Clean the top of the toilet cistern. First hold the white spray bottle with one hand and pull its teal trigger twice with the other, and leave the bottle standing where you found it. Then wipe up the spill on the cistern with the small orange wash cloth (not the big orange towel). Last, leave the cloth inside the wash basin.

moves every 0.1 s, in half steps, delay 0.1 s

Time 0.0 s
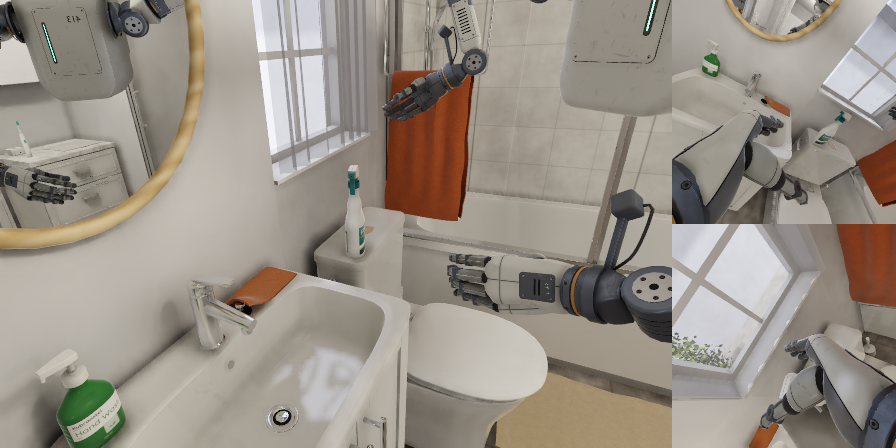C525 R538537518409535476490539592096t515488623i521606624m504606625r487607622l472604602e568451509 L558579379508539592600501491096t515512623i521394624m504394625r487393622l472396602e630524318

hold
R500502500 L500502500
R500508500e500508500 L500508500e500508500
R500518500e500518500 L500518500e500518500
R500526500e498526499 L500526500e501526498
R500534500e498534499 L500532500e501534498
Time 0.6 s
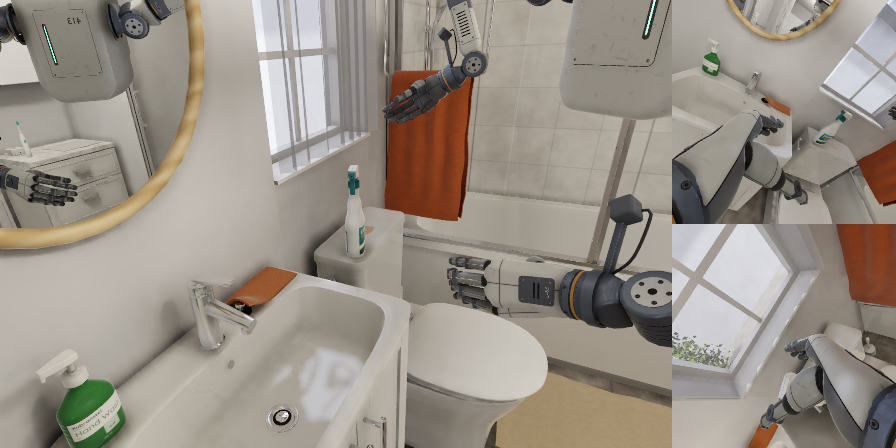C525 R538539518409535476490539592096t515488623i521606624m504606625r487607622l472604602e568453509 L558581379508539592600501491096t515512623i521394624m504394625r487393622l472396602e630526318

R500540500e500540500 L500540500e500540500
R500548500e502546504 L500548500e498546503
R500552500e503550506 L500552500e497548505
R500548500e502548504 L498550499e498546503
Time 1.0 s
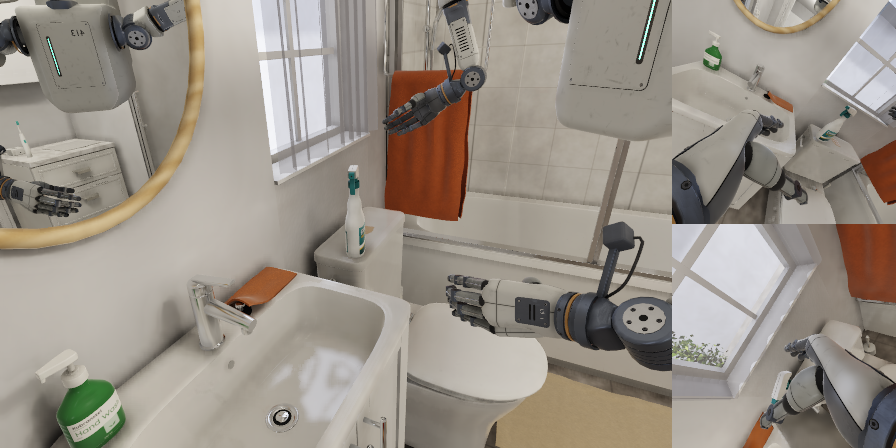C525 R538548518409535476490539592096t515488623i521606624m504606625r487607622l472604602e568462509 L558589379508538592600501491096t515512623i521394624m504394625r487393622l472396602e630534318

R500542500e500542500 L500544500e500544500
R500544500e500544500 L500542500e500544500
R500544500e500544500 L500544500e500542500
R500540500e498540499 L500540500e500540500
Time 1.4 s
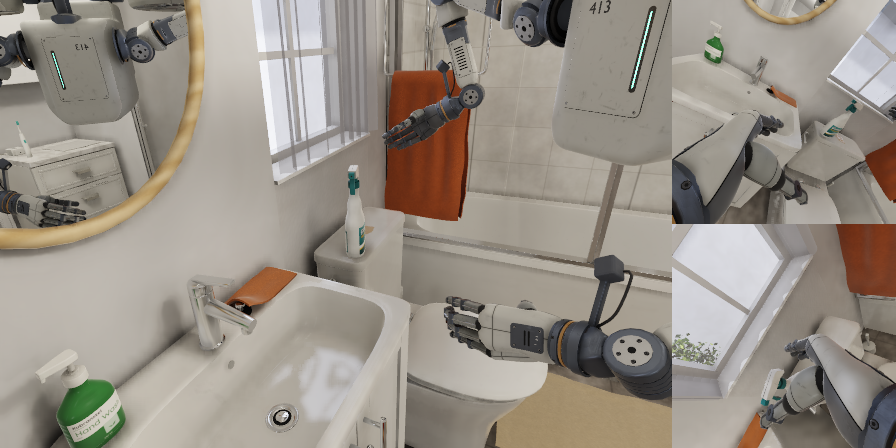C525 R538558518409535476490539592096t515488623i521606624m504606625r487607622l472604602e568472510 L558600379508539592600501491096t515512623i521394624m504394625r487393622l472396602e630544319

R500538500e498536499 L500538500e501538498
R500540500e500540500 L500540500e500540500
R500542500e500540500 L500540500e500542500
R500538500e500538500 L500538500e501540498
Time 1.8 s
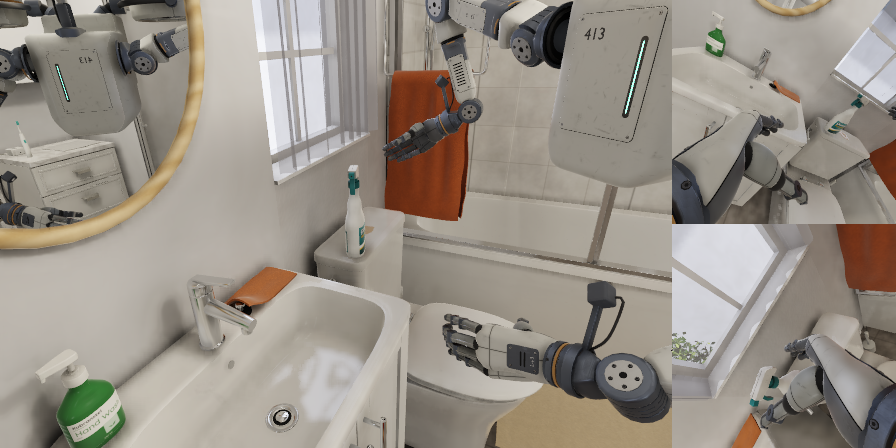C525 R538568518409535476490539592096t515488623i521606624m504606625r487607622l472604602e568483510 L558610379508539592600501491096t515512623i521394624m504394625r487393622l472396602e630555319

R500542500e500540500 L500542500e500542500
R500540500e500540500 L500542500e500542500
R500542500e500542500 L500542500e500542500
R500540500e498540499 L500540500e501540498
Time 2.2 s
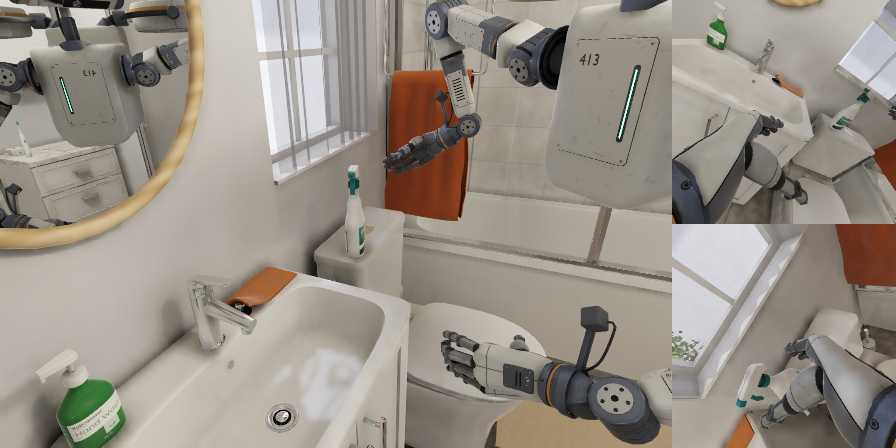C525 R538576518409535476490539592096t515488623i521606624m504606625r487607622l472604602e568490509 L558618379508539592600501491096t515512623i521394624m504394625r487393622l472396602e630562319

R500542500e500542500 L500542500e500542500
R500542500e500542500 L500542500e500542500
R500542500e500542500 L500542500e500542500
R500542500e500542500 L500542500e500542500
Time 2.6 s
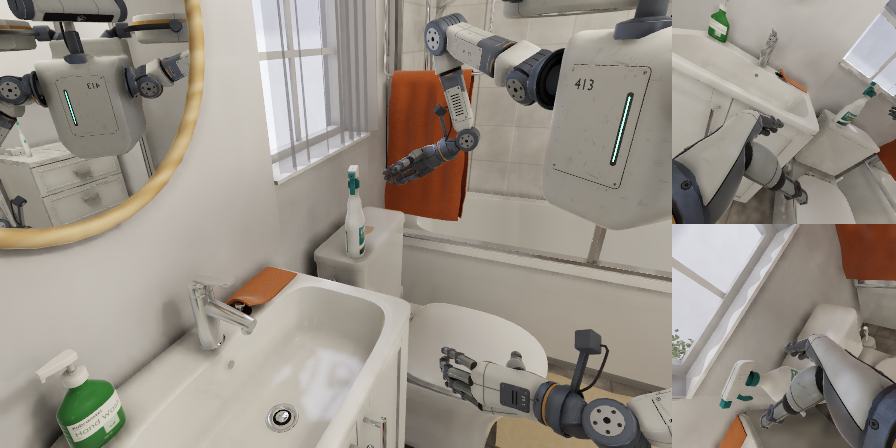C525 R538585518409535476490539592096t515488623i521606624m504606625r487607622l472604602e568499509 L558627379508539592600501491096t515512623i521394624m504394625r487393622l472396602e630571319

R500542500e500542500 L500540500e500542500
R500542500e500542500 L500542500e500542500
R500542500e500542500 L500542500e500542500
R500540500e500540500 L500542500e500540500
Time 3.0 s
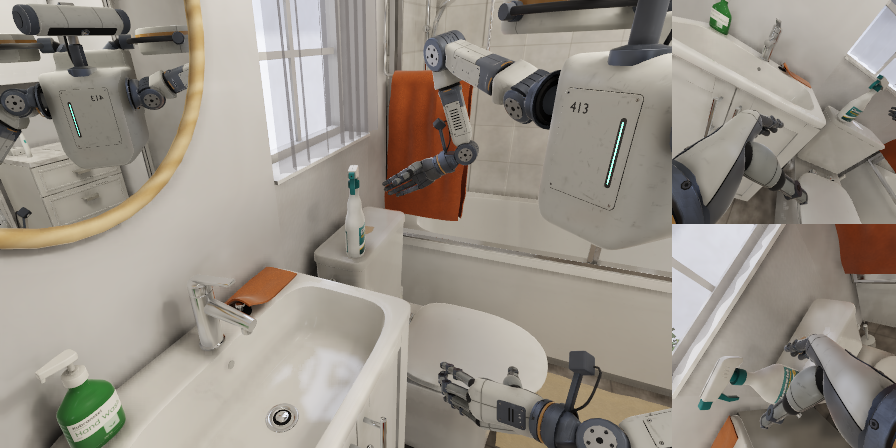C525 R538594518409535476490539592096t515488623i521606624m504606625r487607622l472604602e568508510 L558636379508539592600501491096t515512623i521394624m504394625r487393622l472396602e630580319

R500540500e500540500 L500540500e500540500
R500540500e500540500 L500540500e500540500
R500538500e499538497 L500536500e501538498
R500530500e497530494 L500530500e503534495
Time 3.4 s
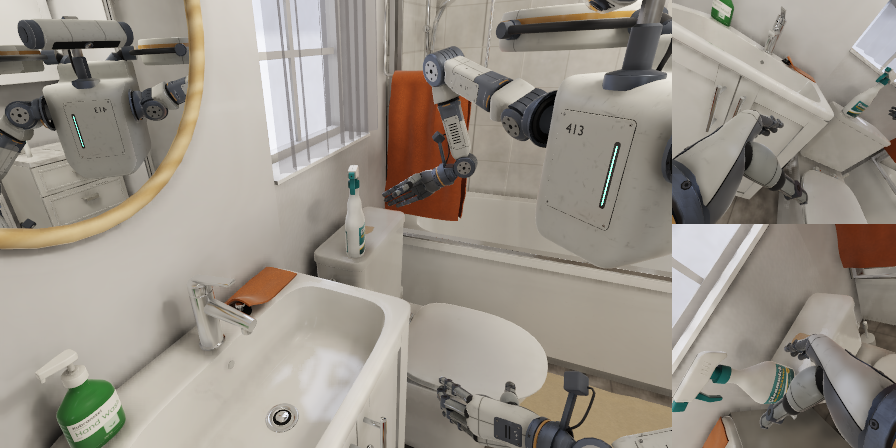C525 R538603518409535476490539592096t515488623i521606624m504606625r487607622l472604602e568517510 L558645379508539592600501491096t515512623i521394624m504394625r487393622l472396602e630589319

R500522500e495522493 L500522500e502528492
R500512500 L500514500e502516497
hold
R500502500
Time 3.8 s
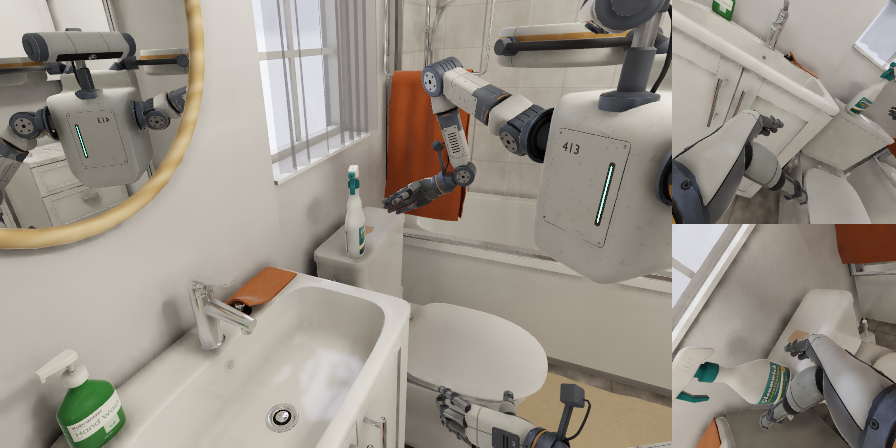C525 R538608518409535476490539592096t515488623i521606624m504606625r487607622l472604602e568522508 L558649379508539592600501491096t515512623i521394624m504394625r487393622l472396602e630594318

hold
hold
hold
R495500509503494502500t500505501i500495501m500495500r500495500l500497502
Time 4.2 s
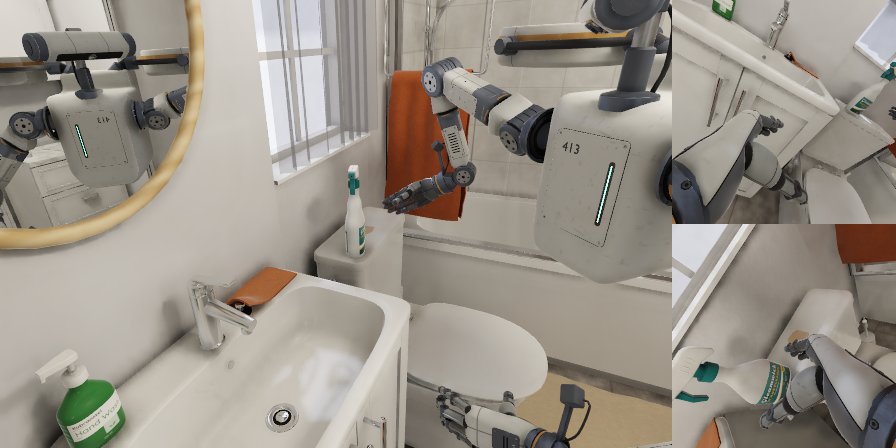C525 R538608518409535476490539592096t515488623i521606624m504606625r487607622l472604602e568522508 L558649379508539592600501491096t515512623i521394624m504394625r487393622l472396602e630594318

R489500519508484502500
R484498532512474502500m500496500r500496500l500497502
R477498540516466504500
R471500543519458506500m500499500
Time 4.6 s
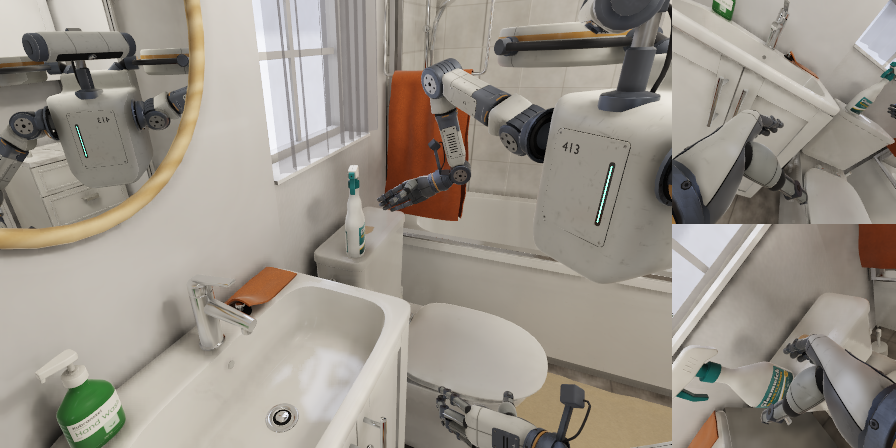C525 R535608522413535465476532592093t515493624i521601625m504601625r488602622l472601604e568523509 L558649379508539592600501491096t515512623i521394624m504394625r487393622l472396602e630594318

R466502543522456506500
R465506537520456505500
R463508532519456506500
R463510529519456506500
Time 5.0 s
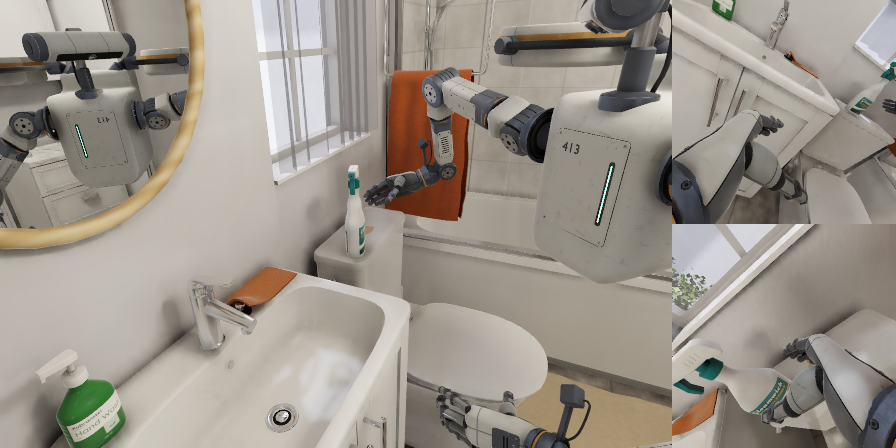C525 R528609530428538443445518581093t515493624i521601625m504601625r488601622l472601604e569528511 L558649379508539592600501491096t515512623i521394624m504394625r487393622l472396602e630594318

R464510528519456506500
R466510524518458508500
R469510522517460507500
R477508517513470505500
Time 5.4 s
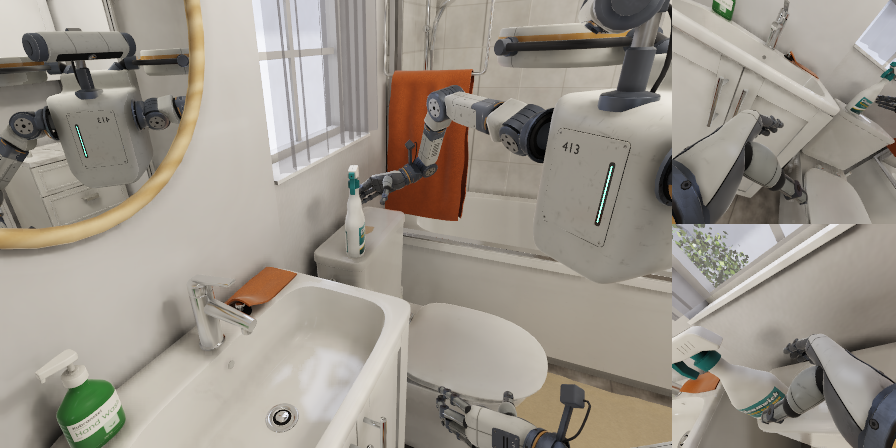C525 R522611534447543427420505560093t515493624i521601625m504601625r488601622l472601604e573539515 L558649379508539592600501491096t515512623i521394624m504394625r487393622l472396602e630594318

R485504514510480503500
R493502508506492501500
R498500503
hold
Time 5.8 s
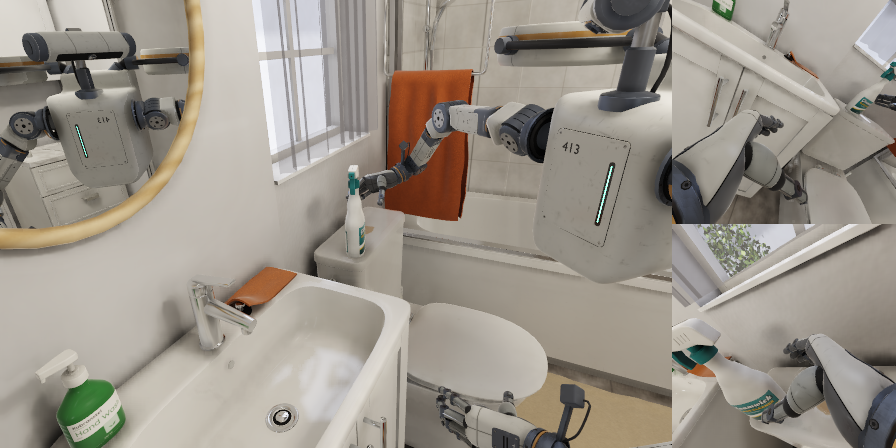C525 R519612537456547423413500549093t515493624i521601625m504601625r488601622l472601604e577548517 L558649379508539592600501491096t515512623i521394624m504394625r487393622l472396602e630594318

hold
R494504487499496502500t500505500i500495500m500495500r500495500l500496502
R486510471497490501500t500510502i500495501m500497500
R480516459496488502500t500504500i500497500m500496500
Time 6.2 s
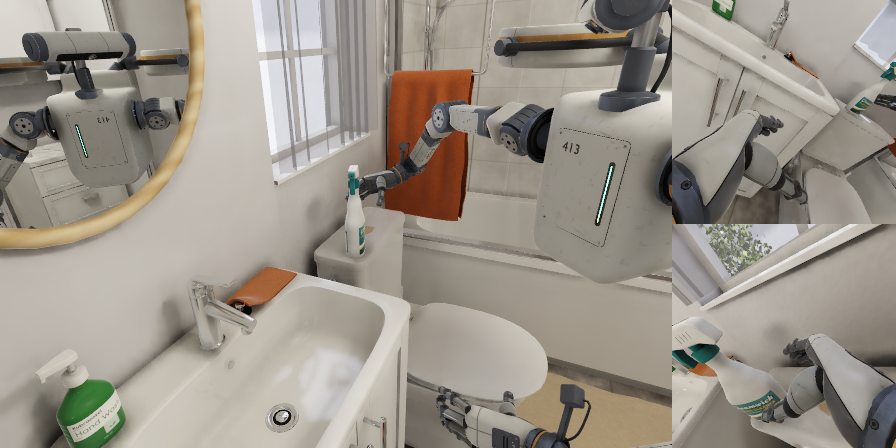C525 R519613535458546422412500548087t515496624i521597625m504598625r488599622l472599605e577548517 L558650379508539592600501491096t515512623i521394624m504394625r487393622l472396602e630595318

R477518455496486502500t500510501i500495501m500497500
R480520454496488502500t500497499i500501499m500499500
R482520455496492502500t500497499i500501499
R483520458497494501500t500495499
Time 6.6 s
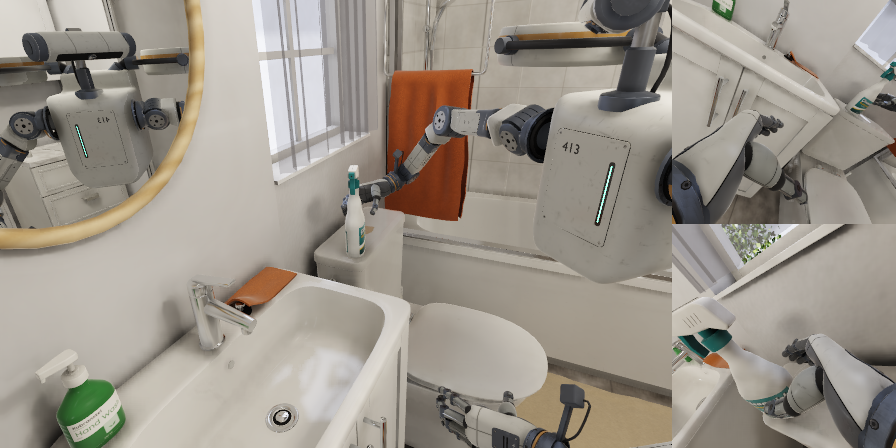C525 R514617525464543417408500540079t515501625i521595626m504596625r488597622l472597606e578552517 L558650379508539592600501491096t515512623i521394624m504394625r487393622l472396602e630595318

R482520460497494501500
R484520463497496501500
R489516471497498501500
R494508483
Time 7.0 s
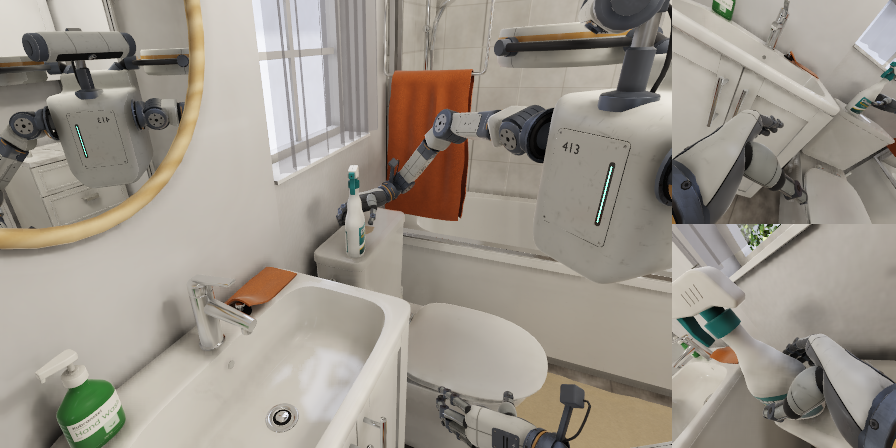C525 R511621517467541415407500536083t515498624i521596625m504596625r488597622l472597606e578555517 L558650379508539592600501491096t515512623i521394624m504394625r487393622l472396602e630595318

hold
hold
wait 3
Rt500506500i500493500m500495500r500495500l501496502 Lt500489501i500511501m500512500r500512500l500509504
Lt500491502i500504501m500502500r500506500l500504502
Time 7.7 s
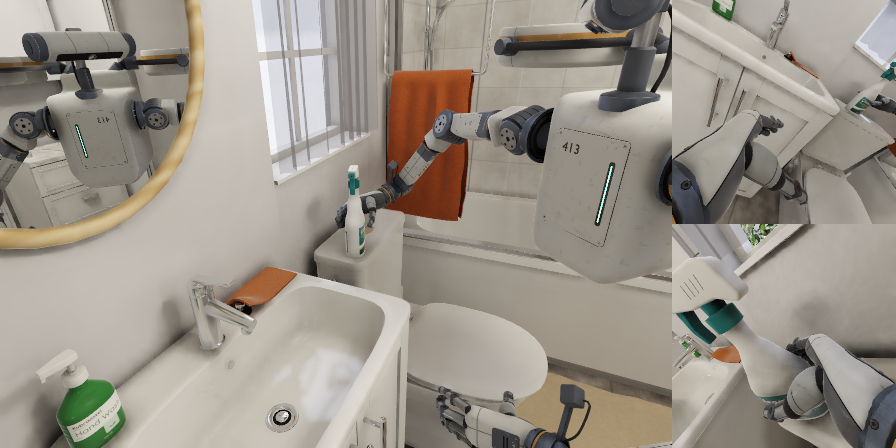C525 R510622515467541415407500536083t515498624i521596625m504596625r488597622l472597606e578555517 L558650379508539592600501491096t515512623i521394624m504394625r487393622l472396602e630595318

Rt500506500i500493500m500495500r500495500 Lt500495501i500503500m500503500l500501501
Rt500505500i500493500m500495500r500495500l500497501 Lt500498500i500501500m500501500r500504500l500503502
Rt500505500i500493500m500495500r500495500l500492501 Lt500484501i500510501m500507500
Rt500505500i500494500m500495500r500495500l500492501 Lt500497500i500504500m500504500r500504500l501500500
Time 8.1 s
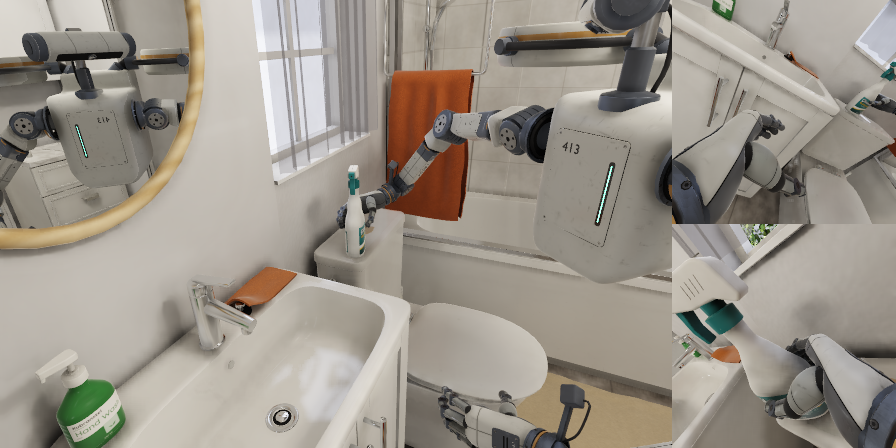C525 R511622515467541415407500536068t515505624i521587625m504590625r488590622l473592608e578555517 L558650379508539592600501491088t515503625i521401625m504400625r487401622l472400605e630595318

Rt500505500i500494500m500495500r500495500l500494500 Lt500499500m500501500l501501500
Rt500505500i500495500m500495500r500495500l500494500 Lt500488500i500507501m500505500
Rt500499500i500495500m500495500r500495500l500494500 Lt500504499i500499500m500500499l500502501
Rt500499500i500500501m500495500r500495500l500494500 Lt500496500i500503500m500502500
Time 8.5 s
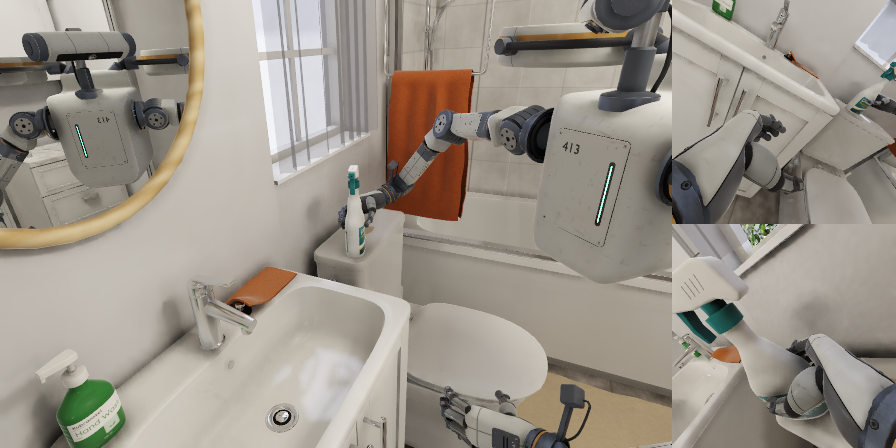C525 R511622515467541415407500536057t515509624i521579625m504583625r488584622l473582609e578555517 L558650379508539592600501491074t515495625i521408626m504405625r488405622l473404606e630595318

Ri500501500m500495500r500495500l500499500 Lt500510499i500496499m500499500
Rm500495500r500495500l500501500
Rt500502500i500499500m499500500r499500500l500499500
Rt501516499i500492499m500497499r500498500
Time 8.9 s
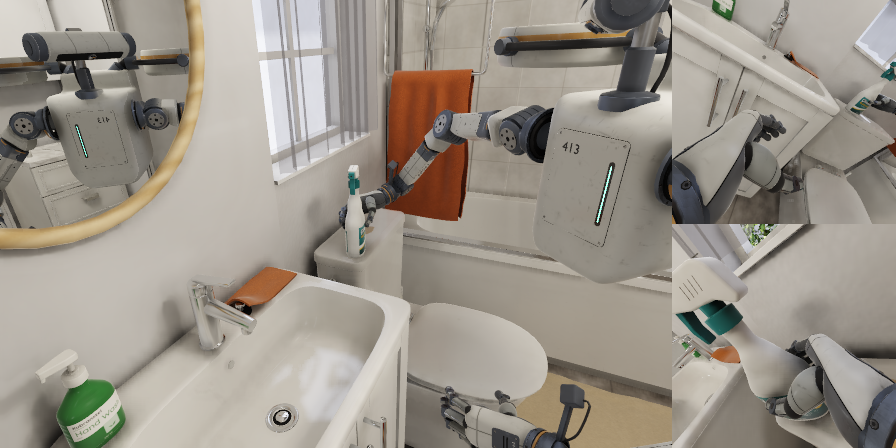C525 R510621515467541415407500536056t515508624i521579625m504578626r488579622l473580609e578555517 L558650379508539592600501491077t515498625i521407626m504406625r488405622l473404607e630595318

Rt502530496i500485498m500493498r500496499l500498500
Rt503539491i499481496m501489497r501494499l500496500
R503490499 L496492502500498500500
R505472499t502539490i499480495m500487497 L487474506502494501500
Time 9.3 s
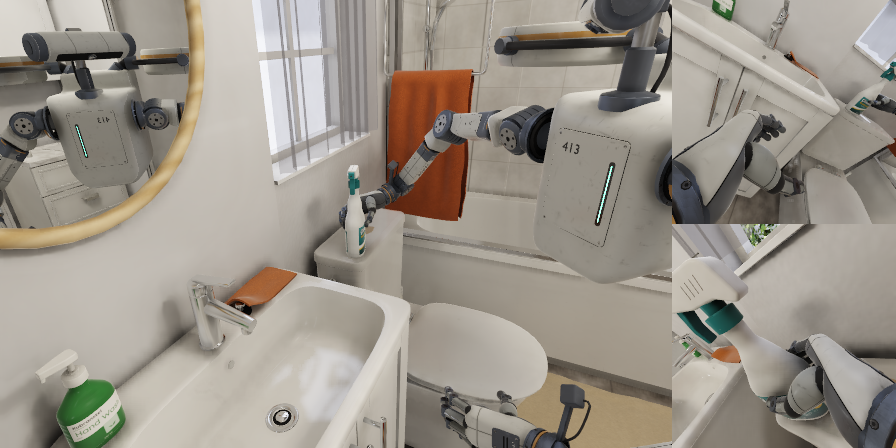C525 R511621515467541415407500536051t515511624i521576625m504578625r487579622l472579609e578554517 L558649379508539592600501491080t515501625i521406625m504406625r488405622l473405607e630594318

R507448488l501496500 L477450512503486502500
R503432470499502502500i500480496 L467428518507480504500
R498432446499504502500t503539490m501488497r500494499 L459414523510476503500
R491446423500506500500e468416475 L454412529510474503500
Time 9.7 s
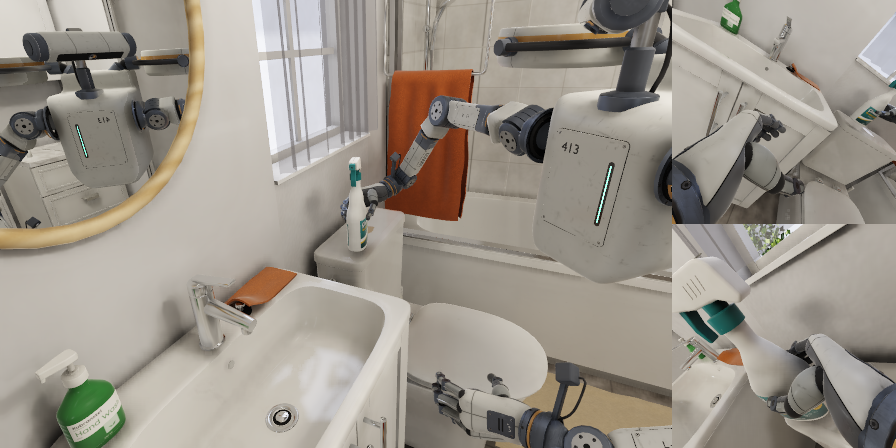C525 R512613512466541415407500537051t515511624i520576625m503577625r487579622l472578609e574542516 L552639382499536593600503501080t515501625i521406625m504406625r488405622l473405607e632592316

R484458408500508500500e477432475 L448410530508474502500
R480466399500508500500e487446479 L443410534510472503500
R477468399499508502500e495462485 L440414537509472505500
R476474401497508501500e500476491 L438420540509472505500
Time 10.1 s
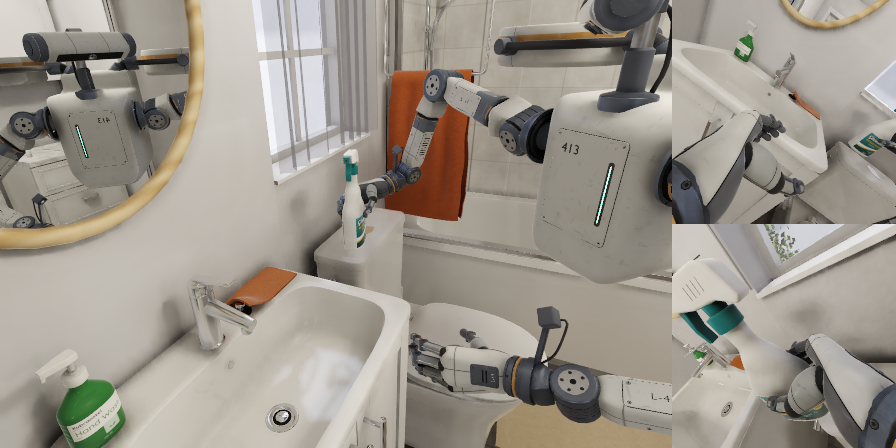C525 R508604493461541418410500543051t515511625i520576625m503577625r487579621l472578609e570526511 L541619389479530593598504520080t515501625i521406625m504406625r488405622l473405607e629590313

R472478399498508499500e502492497 L434422543509470505500
R471484398500508500500e501508503 L431426544510470503500
R469488397499508502500e500530512 L429426547508470502500
R467492401500508500500e496552511 L432430546508472502500
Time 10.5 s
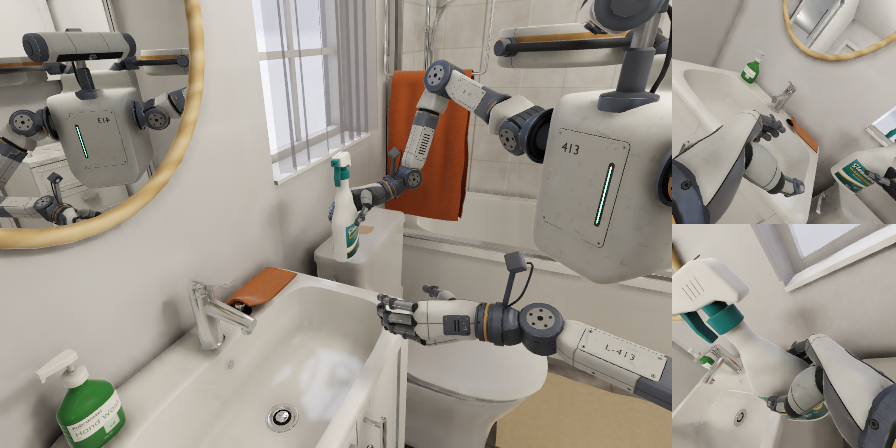C525 R501601472455541420413500549051t515511625i520576625m503577625r487579621l472578609e570524511 L526602398459523588591505541080t515501625i521406625m504406625r488405622l473405607e615593317

R471494414500508500500e499568513 L440438540508474502500
R478496437500506500500e512576519 L456454528506480501500
R483496453499504502500e526592524 L469464522503486502500
R483494461499504502500 L473468519503486502500
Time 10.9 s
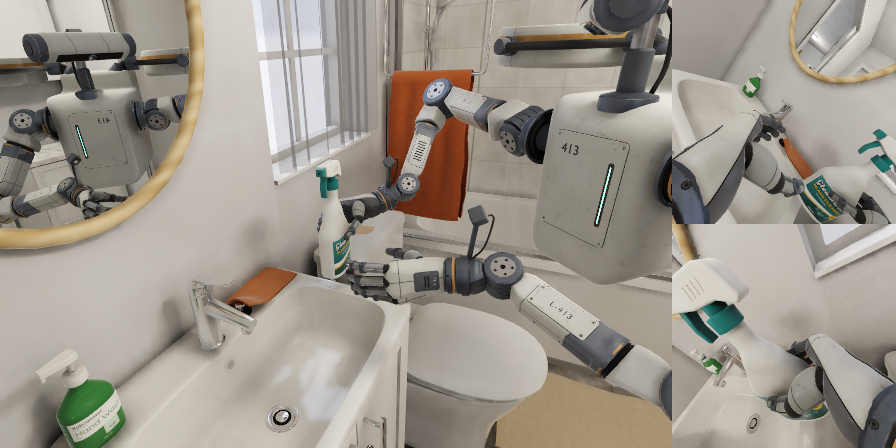C525 R495601454451541423416500554051t515511625i520576625m503577625r487579621l472578609e571538514 L513589406443517581582503557080t515501625i521406625m504406625r488405622l473405607e600598330

R483494461499504502500 L471470518503486502500
R484494459499504502500 L471470518503488502500
R487496458e493568480 L475472516503488502500e469498535
R487498458500502500500e474534481 L478472515503488502500
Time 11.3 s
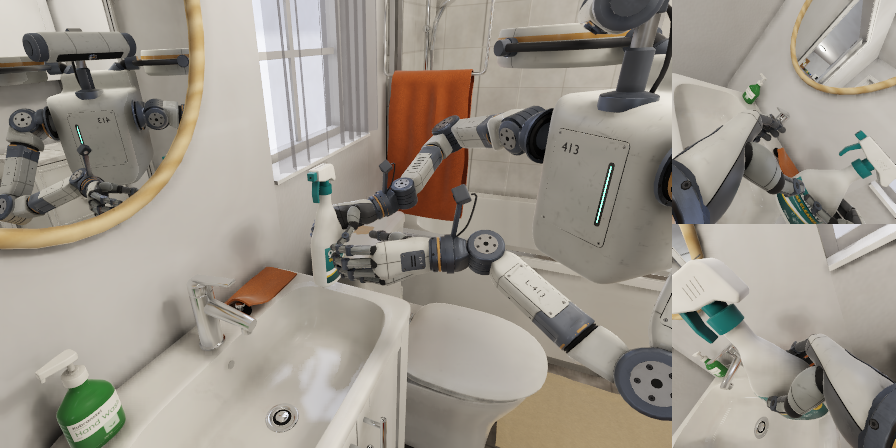C525 R491601445448540425418500557051t515511625i520576625m503577625r487579621l472578609e578562515 L506582410436515575576502565080t515501625i521406625m504406625r488405622l473405607e594600339

R487496463500502500500e461510480 L479472516503490502500
R488494465499504502500e454494480 L477472517504490500500
R488494465e451490477 L478474515503490502500
R488494468500502500500e455486479 L481476512502490501500
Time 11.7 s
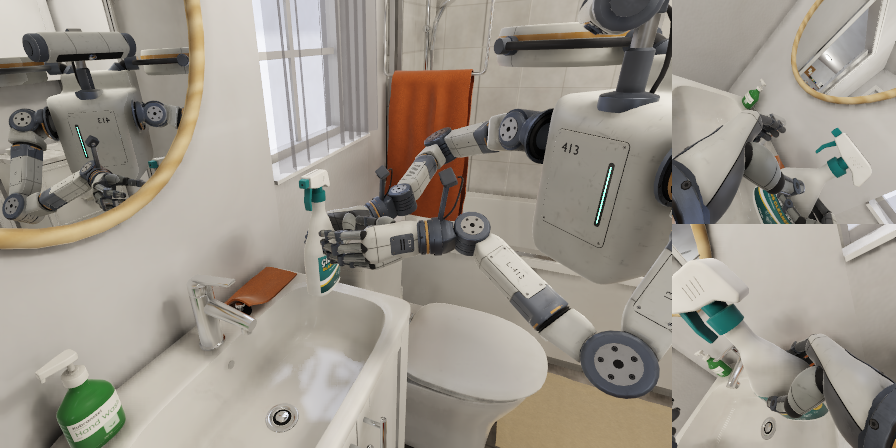C525 R488601437447541426419501558051t515511625i520576625m503577625r487579621l472578609e571566511 L501576413430512570571501571080t515501625i521406625m504406625r488405622l473405607e587599347

R489494471500502500500e453478478 L484478512502492501500
R491492479e462474483 L488482509502494501500
R494490490501502503500e480486491
hold
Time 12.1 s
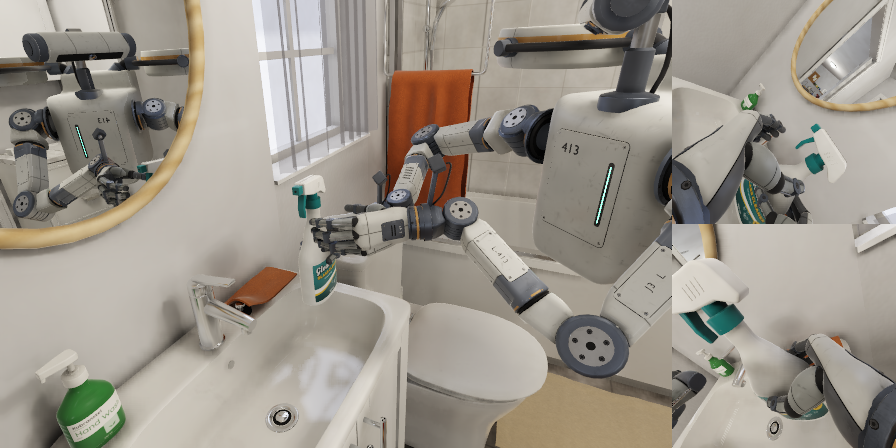C525 R486602431446541427420501560051t515511625i520576625m503577625r487579621l472578609e561563507 L497571416426511566566500575080t515501625i521406625m504406625r488405622l473405607e583597353

L502500501
hold
Rt502539490l502496500
L499500502t500497500i500503500m500503500r500503500l500502501
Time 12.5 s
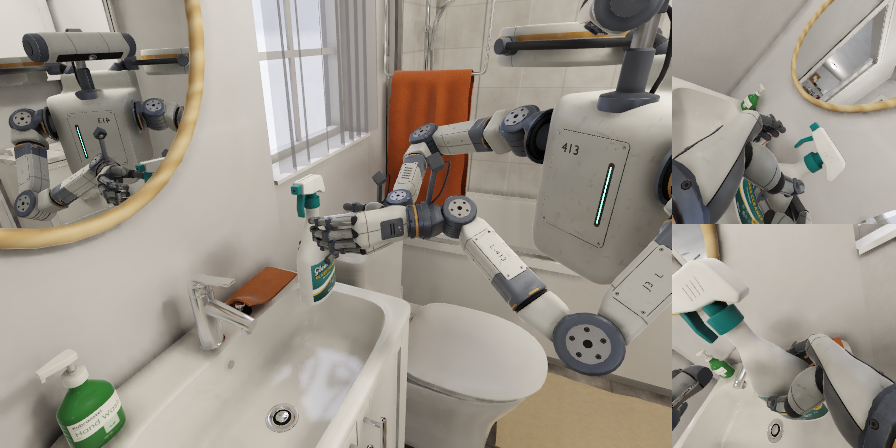C525 R485601431445541427420500560051t515511625i520576625m503577625r487579621l472578609e560562506 L497571416425511566566500575080t515501625i521406625m504406625r488405622l473405607e583597353

L486500513499498497500t500494500m500502500
L470500524496498495500t500498500m500503500r500503500e469476522
L459500532494498494500t500493500i500505500m500503500e453458517
L453502533496498495500t500501500i500501500m500501500e449448517
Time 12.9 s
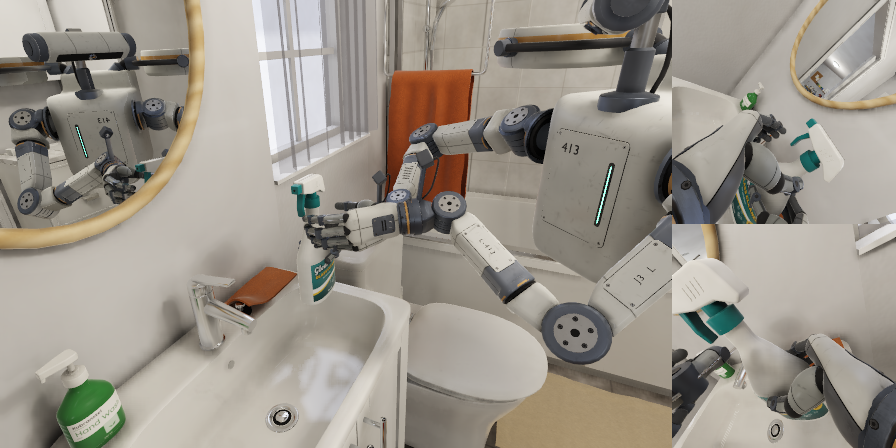C525 R485601431445541427420500560051t514511625i520575625m503577625r487579621l472578609e560562506 L492571420425513565565500576073t515497625i521409625m504408625r488408622l473407608e580595356

L455506534i500499500e455452518
L464506530e466460520
L481504517e481476512
L494500506
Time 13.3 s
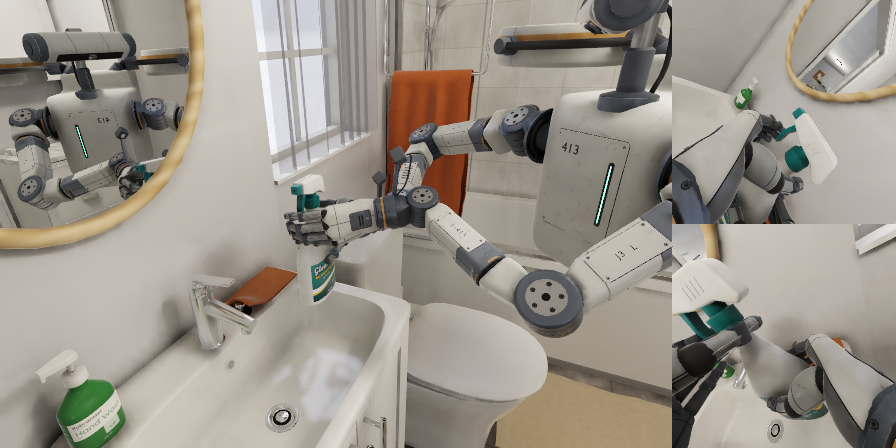C525 R485601431445541427420500560051t514511625i520575625m503577625r487579621l472578609e560562506 L483573427425515564565500576073t515497625i521409625m504409625r488408622l473407608e571586360

hold
hold
Lt500497500i500504500m500505500r500505500l500504501
Lt500489500i500512500m500512500r500512500l500511502
Lm500512500r500512500l500512501
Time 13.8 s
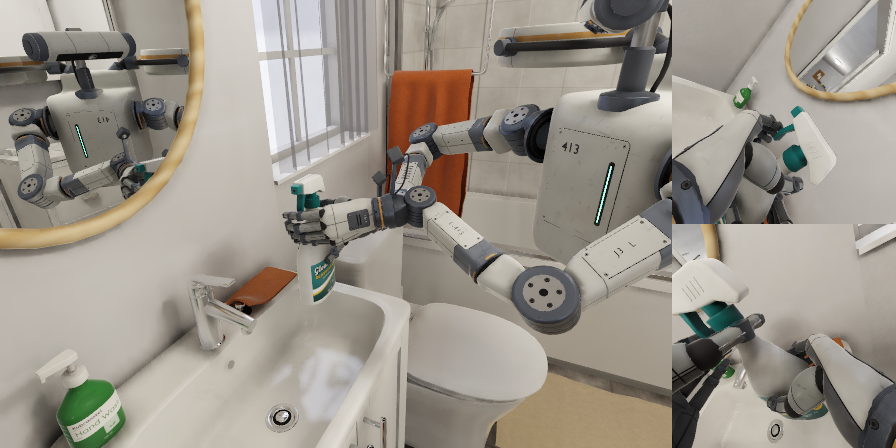C525 R485601431445541427420500560051t514511625i520575625m503577625r487579621l472578609e560562506 L483573427425516564565500576069t515496625i521412625m504412625r488411622l473410609e570584360

Lt500490500i500512500m500512500r500512500l500512500
Lt500491500i500512500m500512500r500512500l500510500
Lt500502500i500504500m500503500r500506500l500505500
Lt501488498i500504499m500499499
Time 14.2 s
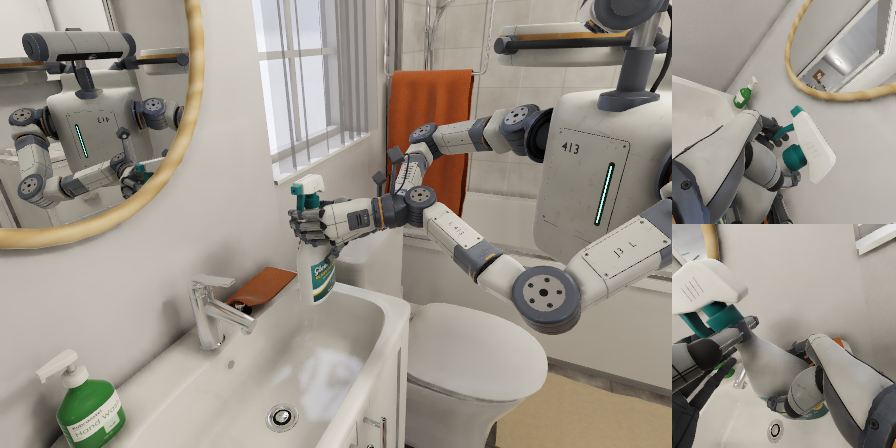C525 R485601431445541427420500560051t514511625i520575625m503577625r487579621l472578609e560562506 L483573427425516564565500576046t515487625i521425626m504428625r488428622l473425609e570584360

Lt502473494i499510497m500501498r500499500
Lt503462490i499516496m500506498
L501498498500498500500t502467491i500517496
Lt501470490i500522495m500509498r500506500l500506500
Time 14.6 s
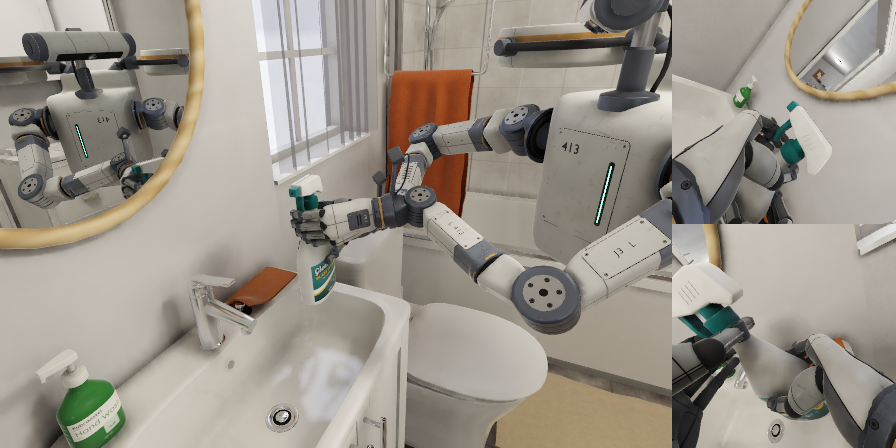C525 R485601430445541427420499560051t514510625i520575625m504577625r487578621l473578609e560562506 L483573427425516565565500576030t517475623i520428624m504431623r488428622l473426609e570584361

R501498505 Lt500474491i500522495m500508499r500508500l500507500
Lt500473490i500522495m500507499r500507500l500507500
Lt499478493i501517497m500503500r500503500l500503500
Rt502540490m501490498r501495500l500496501 Lt500491498i501506499m500499500r500498500l500499500
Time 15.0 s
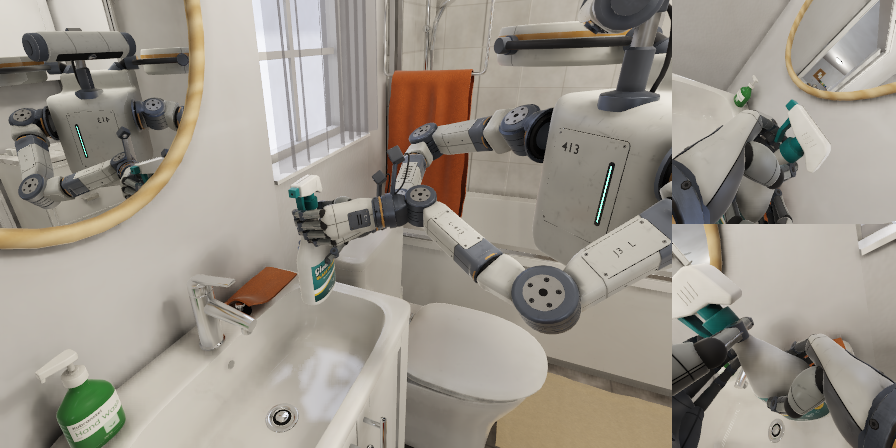C525 R485601430445541427420499560051t514510625i520575625m504577625r487578621l473578609e560562506 L483573427425516564565499576024t517474623i520431624m504439622r488435622l472433609e570584361

Lt500500499i500498500m500496500r500495500l500496500
Lt500501499i499496499m500494500r500493500l500494500
Rl500498500 Lt500500499i499497499m500493500r500493500l500493500
Lt500507500i500489500m500483502r500484500l500486500
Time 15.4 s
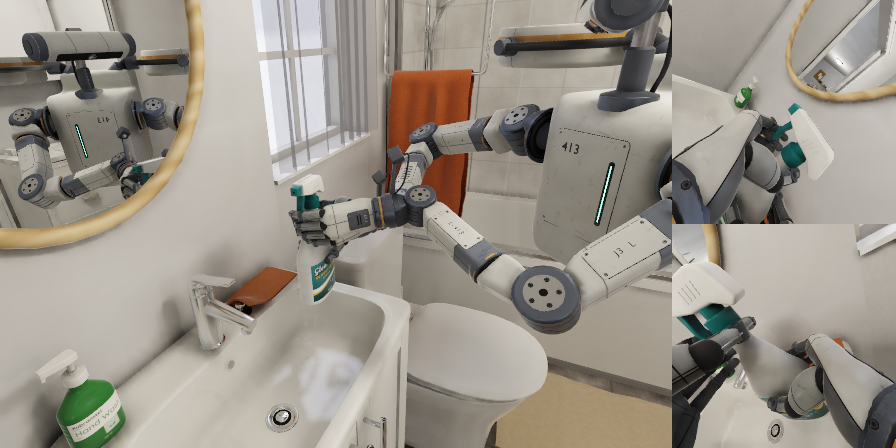C525 R485601431445541427420499560051t514510625i520575625m504577625r487579622l472578609e560562506 L483573427425516564565500576039t516483624i520423624m504435622r488430622l473428609e570584361

Lt500508500i501488501m500484502r500487500
Lt499509501i502489501m500487502r500491500
Lt499506500i501500500l500496500
L502500501t499501500l500497500
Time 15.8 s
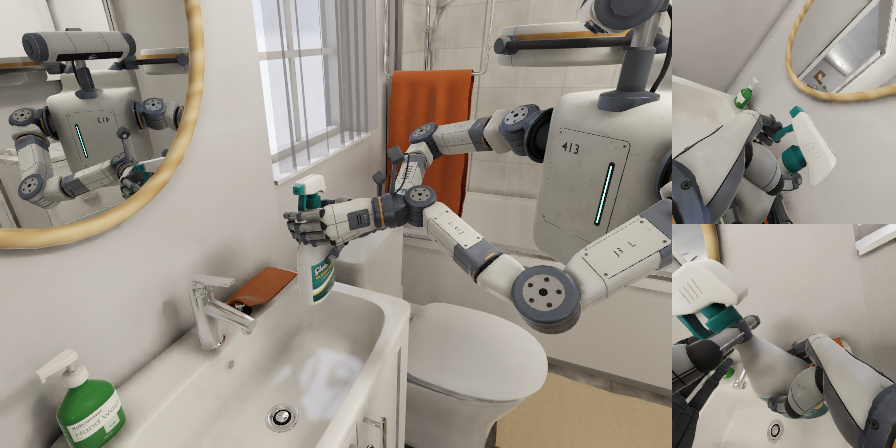C525 R485601431445541427420500560051t513510624i520575625m504577625r487579622l472579609e560562506 L483573427424516564564500577063t515492624i521411625m504417625r487416622l473415610e570584361

Lt500498500i500504500
hold
Rt504540490l501497500 Lm500499500
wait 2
Lt500489500i500511500m500511500r500510500l500509500
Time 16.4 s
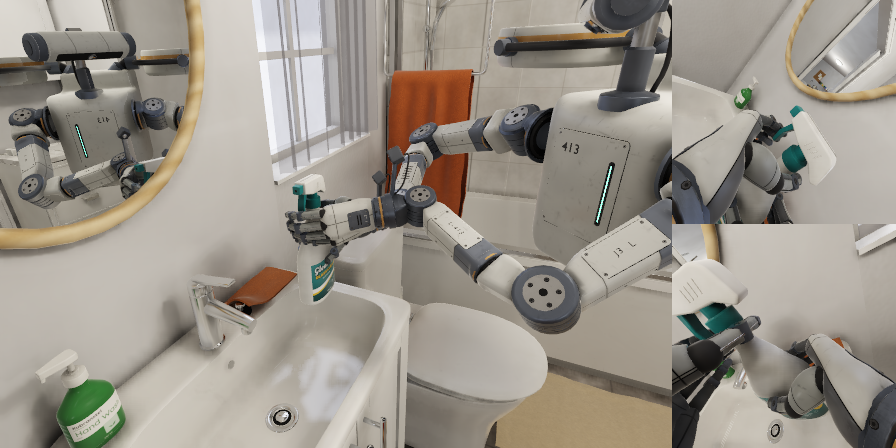C525 R485601431445541427420500560051t513510624i520575625m504577625r487579622l472579609e560562506 L483573427424516564564500577061t515491624i521415625m504415625r487415622l473412610e570584361

Lt500487500i500512500m500512500r500512500l500511500
Lt500488500i500512500m500512500r500512500l500509499
Lt500497500i500501500m500499500r500504500l500504499
Lt501482497i500508499m500500499
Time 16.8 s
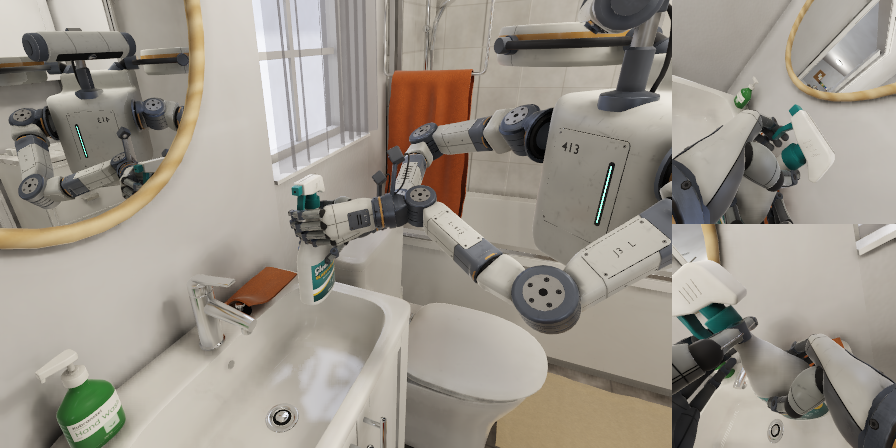C525 R485601431445541427420500560051t514510625i520575625m504577625r487579622l472579609e560562506 L483573427425516564564500576045t515485625i521424626m504427625r487428622l473424609e570584361

Lt502468492i499515497m500503499
Rt505540490l500497500 Lt503464489i499519496m500506498
Lt502466488i500521495m500508498r500501500l499501500
Lt501471490i500521495m500508499r500506500l499507500
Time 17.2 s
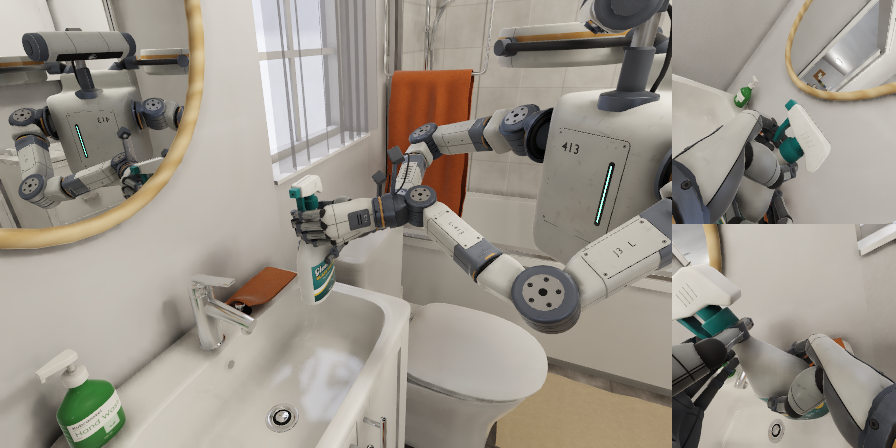C525 R485601430445541427420499560051t514510625i520575625m504577625r488579622l473579609e560562506 L483573428425516564565499576028t517473623i520429624m504431623r487427622l473425609e570584361

Li500521495m500507499r500507500
Lt500473490l500506500
Lt500484495i501511498m500501500r500501500l500501500
Lt500498499i501500500m500497500r500496500l500497500
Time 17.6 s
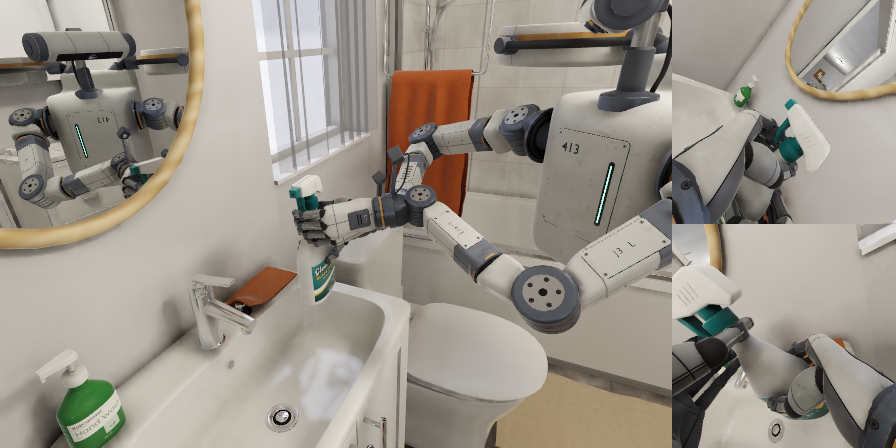C525 R485601430445541427420499560051t514510625i520575625m504577625r488579622l472579609e560562506 L483573428425516564565499576024t517474623i520431624m504438622r487434622l472432609e570584361

R501498505498502499500 Lt500501500i500497500m500495501r500494500l500495500
Lt500501500i500497500m500493501r500493500l500492500
Lt500503500i500494500m500488501r500488500l500488500
Lt500514500i500484501m500482502r500484500l501484500
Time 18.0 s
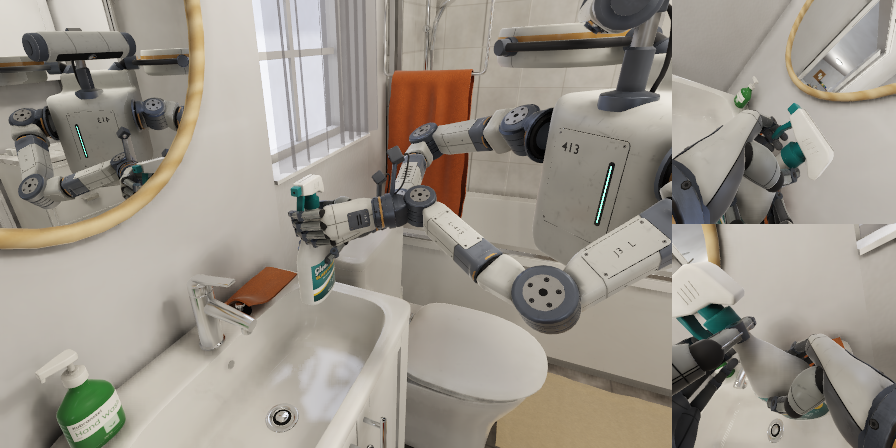C525 R485601431445541427420500560051t514510625i520575625m504577625r488579622l472579609e560562506 L483573427425516564564500576043t516483624i520422625m504430623r487425622l472422609e570584361

Lt500516500i501481500m500482502r500486500
Lt499515499i501490500m500487501r500491499
Lt499504500i501501500l500497499
Lt499498500i500505500
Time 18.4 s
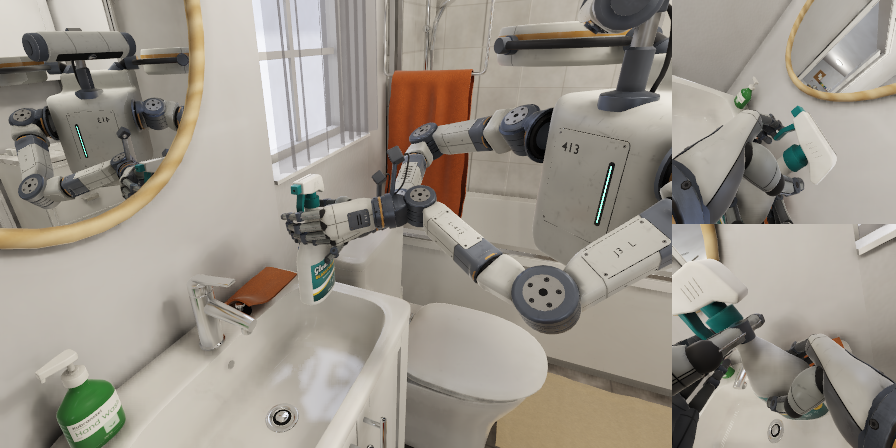C525 R485601431445541427420500560051t514510625i520575625m504577625r487579622l472578609e560562506 L483573427424516564564500577076t516499624i521406625m504412625r487411622l473410609e570584361

L507498495r500499500
L522494482e499494469
L540490466
L558488448
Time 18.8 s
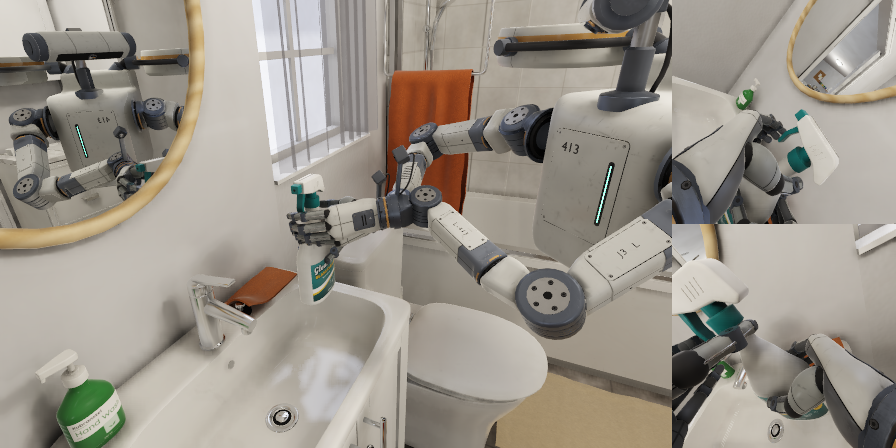C525 R485601431445541427420500560051t514510625i520575625m504577625r487579622l472578609e560562506 L486572424424516564564500577071t515496624i521410625m504411625r487410621l473408608e570584358

R506496510 L564490433499502497500
R514496529500496500500 L560496419498502496500e540512414
R522498554500494500500 L550500409497502498500e544502407
R531498582500492500500 L541506404495502497500e551494407
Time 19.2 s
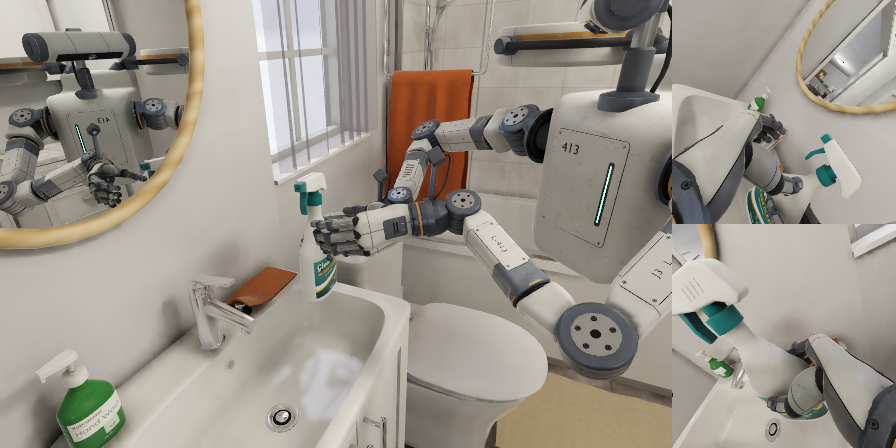C525 R487601435446541426419500559051t515510625i520575625m504577625r487579622l472578609e563560508 L499571409425518564565500576071t515496624i521410625m504411625r487410622l473408608e576587343

R537498597500492500500 L534510404496502495500e558488411
R539498605500492500500t505540489r500495499l501497500 L532514403496502495500e566480413
R539500605500490500500 L530518402496502495500e575476416
R537502604500490500500 L531520405496502495500e579472426
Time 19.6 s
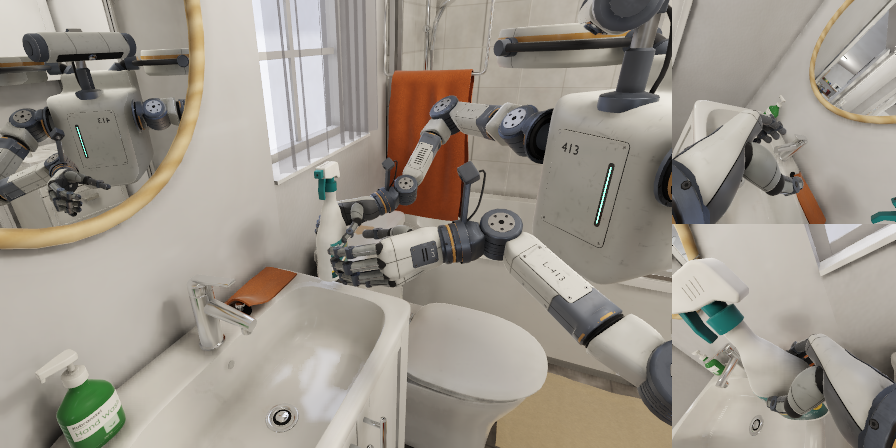C525 R496601458452540422415499552051t516511625i520576625m504577625r487578622l472578609e579543518 L506575385427523564566500575071t515496624i521410625m504411625r487410622l473408608e593583318

R535506600500492500500 L529522408496502495500e579466434
R532508601500492500500 L528528410496502495500e581462443
R528510604498492499500 L528530410496502495500e583460451
R527514603498492499500 L530534411496502495500e582458462
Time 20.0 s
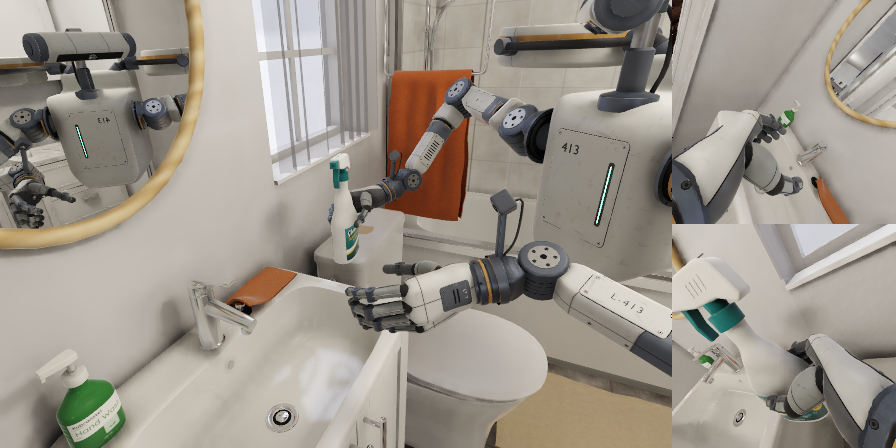C525 R503602477457541420412499547051t516511624i520576625m504577625r487578622l472577609e586537519 L512580368429527565567500574071t515496624i521410625m504411625r487410622l473408608e606578308

R527520603498490499500t502539490i501480495m500489497l501497500 L528538410496502495500e578456468
R524526603500490500500 L528540410496502495500e573458477
R519530603500490500500 L527538416496500495500e563470487
R514530596498492499500 L522528437496500495500e547484495
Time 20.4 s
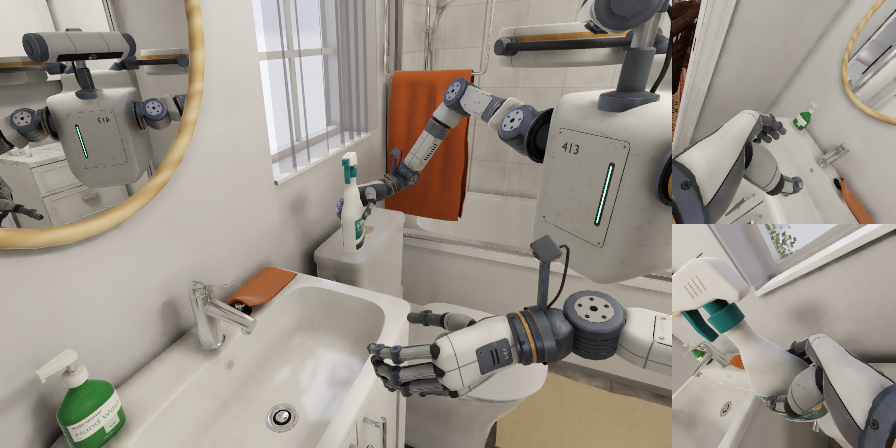C525 R509608499463541417409499541051t516511624i521575625m503577625r487578622l472577609e585536519 L517588349431532565568500573071t515496624i521410625m504411625r487410622l473408608e623569301

R511534585498494499500 L516520456e531492499
R506534554500496500500 L507508479e513498501
R500536528
R496536511
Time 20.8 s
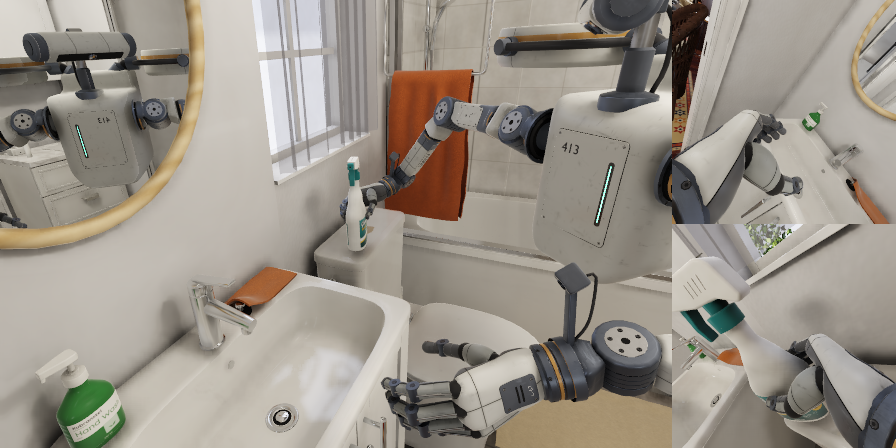C525 R511617515468541415407500536051t516511624i521575625m503577625r487578622l472577609e578549517 L520592341431534564568500573071t515496624i521410625m504411625r487410622l473408608e630566300

R495528504 L500500500
R497514501
Rt501539490r500495500l502497500
hold
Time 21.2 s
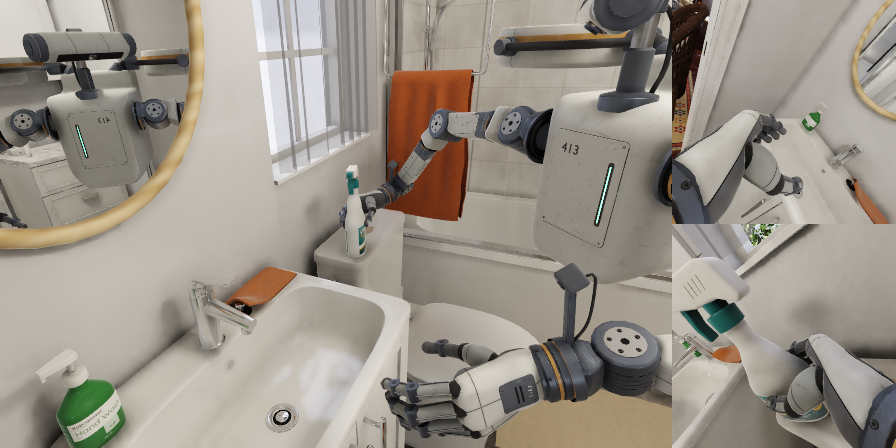C525 R511621515467541415407500536050t516511624i521575625m503577625r487578622l472577609e576554516 L520592341431534564568500573071t515496624i521410625m504411625r487410622l473408608e630566300

L500500500
R500498500t500527496i500487498m501493499r500497500l501498500
Rt500506500i500497500m500498500r500499500l500499500
Rt500499500i500502500m500502500r500502500l500502500
Rt501497500i500504500m500504500r500504500l500503500
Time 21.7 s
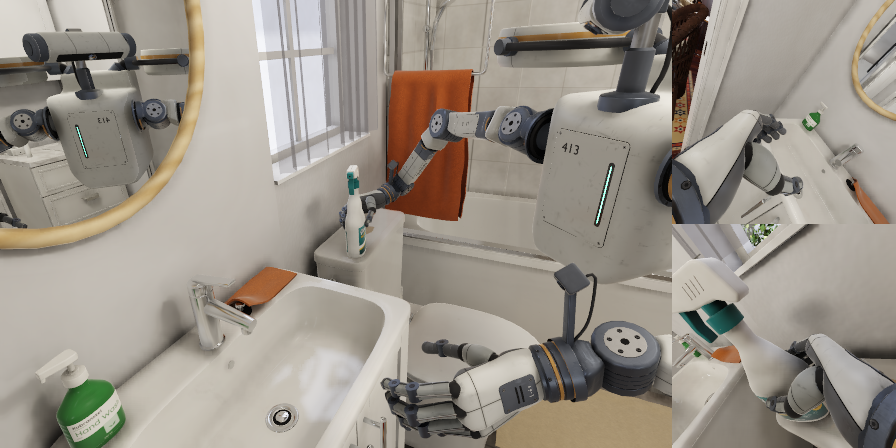C525 R511621515467541415407500536052t515509625i521575626m504577626r487578622l472577609e576554516 L520592341431534564568500573071t515496624i521410625m504411625r487410622l473408608e630566300

R500500500t501496500i500507500m500507500r500507500l500508500
Rt501487499i500517500m500517500r500517500l500517498
Rm500513500r501513499
Rt500495499r501507499
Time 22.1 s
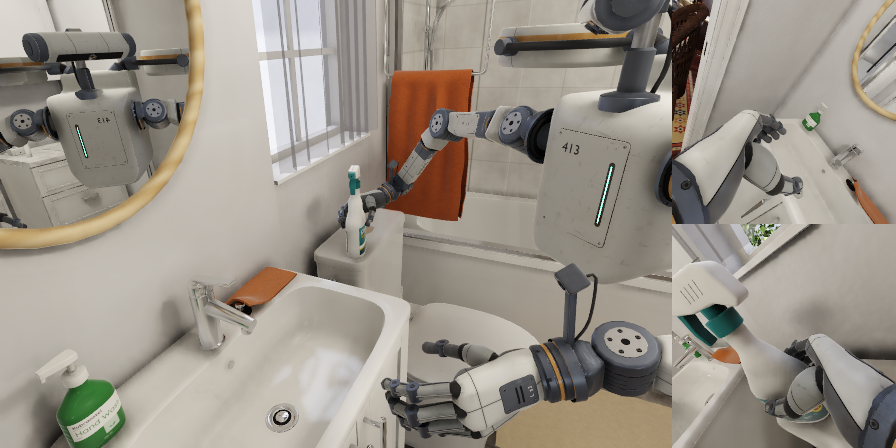C525 R510621515467541415407500536068t516502625i521585626m503586626r487588622l472588609e576554516 L520592341431534564568500573071t515496624i521410625m504411625r487410622l473408608e630566300

Rt499502500
hold
hold
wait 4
Re504504500
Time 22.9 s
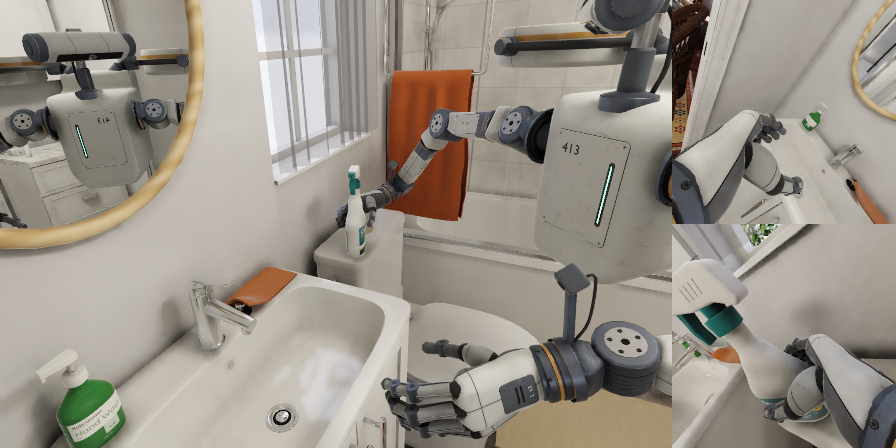C525 R511621515467541415407500536080t515499624i521594626m503594626r488595621l472595607e576554516 L520592341431534564568500573071t515496624i521410625m504411625r487410622l473408608e630566300

hold
Re507504504
hold
R502502501
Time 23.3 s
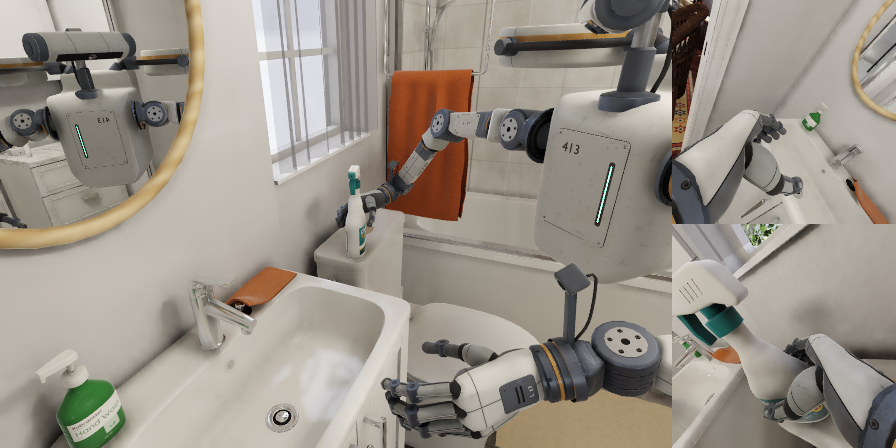C525 R510621515467541415407500536080t515499624i521594626m503594626r488595621l472595607e577554516 L520592341431534564568500573071t515496624i521410625m504411625r487410622l473408608e630566300

Re510504503
hold
hold
R499498502
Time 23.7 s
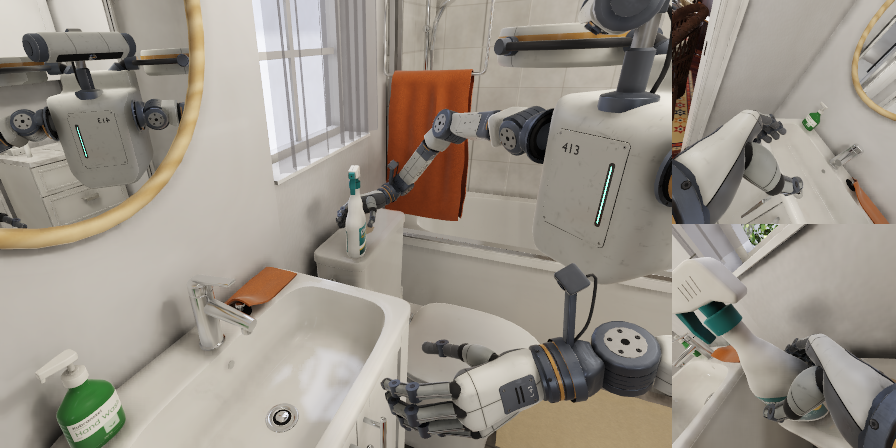C525 R511621515467541415407500536080t515499624i521594626m503594626r488595621l472595607e578555517 L520592341431534564568500573071t515496624i521410625m504411625r487410622l473408608e630566300

Re512504502
hold
hold
Re512506502
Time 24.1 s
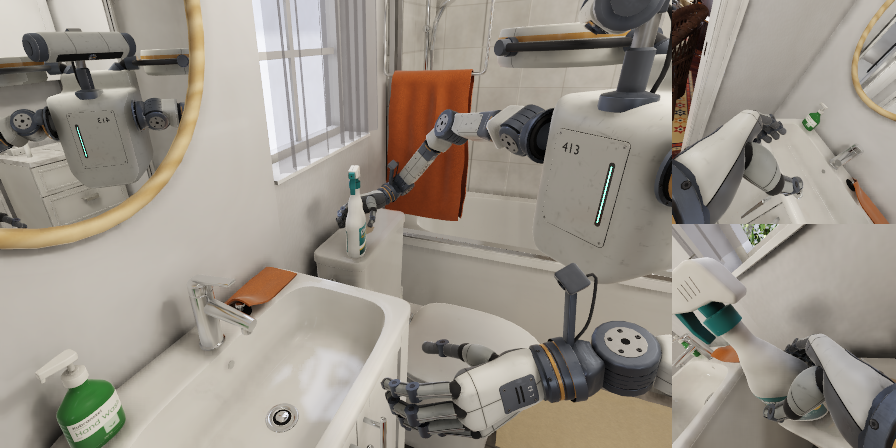C525 R511621515467541415407500536080t515499624i521594626m503594626r488595621l472595607e580555517 L520592341431534564568500573071t515496624i521410625m504411625r487410622l473408608e630566300

hold
Re519510504
Re523514504
Re526516503
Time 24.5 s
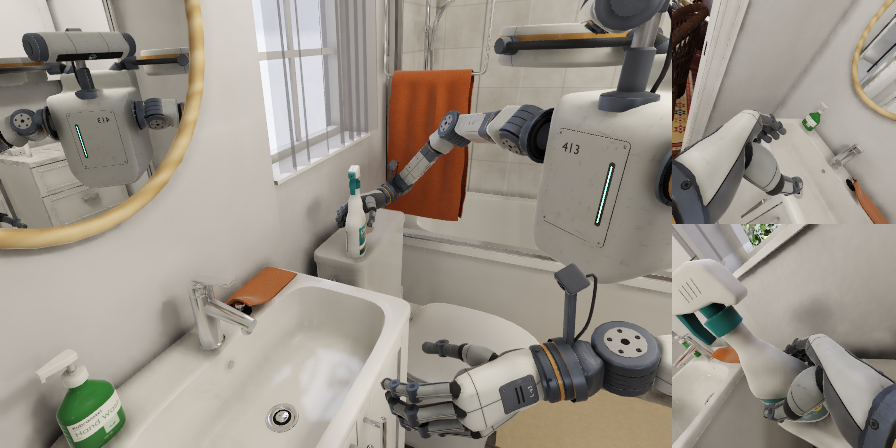C525 R511621515467541415407500536080t515499624i521594626m503594626r488595621l472595607e584558518 L520592341431534564568500573071t515496624i521410625m504411625r487410622l473408608e630566300

Re522516501
Re522520501
R498498499e525524500
Re523524499
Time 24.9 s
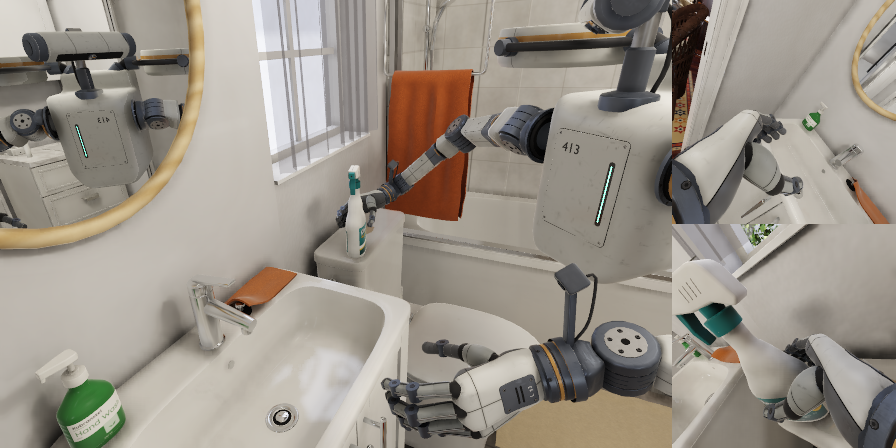C525 R511621515467541415407500536080t515499624i521594626m503594626r488595621l472595607e588560518 L520592341431534564568500573071t515496624i521410625m504411625r487410622l473408608e630566300

Re520522498
R499498502e519524495
R504490516502502501500e520514498
R513480533503504499500e514494503
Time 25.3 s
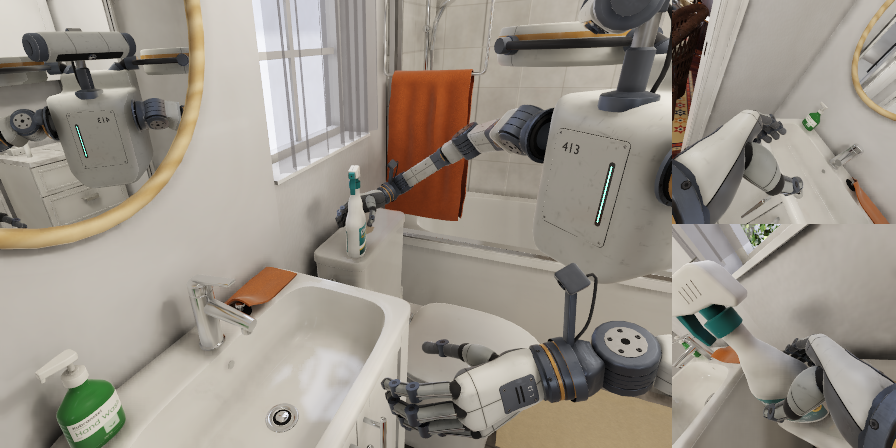C525 R511621516467541415407500536080t515499624i521594626m503594626r488595621l472595607e592565517 L520592341431534564568500573071t515496624i521410625m504411625r487410622l473408608e630566300

R525470553505506499500e514478508
R532462564507506500500e522476506
R553466540509500500500e554488503
R577474507512494502500e591504494
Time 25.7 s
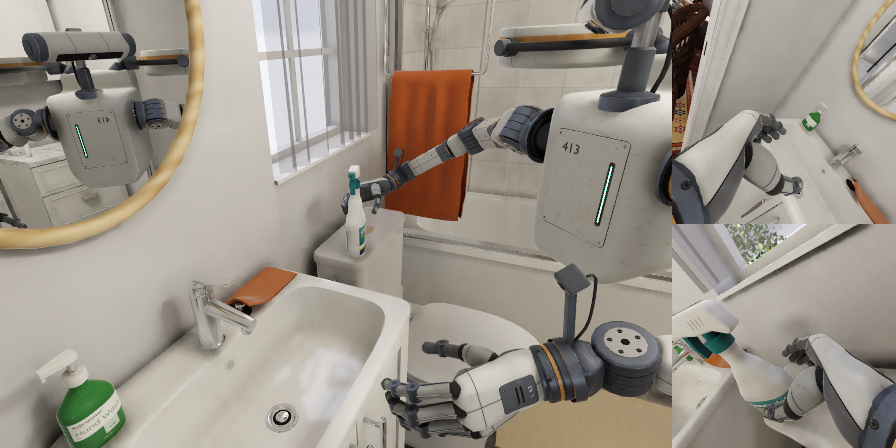C525 R516614527464545418408499540080t515499624i521594626m503594626r488595621l472595607e596562518 L520592341431534564568500573071t515496624i521410625m504411625r487410622l473408608e630566300

R595476483516490504500e619522478
R604478472519488506500e620536463
R604480458522484506500e611536451
R593482442526480508500e598532441
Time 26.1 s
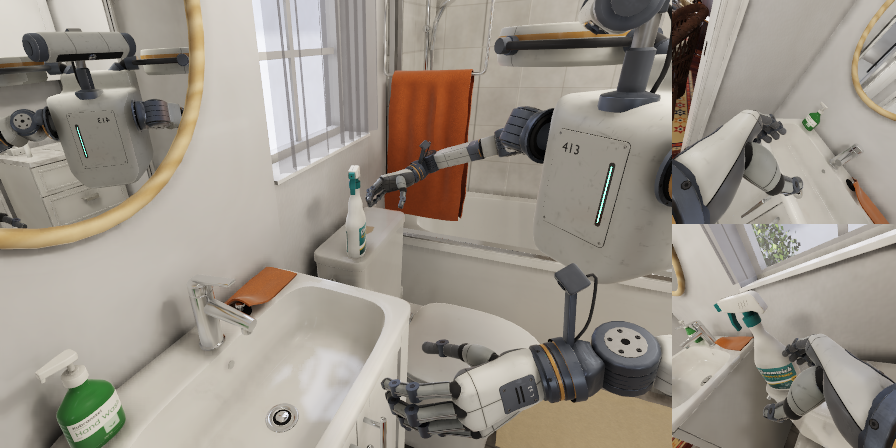C525 R538610523469555422406492532080t515499624i521594626m503594626r488595621l472595607e619566514 L520592341431534564568500573071t515496624i521410625m504411625r487410622l473408608e630566300

R560482424531476511500e573532445
R503484405535470511500e535540458
R459486394540468511500e499548474
R439486389539468513500e473556482
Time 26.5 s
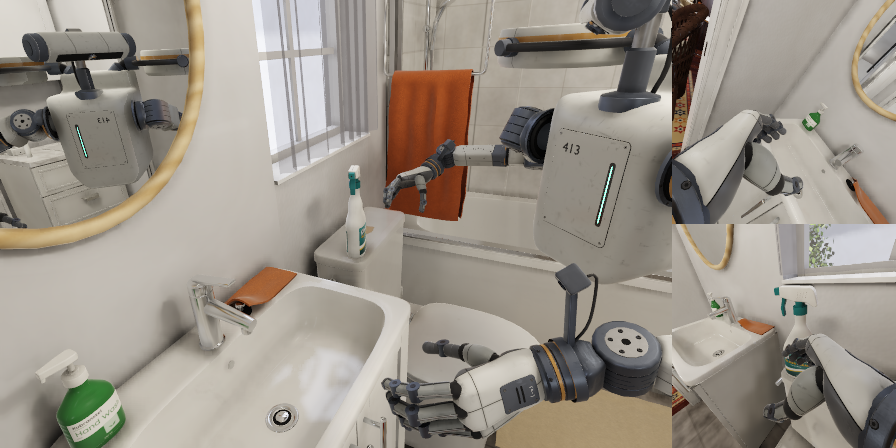C525 R546607506479571433402481510080t515499624i521594626m503594626r488595621l472595607e635573503 L520592341431534564568500573071t515496624i521410625m504411625r487410622l473408608e630566300

R434488389540470514500e460550493
R435488392541472512500e453520517
R432488390541470512500e439494539
R426492396540470511500e414496541
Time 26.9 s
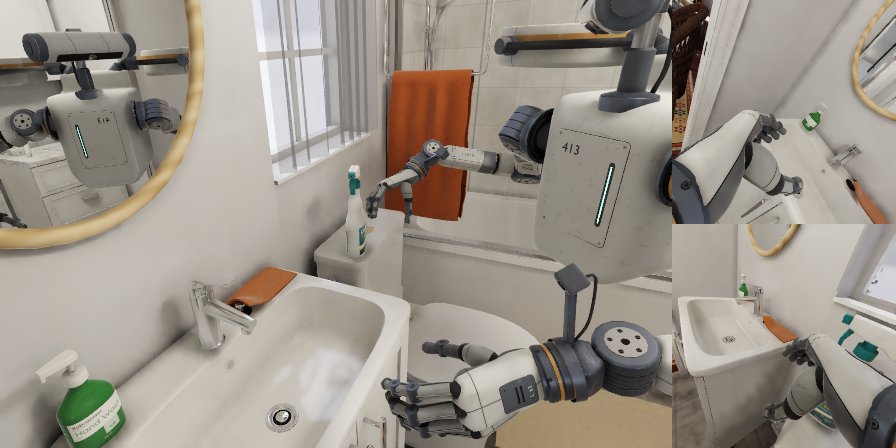C525 R532605483485588454405474481080t515499624i521594626m503594626r488595621l472595607e628581502 L520592341431534564568500573071t515496624i521410625m504411625r487410622l473408608e630566300

R424498411535472511500e396498537
R427502431531478511500e397498527
R432508445527482509500e401518504
R429510450526482508500e397526487
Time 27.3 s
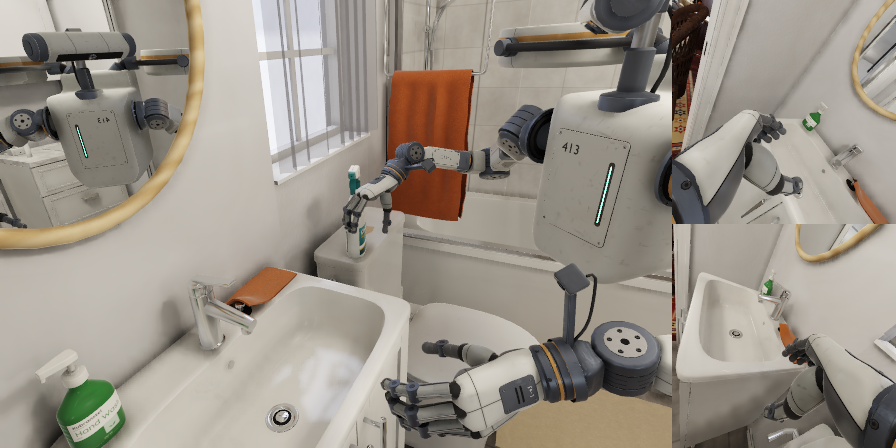C525 R516606466486596475413476457080t515499624i521594626m503594626r488595621l472595607e608580510 L520592341431534564568500573071t515496624i521410625m504411625r487410622l473408608e630566300

R418512453526480508500e390504490
R411516458526480508500
R409520469524484507500
R412522477523486508500
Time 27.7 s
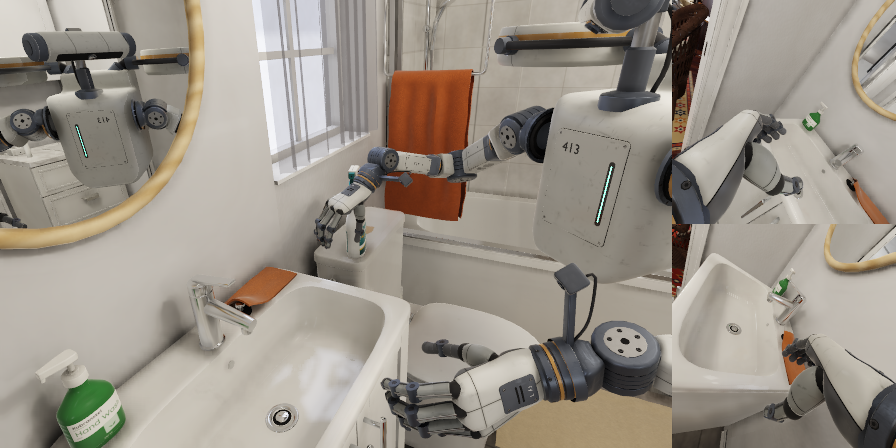C525 R499609458484598491422482440080t515499624i521594626m503594626r488595621l472595607e584581509 L520592341431534564568500573071t515496624i521410625m504411625r487410622l473408608e630566300

R410522481521486507500e417526443
R399526475524482507500e412542413
R387530468527480509500e403524403
R386530470529480510500e408496406
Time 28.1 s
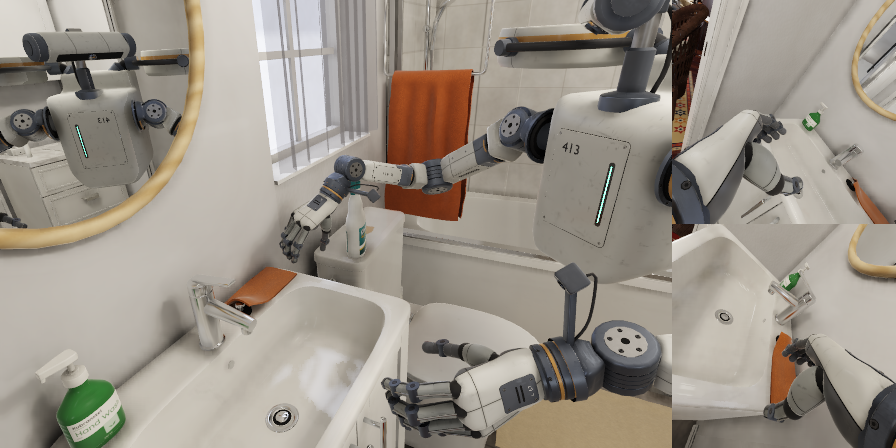C525 R478614453479598505431489429080t515499624i521594626m503594626r488595621l472595607e564583497 L520592341431534564568500573071t515496624i521410625m504411625r487410622l473408608e630566300

R393528473527482509500e414478412
R419520481519486506500e436470434
R446516490513490505500
R473510494
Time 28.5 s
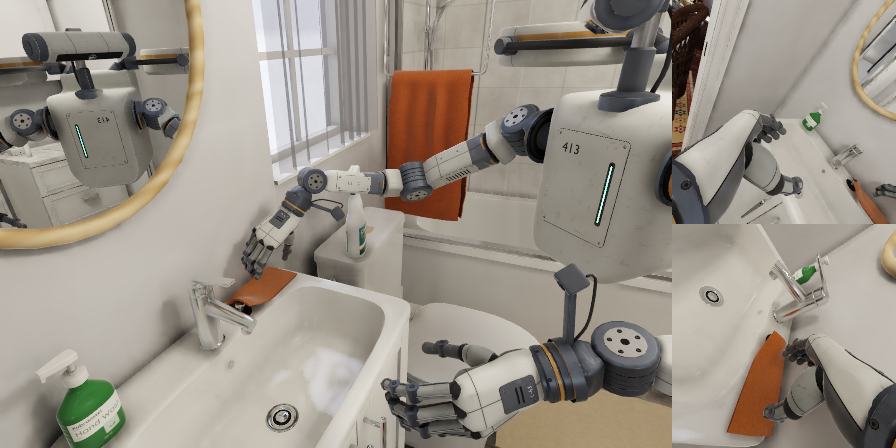C525 R456619449473594519441499419080t515499624i521594626m503594626r488595621l472595607e545579478 L520592341431534564568500573071t515496624i521410625m504411625r487410622l473408608e630566300

hold
R499502502502500501500
R501502503
hold
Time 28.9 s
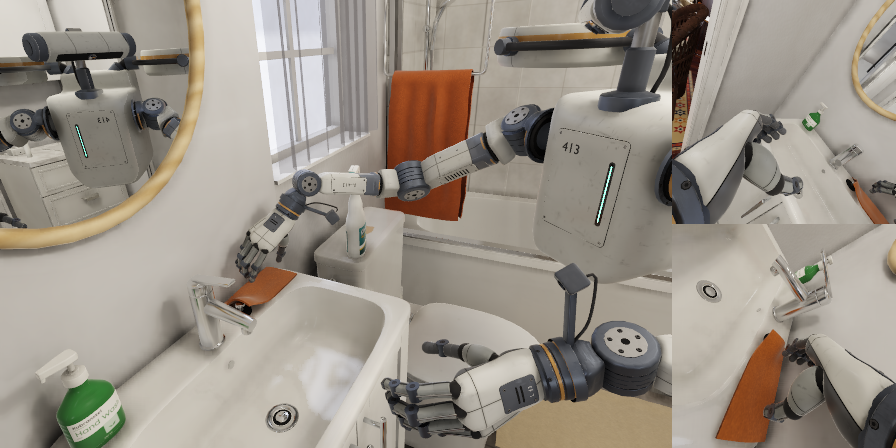C525 R455620448472594520441500419080t515499624i521594626m503594626r488595621l472595607e544578476 L520592341431534564568500573071t515496624i521410625m504411625r487410622l473408608e630566300

hold
R497520501t500504501i500498500m501498500r500497500l500498501
R494540503t500507501i500490500m501495500r500495500l500495502
R495550501t500506500r500495500
R496544502i500496500m500495500r500495500l500495501
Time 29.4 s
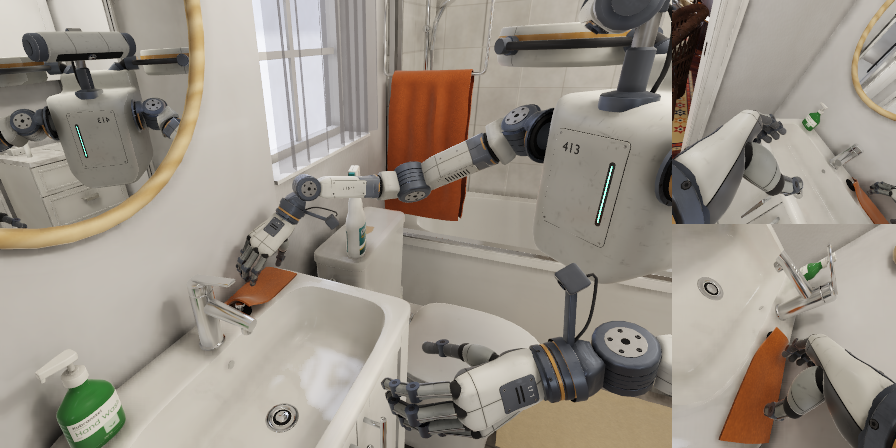C525 R455624449472594520441500419074t515502625i521591626m504592626r488592621l472592608e544579475 L520592341431534564568500573071t515496624i521410625m504411625r487410622l473408608e630566300

R499536502t500503500i500498500m500495500r500495500l500496500
R500530500t501500500i500499500m500500499l500498500
R498518499t500508500i500495500m500499500
Rt500503500i500499500m500498500
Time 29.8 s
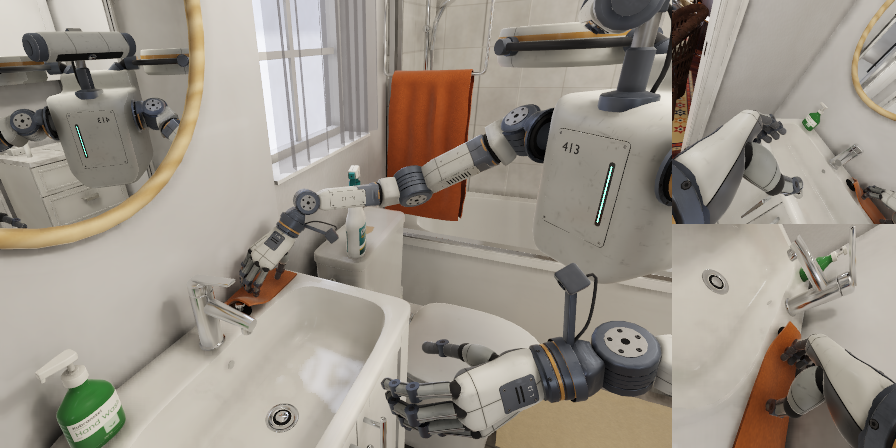C525 R454632449472594520441500419064t515506625i521585626m504586625r488586621l473587609e544581473 L520592341431534564568500573071t515496624i521410625m504411625r487410622l473408608e630566300

Rt500507500i500496500m500496500r500494500l500495500
Rt501515498i500491499m500493499r500492500l500493500
Rt501514498l500494500
Rt500508499i500493499m500495499r500494500l500494500
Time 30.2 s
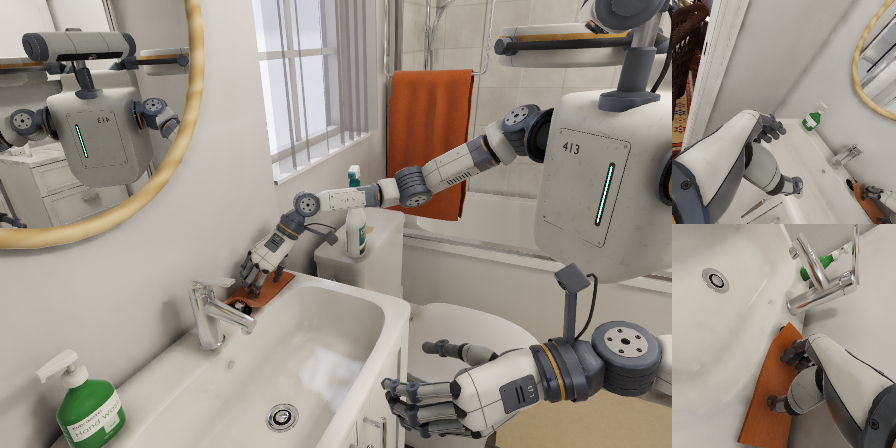C525 R454633449472594520441500419046t515519624i521578625m504581625r488579621l473581609e544581473 L520592341431534564568500573071t515496624i521410625m504411625r487410622l473408608e630566300

Ri500496500m500495500r500493500l500493500
Rt500498501r500494500l500494500
Rr500495500l500496500
R500506500m500498501r500497500l500497500
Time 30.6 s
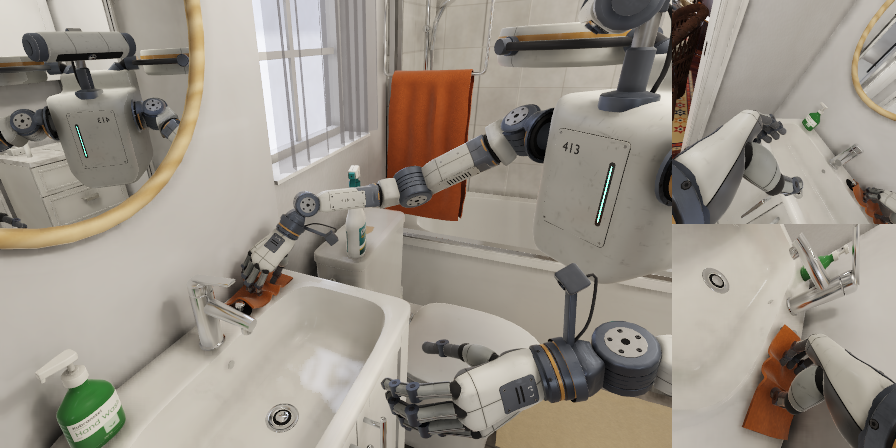C525 R454633449472594520441500419037t515522623i521573625m504576624r488572621l472574609e544581473 L520592341431534564568500573071t515496624i521410625m504411625r487410622l473408608e630566300

R500508500t500499500r500497500l500497500
R500508500
Rm500499500
Rl500499500
Rt500499501
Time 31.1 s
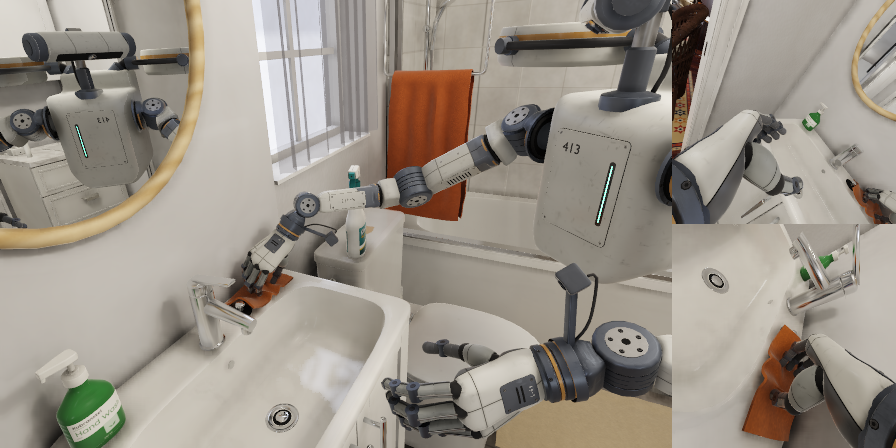C525 R454633449472594520441499419038t515520624i521572625m504574625r488568621l472570609e544581472 L520592341431534564568500573071t515496624i521410625m504411625r487410622l473408608e630566300

Rt500503500i500498500m500499499
Rt501515497i500492499m500496499
Rt503528492i500485497m500492498r500499500
Rt504532488i500481495m500490497r500498500l500498500
Rt503524491i500484496m500490498r500496500l500496500
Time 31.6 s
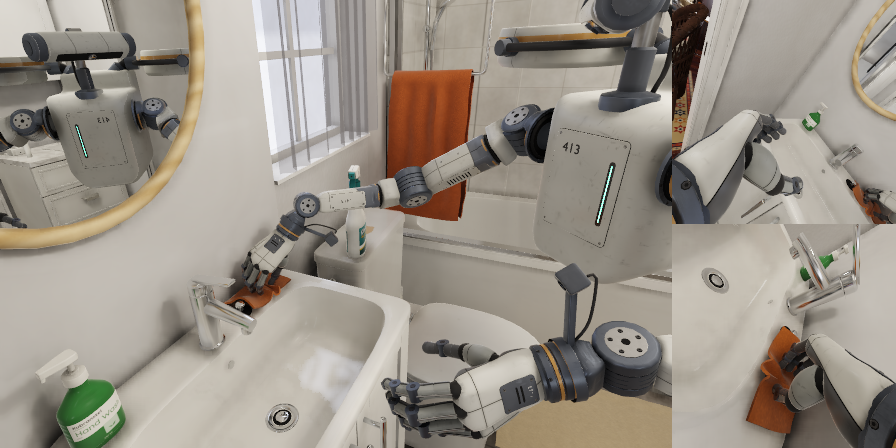C525 R454633449472594520441499419019t516534621i521566624m504569624r488568621l472570609e544581472 L520592341431534564568500573071t515496624i521410625m504411625r487410622l473408608e630566300

Ri500486496m500493499r500495500l500495500
R502502501t502518492i499485496m500493499r500495500l500495500
R504488500t502519491i499483495m500492498r500495500l500495500
R505470499t502520491m500492498r500496500l500496500
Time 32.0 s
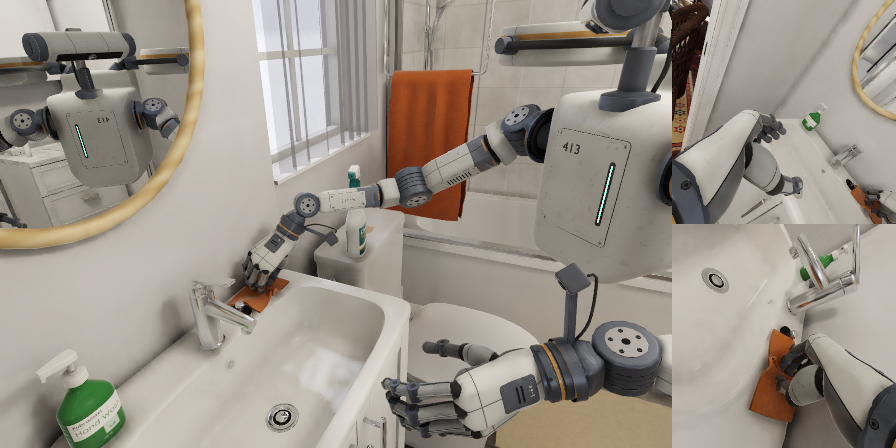C525 R454633449472594520441500419005t517542620i521562624m504562624r488562621l472564609e544581473 L520592341431534564568500573071t515496624i521410625m504411625r487410622l473408608e630566300

R511450497t502522490i500481494m500492498r500496500l500496500
R523438497t502523489r500497500
R539432497t502524488i499479492m501491497r500496500l501497500
R552434498m501491497l501497500
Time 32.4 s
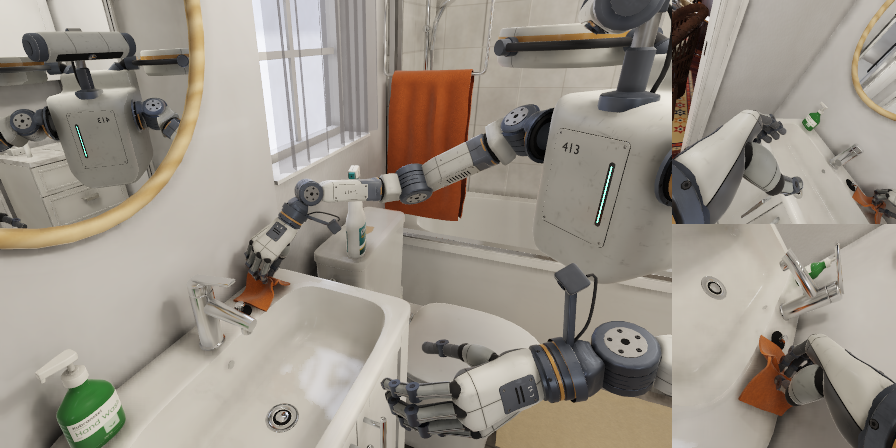C525 R457623448472594520441500419004t518541621i522561625m504560624r488558622l472559609e546580477 L520592341431534564568500573071t515496624i521410625m504411625r487410622l473408608e630566300

R561436498t502525488m500491497r500497500
R564440497t501525487i498479492m500491496l500498500
R549452498t501526487i498478492m500490496r500498500
R533470498l500498500
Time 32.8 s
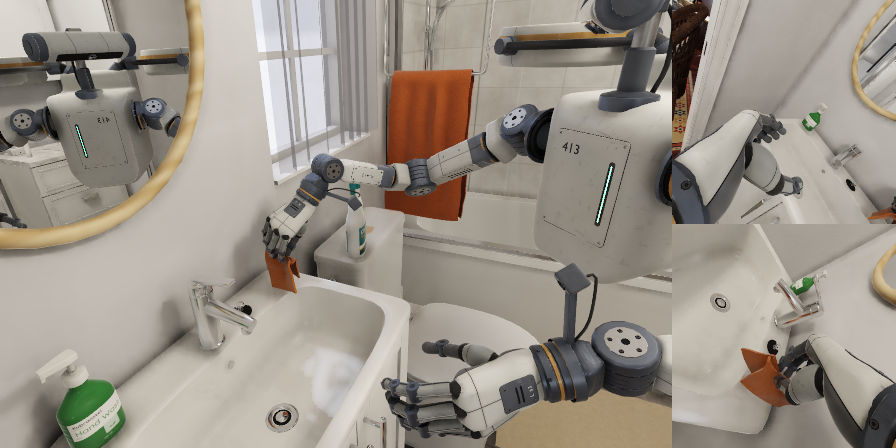C525 R469609448471594521441500419003t518541621i523561626m504559625r488554622l473556609e551579488 L520592341431534564568500573071t515496624i521410625m504411625r487410622l473408608e630566300

R516486500499500497500t501527486i495478491m500490496r500498500
R504496500t500529485m500490496r500498500l500498500
Ri497477490
Ri503477491m501491496
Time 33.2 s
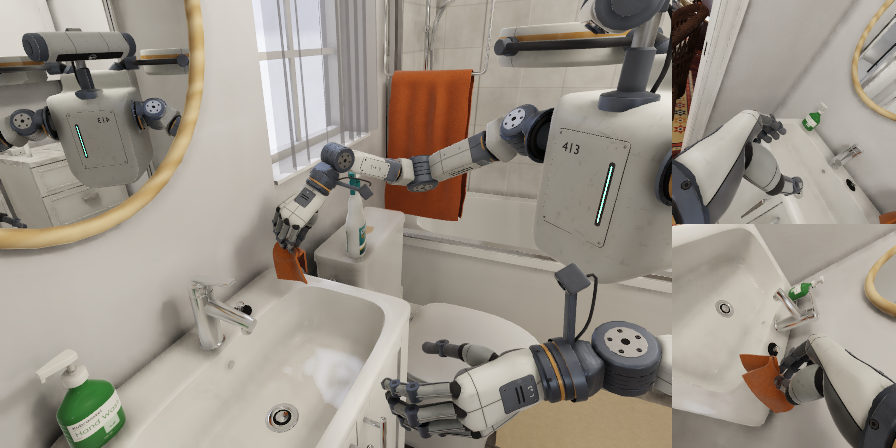C525 R473605448472594520441500419002t516541622i517560626m503556624r488552622l473554609e553579491 L520592341431534564568500573071t515496624i521410625m504411625r487410622l473408608e630566300

Rr500499500l500499500
Ri504477491
Rt503529485m501491496
Ri502476490l500499500
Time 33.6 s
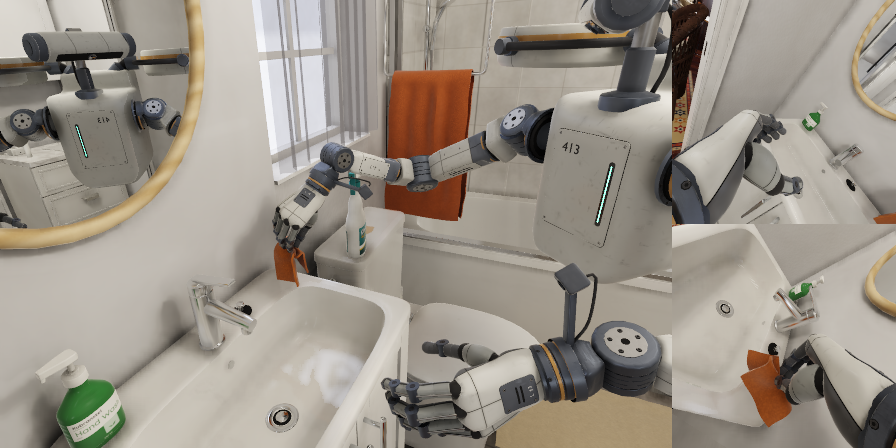C525 R473605448472594520441500419001t519541622i520559626m503555624r488551622l472553609e553579490 L520592341431534564568500573071t515496624i521410625m504411625r487410622l473408608e630566300

Rt500530485r500499500
Rm501493497
Ri500475490l500499500
Rt501530484m501492497r500499500
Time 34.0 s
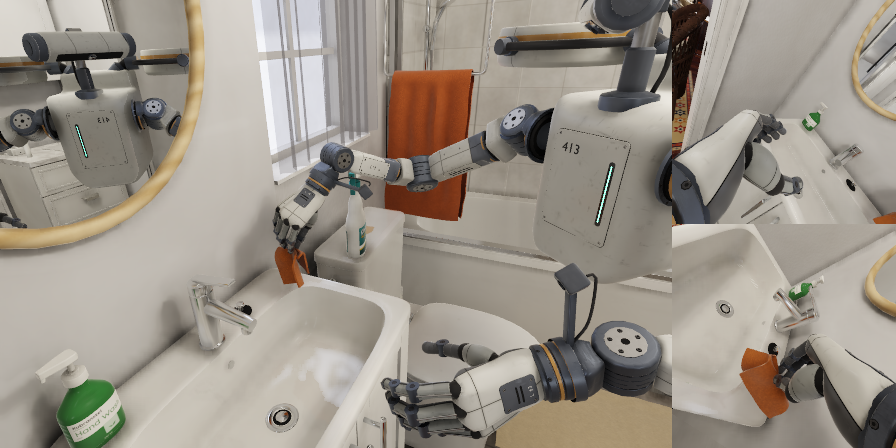C525 R473605448472594520441500419000t519542623i519560626m503553624r488550622l472552609e553579490 L520592341431534564568500573071t515496624i521410625m504411625r487410622l473408608e630566300

Ri500474489l500499500
Ri501473489m501492496r500498500l500499500
Rt501531483l500499500
Rl500499500
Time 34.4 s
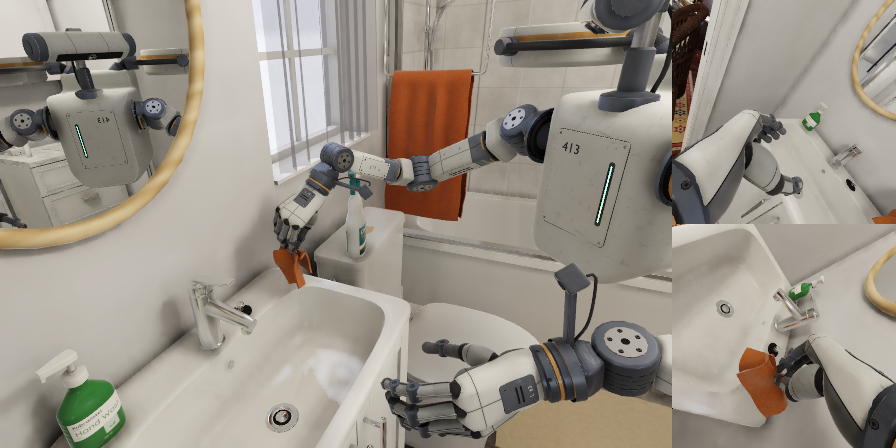C525 R473605448472594520441500419000t518545622i521560627m504550623r488548622l472551609e553579490 L520592341431534564568500573071t515496624i521410625m504411625r487410622l473408608e630566300

Rt503525486i499472488r500499500
Rt503519489l501499500
hold
hold
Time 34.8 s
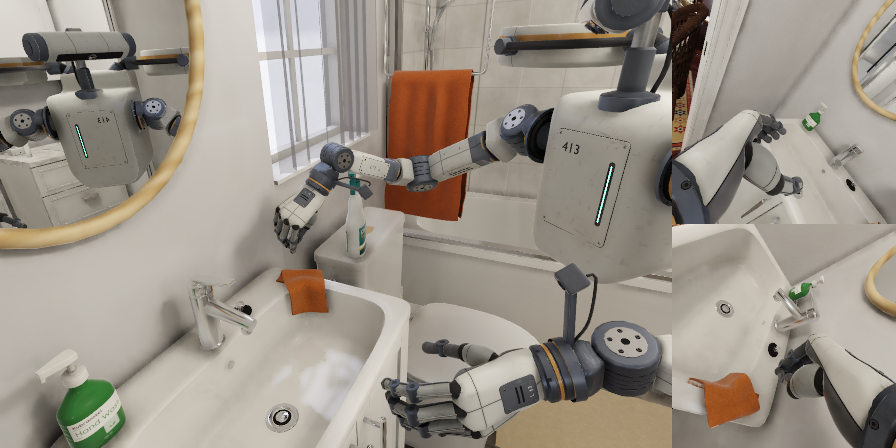C525 R473605448472594520441500419000t516553619i522556626m504547622r488547622l472550610e553579490 L520592341431534564568500573071t515496624i521410625m504411625r487410622l473408608e630566300

Rr500504500l500503500
Ri497477490
hold
Rt503514493i497480492m500498500
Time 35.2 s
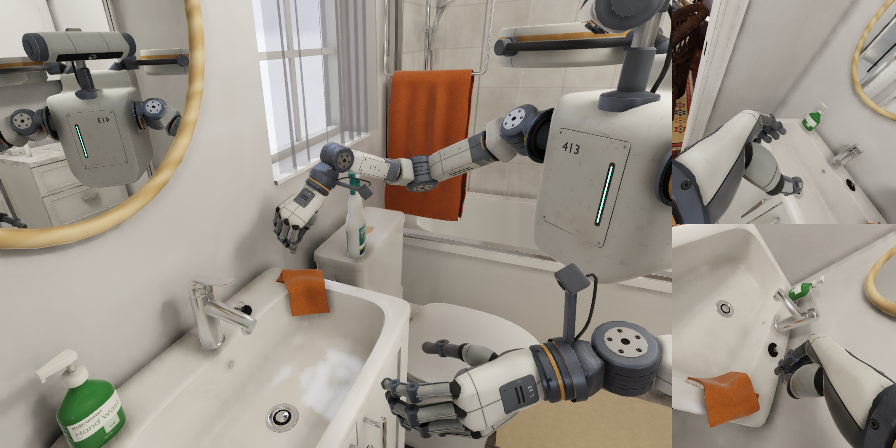C525 R473605448472594520441500419000t516553619i521556627m504547622r488551622l473552609e553579490 L520592341431534564568500573071t515496624i521410625m504411625r487410622l473408608e630566300

Rt501506496i499485494m500500501
Rt500498500i497491497m500502502
R507500504497502501500t499489503i496501501m500503502
R524502514497506501500t499489503i499501501m500503502
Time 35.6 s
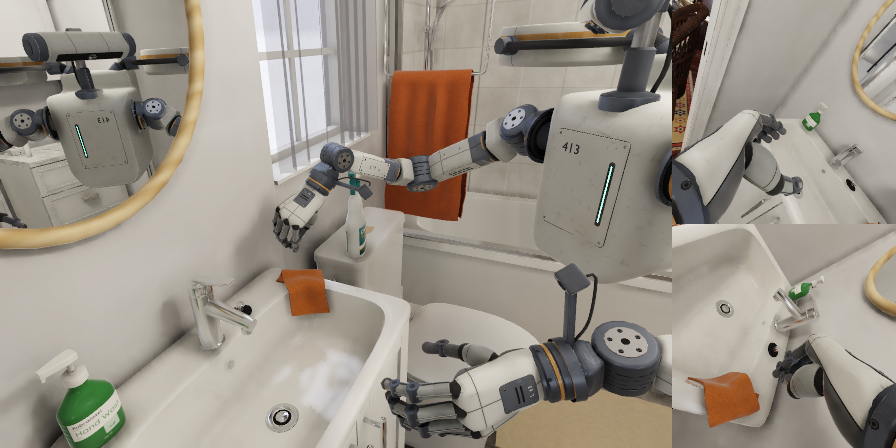C525 R473605448472594520441500419000t515553618i523551625m504548623r488551622l473552610e553579491 L520592341431534564568500573071t515496624i521410625m504411625r487410622l473408608e630566300

R526502515497506501500
R514502508t499490502i500499499m499504502
Rt498491502
Rt498491502m499505503
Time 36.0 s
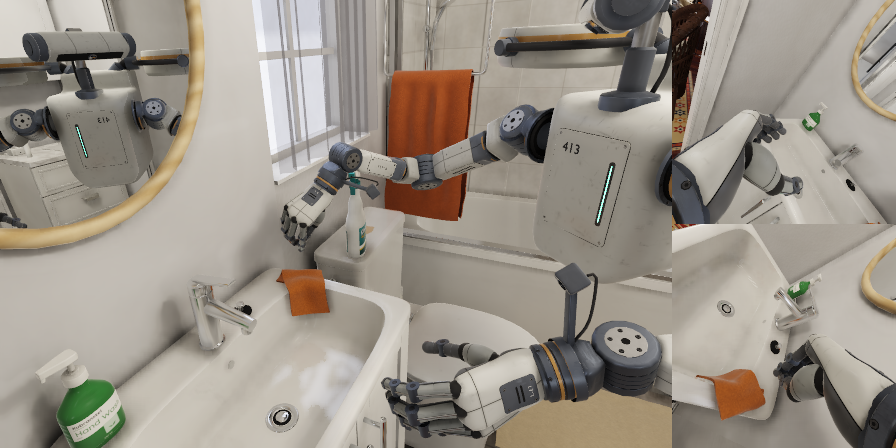C525 R477606450472594520439498421000t515549618i523552626m504547622r488551622l473552610e557579494 L520592341431534564568500573071t515496624i521410625m504411625r487410622l473408608e630566300

Rt498491502i501504501m499506503l500501500
R499506502500504500500t498483504i503512503m499514505r499508501l498508502
R495514504500510500500t497467504i503527503m498529505r499522502l498521502
R493520505500512500500t497462503i500534502m497534504r500532500l500528500
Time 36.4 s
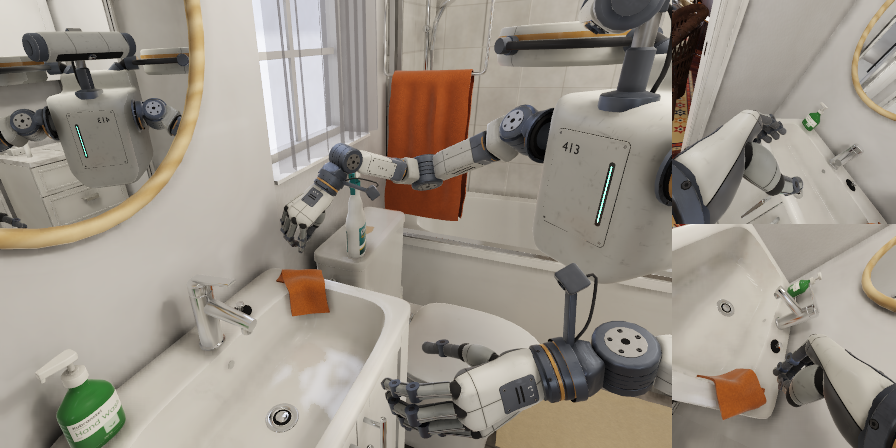C525 R477606450473594520437498422003t513539620i525557628m503555626r487556622l471558611e557579494 L520592341431534564568500573071t515496624i521410625m504411625r487410622l473408608e630566300

R492522507498514499500t500473500i498525499m501525499r501524499l501523499
R492524507498516499500t501486500l502513498
R492522507500516500500t502496501i498508498r500505499l501507498
R492522507500514500500i499506498
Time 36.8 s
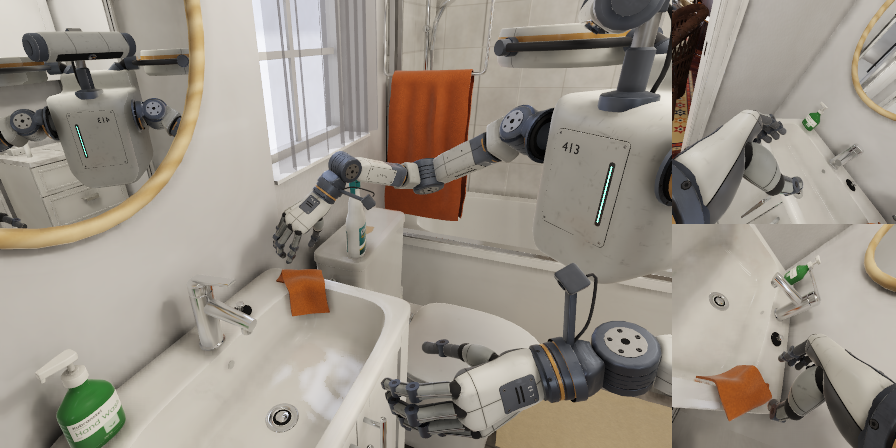C525 R475611452476594522429498430063t513506622i523583629m503585626r488584622l472585610e557581493 L520592341431534564568500573071t515496624i521410625m504411625r487410622l473408608e630566300

R493522508500514500500t501501501i499506498
R493524508500516500500i500505498
R492522507500516500500i500505498
R492522507500514500500t501501500i500505497
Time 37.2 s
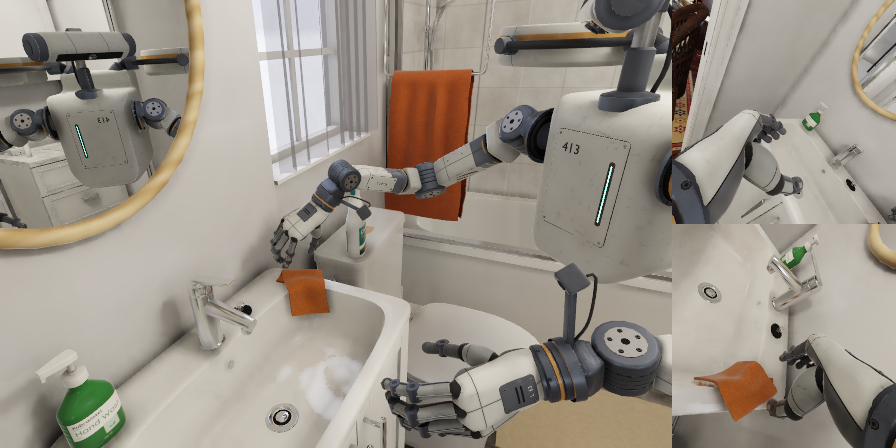C525 R474616453479594525421499439063t514507623i522584629m504586626r487586622l472588609e557584491 L520592341431534564568500573071t515496624i521410625m504411625r487410622l473408608e630566300

R492522507500514500500e502518480
R493520505500514500500t501501501e502524476
R493516505498512499500i499498498e502522476
Re502514485
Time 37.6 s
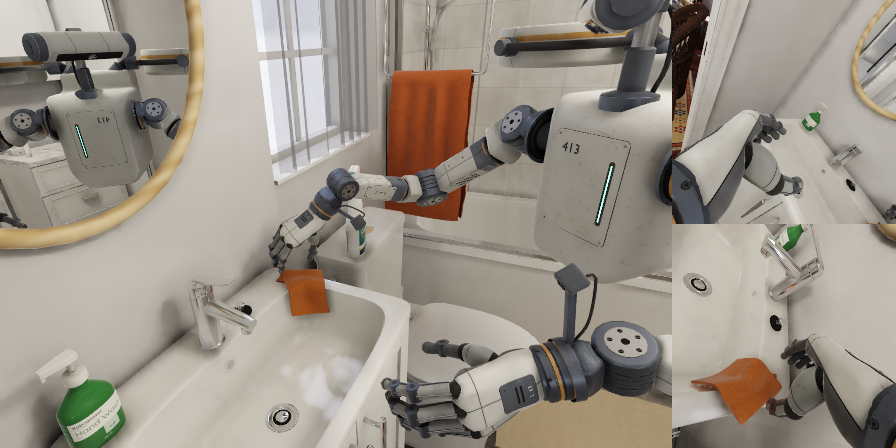C525 R472621455482594527415499447065t515508624i522589626m504586626r487586622l472588609e558587487 L520592341431534564568500573071t515496624i521410625m504411625r487410622l473408608e630566300

R499502502
hold
hold
R494518503
R486536504
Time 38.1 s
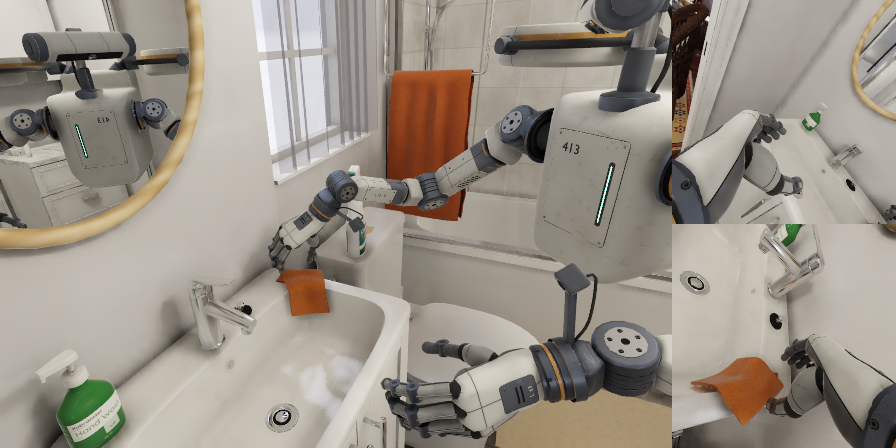C525 R472621455482595527414499448063t515508624i521585625m504586626r487586622l472588609e558589485 L520592341431534564568500573071t515496624i521410625m504411625r487410622l473408608e630566300

R487546502
R490542501
R495538501
R498528499502500501500
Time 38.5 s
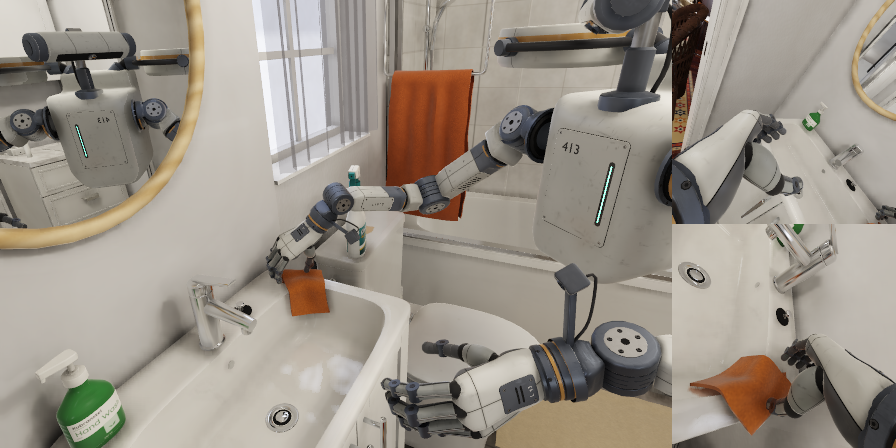C525 R470630456483595527414499448063t515508624i521585625m504586626r487586622l472588609e558591483 L520592341431534564568500573071t515496624i521410625m504411625r487410622l473408608e630566300

R501518498
R502514501
Rt503502500
hold
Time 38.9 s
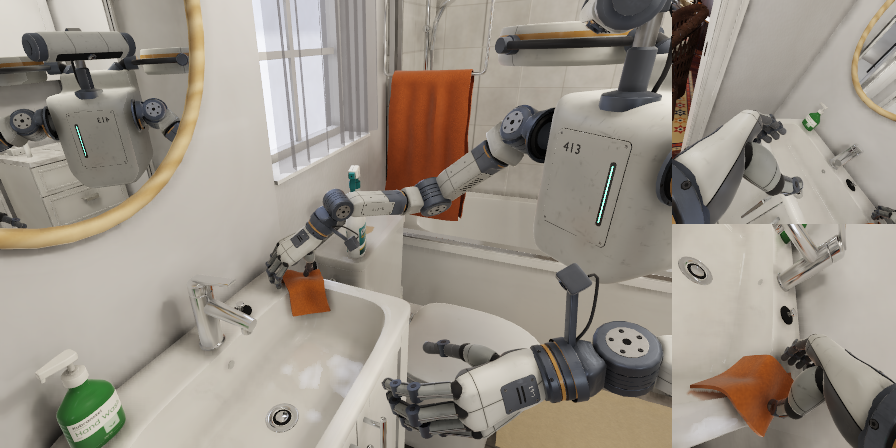C525 R470632455482594528414499448064t512507624i521585625m504586626r487586622l472588609e558592482 L520592341431534564568500573071t515496624i521410625m504411625r487410622l473408608e630566300

Rt504502500
Rt505502501
Rt505503501
Rt504508501i500495500m500495499r500495500l500494500
Rt503506500
Rt502506500i500495500m500495499r500495500l500495500
Ri500495500m500495500r500495500l500495500
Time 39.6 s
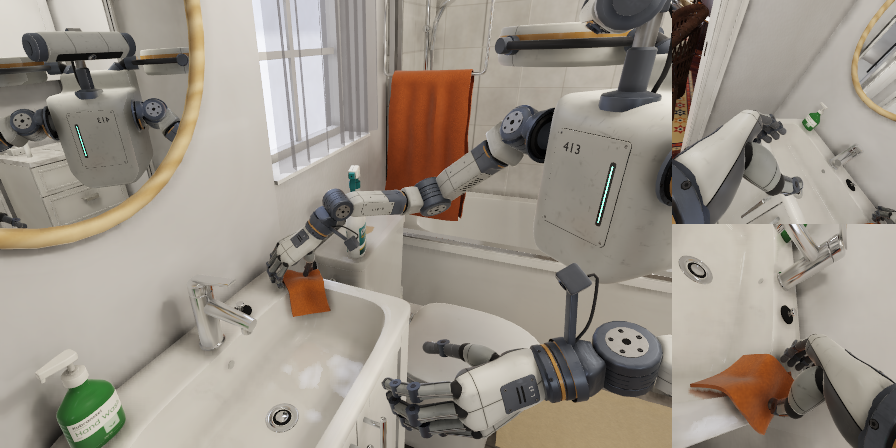C525 R470633456482594528414499448057t512509624i521581625m504581625r487582622l472582609e558592482 L520592341431534564568500573071t515496624i521410625m504411625r487410622l473408608e630566300

Rt503505500i500495500m500495500r500495500l500494500
Rt503506500i500495500m500496500r500495500l500495500
Ri500495500m500495500r500495500l500495500
Rt504506501i500495500r500495500l500495500
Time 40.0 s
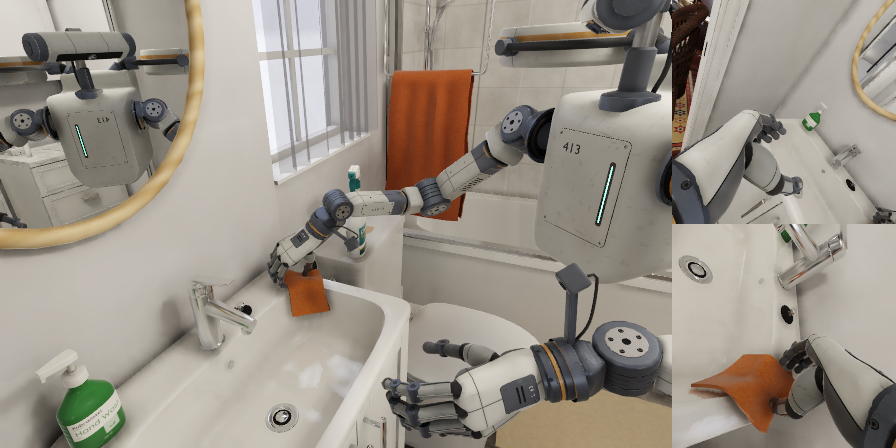C525 R470633456482594528414499448050t511511624i521575625m504576625r487576622l472576609e558592482 L520592341431534564568500573071t515496624i521410625m504411625r487410622l473408608e630566300

Rt504506501i500495500m500496500r500495500l500495500
Rt504502501i500495500m500496500r500495500l500495500
Ri500495500m500496500r500495500l500495500
Ri500495500m500496500r500495500l501495500
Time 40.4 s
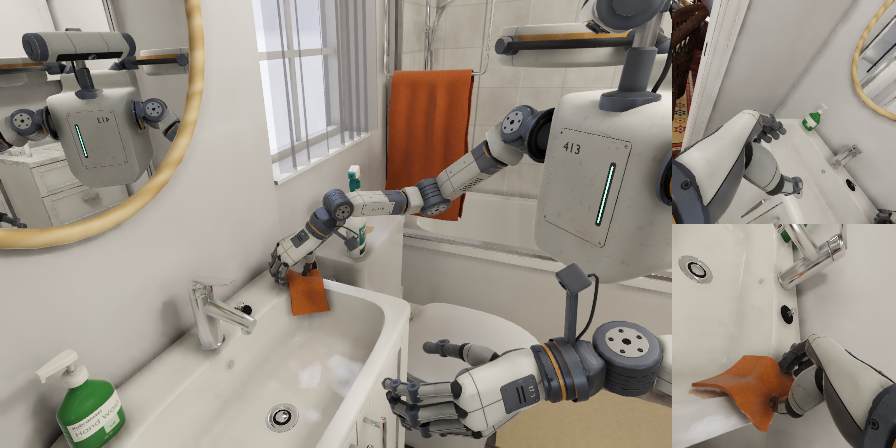C525 R470633456482594528414499448043t511511624i521569625m504570625r487569622l472569609e558592482 L520592341431534564568500573071t515496624i521410625m504411625r487410622l473408608e630566300

Ri500495500m500496500r500495500l501495500
Ri500495500m500496500r500494500l500495500
Ri501495500m500496500r500494500l500495500
Ri501495500m500496500r500494500l500495500
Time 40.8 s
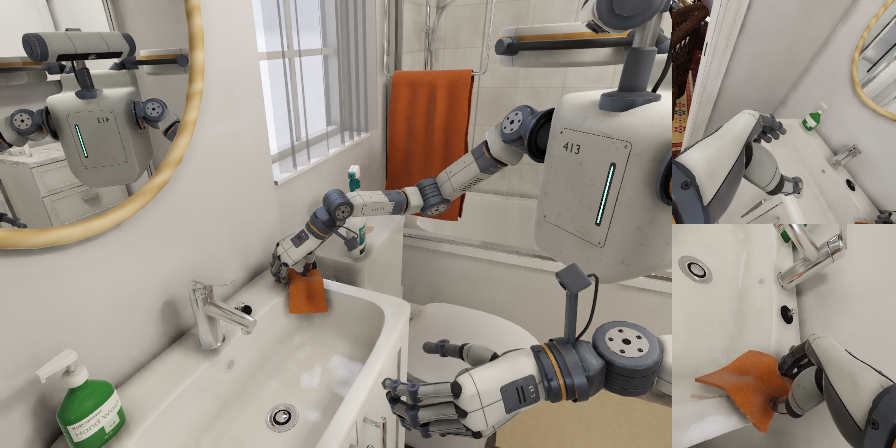C525 R470633456482594528414499448037t511511624i521562626m504565625r487561622l472562609e558592482 L520592341431534564568500573071t515496624i521410625m504411625r487410622l473408608e630566300

Ri500495500m500496500r500494500l500495500
Ri500494500m500496500r500494500l500495500
Ri500494500m500495500r500494500l500495500
Ri500494500m500495500r500494500l500495500
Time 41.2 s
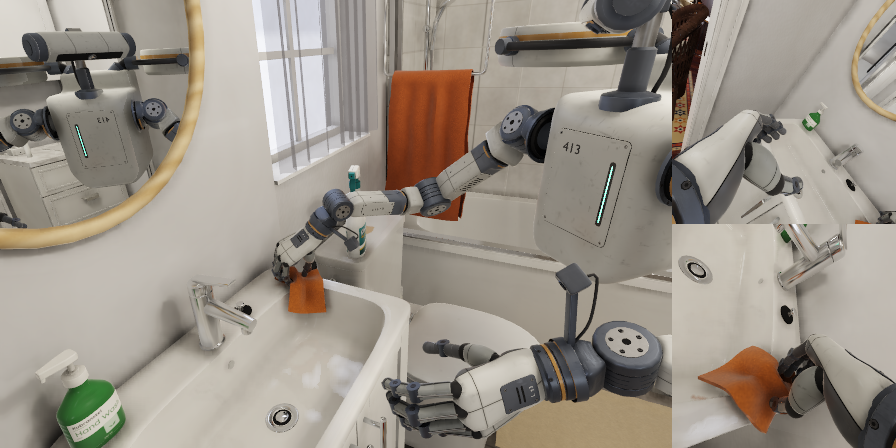C525 R470633456482594528414499448031t511511624i521555626m504559625r487554622l472556609e558592482 L520592341431534564568500573071t515496624i521410625m504411625r487410622l473408608e630566300

Ri500494499m500495500r500494500l500495500
Ri500493499m500495500r500495499l500495500
Rm500495500
Rm500495500
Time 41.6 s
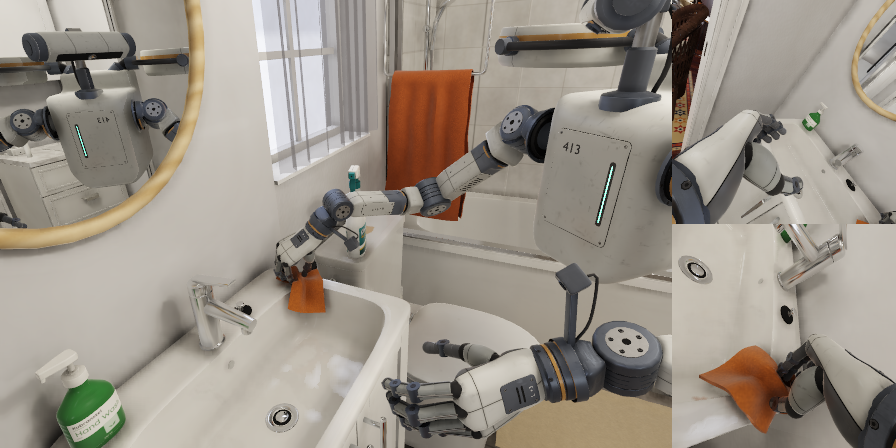C525 R470633456482594528414499448025t511511624i521549625m504554625r487548622l472550609e558592482 L520592341431534564568500573071t515496624i521410625m504411625r487410622l473408608e630566300

Rm500495500
Rm500495500
Rt505525497i499495498m501497498
Rt506539491i498487494m501495496
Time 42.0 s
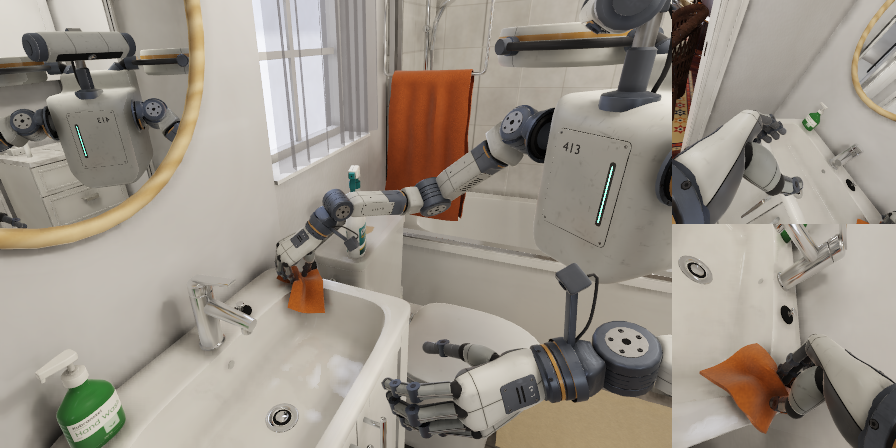C525 R470633456482594528414499448021t511512624i521547625m504548625r487547621l472549609e558592482 L520592341431534564568500573071t515496624i521410625m504411625r487410622l473408608e630566300

Rt508547485i497482491m501492495
Rt507535486m501492496
Rt507534486i498484491m501491496
Rt507536486
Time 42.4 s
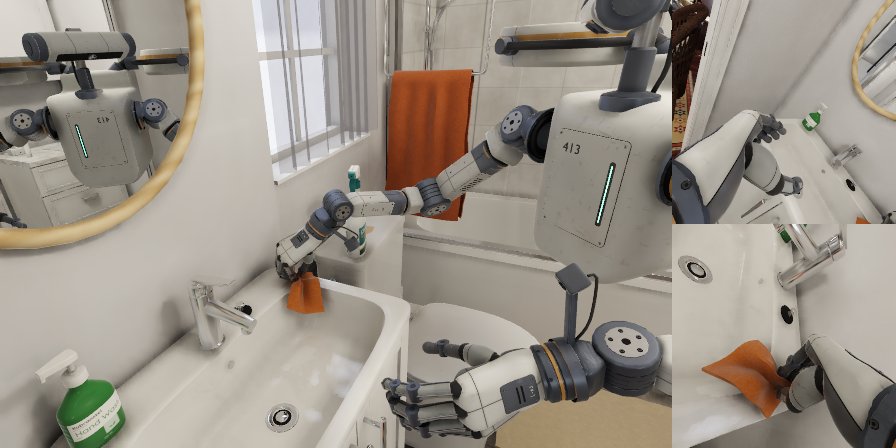C525 R470633456482594528414499448002t512528623i521544623m504546624r487547621l472549609e558592482 L520592341431534564568500573071t515496624i521410625m504411625r487410622l473408608e630566300

Rm502491496
Rt508536485
hold
hold
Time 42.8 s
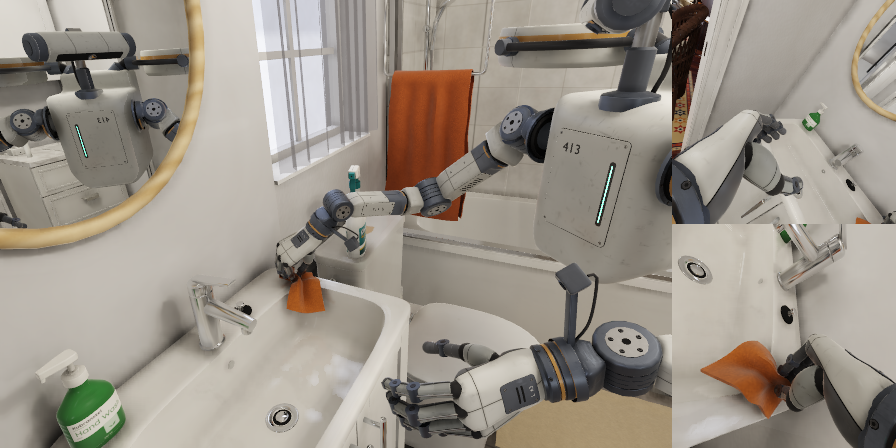C525 R470633456482594528414499448001t511529623i521545624m502546625r487547621l472549609e558592482 L520592341431534564568500573071t515496624i521410625m504411625r487410622l473408608e630566300

hold
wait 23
R503494499
R504476500
R509456500
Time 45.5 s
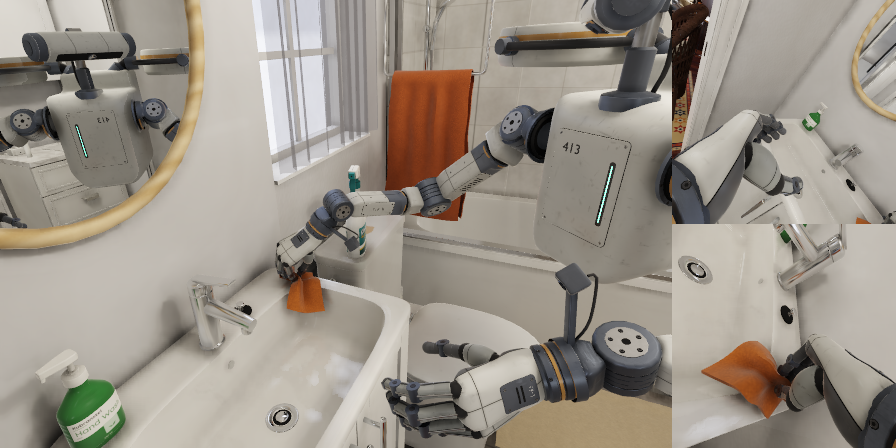C525 R470632456482594528414499448001t512530623i521545624m502546625r487547621l472549609e558591483 L520592341431534564568500573071t515496624i521410625m504411625r487410622l473408608e630566300

R517440498497502501500
R529434498497504501500e509498512
R539432499498504503500e517512503
R548434497498506503500e520522493
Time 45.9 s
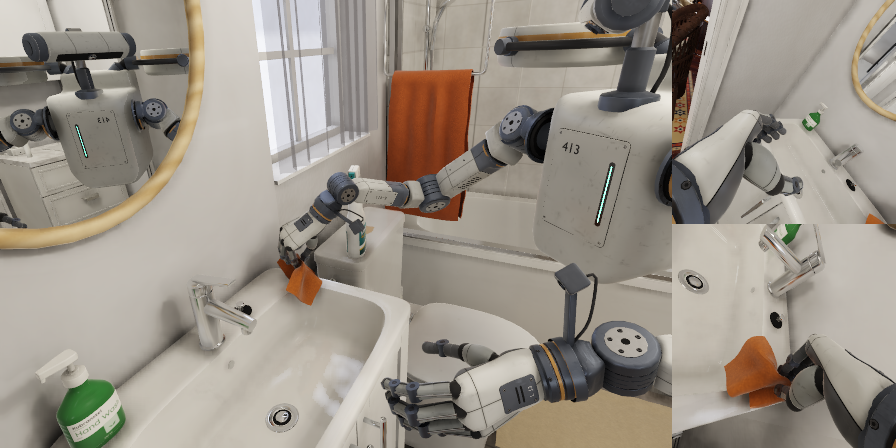C525 R474619455482595527414497450001t511530623i521545624m502546625r487547621l472549609e560591485 L520592341431534564568500573071t515496624i521410625m504411625r487410622l473408608e630566300

R551436499496506502500e519524488
R543450501496506502500e514518487
R529466502e509512489
R513484501500502500500
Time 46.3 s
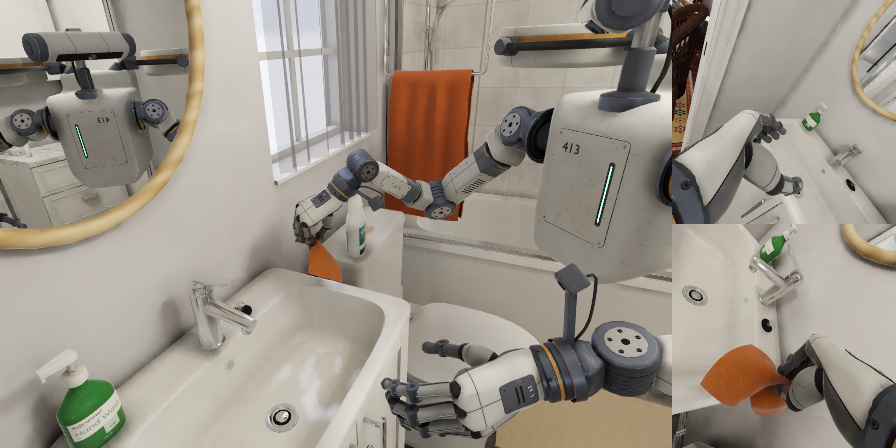C525 R483607455479594525412494453001t511530623i521545624m502547625r487547621l472549609e563595483 L520592341431534564568500573071t515496624i521410625m504411625r487410622l473408608e630566300

R504494500
hold
hold
hold
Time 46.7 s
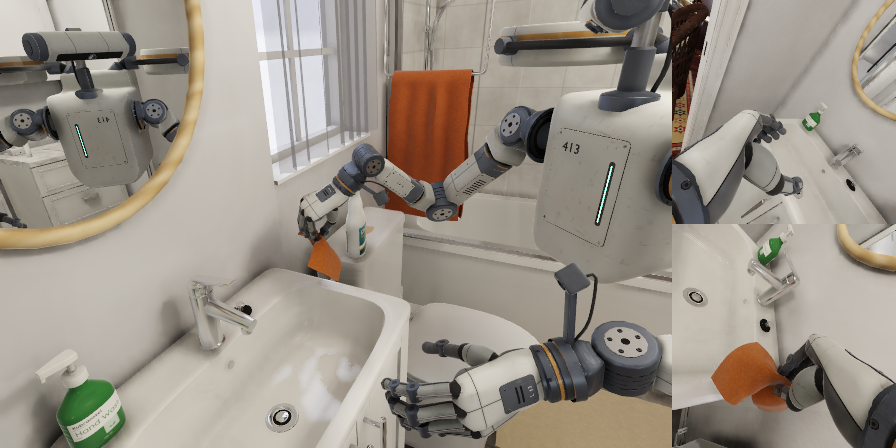C525 R485605455480594526412493454001t511530623i521545624m502547625r487547621l472549609e564595482 L520592341431534564568500573071t515496624i521410625m504411625r487410622l473408608e630566300

hold
hold
hold
hold
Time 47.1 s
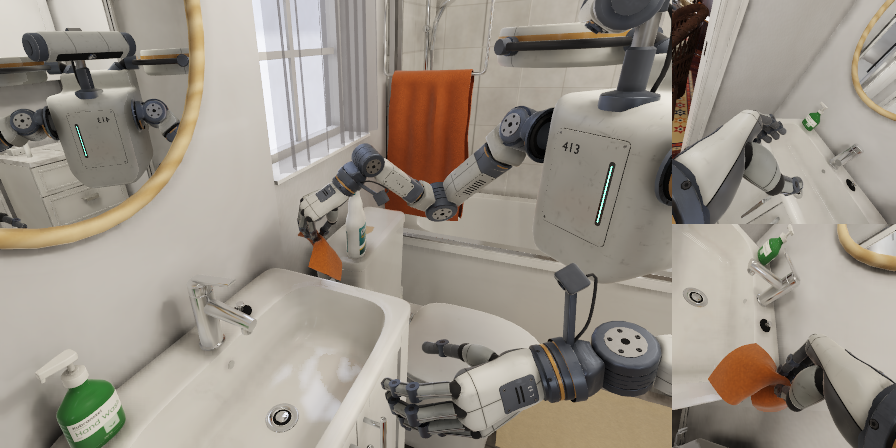C525 R485605455480594526412494454001t511530623i521545624m502547625r487547621l472549609e563595482 L520592341431534564568500573071t515496624i521410625m504411625r487410622l473408608e630566300

hold
hold
hold
hold
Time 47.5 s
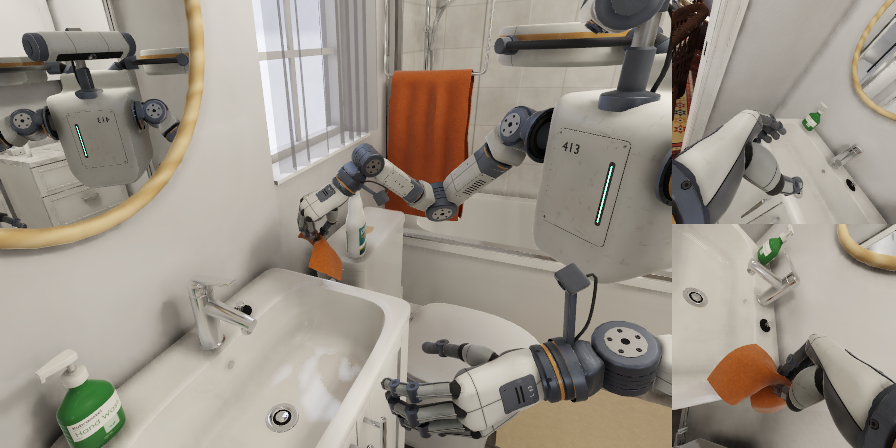C525 R485605455480594526412494454001t511530623i521545624m502547625r487547621l472549609e563595482 L520592341431534564568500573071t515496624i521410625m504411625r487410622l473408608e630566300

hold
hold
hold
hold
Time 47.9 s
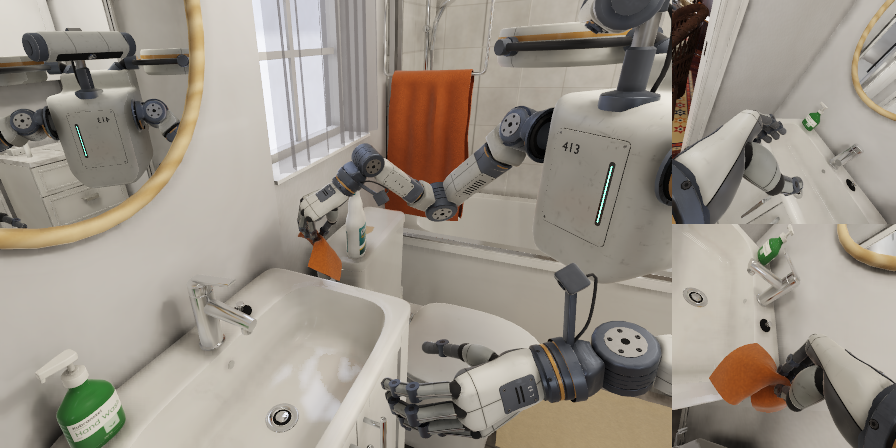C525 R485605455480594526412494454001t511530623i521545624m502547625r487547621l472549609e563595482 L520592341431534564568500573071t515496624i521410625m504411625r487410622l473408608e630566300

hold
hold
hold
R520502509497500501500
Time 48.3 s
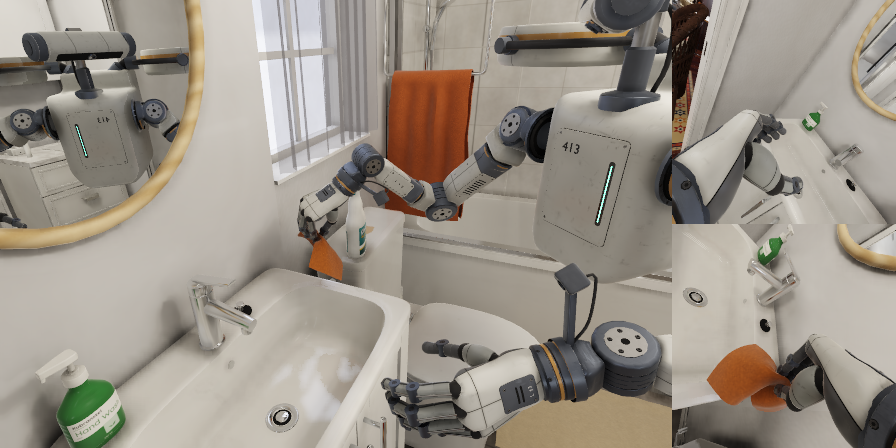C525 R485605455480594526412494454001t511530623i521545624m502547625r487547621l472549609e563595482 L520592341431534564568500573071t515496624i521410625m504411625r487410622l473408608e630566300

R545506521496502502500
R574508535494502503500e577538510
R592510548493502505500e599554483
R604516560491504504500e619548485
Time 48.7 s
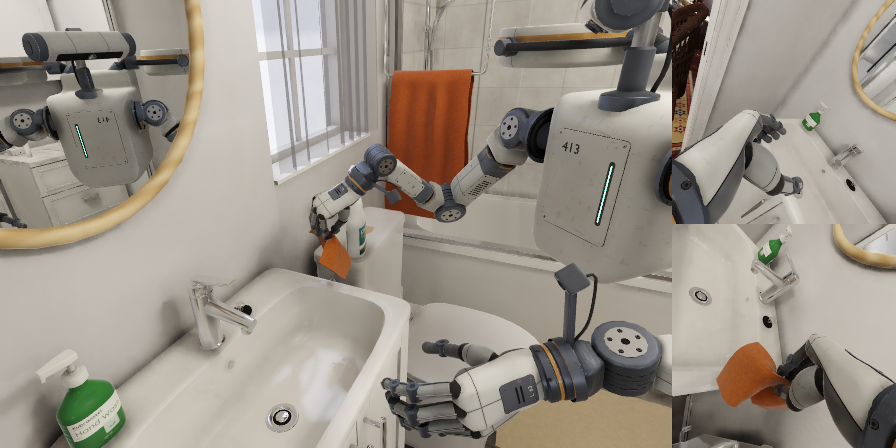C525 R494606459478595523411490455001t511530623i521545624m502547625r487547621l472549609e573599485 L520592341431534564568500573071t515496624i521410625m504411625r487410622l473408608e630566300

R604518568491510504500
R599518577491516504500
R592518580491520504500
R583518589491526504500
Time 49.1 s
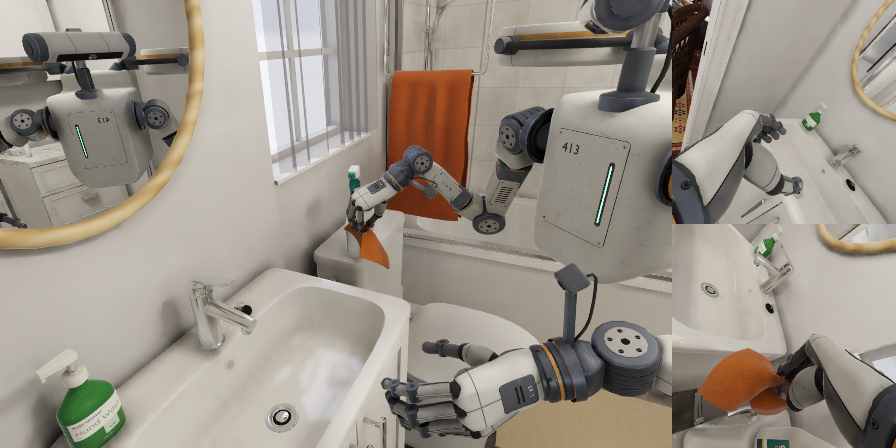C525 R518609475475595517409482463001t511530623i521545624m502547625r487547621l472549609e607607481 L520592341431534564568500573071t515496624i521410625m504411625r487410622l473408608e630566300

R576520596491532504500t508535485
R569522601488538505500e581488463
R559522603488540505500e559488469
R551524608489542503500e534492476
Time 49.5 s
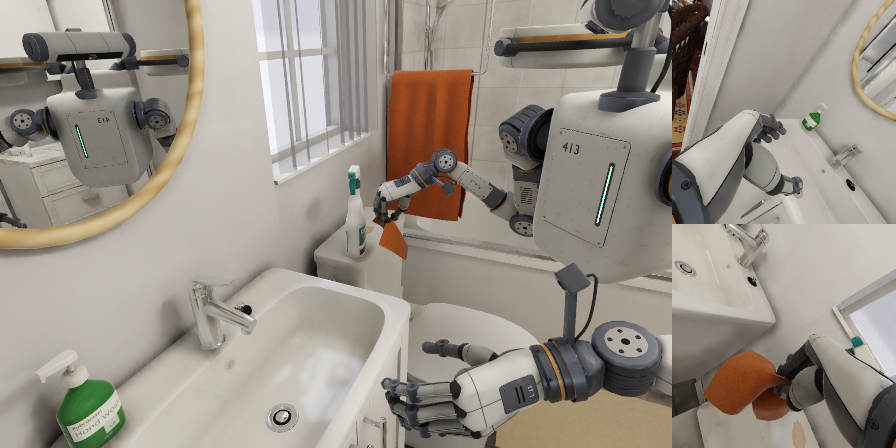C525 R534613495474595516404476488001t510530623i521545624m502547625r487547621l472549609e624605473 L520592341431534564568500573071t515496624i521410625m504411625r487410622l473408608e630566300

R540526611491540504500e514498487
R523530617490538506500e493502505
R504532618492534507500e474504522
R491534617494530506500
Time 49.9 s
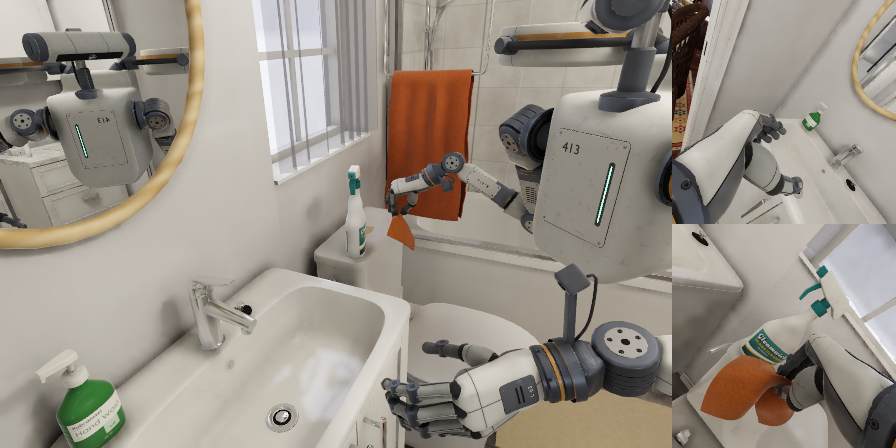C525 R541617516475596516405473515001t510530623i521545624m502547625r487547621l472549609e626604472 L520592341431534564568500573071t515496624i521410625m504411625r487410622l473408608e630566300

R482536607495526504500
R475542587496520502500
R470550564498512503500
R466558540501506503500
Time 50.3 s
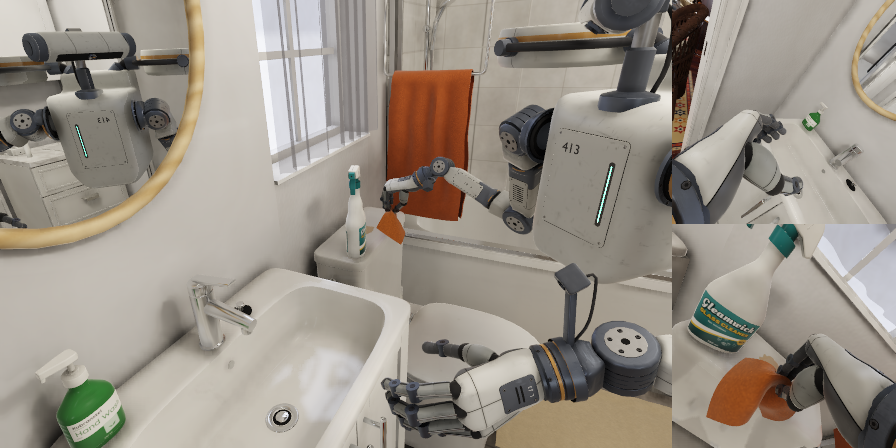C525 R539625539475595516411470534001t509531623i521545624m502547625r487547621l472549609e617605479 L520592341431534564568500573071t515496624i521410625m504411625r487410622l473408608e630566300

R464558523
R460554518
R454544520501500498500
R448528523
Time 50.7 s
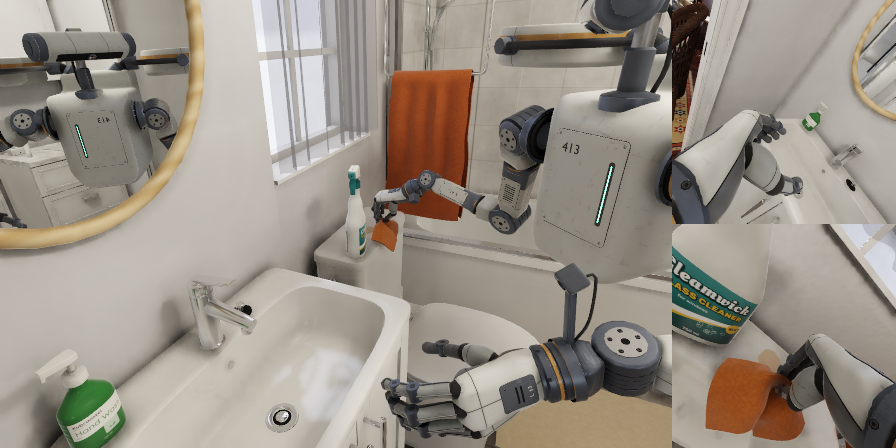C525 R532637547474595517412469537001t509531623i521545624m502547625r487547621l472549609e608606481 L520592341431534564568500573071t515496624i521410625m504411625r487410622l473408608e630566300

R441512526
R438504527
R438504527
R438504520
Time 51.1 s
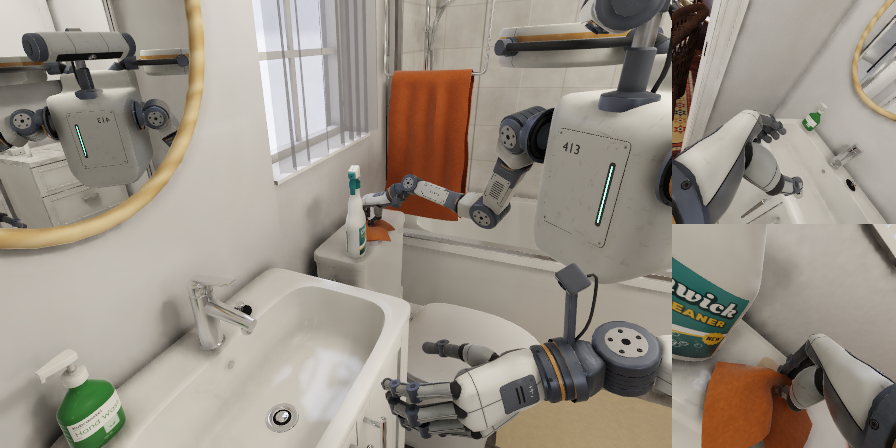C525 R520641552474595516412470537001t509531623i521545624m502547625r487547621l472549609e597604487 L520592341431534564568500573071t515496624i521410625m504411625r487410622l473408608e630566300

R439502506
R450502478
R473502455
R507502447e530526464
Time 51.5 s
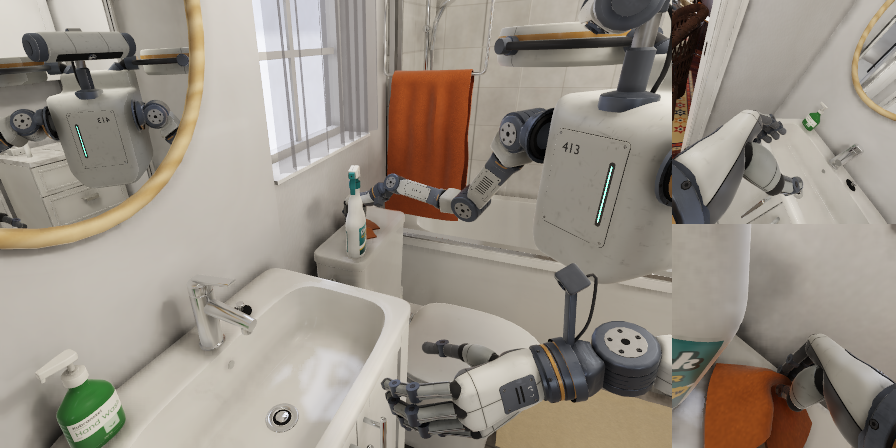C525 R508641553475595517412470537001t509531623i521545624m502547625r487547621l472549609e587601490 L520592341431534564568500573071t515496624i521410625m504411625r487410622l473408608e630566300

R538502453
R556502463
R563504474
R560504500
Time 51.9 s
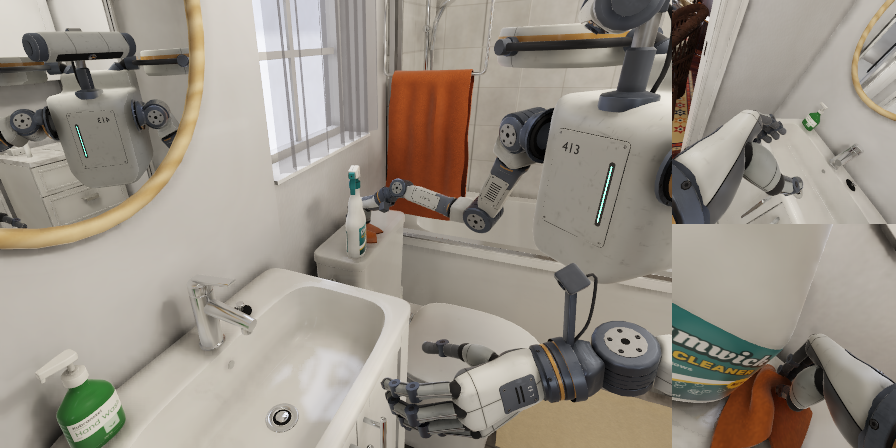C525 R513641544475595517412470537001t509531623i521545624m502547625r487547621l472549609e595606483 L520592341431534564568500573071t515496624i521410625m504411625r487410622l473408608e630566300

R553504528
R534504549
R507504557
R477504552
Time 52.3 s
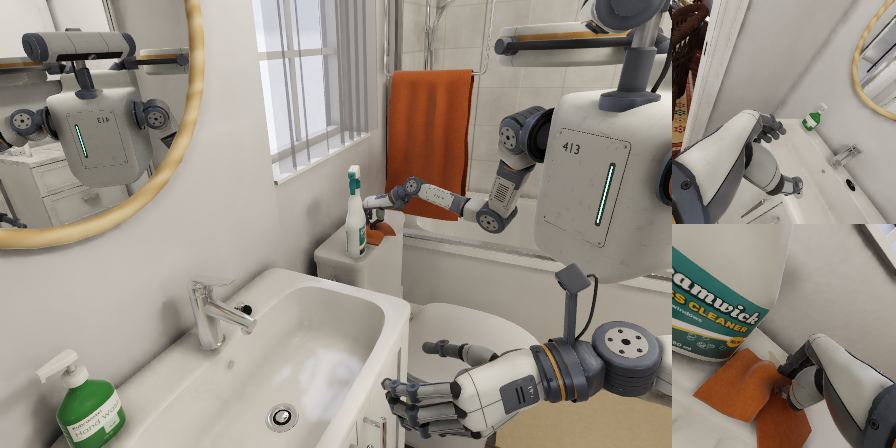C525 R523641548474595517412470537000t509531623i521545624m502547625r487547621l472549609e602606484 L520592341431534564568500573071t515496624i521410625m504411625r487410622l473408608e630566300

R454504540
R442502517
R443502495
R459502467
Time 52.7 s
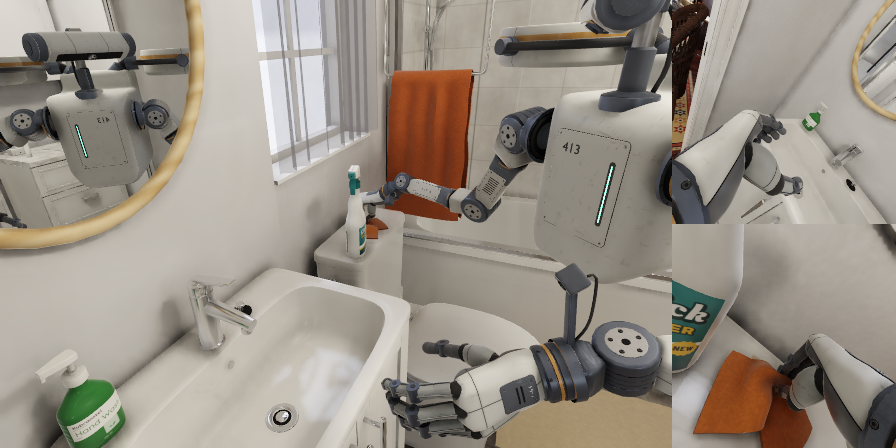C525 R515641556475595516412470537001t509531623i521545624m502547625r487547621l472549609e592601491 L520592341431534564568500573071t515496624i521410625m504411625r487410622l473408608e630566300

R485502450
R519502458
R546504480e551514483
R553504516
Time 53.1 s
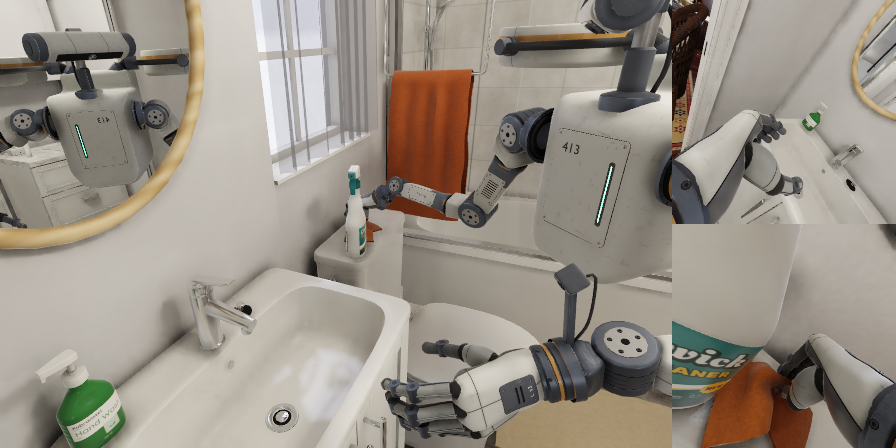C525 R511641548475595517412470537001t509531623i521545624m502547625r487547621l472549609e592604486 L520592341431534564568500573071t515496624i521410625m504411625r487410622l473408608e630566300

R546504545
R537504560
R533504563
R533506563e505470540
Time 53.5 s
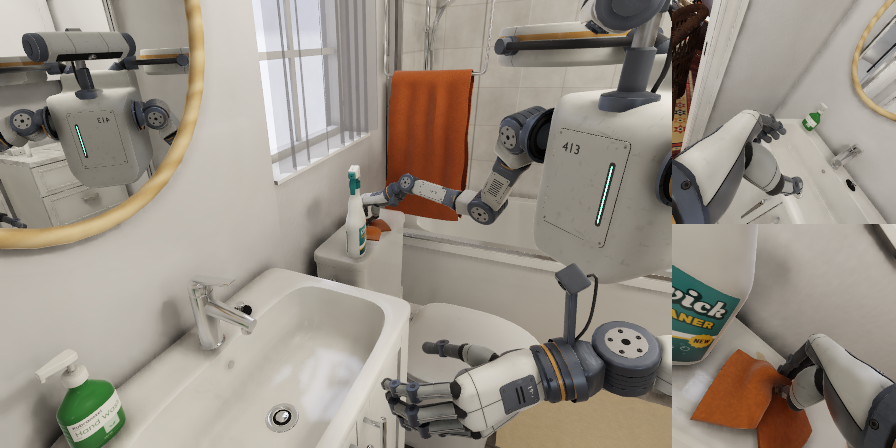C525 R520641555474595517412470537000t509531623i521545624m502547625r487547621l472549609e598602490 L520592341431534564568500573071t515496624i521410625m504411625r487410622l473408608e630566300

R533506563
R532506557
R526506547
R516506528
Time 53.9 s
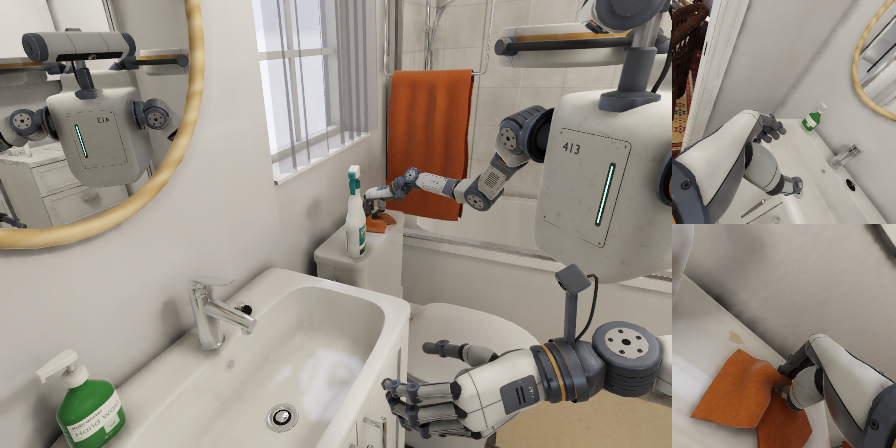C525 R527641568474595517412470536000t509531623i521545624m502547625r487547621l472549609e597595498 L520592341431534564568500573071t515496624i521410625m504411625r487410622l473408608e630566300

hold
hold
hold
R484506496502498501500
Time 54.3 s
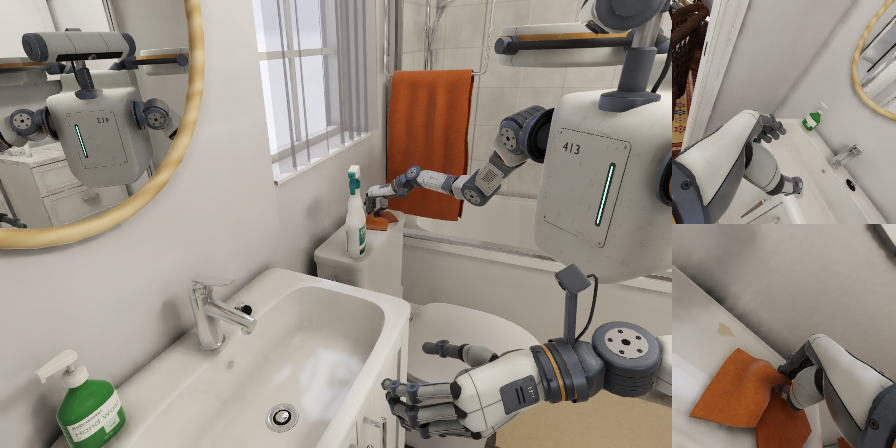C525 R528641571474595517412470537000t509531623i521545624m502547625r487547621l472549609e596594500 L520592341431534564568500573071t515496624i521410625m504411625r487410622l473408608e630566300

R464506491502494501500
R445504487501492503500
R438504483501492503500
R437504478501492503500
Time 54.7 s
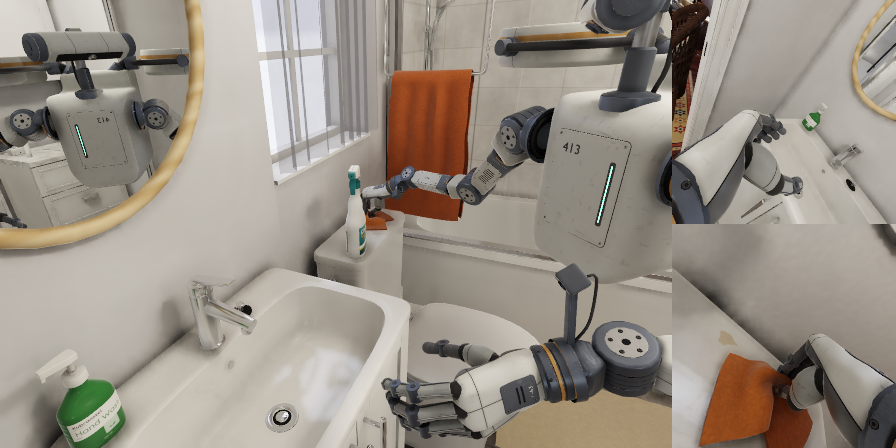C525 R522641570473595517411469533001t509531623i521545624m502547625r487547621l472549609e592593501 L520592341431534564568500573071t515496624i521410625m504411625r487410622l473408608e630566300

R440504472500490504500
R449504464500490504500
R459502456501490503500
R465502448501490503500
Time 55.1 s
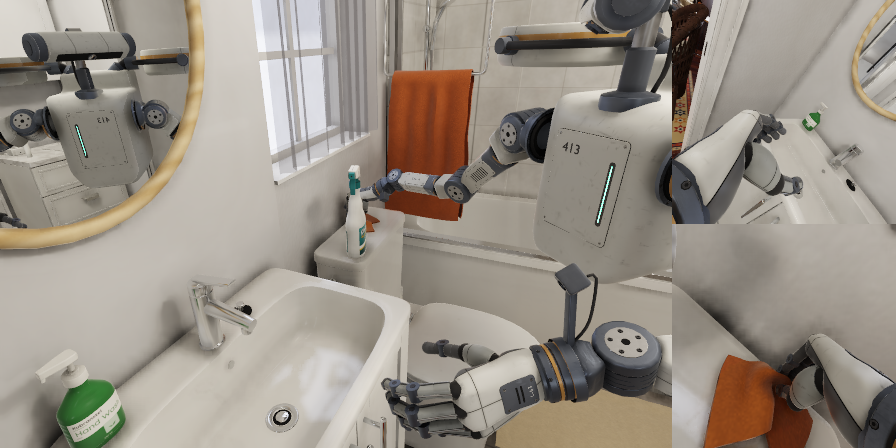C525 R509641564470594515410467527000t510531623i521545624m502547626r487547621l472549609e584591501 L520592341431534564568500573071t515496624i521410625m504411625r487410622l473408608e630566300

R469504445500490504500
R472502445498490503500
R476502445499490502500e500520475
R494502450499492502500e514524476
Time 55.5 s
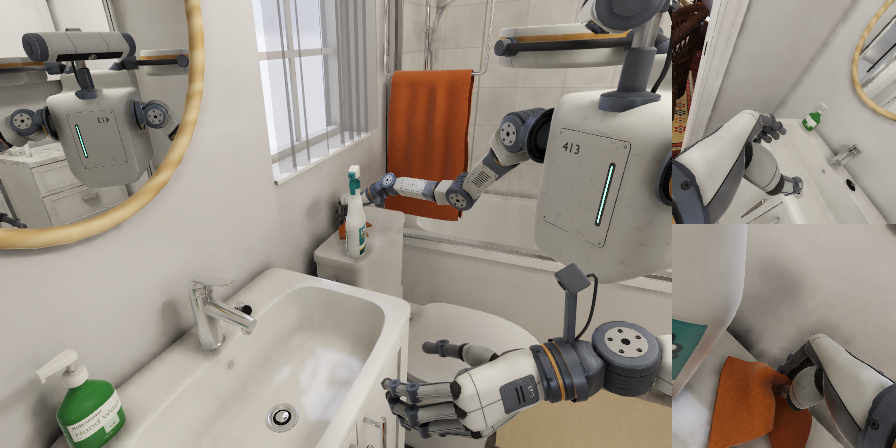C525 R501641552467594513408465520000t510531623i521546624m502548626r487547621l472549609e585596495 L520592341431534564568500573071t515496624i521410625m504411625r487410622l473408608e630566300

R514502460
R533504478
R546504501498502499500
R551504524498506499500
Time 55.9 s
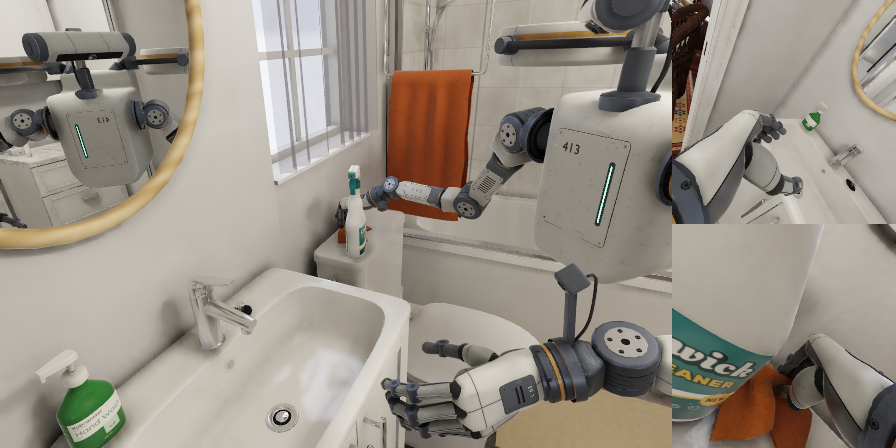C525 R505641546466593512408465518000t510531623i521546624m502548626r487547621l472549609e592600492 L520592341431534564568500573071t515496624i521410625m504411625r487410622l473408608e630566300

R552504541499510497500
R551504548499510497500
R549504551499510497500
R549506551499510497500
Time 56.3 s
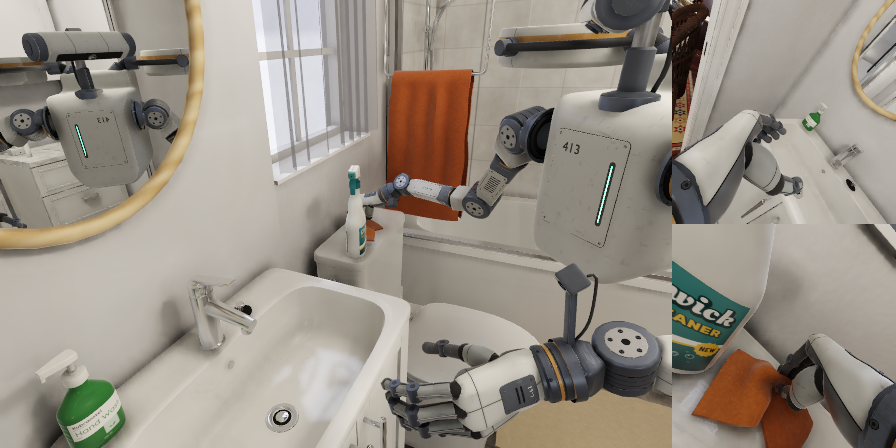C525 R514641553468594514409466523000t510531623i521546624m502548626r487547621l472549609e595599494 L520592341431534564568500573071t515496624i521410625m504411625r487410622l473408608e630566300

R550506549499510497500
R546506545499508497500
R537506535499508497500
R524506523
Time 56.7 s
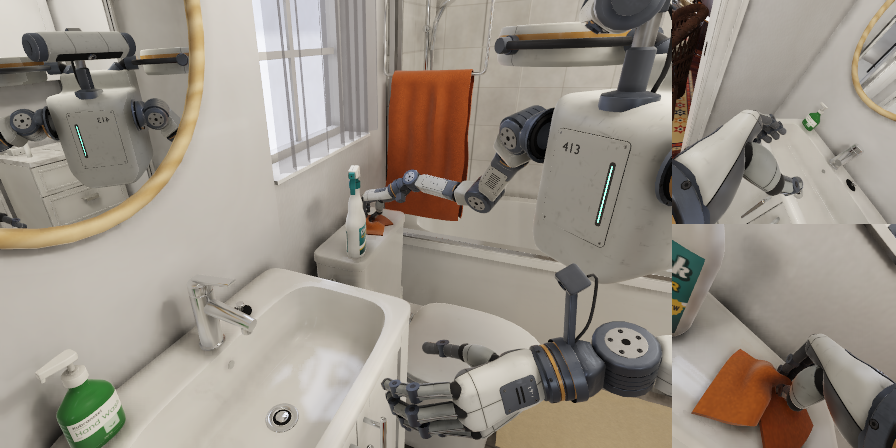C525 R524641563470594515410467530000t510531623i521546624m502548626r487547621l472549609e598597497 L520592341431534564568500573071t515496624i521410625m504411625r487410622l473408608e630566300

R511506509501502498500
hold
hold
hold
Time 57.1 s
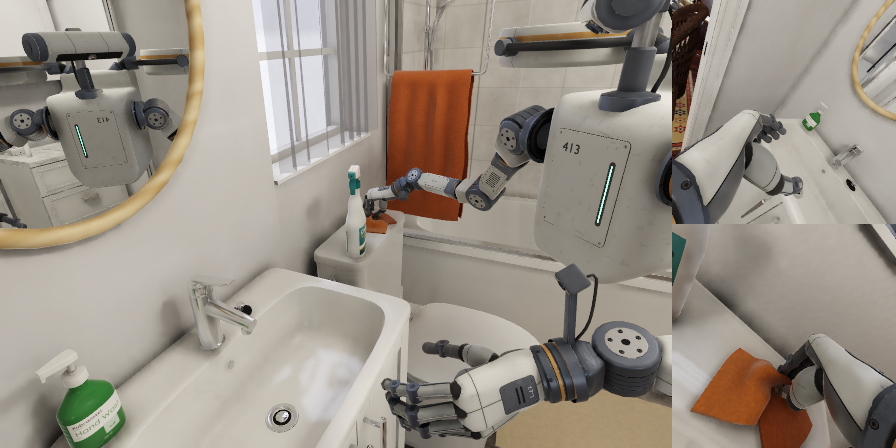C525 R527641565472595516411468532000t510531623i521546624m502548626r487547621l472549609e599596498 L520592341431534564568500573071t515496624i521410625m504411625r487410622l473408608e630566300

hold
hold
hold
R513488489
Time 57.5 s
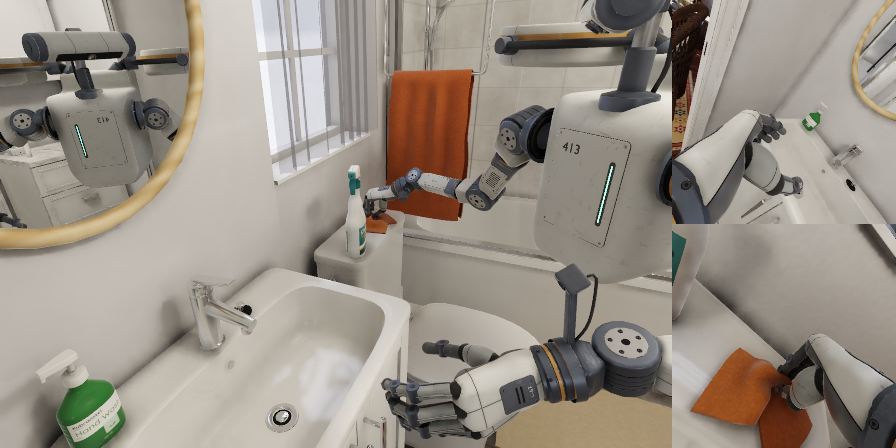C525 R527641566472595516411468532000t510531623i521546624m502548626r487547621l472549609e599596498 L520592341431534564568500573071t515496624i521410625m504411625r487410622l473408608e630566300

R526468475
R536442456502498501500e562516473
R545428438500494500500
R543432416501488498500
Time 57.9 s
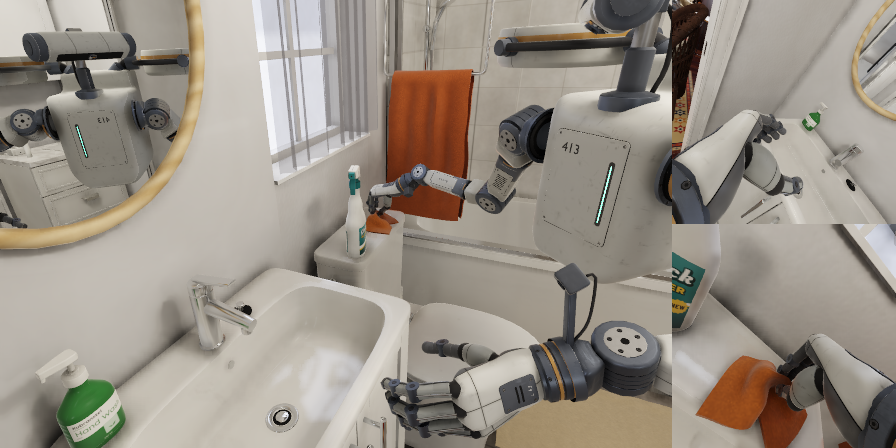C525 R531634560472595517411468531000t510531623i521546624m502548626r487547621l472549609e607598494 L520592341431534564568500573071t515496624i521410625m504411625r487410622l473408608e630566300

R536444401502482497500
R528456390505476496500
R522466381505472496500
R515472382503468495500
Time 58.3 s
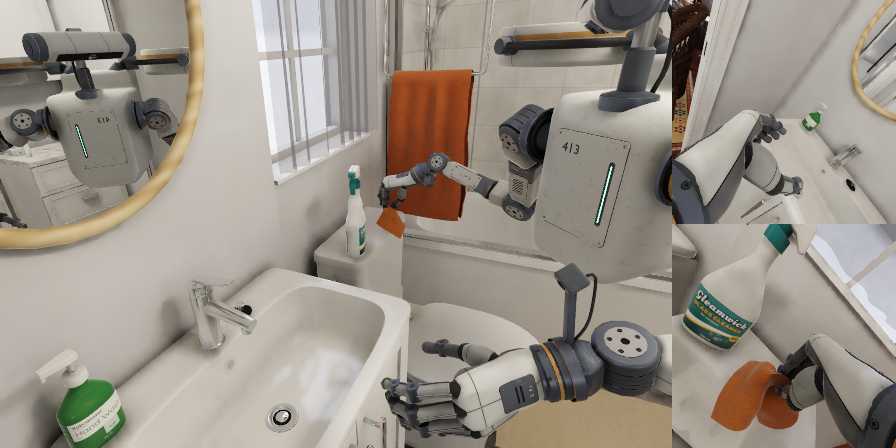C525 R539622540472595516407470519001t510531623i521546624m502548626r487547621l472549609e622600486 L520592341431534564568500573071t515496624i521410625m504411625r487410622l473408608e630566300

R507472382503468495500
R496474378502464497500
R483476380501462498500e511496497
R465478383500460500500e493498512
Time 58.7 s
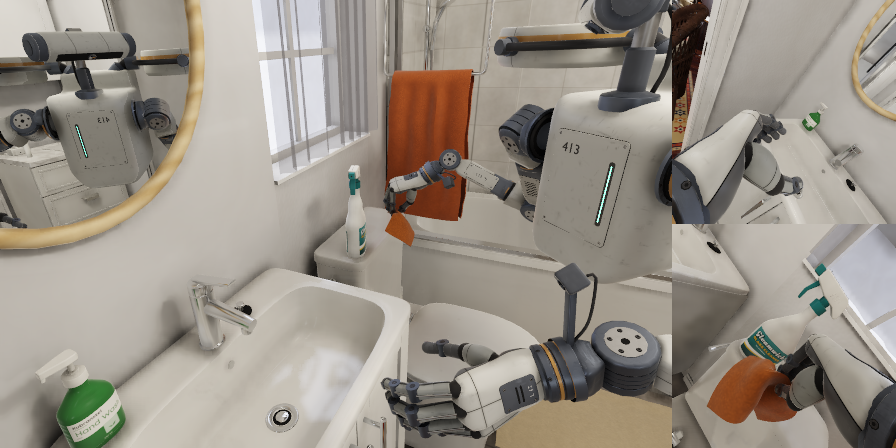C525 R540616511472595512404473493001t511531623i521546624m502548626r487547621l472549609e630600479 L520592341431534564568500573071t515496624i521410625m504411625r487410622l473408608e630566300

R452480390500460500500
R445480390499460502500
R443480394498460503500
R442482396498464503500
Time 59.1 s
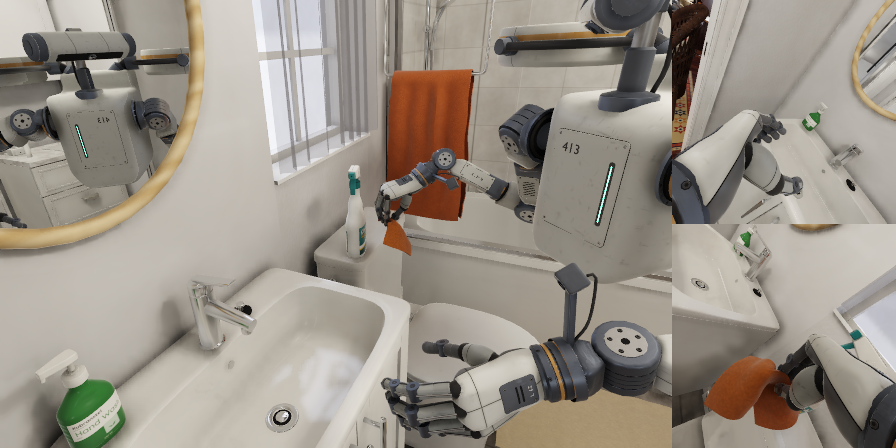C525 R531612490470595504409473469001t511531623i521546624m502548626r487547621l472549609e624600483 L520592341431534564568500573071t515496624i521410625m504411625r487410622l473408608e630566300

R439486394497468501500i497481490
R437488393497470498500e410506525
R438490395497472498500e405502517
R439492396495478497500t507534485e403504500
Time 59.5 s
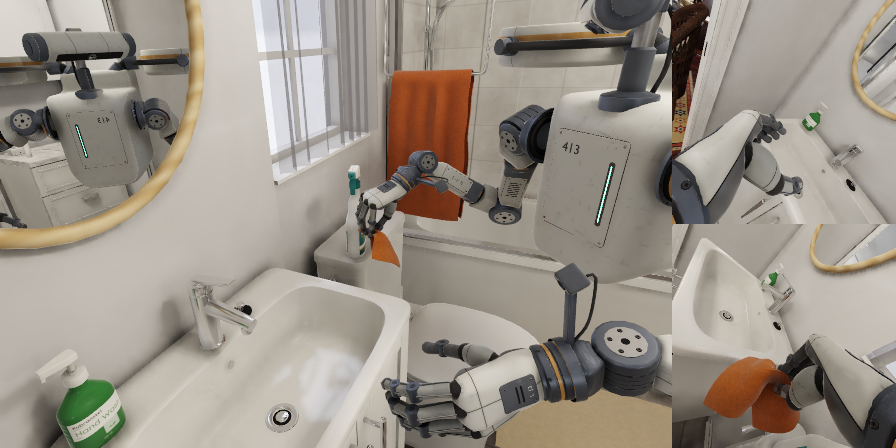C525 R517609467470595495419472448001t512531623i521547624m502548626r487547621l472549609e607602488 L520592341431534564568500573071t515496624i521410625m504411625r487410622l473408608e630566300

R436494394493482496500e398504485
R435496396493484496500
R437498397493484496500
R438502395494486494500
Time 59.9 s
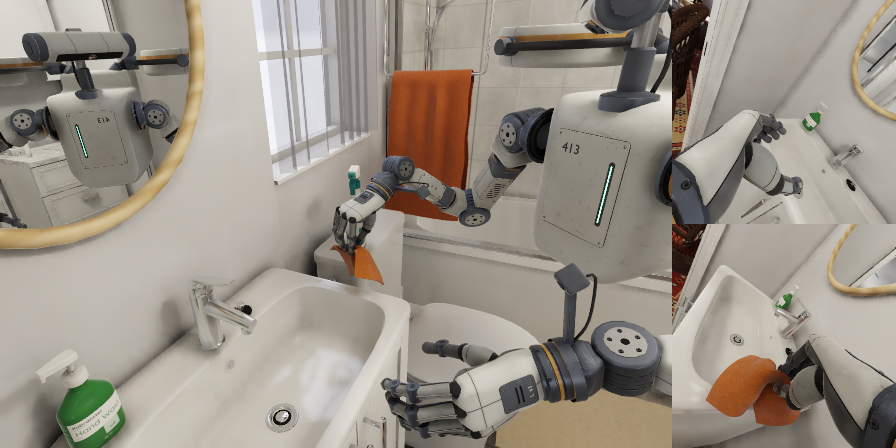C525 R502609441476596487427473437001t513532623i521547625m502548626r487547621l472549609e579603484 L520592341431534564568500573071t515496624i521410625m504411625r487410622l473408608e630566300

R439510401494488494500
R441526406493488496500
R449542416495490497500
R458560428497492498500
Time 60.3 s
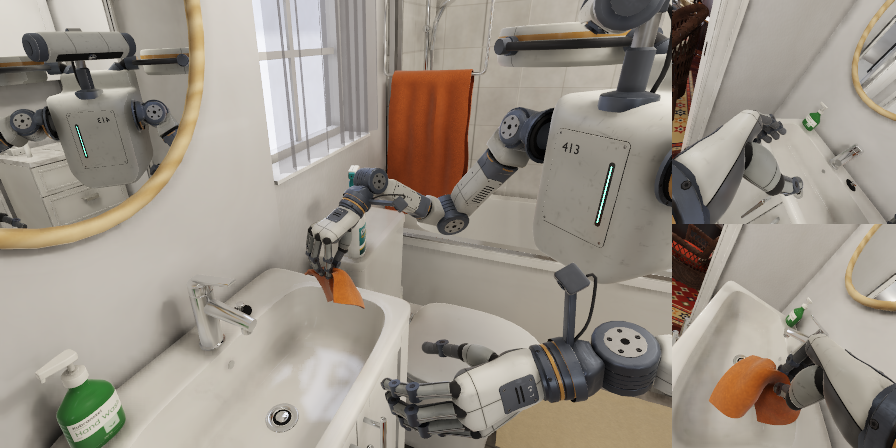C525 R490613421482596481432473432001t513532623i521547625m502548626r487547621l472549609e565602471 L520592341431534564568500573071t515496624i521410625m504411625r487410622l473408608e630566300

R466572442
R474582457497498501500
R480586466
R484586472
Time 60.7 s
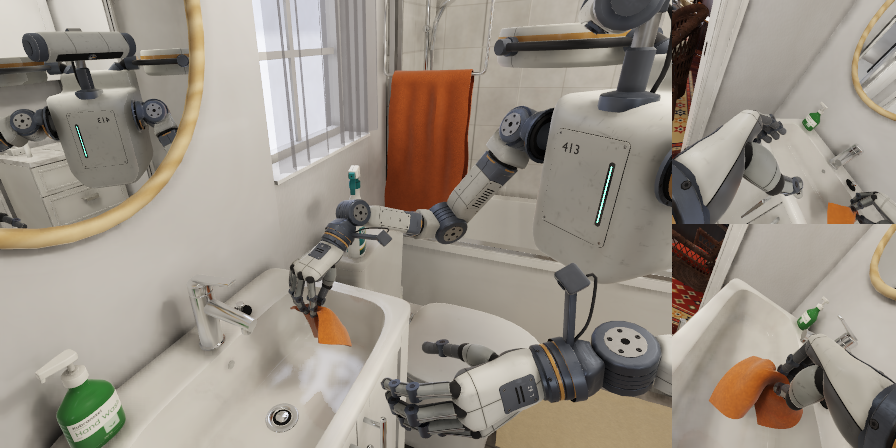C525 R484626410483596479434473430001t513532623i521547625m502547626r487547621l472549609e564603464 L520592341431534564568500573071t515496624i521410625m504411625r487410622l473408608e630566300

R485588473
R486588476
R488586477500500500500
R491572479e482490478
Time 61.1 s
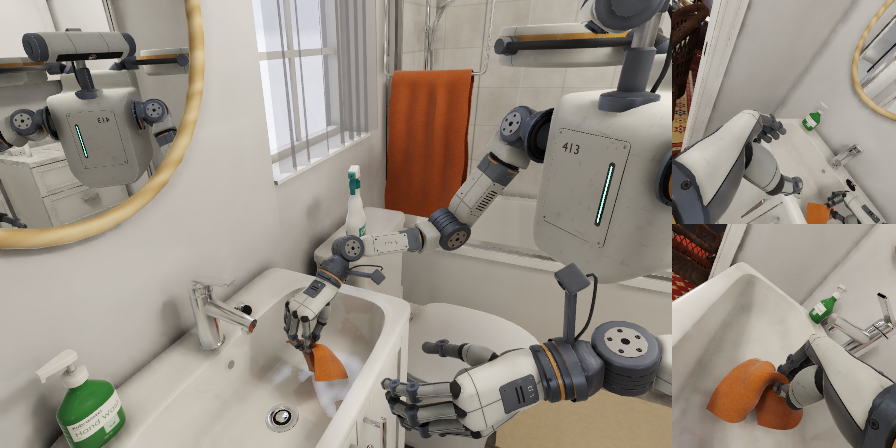C525 R480648404483596479434473430001t513532623i521547625m502547626r487547621l472549609e562603456 L520592341431534564568500573071t515496624i521410625m504411625r487410622l473408608e630566300

R493556484e481488489
R494532494e489492496
hold
hold
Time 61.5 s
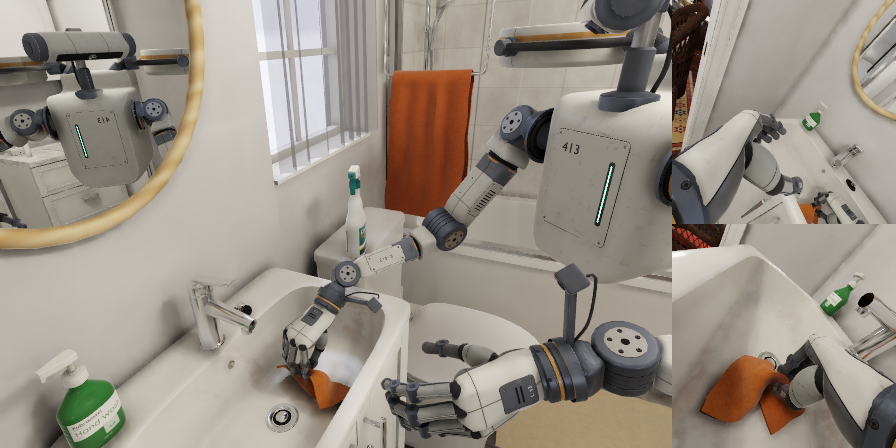C525 R479657402483596478434473430001t513532623i521547625m502547626r487547621l472549609e560601454 L520592341431534564568500573071t515496624i521410625m504411625r487410622l473408608e630566300

hold
hold
hold
hold
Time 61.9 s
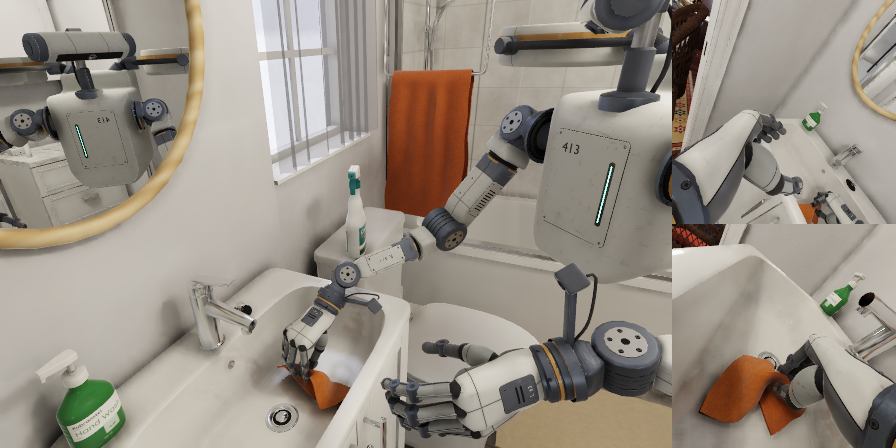C525 R479657402483596478434473430001t513532623i521547625m502547626r487547621l472549609e560601454 L520592341431534564568500573071t515496624i521410625m504411625r487410622l473408608e630566300

hold
hold
hold
Rt506532487i497483491m503491495r500501501l500501500
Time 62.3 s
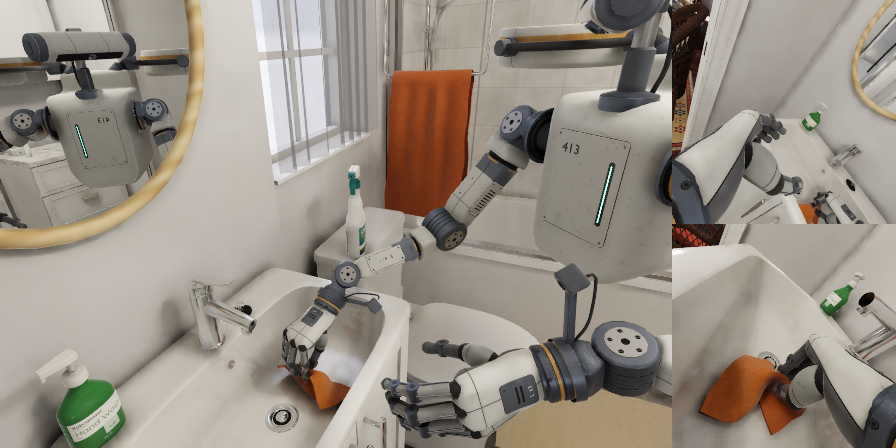C525 R479657402483596478434473430001t513532623i521547625m502547626r487547621l472549609e560601454 L520592341431534564568500573071t515496624i521410625m504411625r487410622l473408608e630566300

R500498500t504516496i499501500m501506500r499515503l496512503
R500496500t502485502i501532504m499532502r498533503l496530503
R500494500t502468501i501542502m499543500r498538500l500541498
R502484501t501463500i499539498m501534498r501530498l503528496
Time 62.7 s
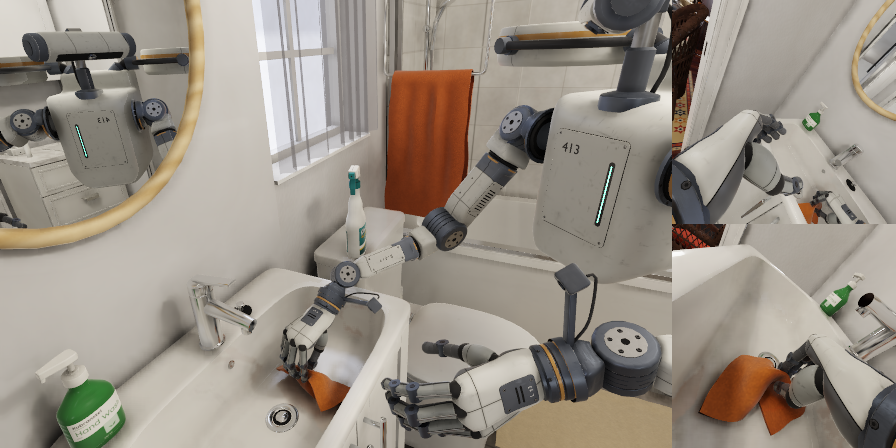C525 R479657402483596478434473430024t515528624i522565628m503568628r486571625l467571613e560601455 L520592341431534564568500573071t515496624i521410625m504411625r487410622l473408608e630566300

R504470505t500478499m501515498r502516497l502514496
R507448508t500493499i499507498m500506499r502508498l502507497
R509430512l502505498
R513420514l502503499
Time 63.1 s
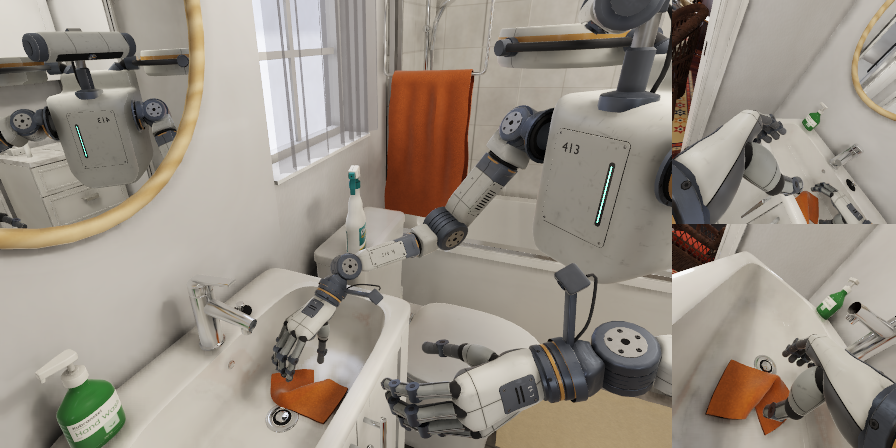C525 R480650402483596478434473430080t515499624i521594625m504592626r487593622l471592608e561602457 L520592341431534564568500573071t515496624i521410625m504411625r487410622l473408608e630566300

R514416515
R519416520498498499500
R525420526497498501500
R533418535496496502500
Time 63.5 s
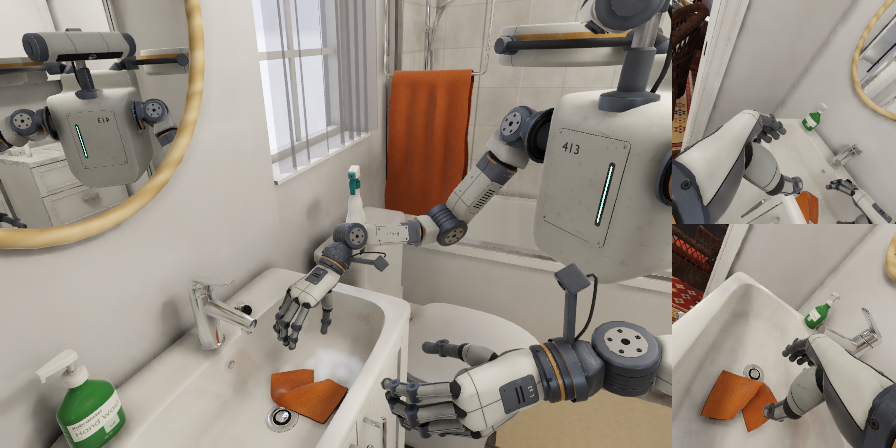C525 R483633406483596478434473430080t515499624i521594625m504594626r487595621l472596607e563602463 L520592341431534564568500573071t515496624i521410625m504411625r487410622l473408608e630566300

R542422540496494502500
R546426545495494501500
R547432547493494500500e518488557
R542446540495494501500
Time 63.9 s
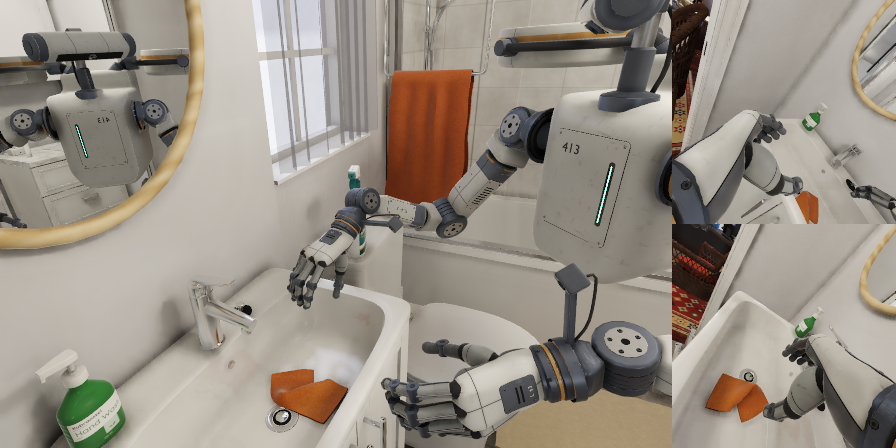C525 R491615414481595475437469429080t515499624i521594625m504594626r487595621l472595607e567602473 L520592341431534564568500573071t515496624i521410625m504411625r487410622l473408608e630566300

R530462529497494501500
R515482513498496499500
hold
R500500500
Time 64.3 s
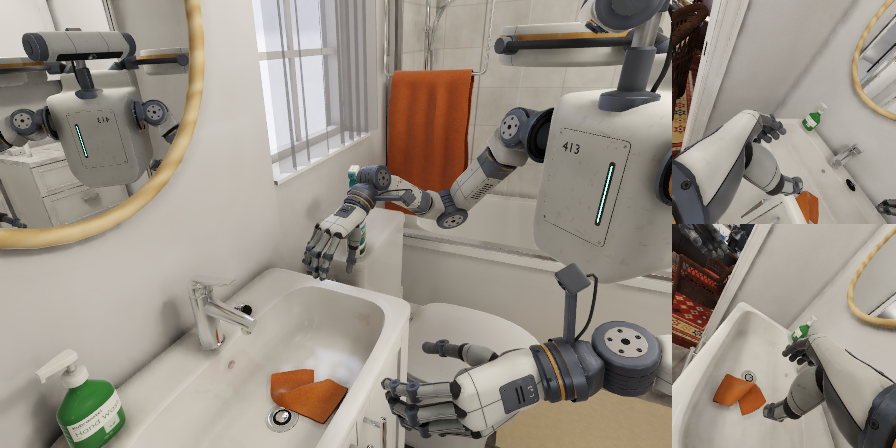C525 R497606420481594472440466428080t515499624i521594625m504594626r487595621l472595607e569600481 L520592341431534564568500573071t515496624i521410625m504411625r487410622l473408608e630566300

hold
hold
hold
hold
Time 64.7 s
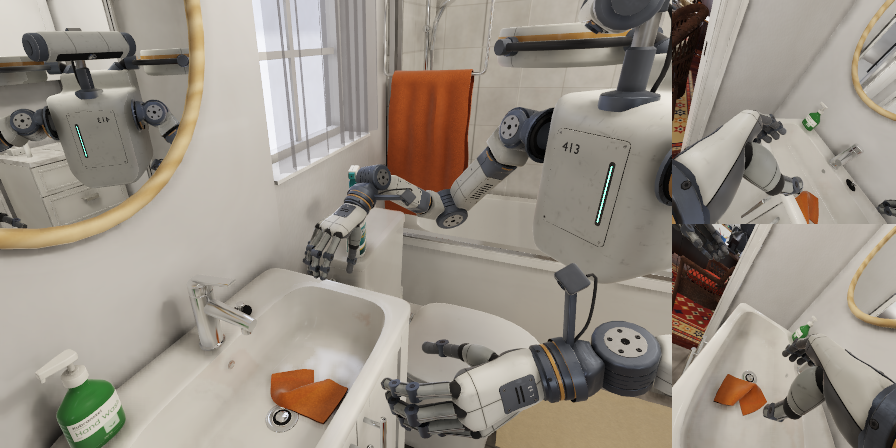C525 R497606420482594472440466427080t515499624i521594625m504594626r487595621l472595607e569600481 L520592341431534564568500573071t515496624i521410625m504411625r487410622l473408608e630566300

hold
hold
hold
hold
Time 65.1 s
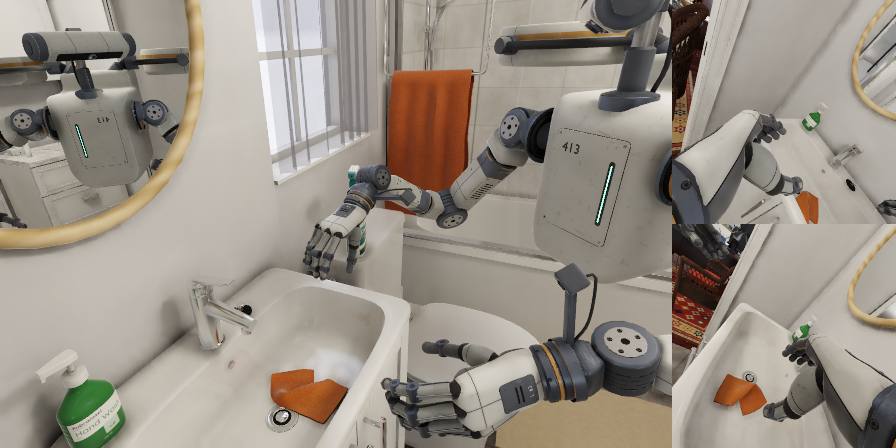C525 R497606420482594472440466427080t515499624i521594625m504594626r487595621l472595607e569600481 L520592341431534564568500573071t515496624i521410625m504411625r487410622l473408608e630566300

hold
hold
hold
hold
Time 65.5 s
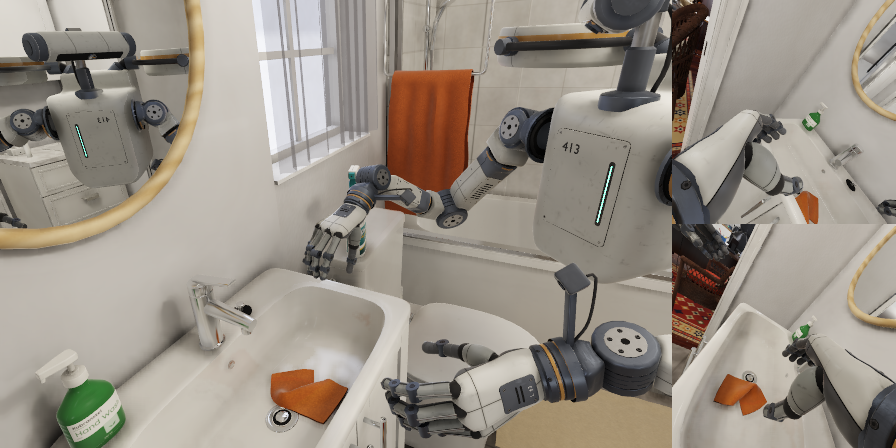C525 R497606420482594472440466427080t515499624i521594625m504594626r487595621l472595607e569600481 L520592341431534564568500573071t515496624i521410625m504411625r487410622l473408608e630566300

hold
hold
hold
hold
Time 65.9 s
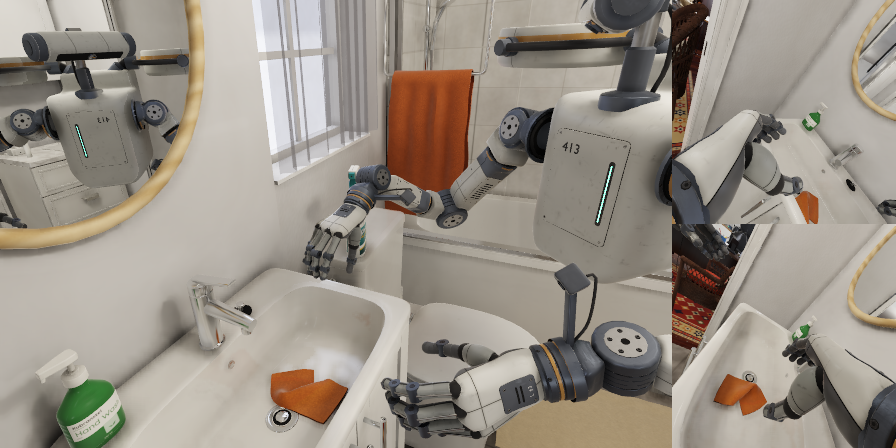C525 R497606420482594472440466427080t515499624i521594625m504594626r487595621l472595607e569600481 L520592341431534564568500573071t515496624i521410625m504411625r487410622l473408608e630566300

done
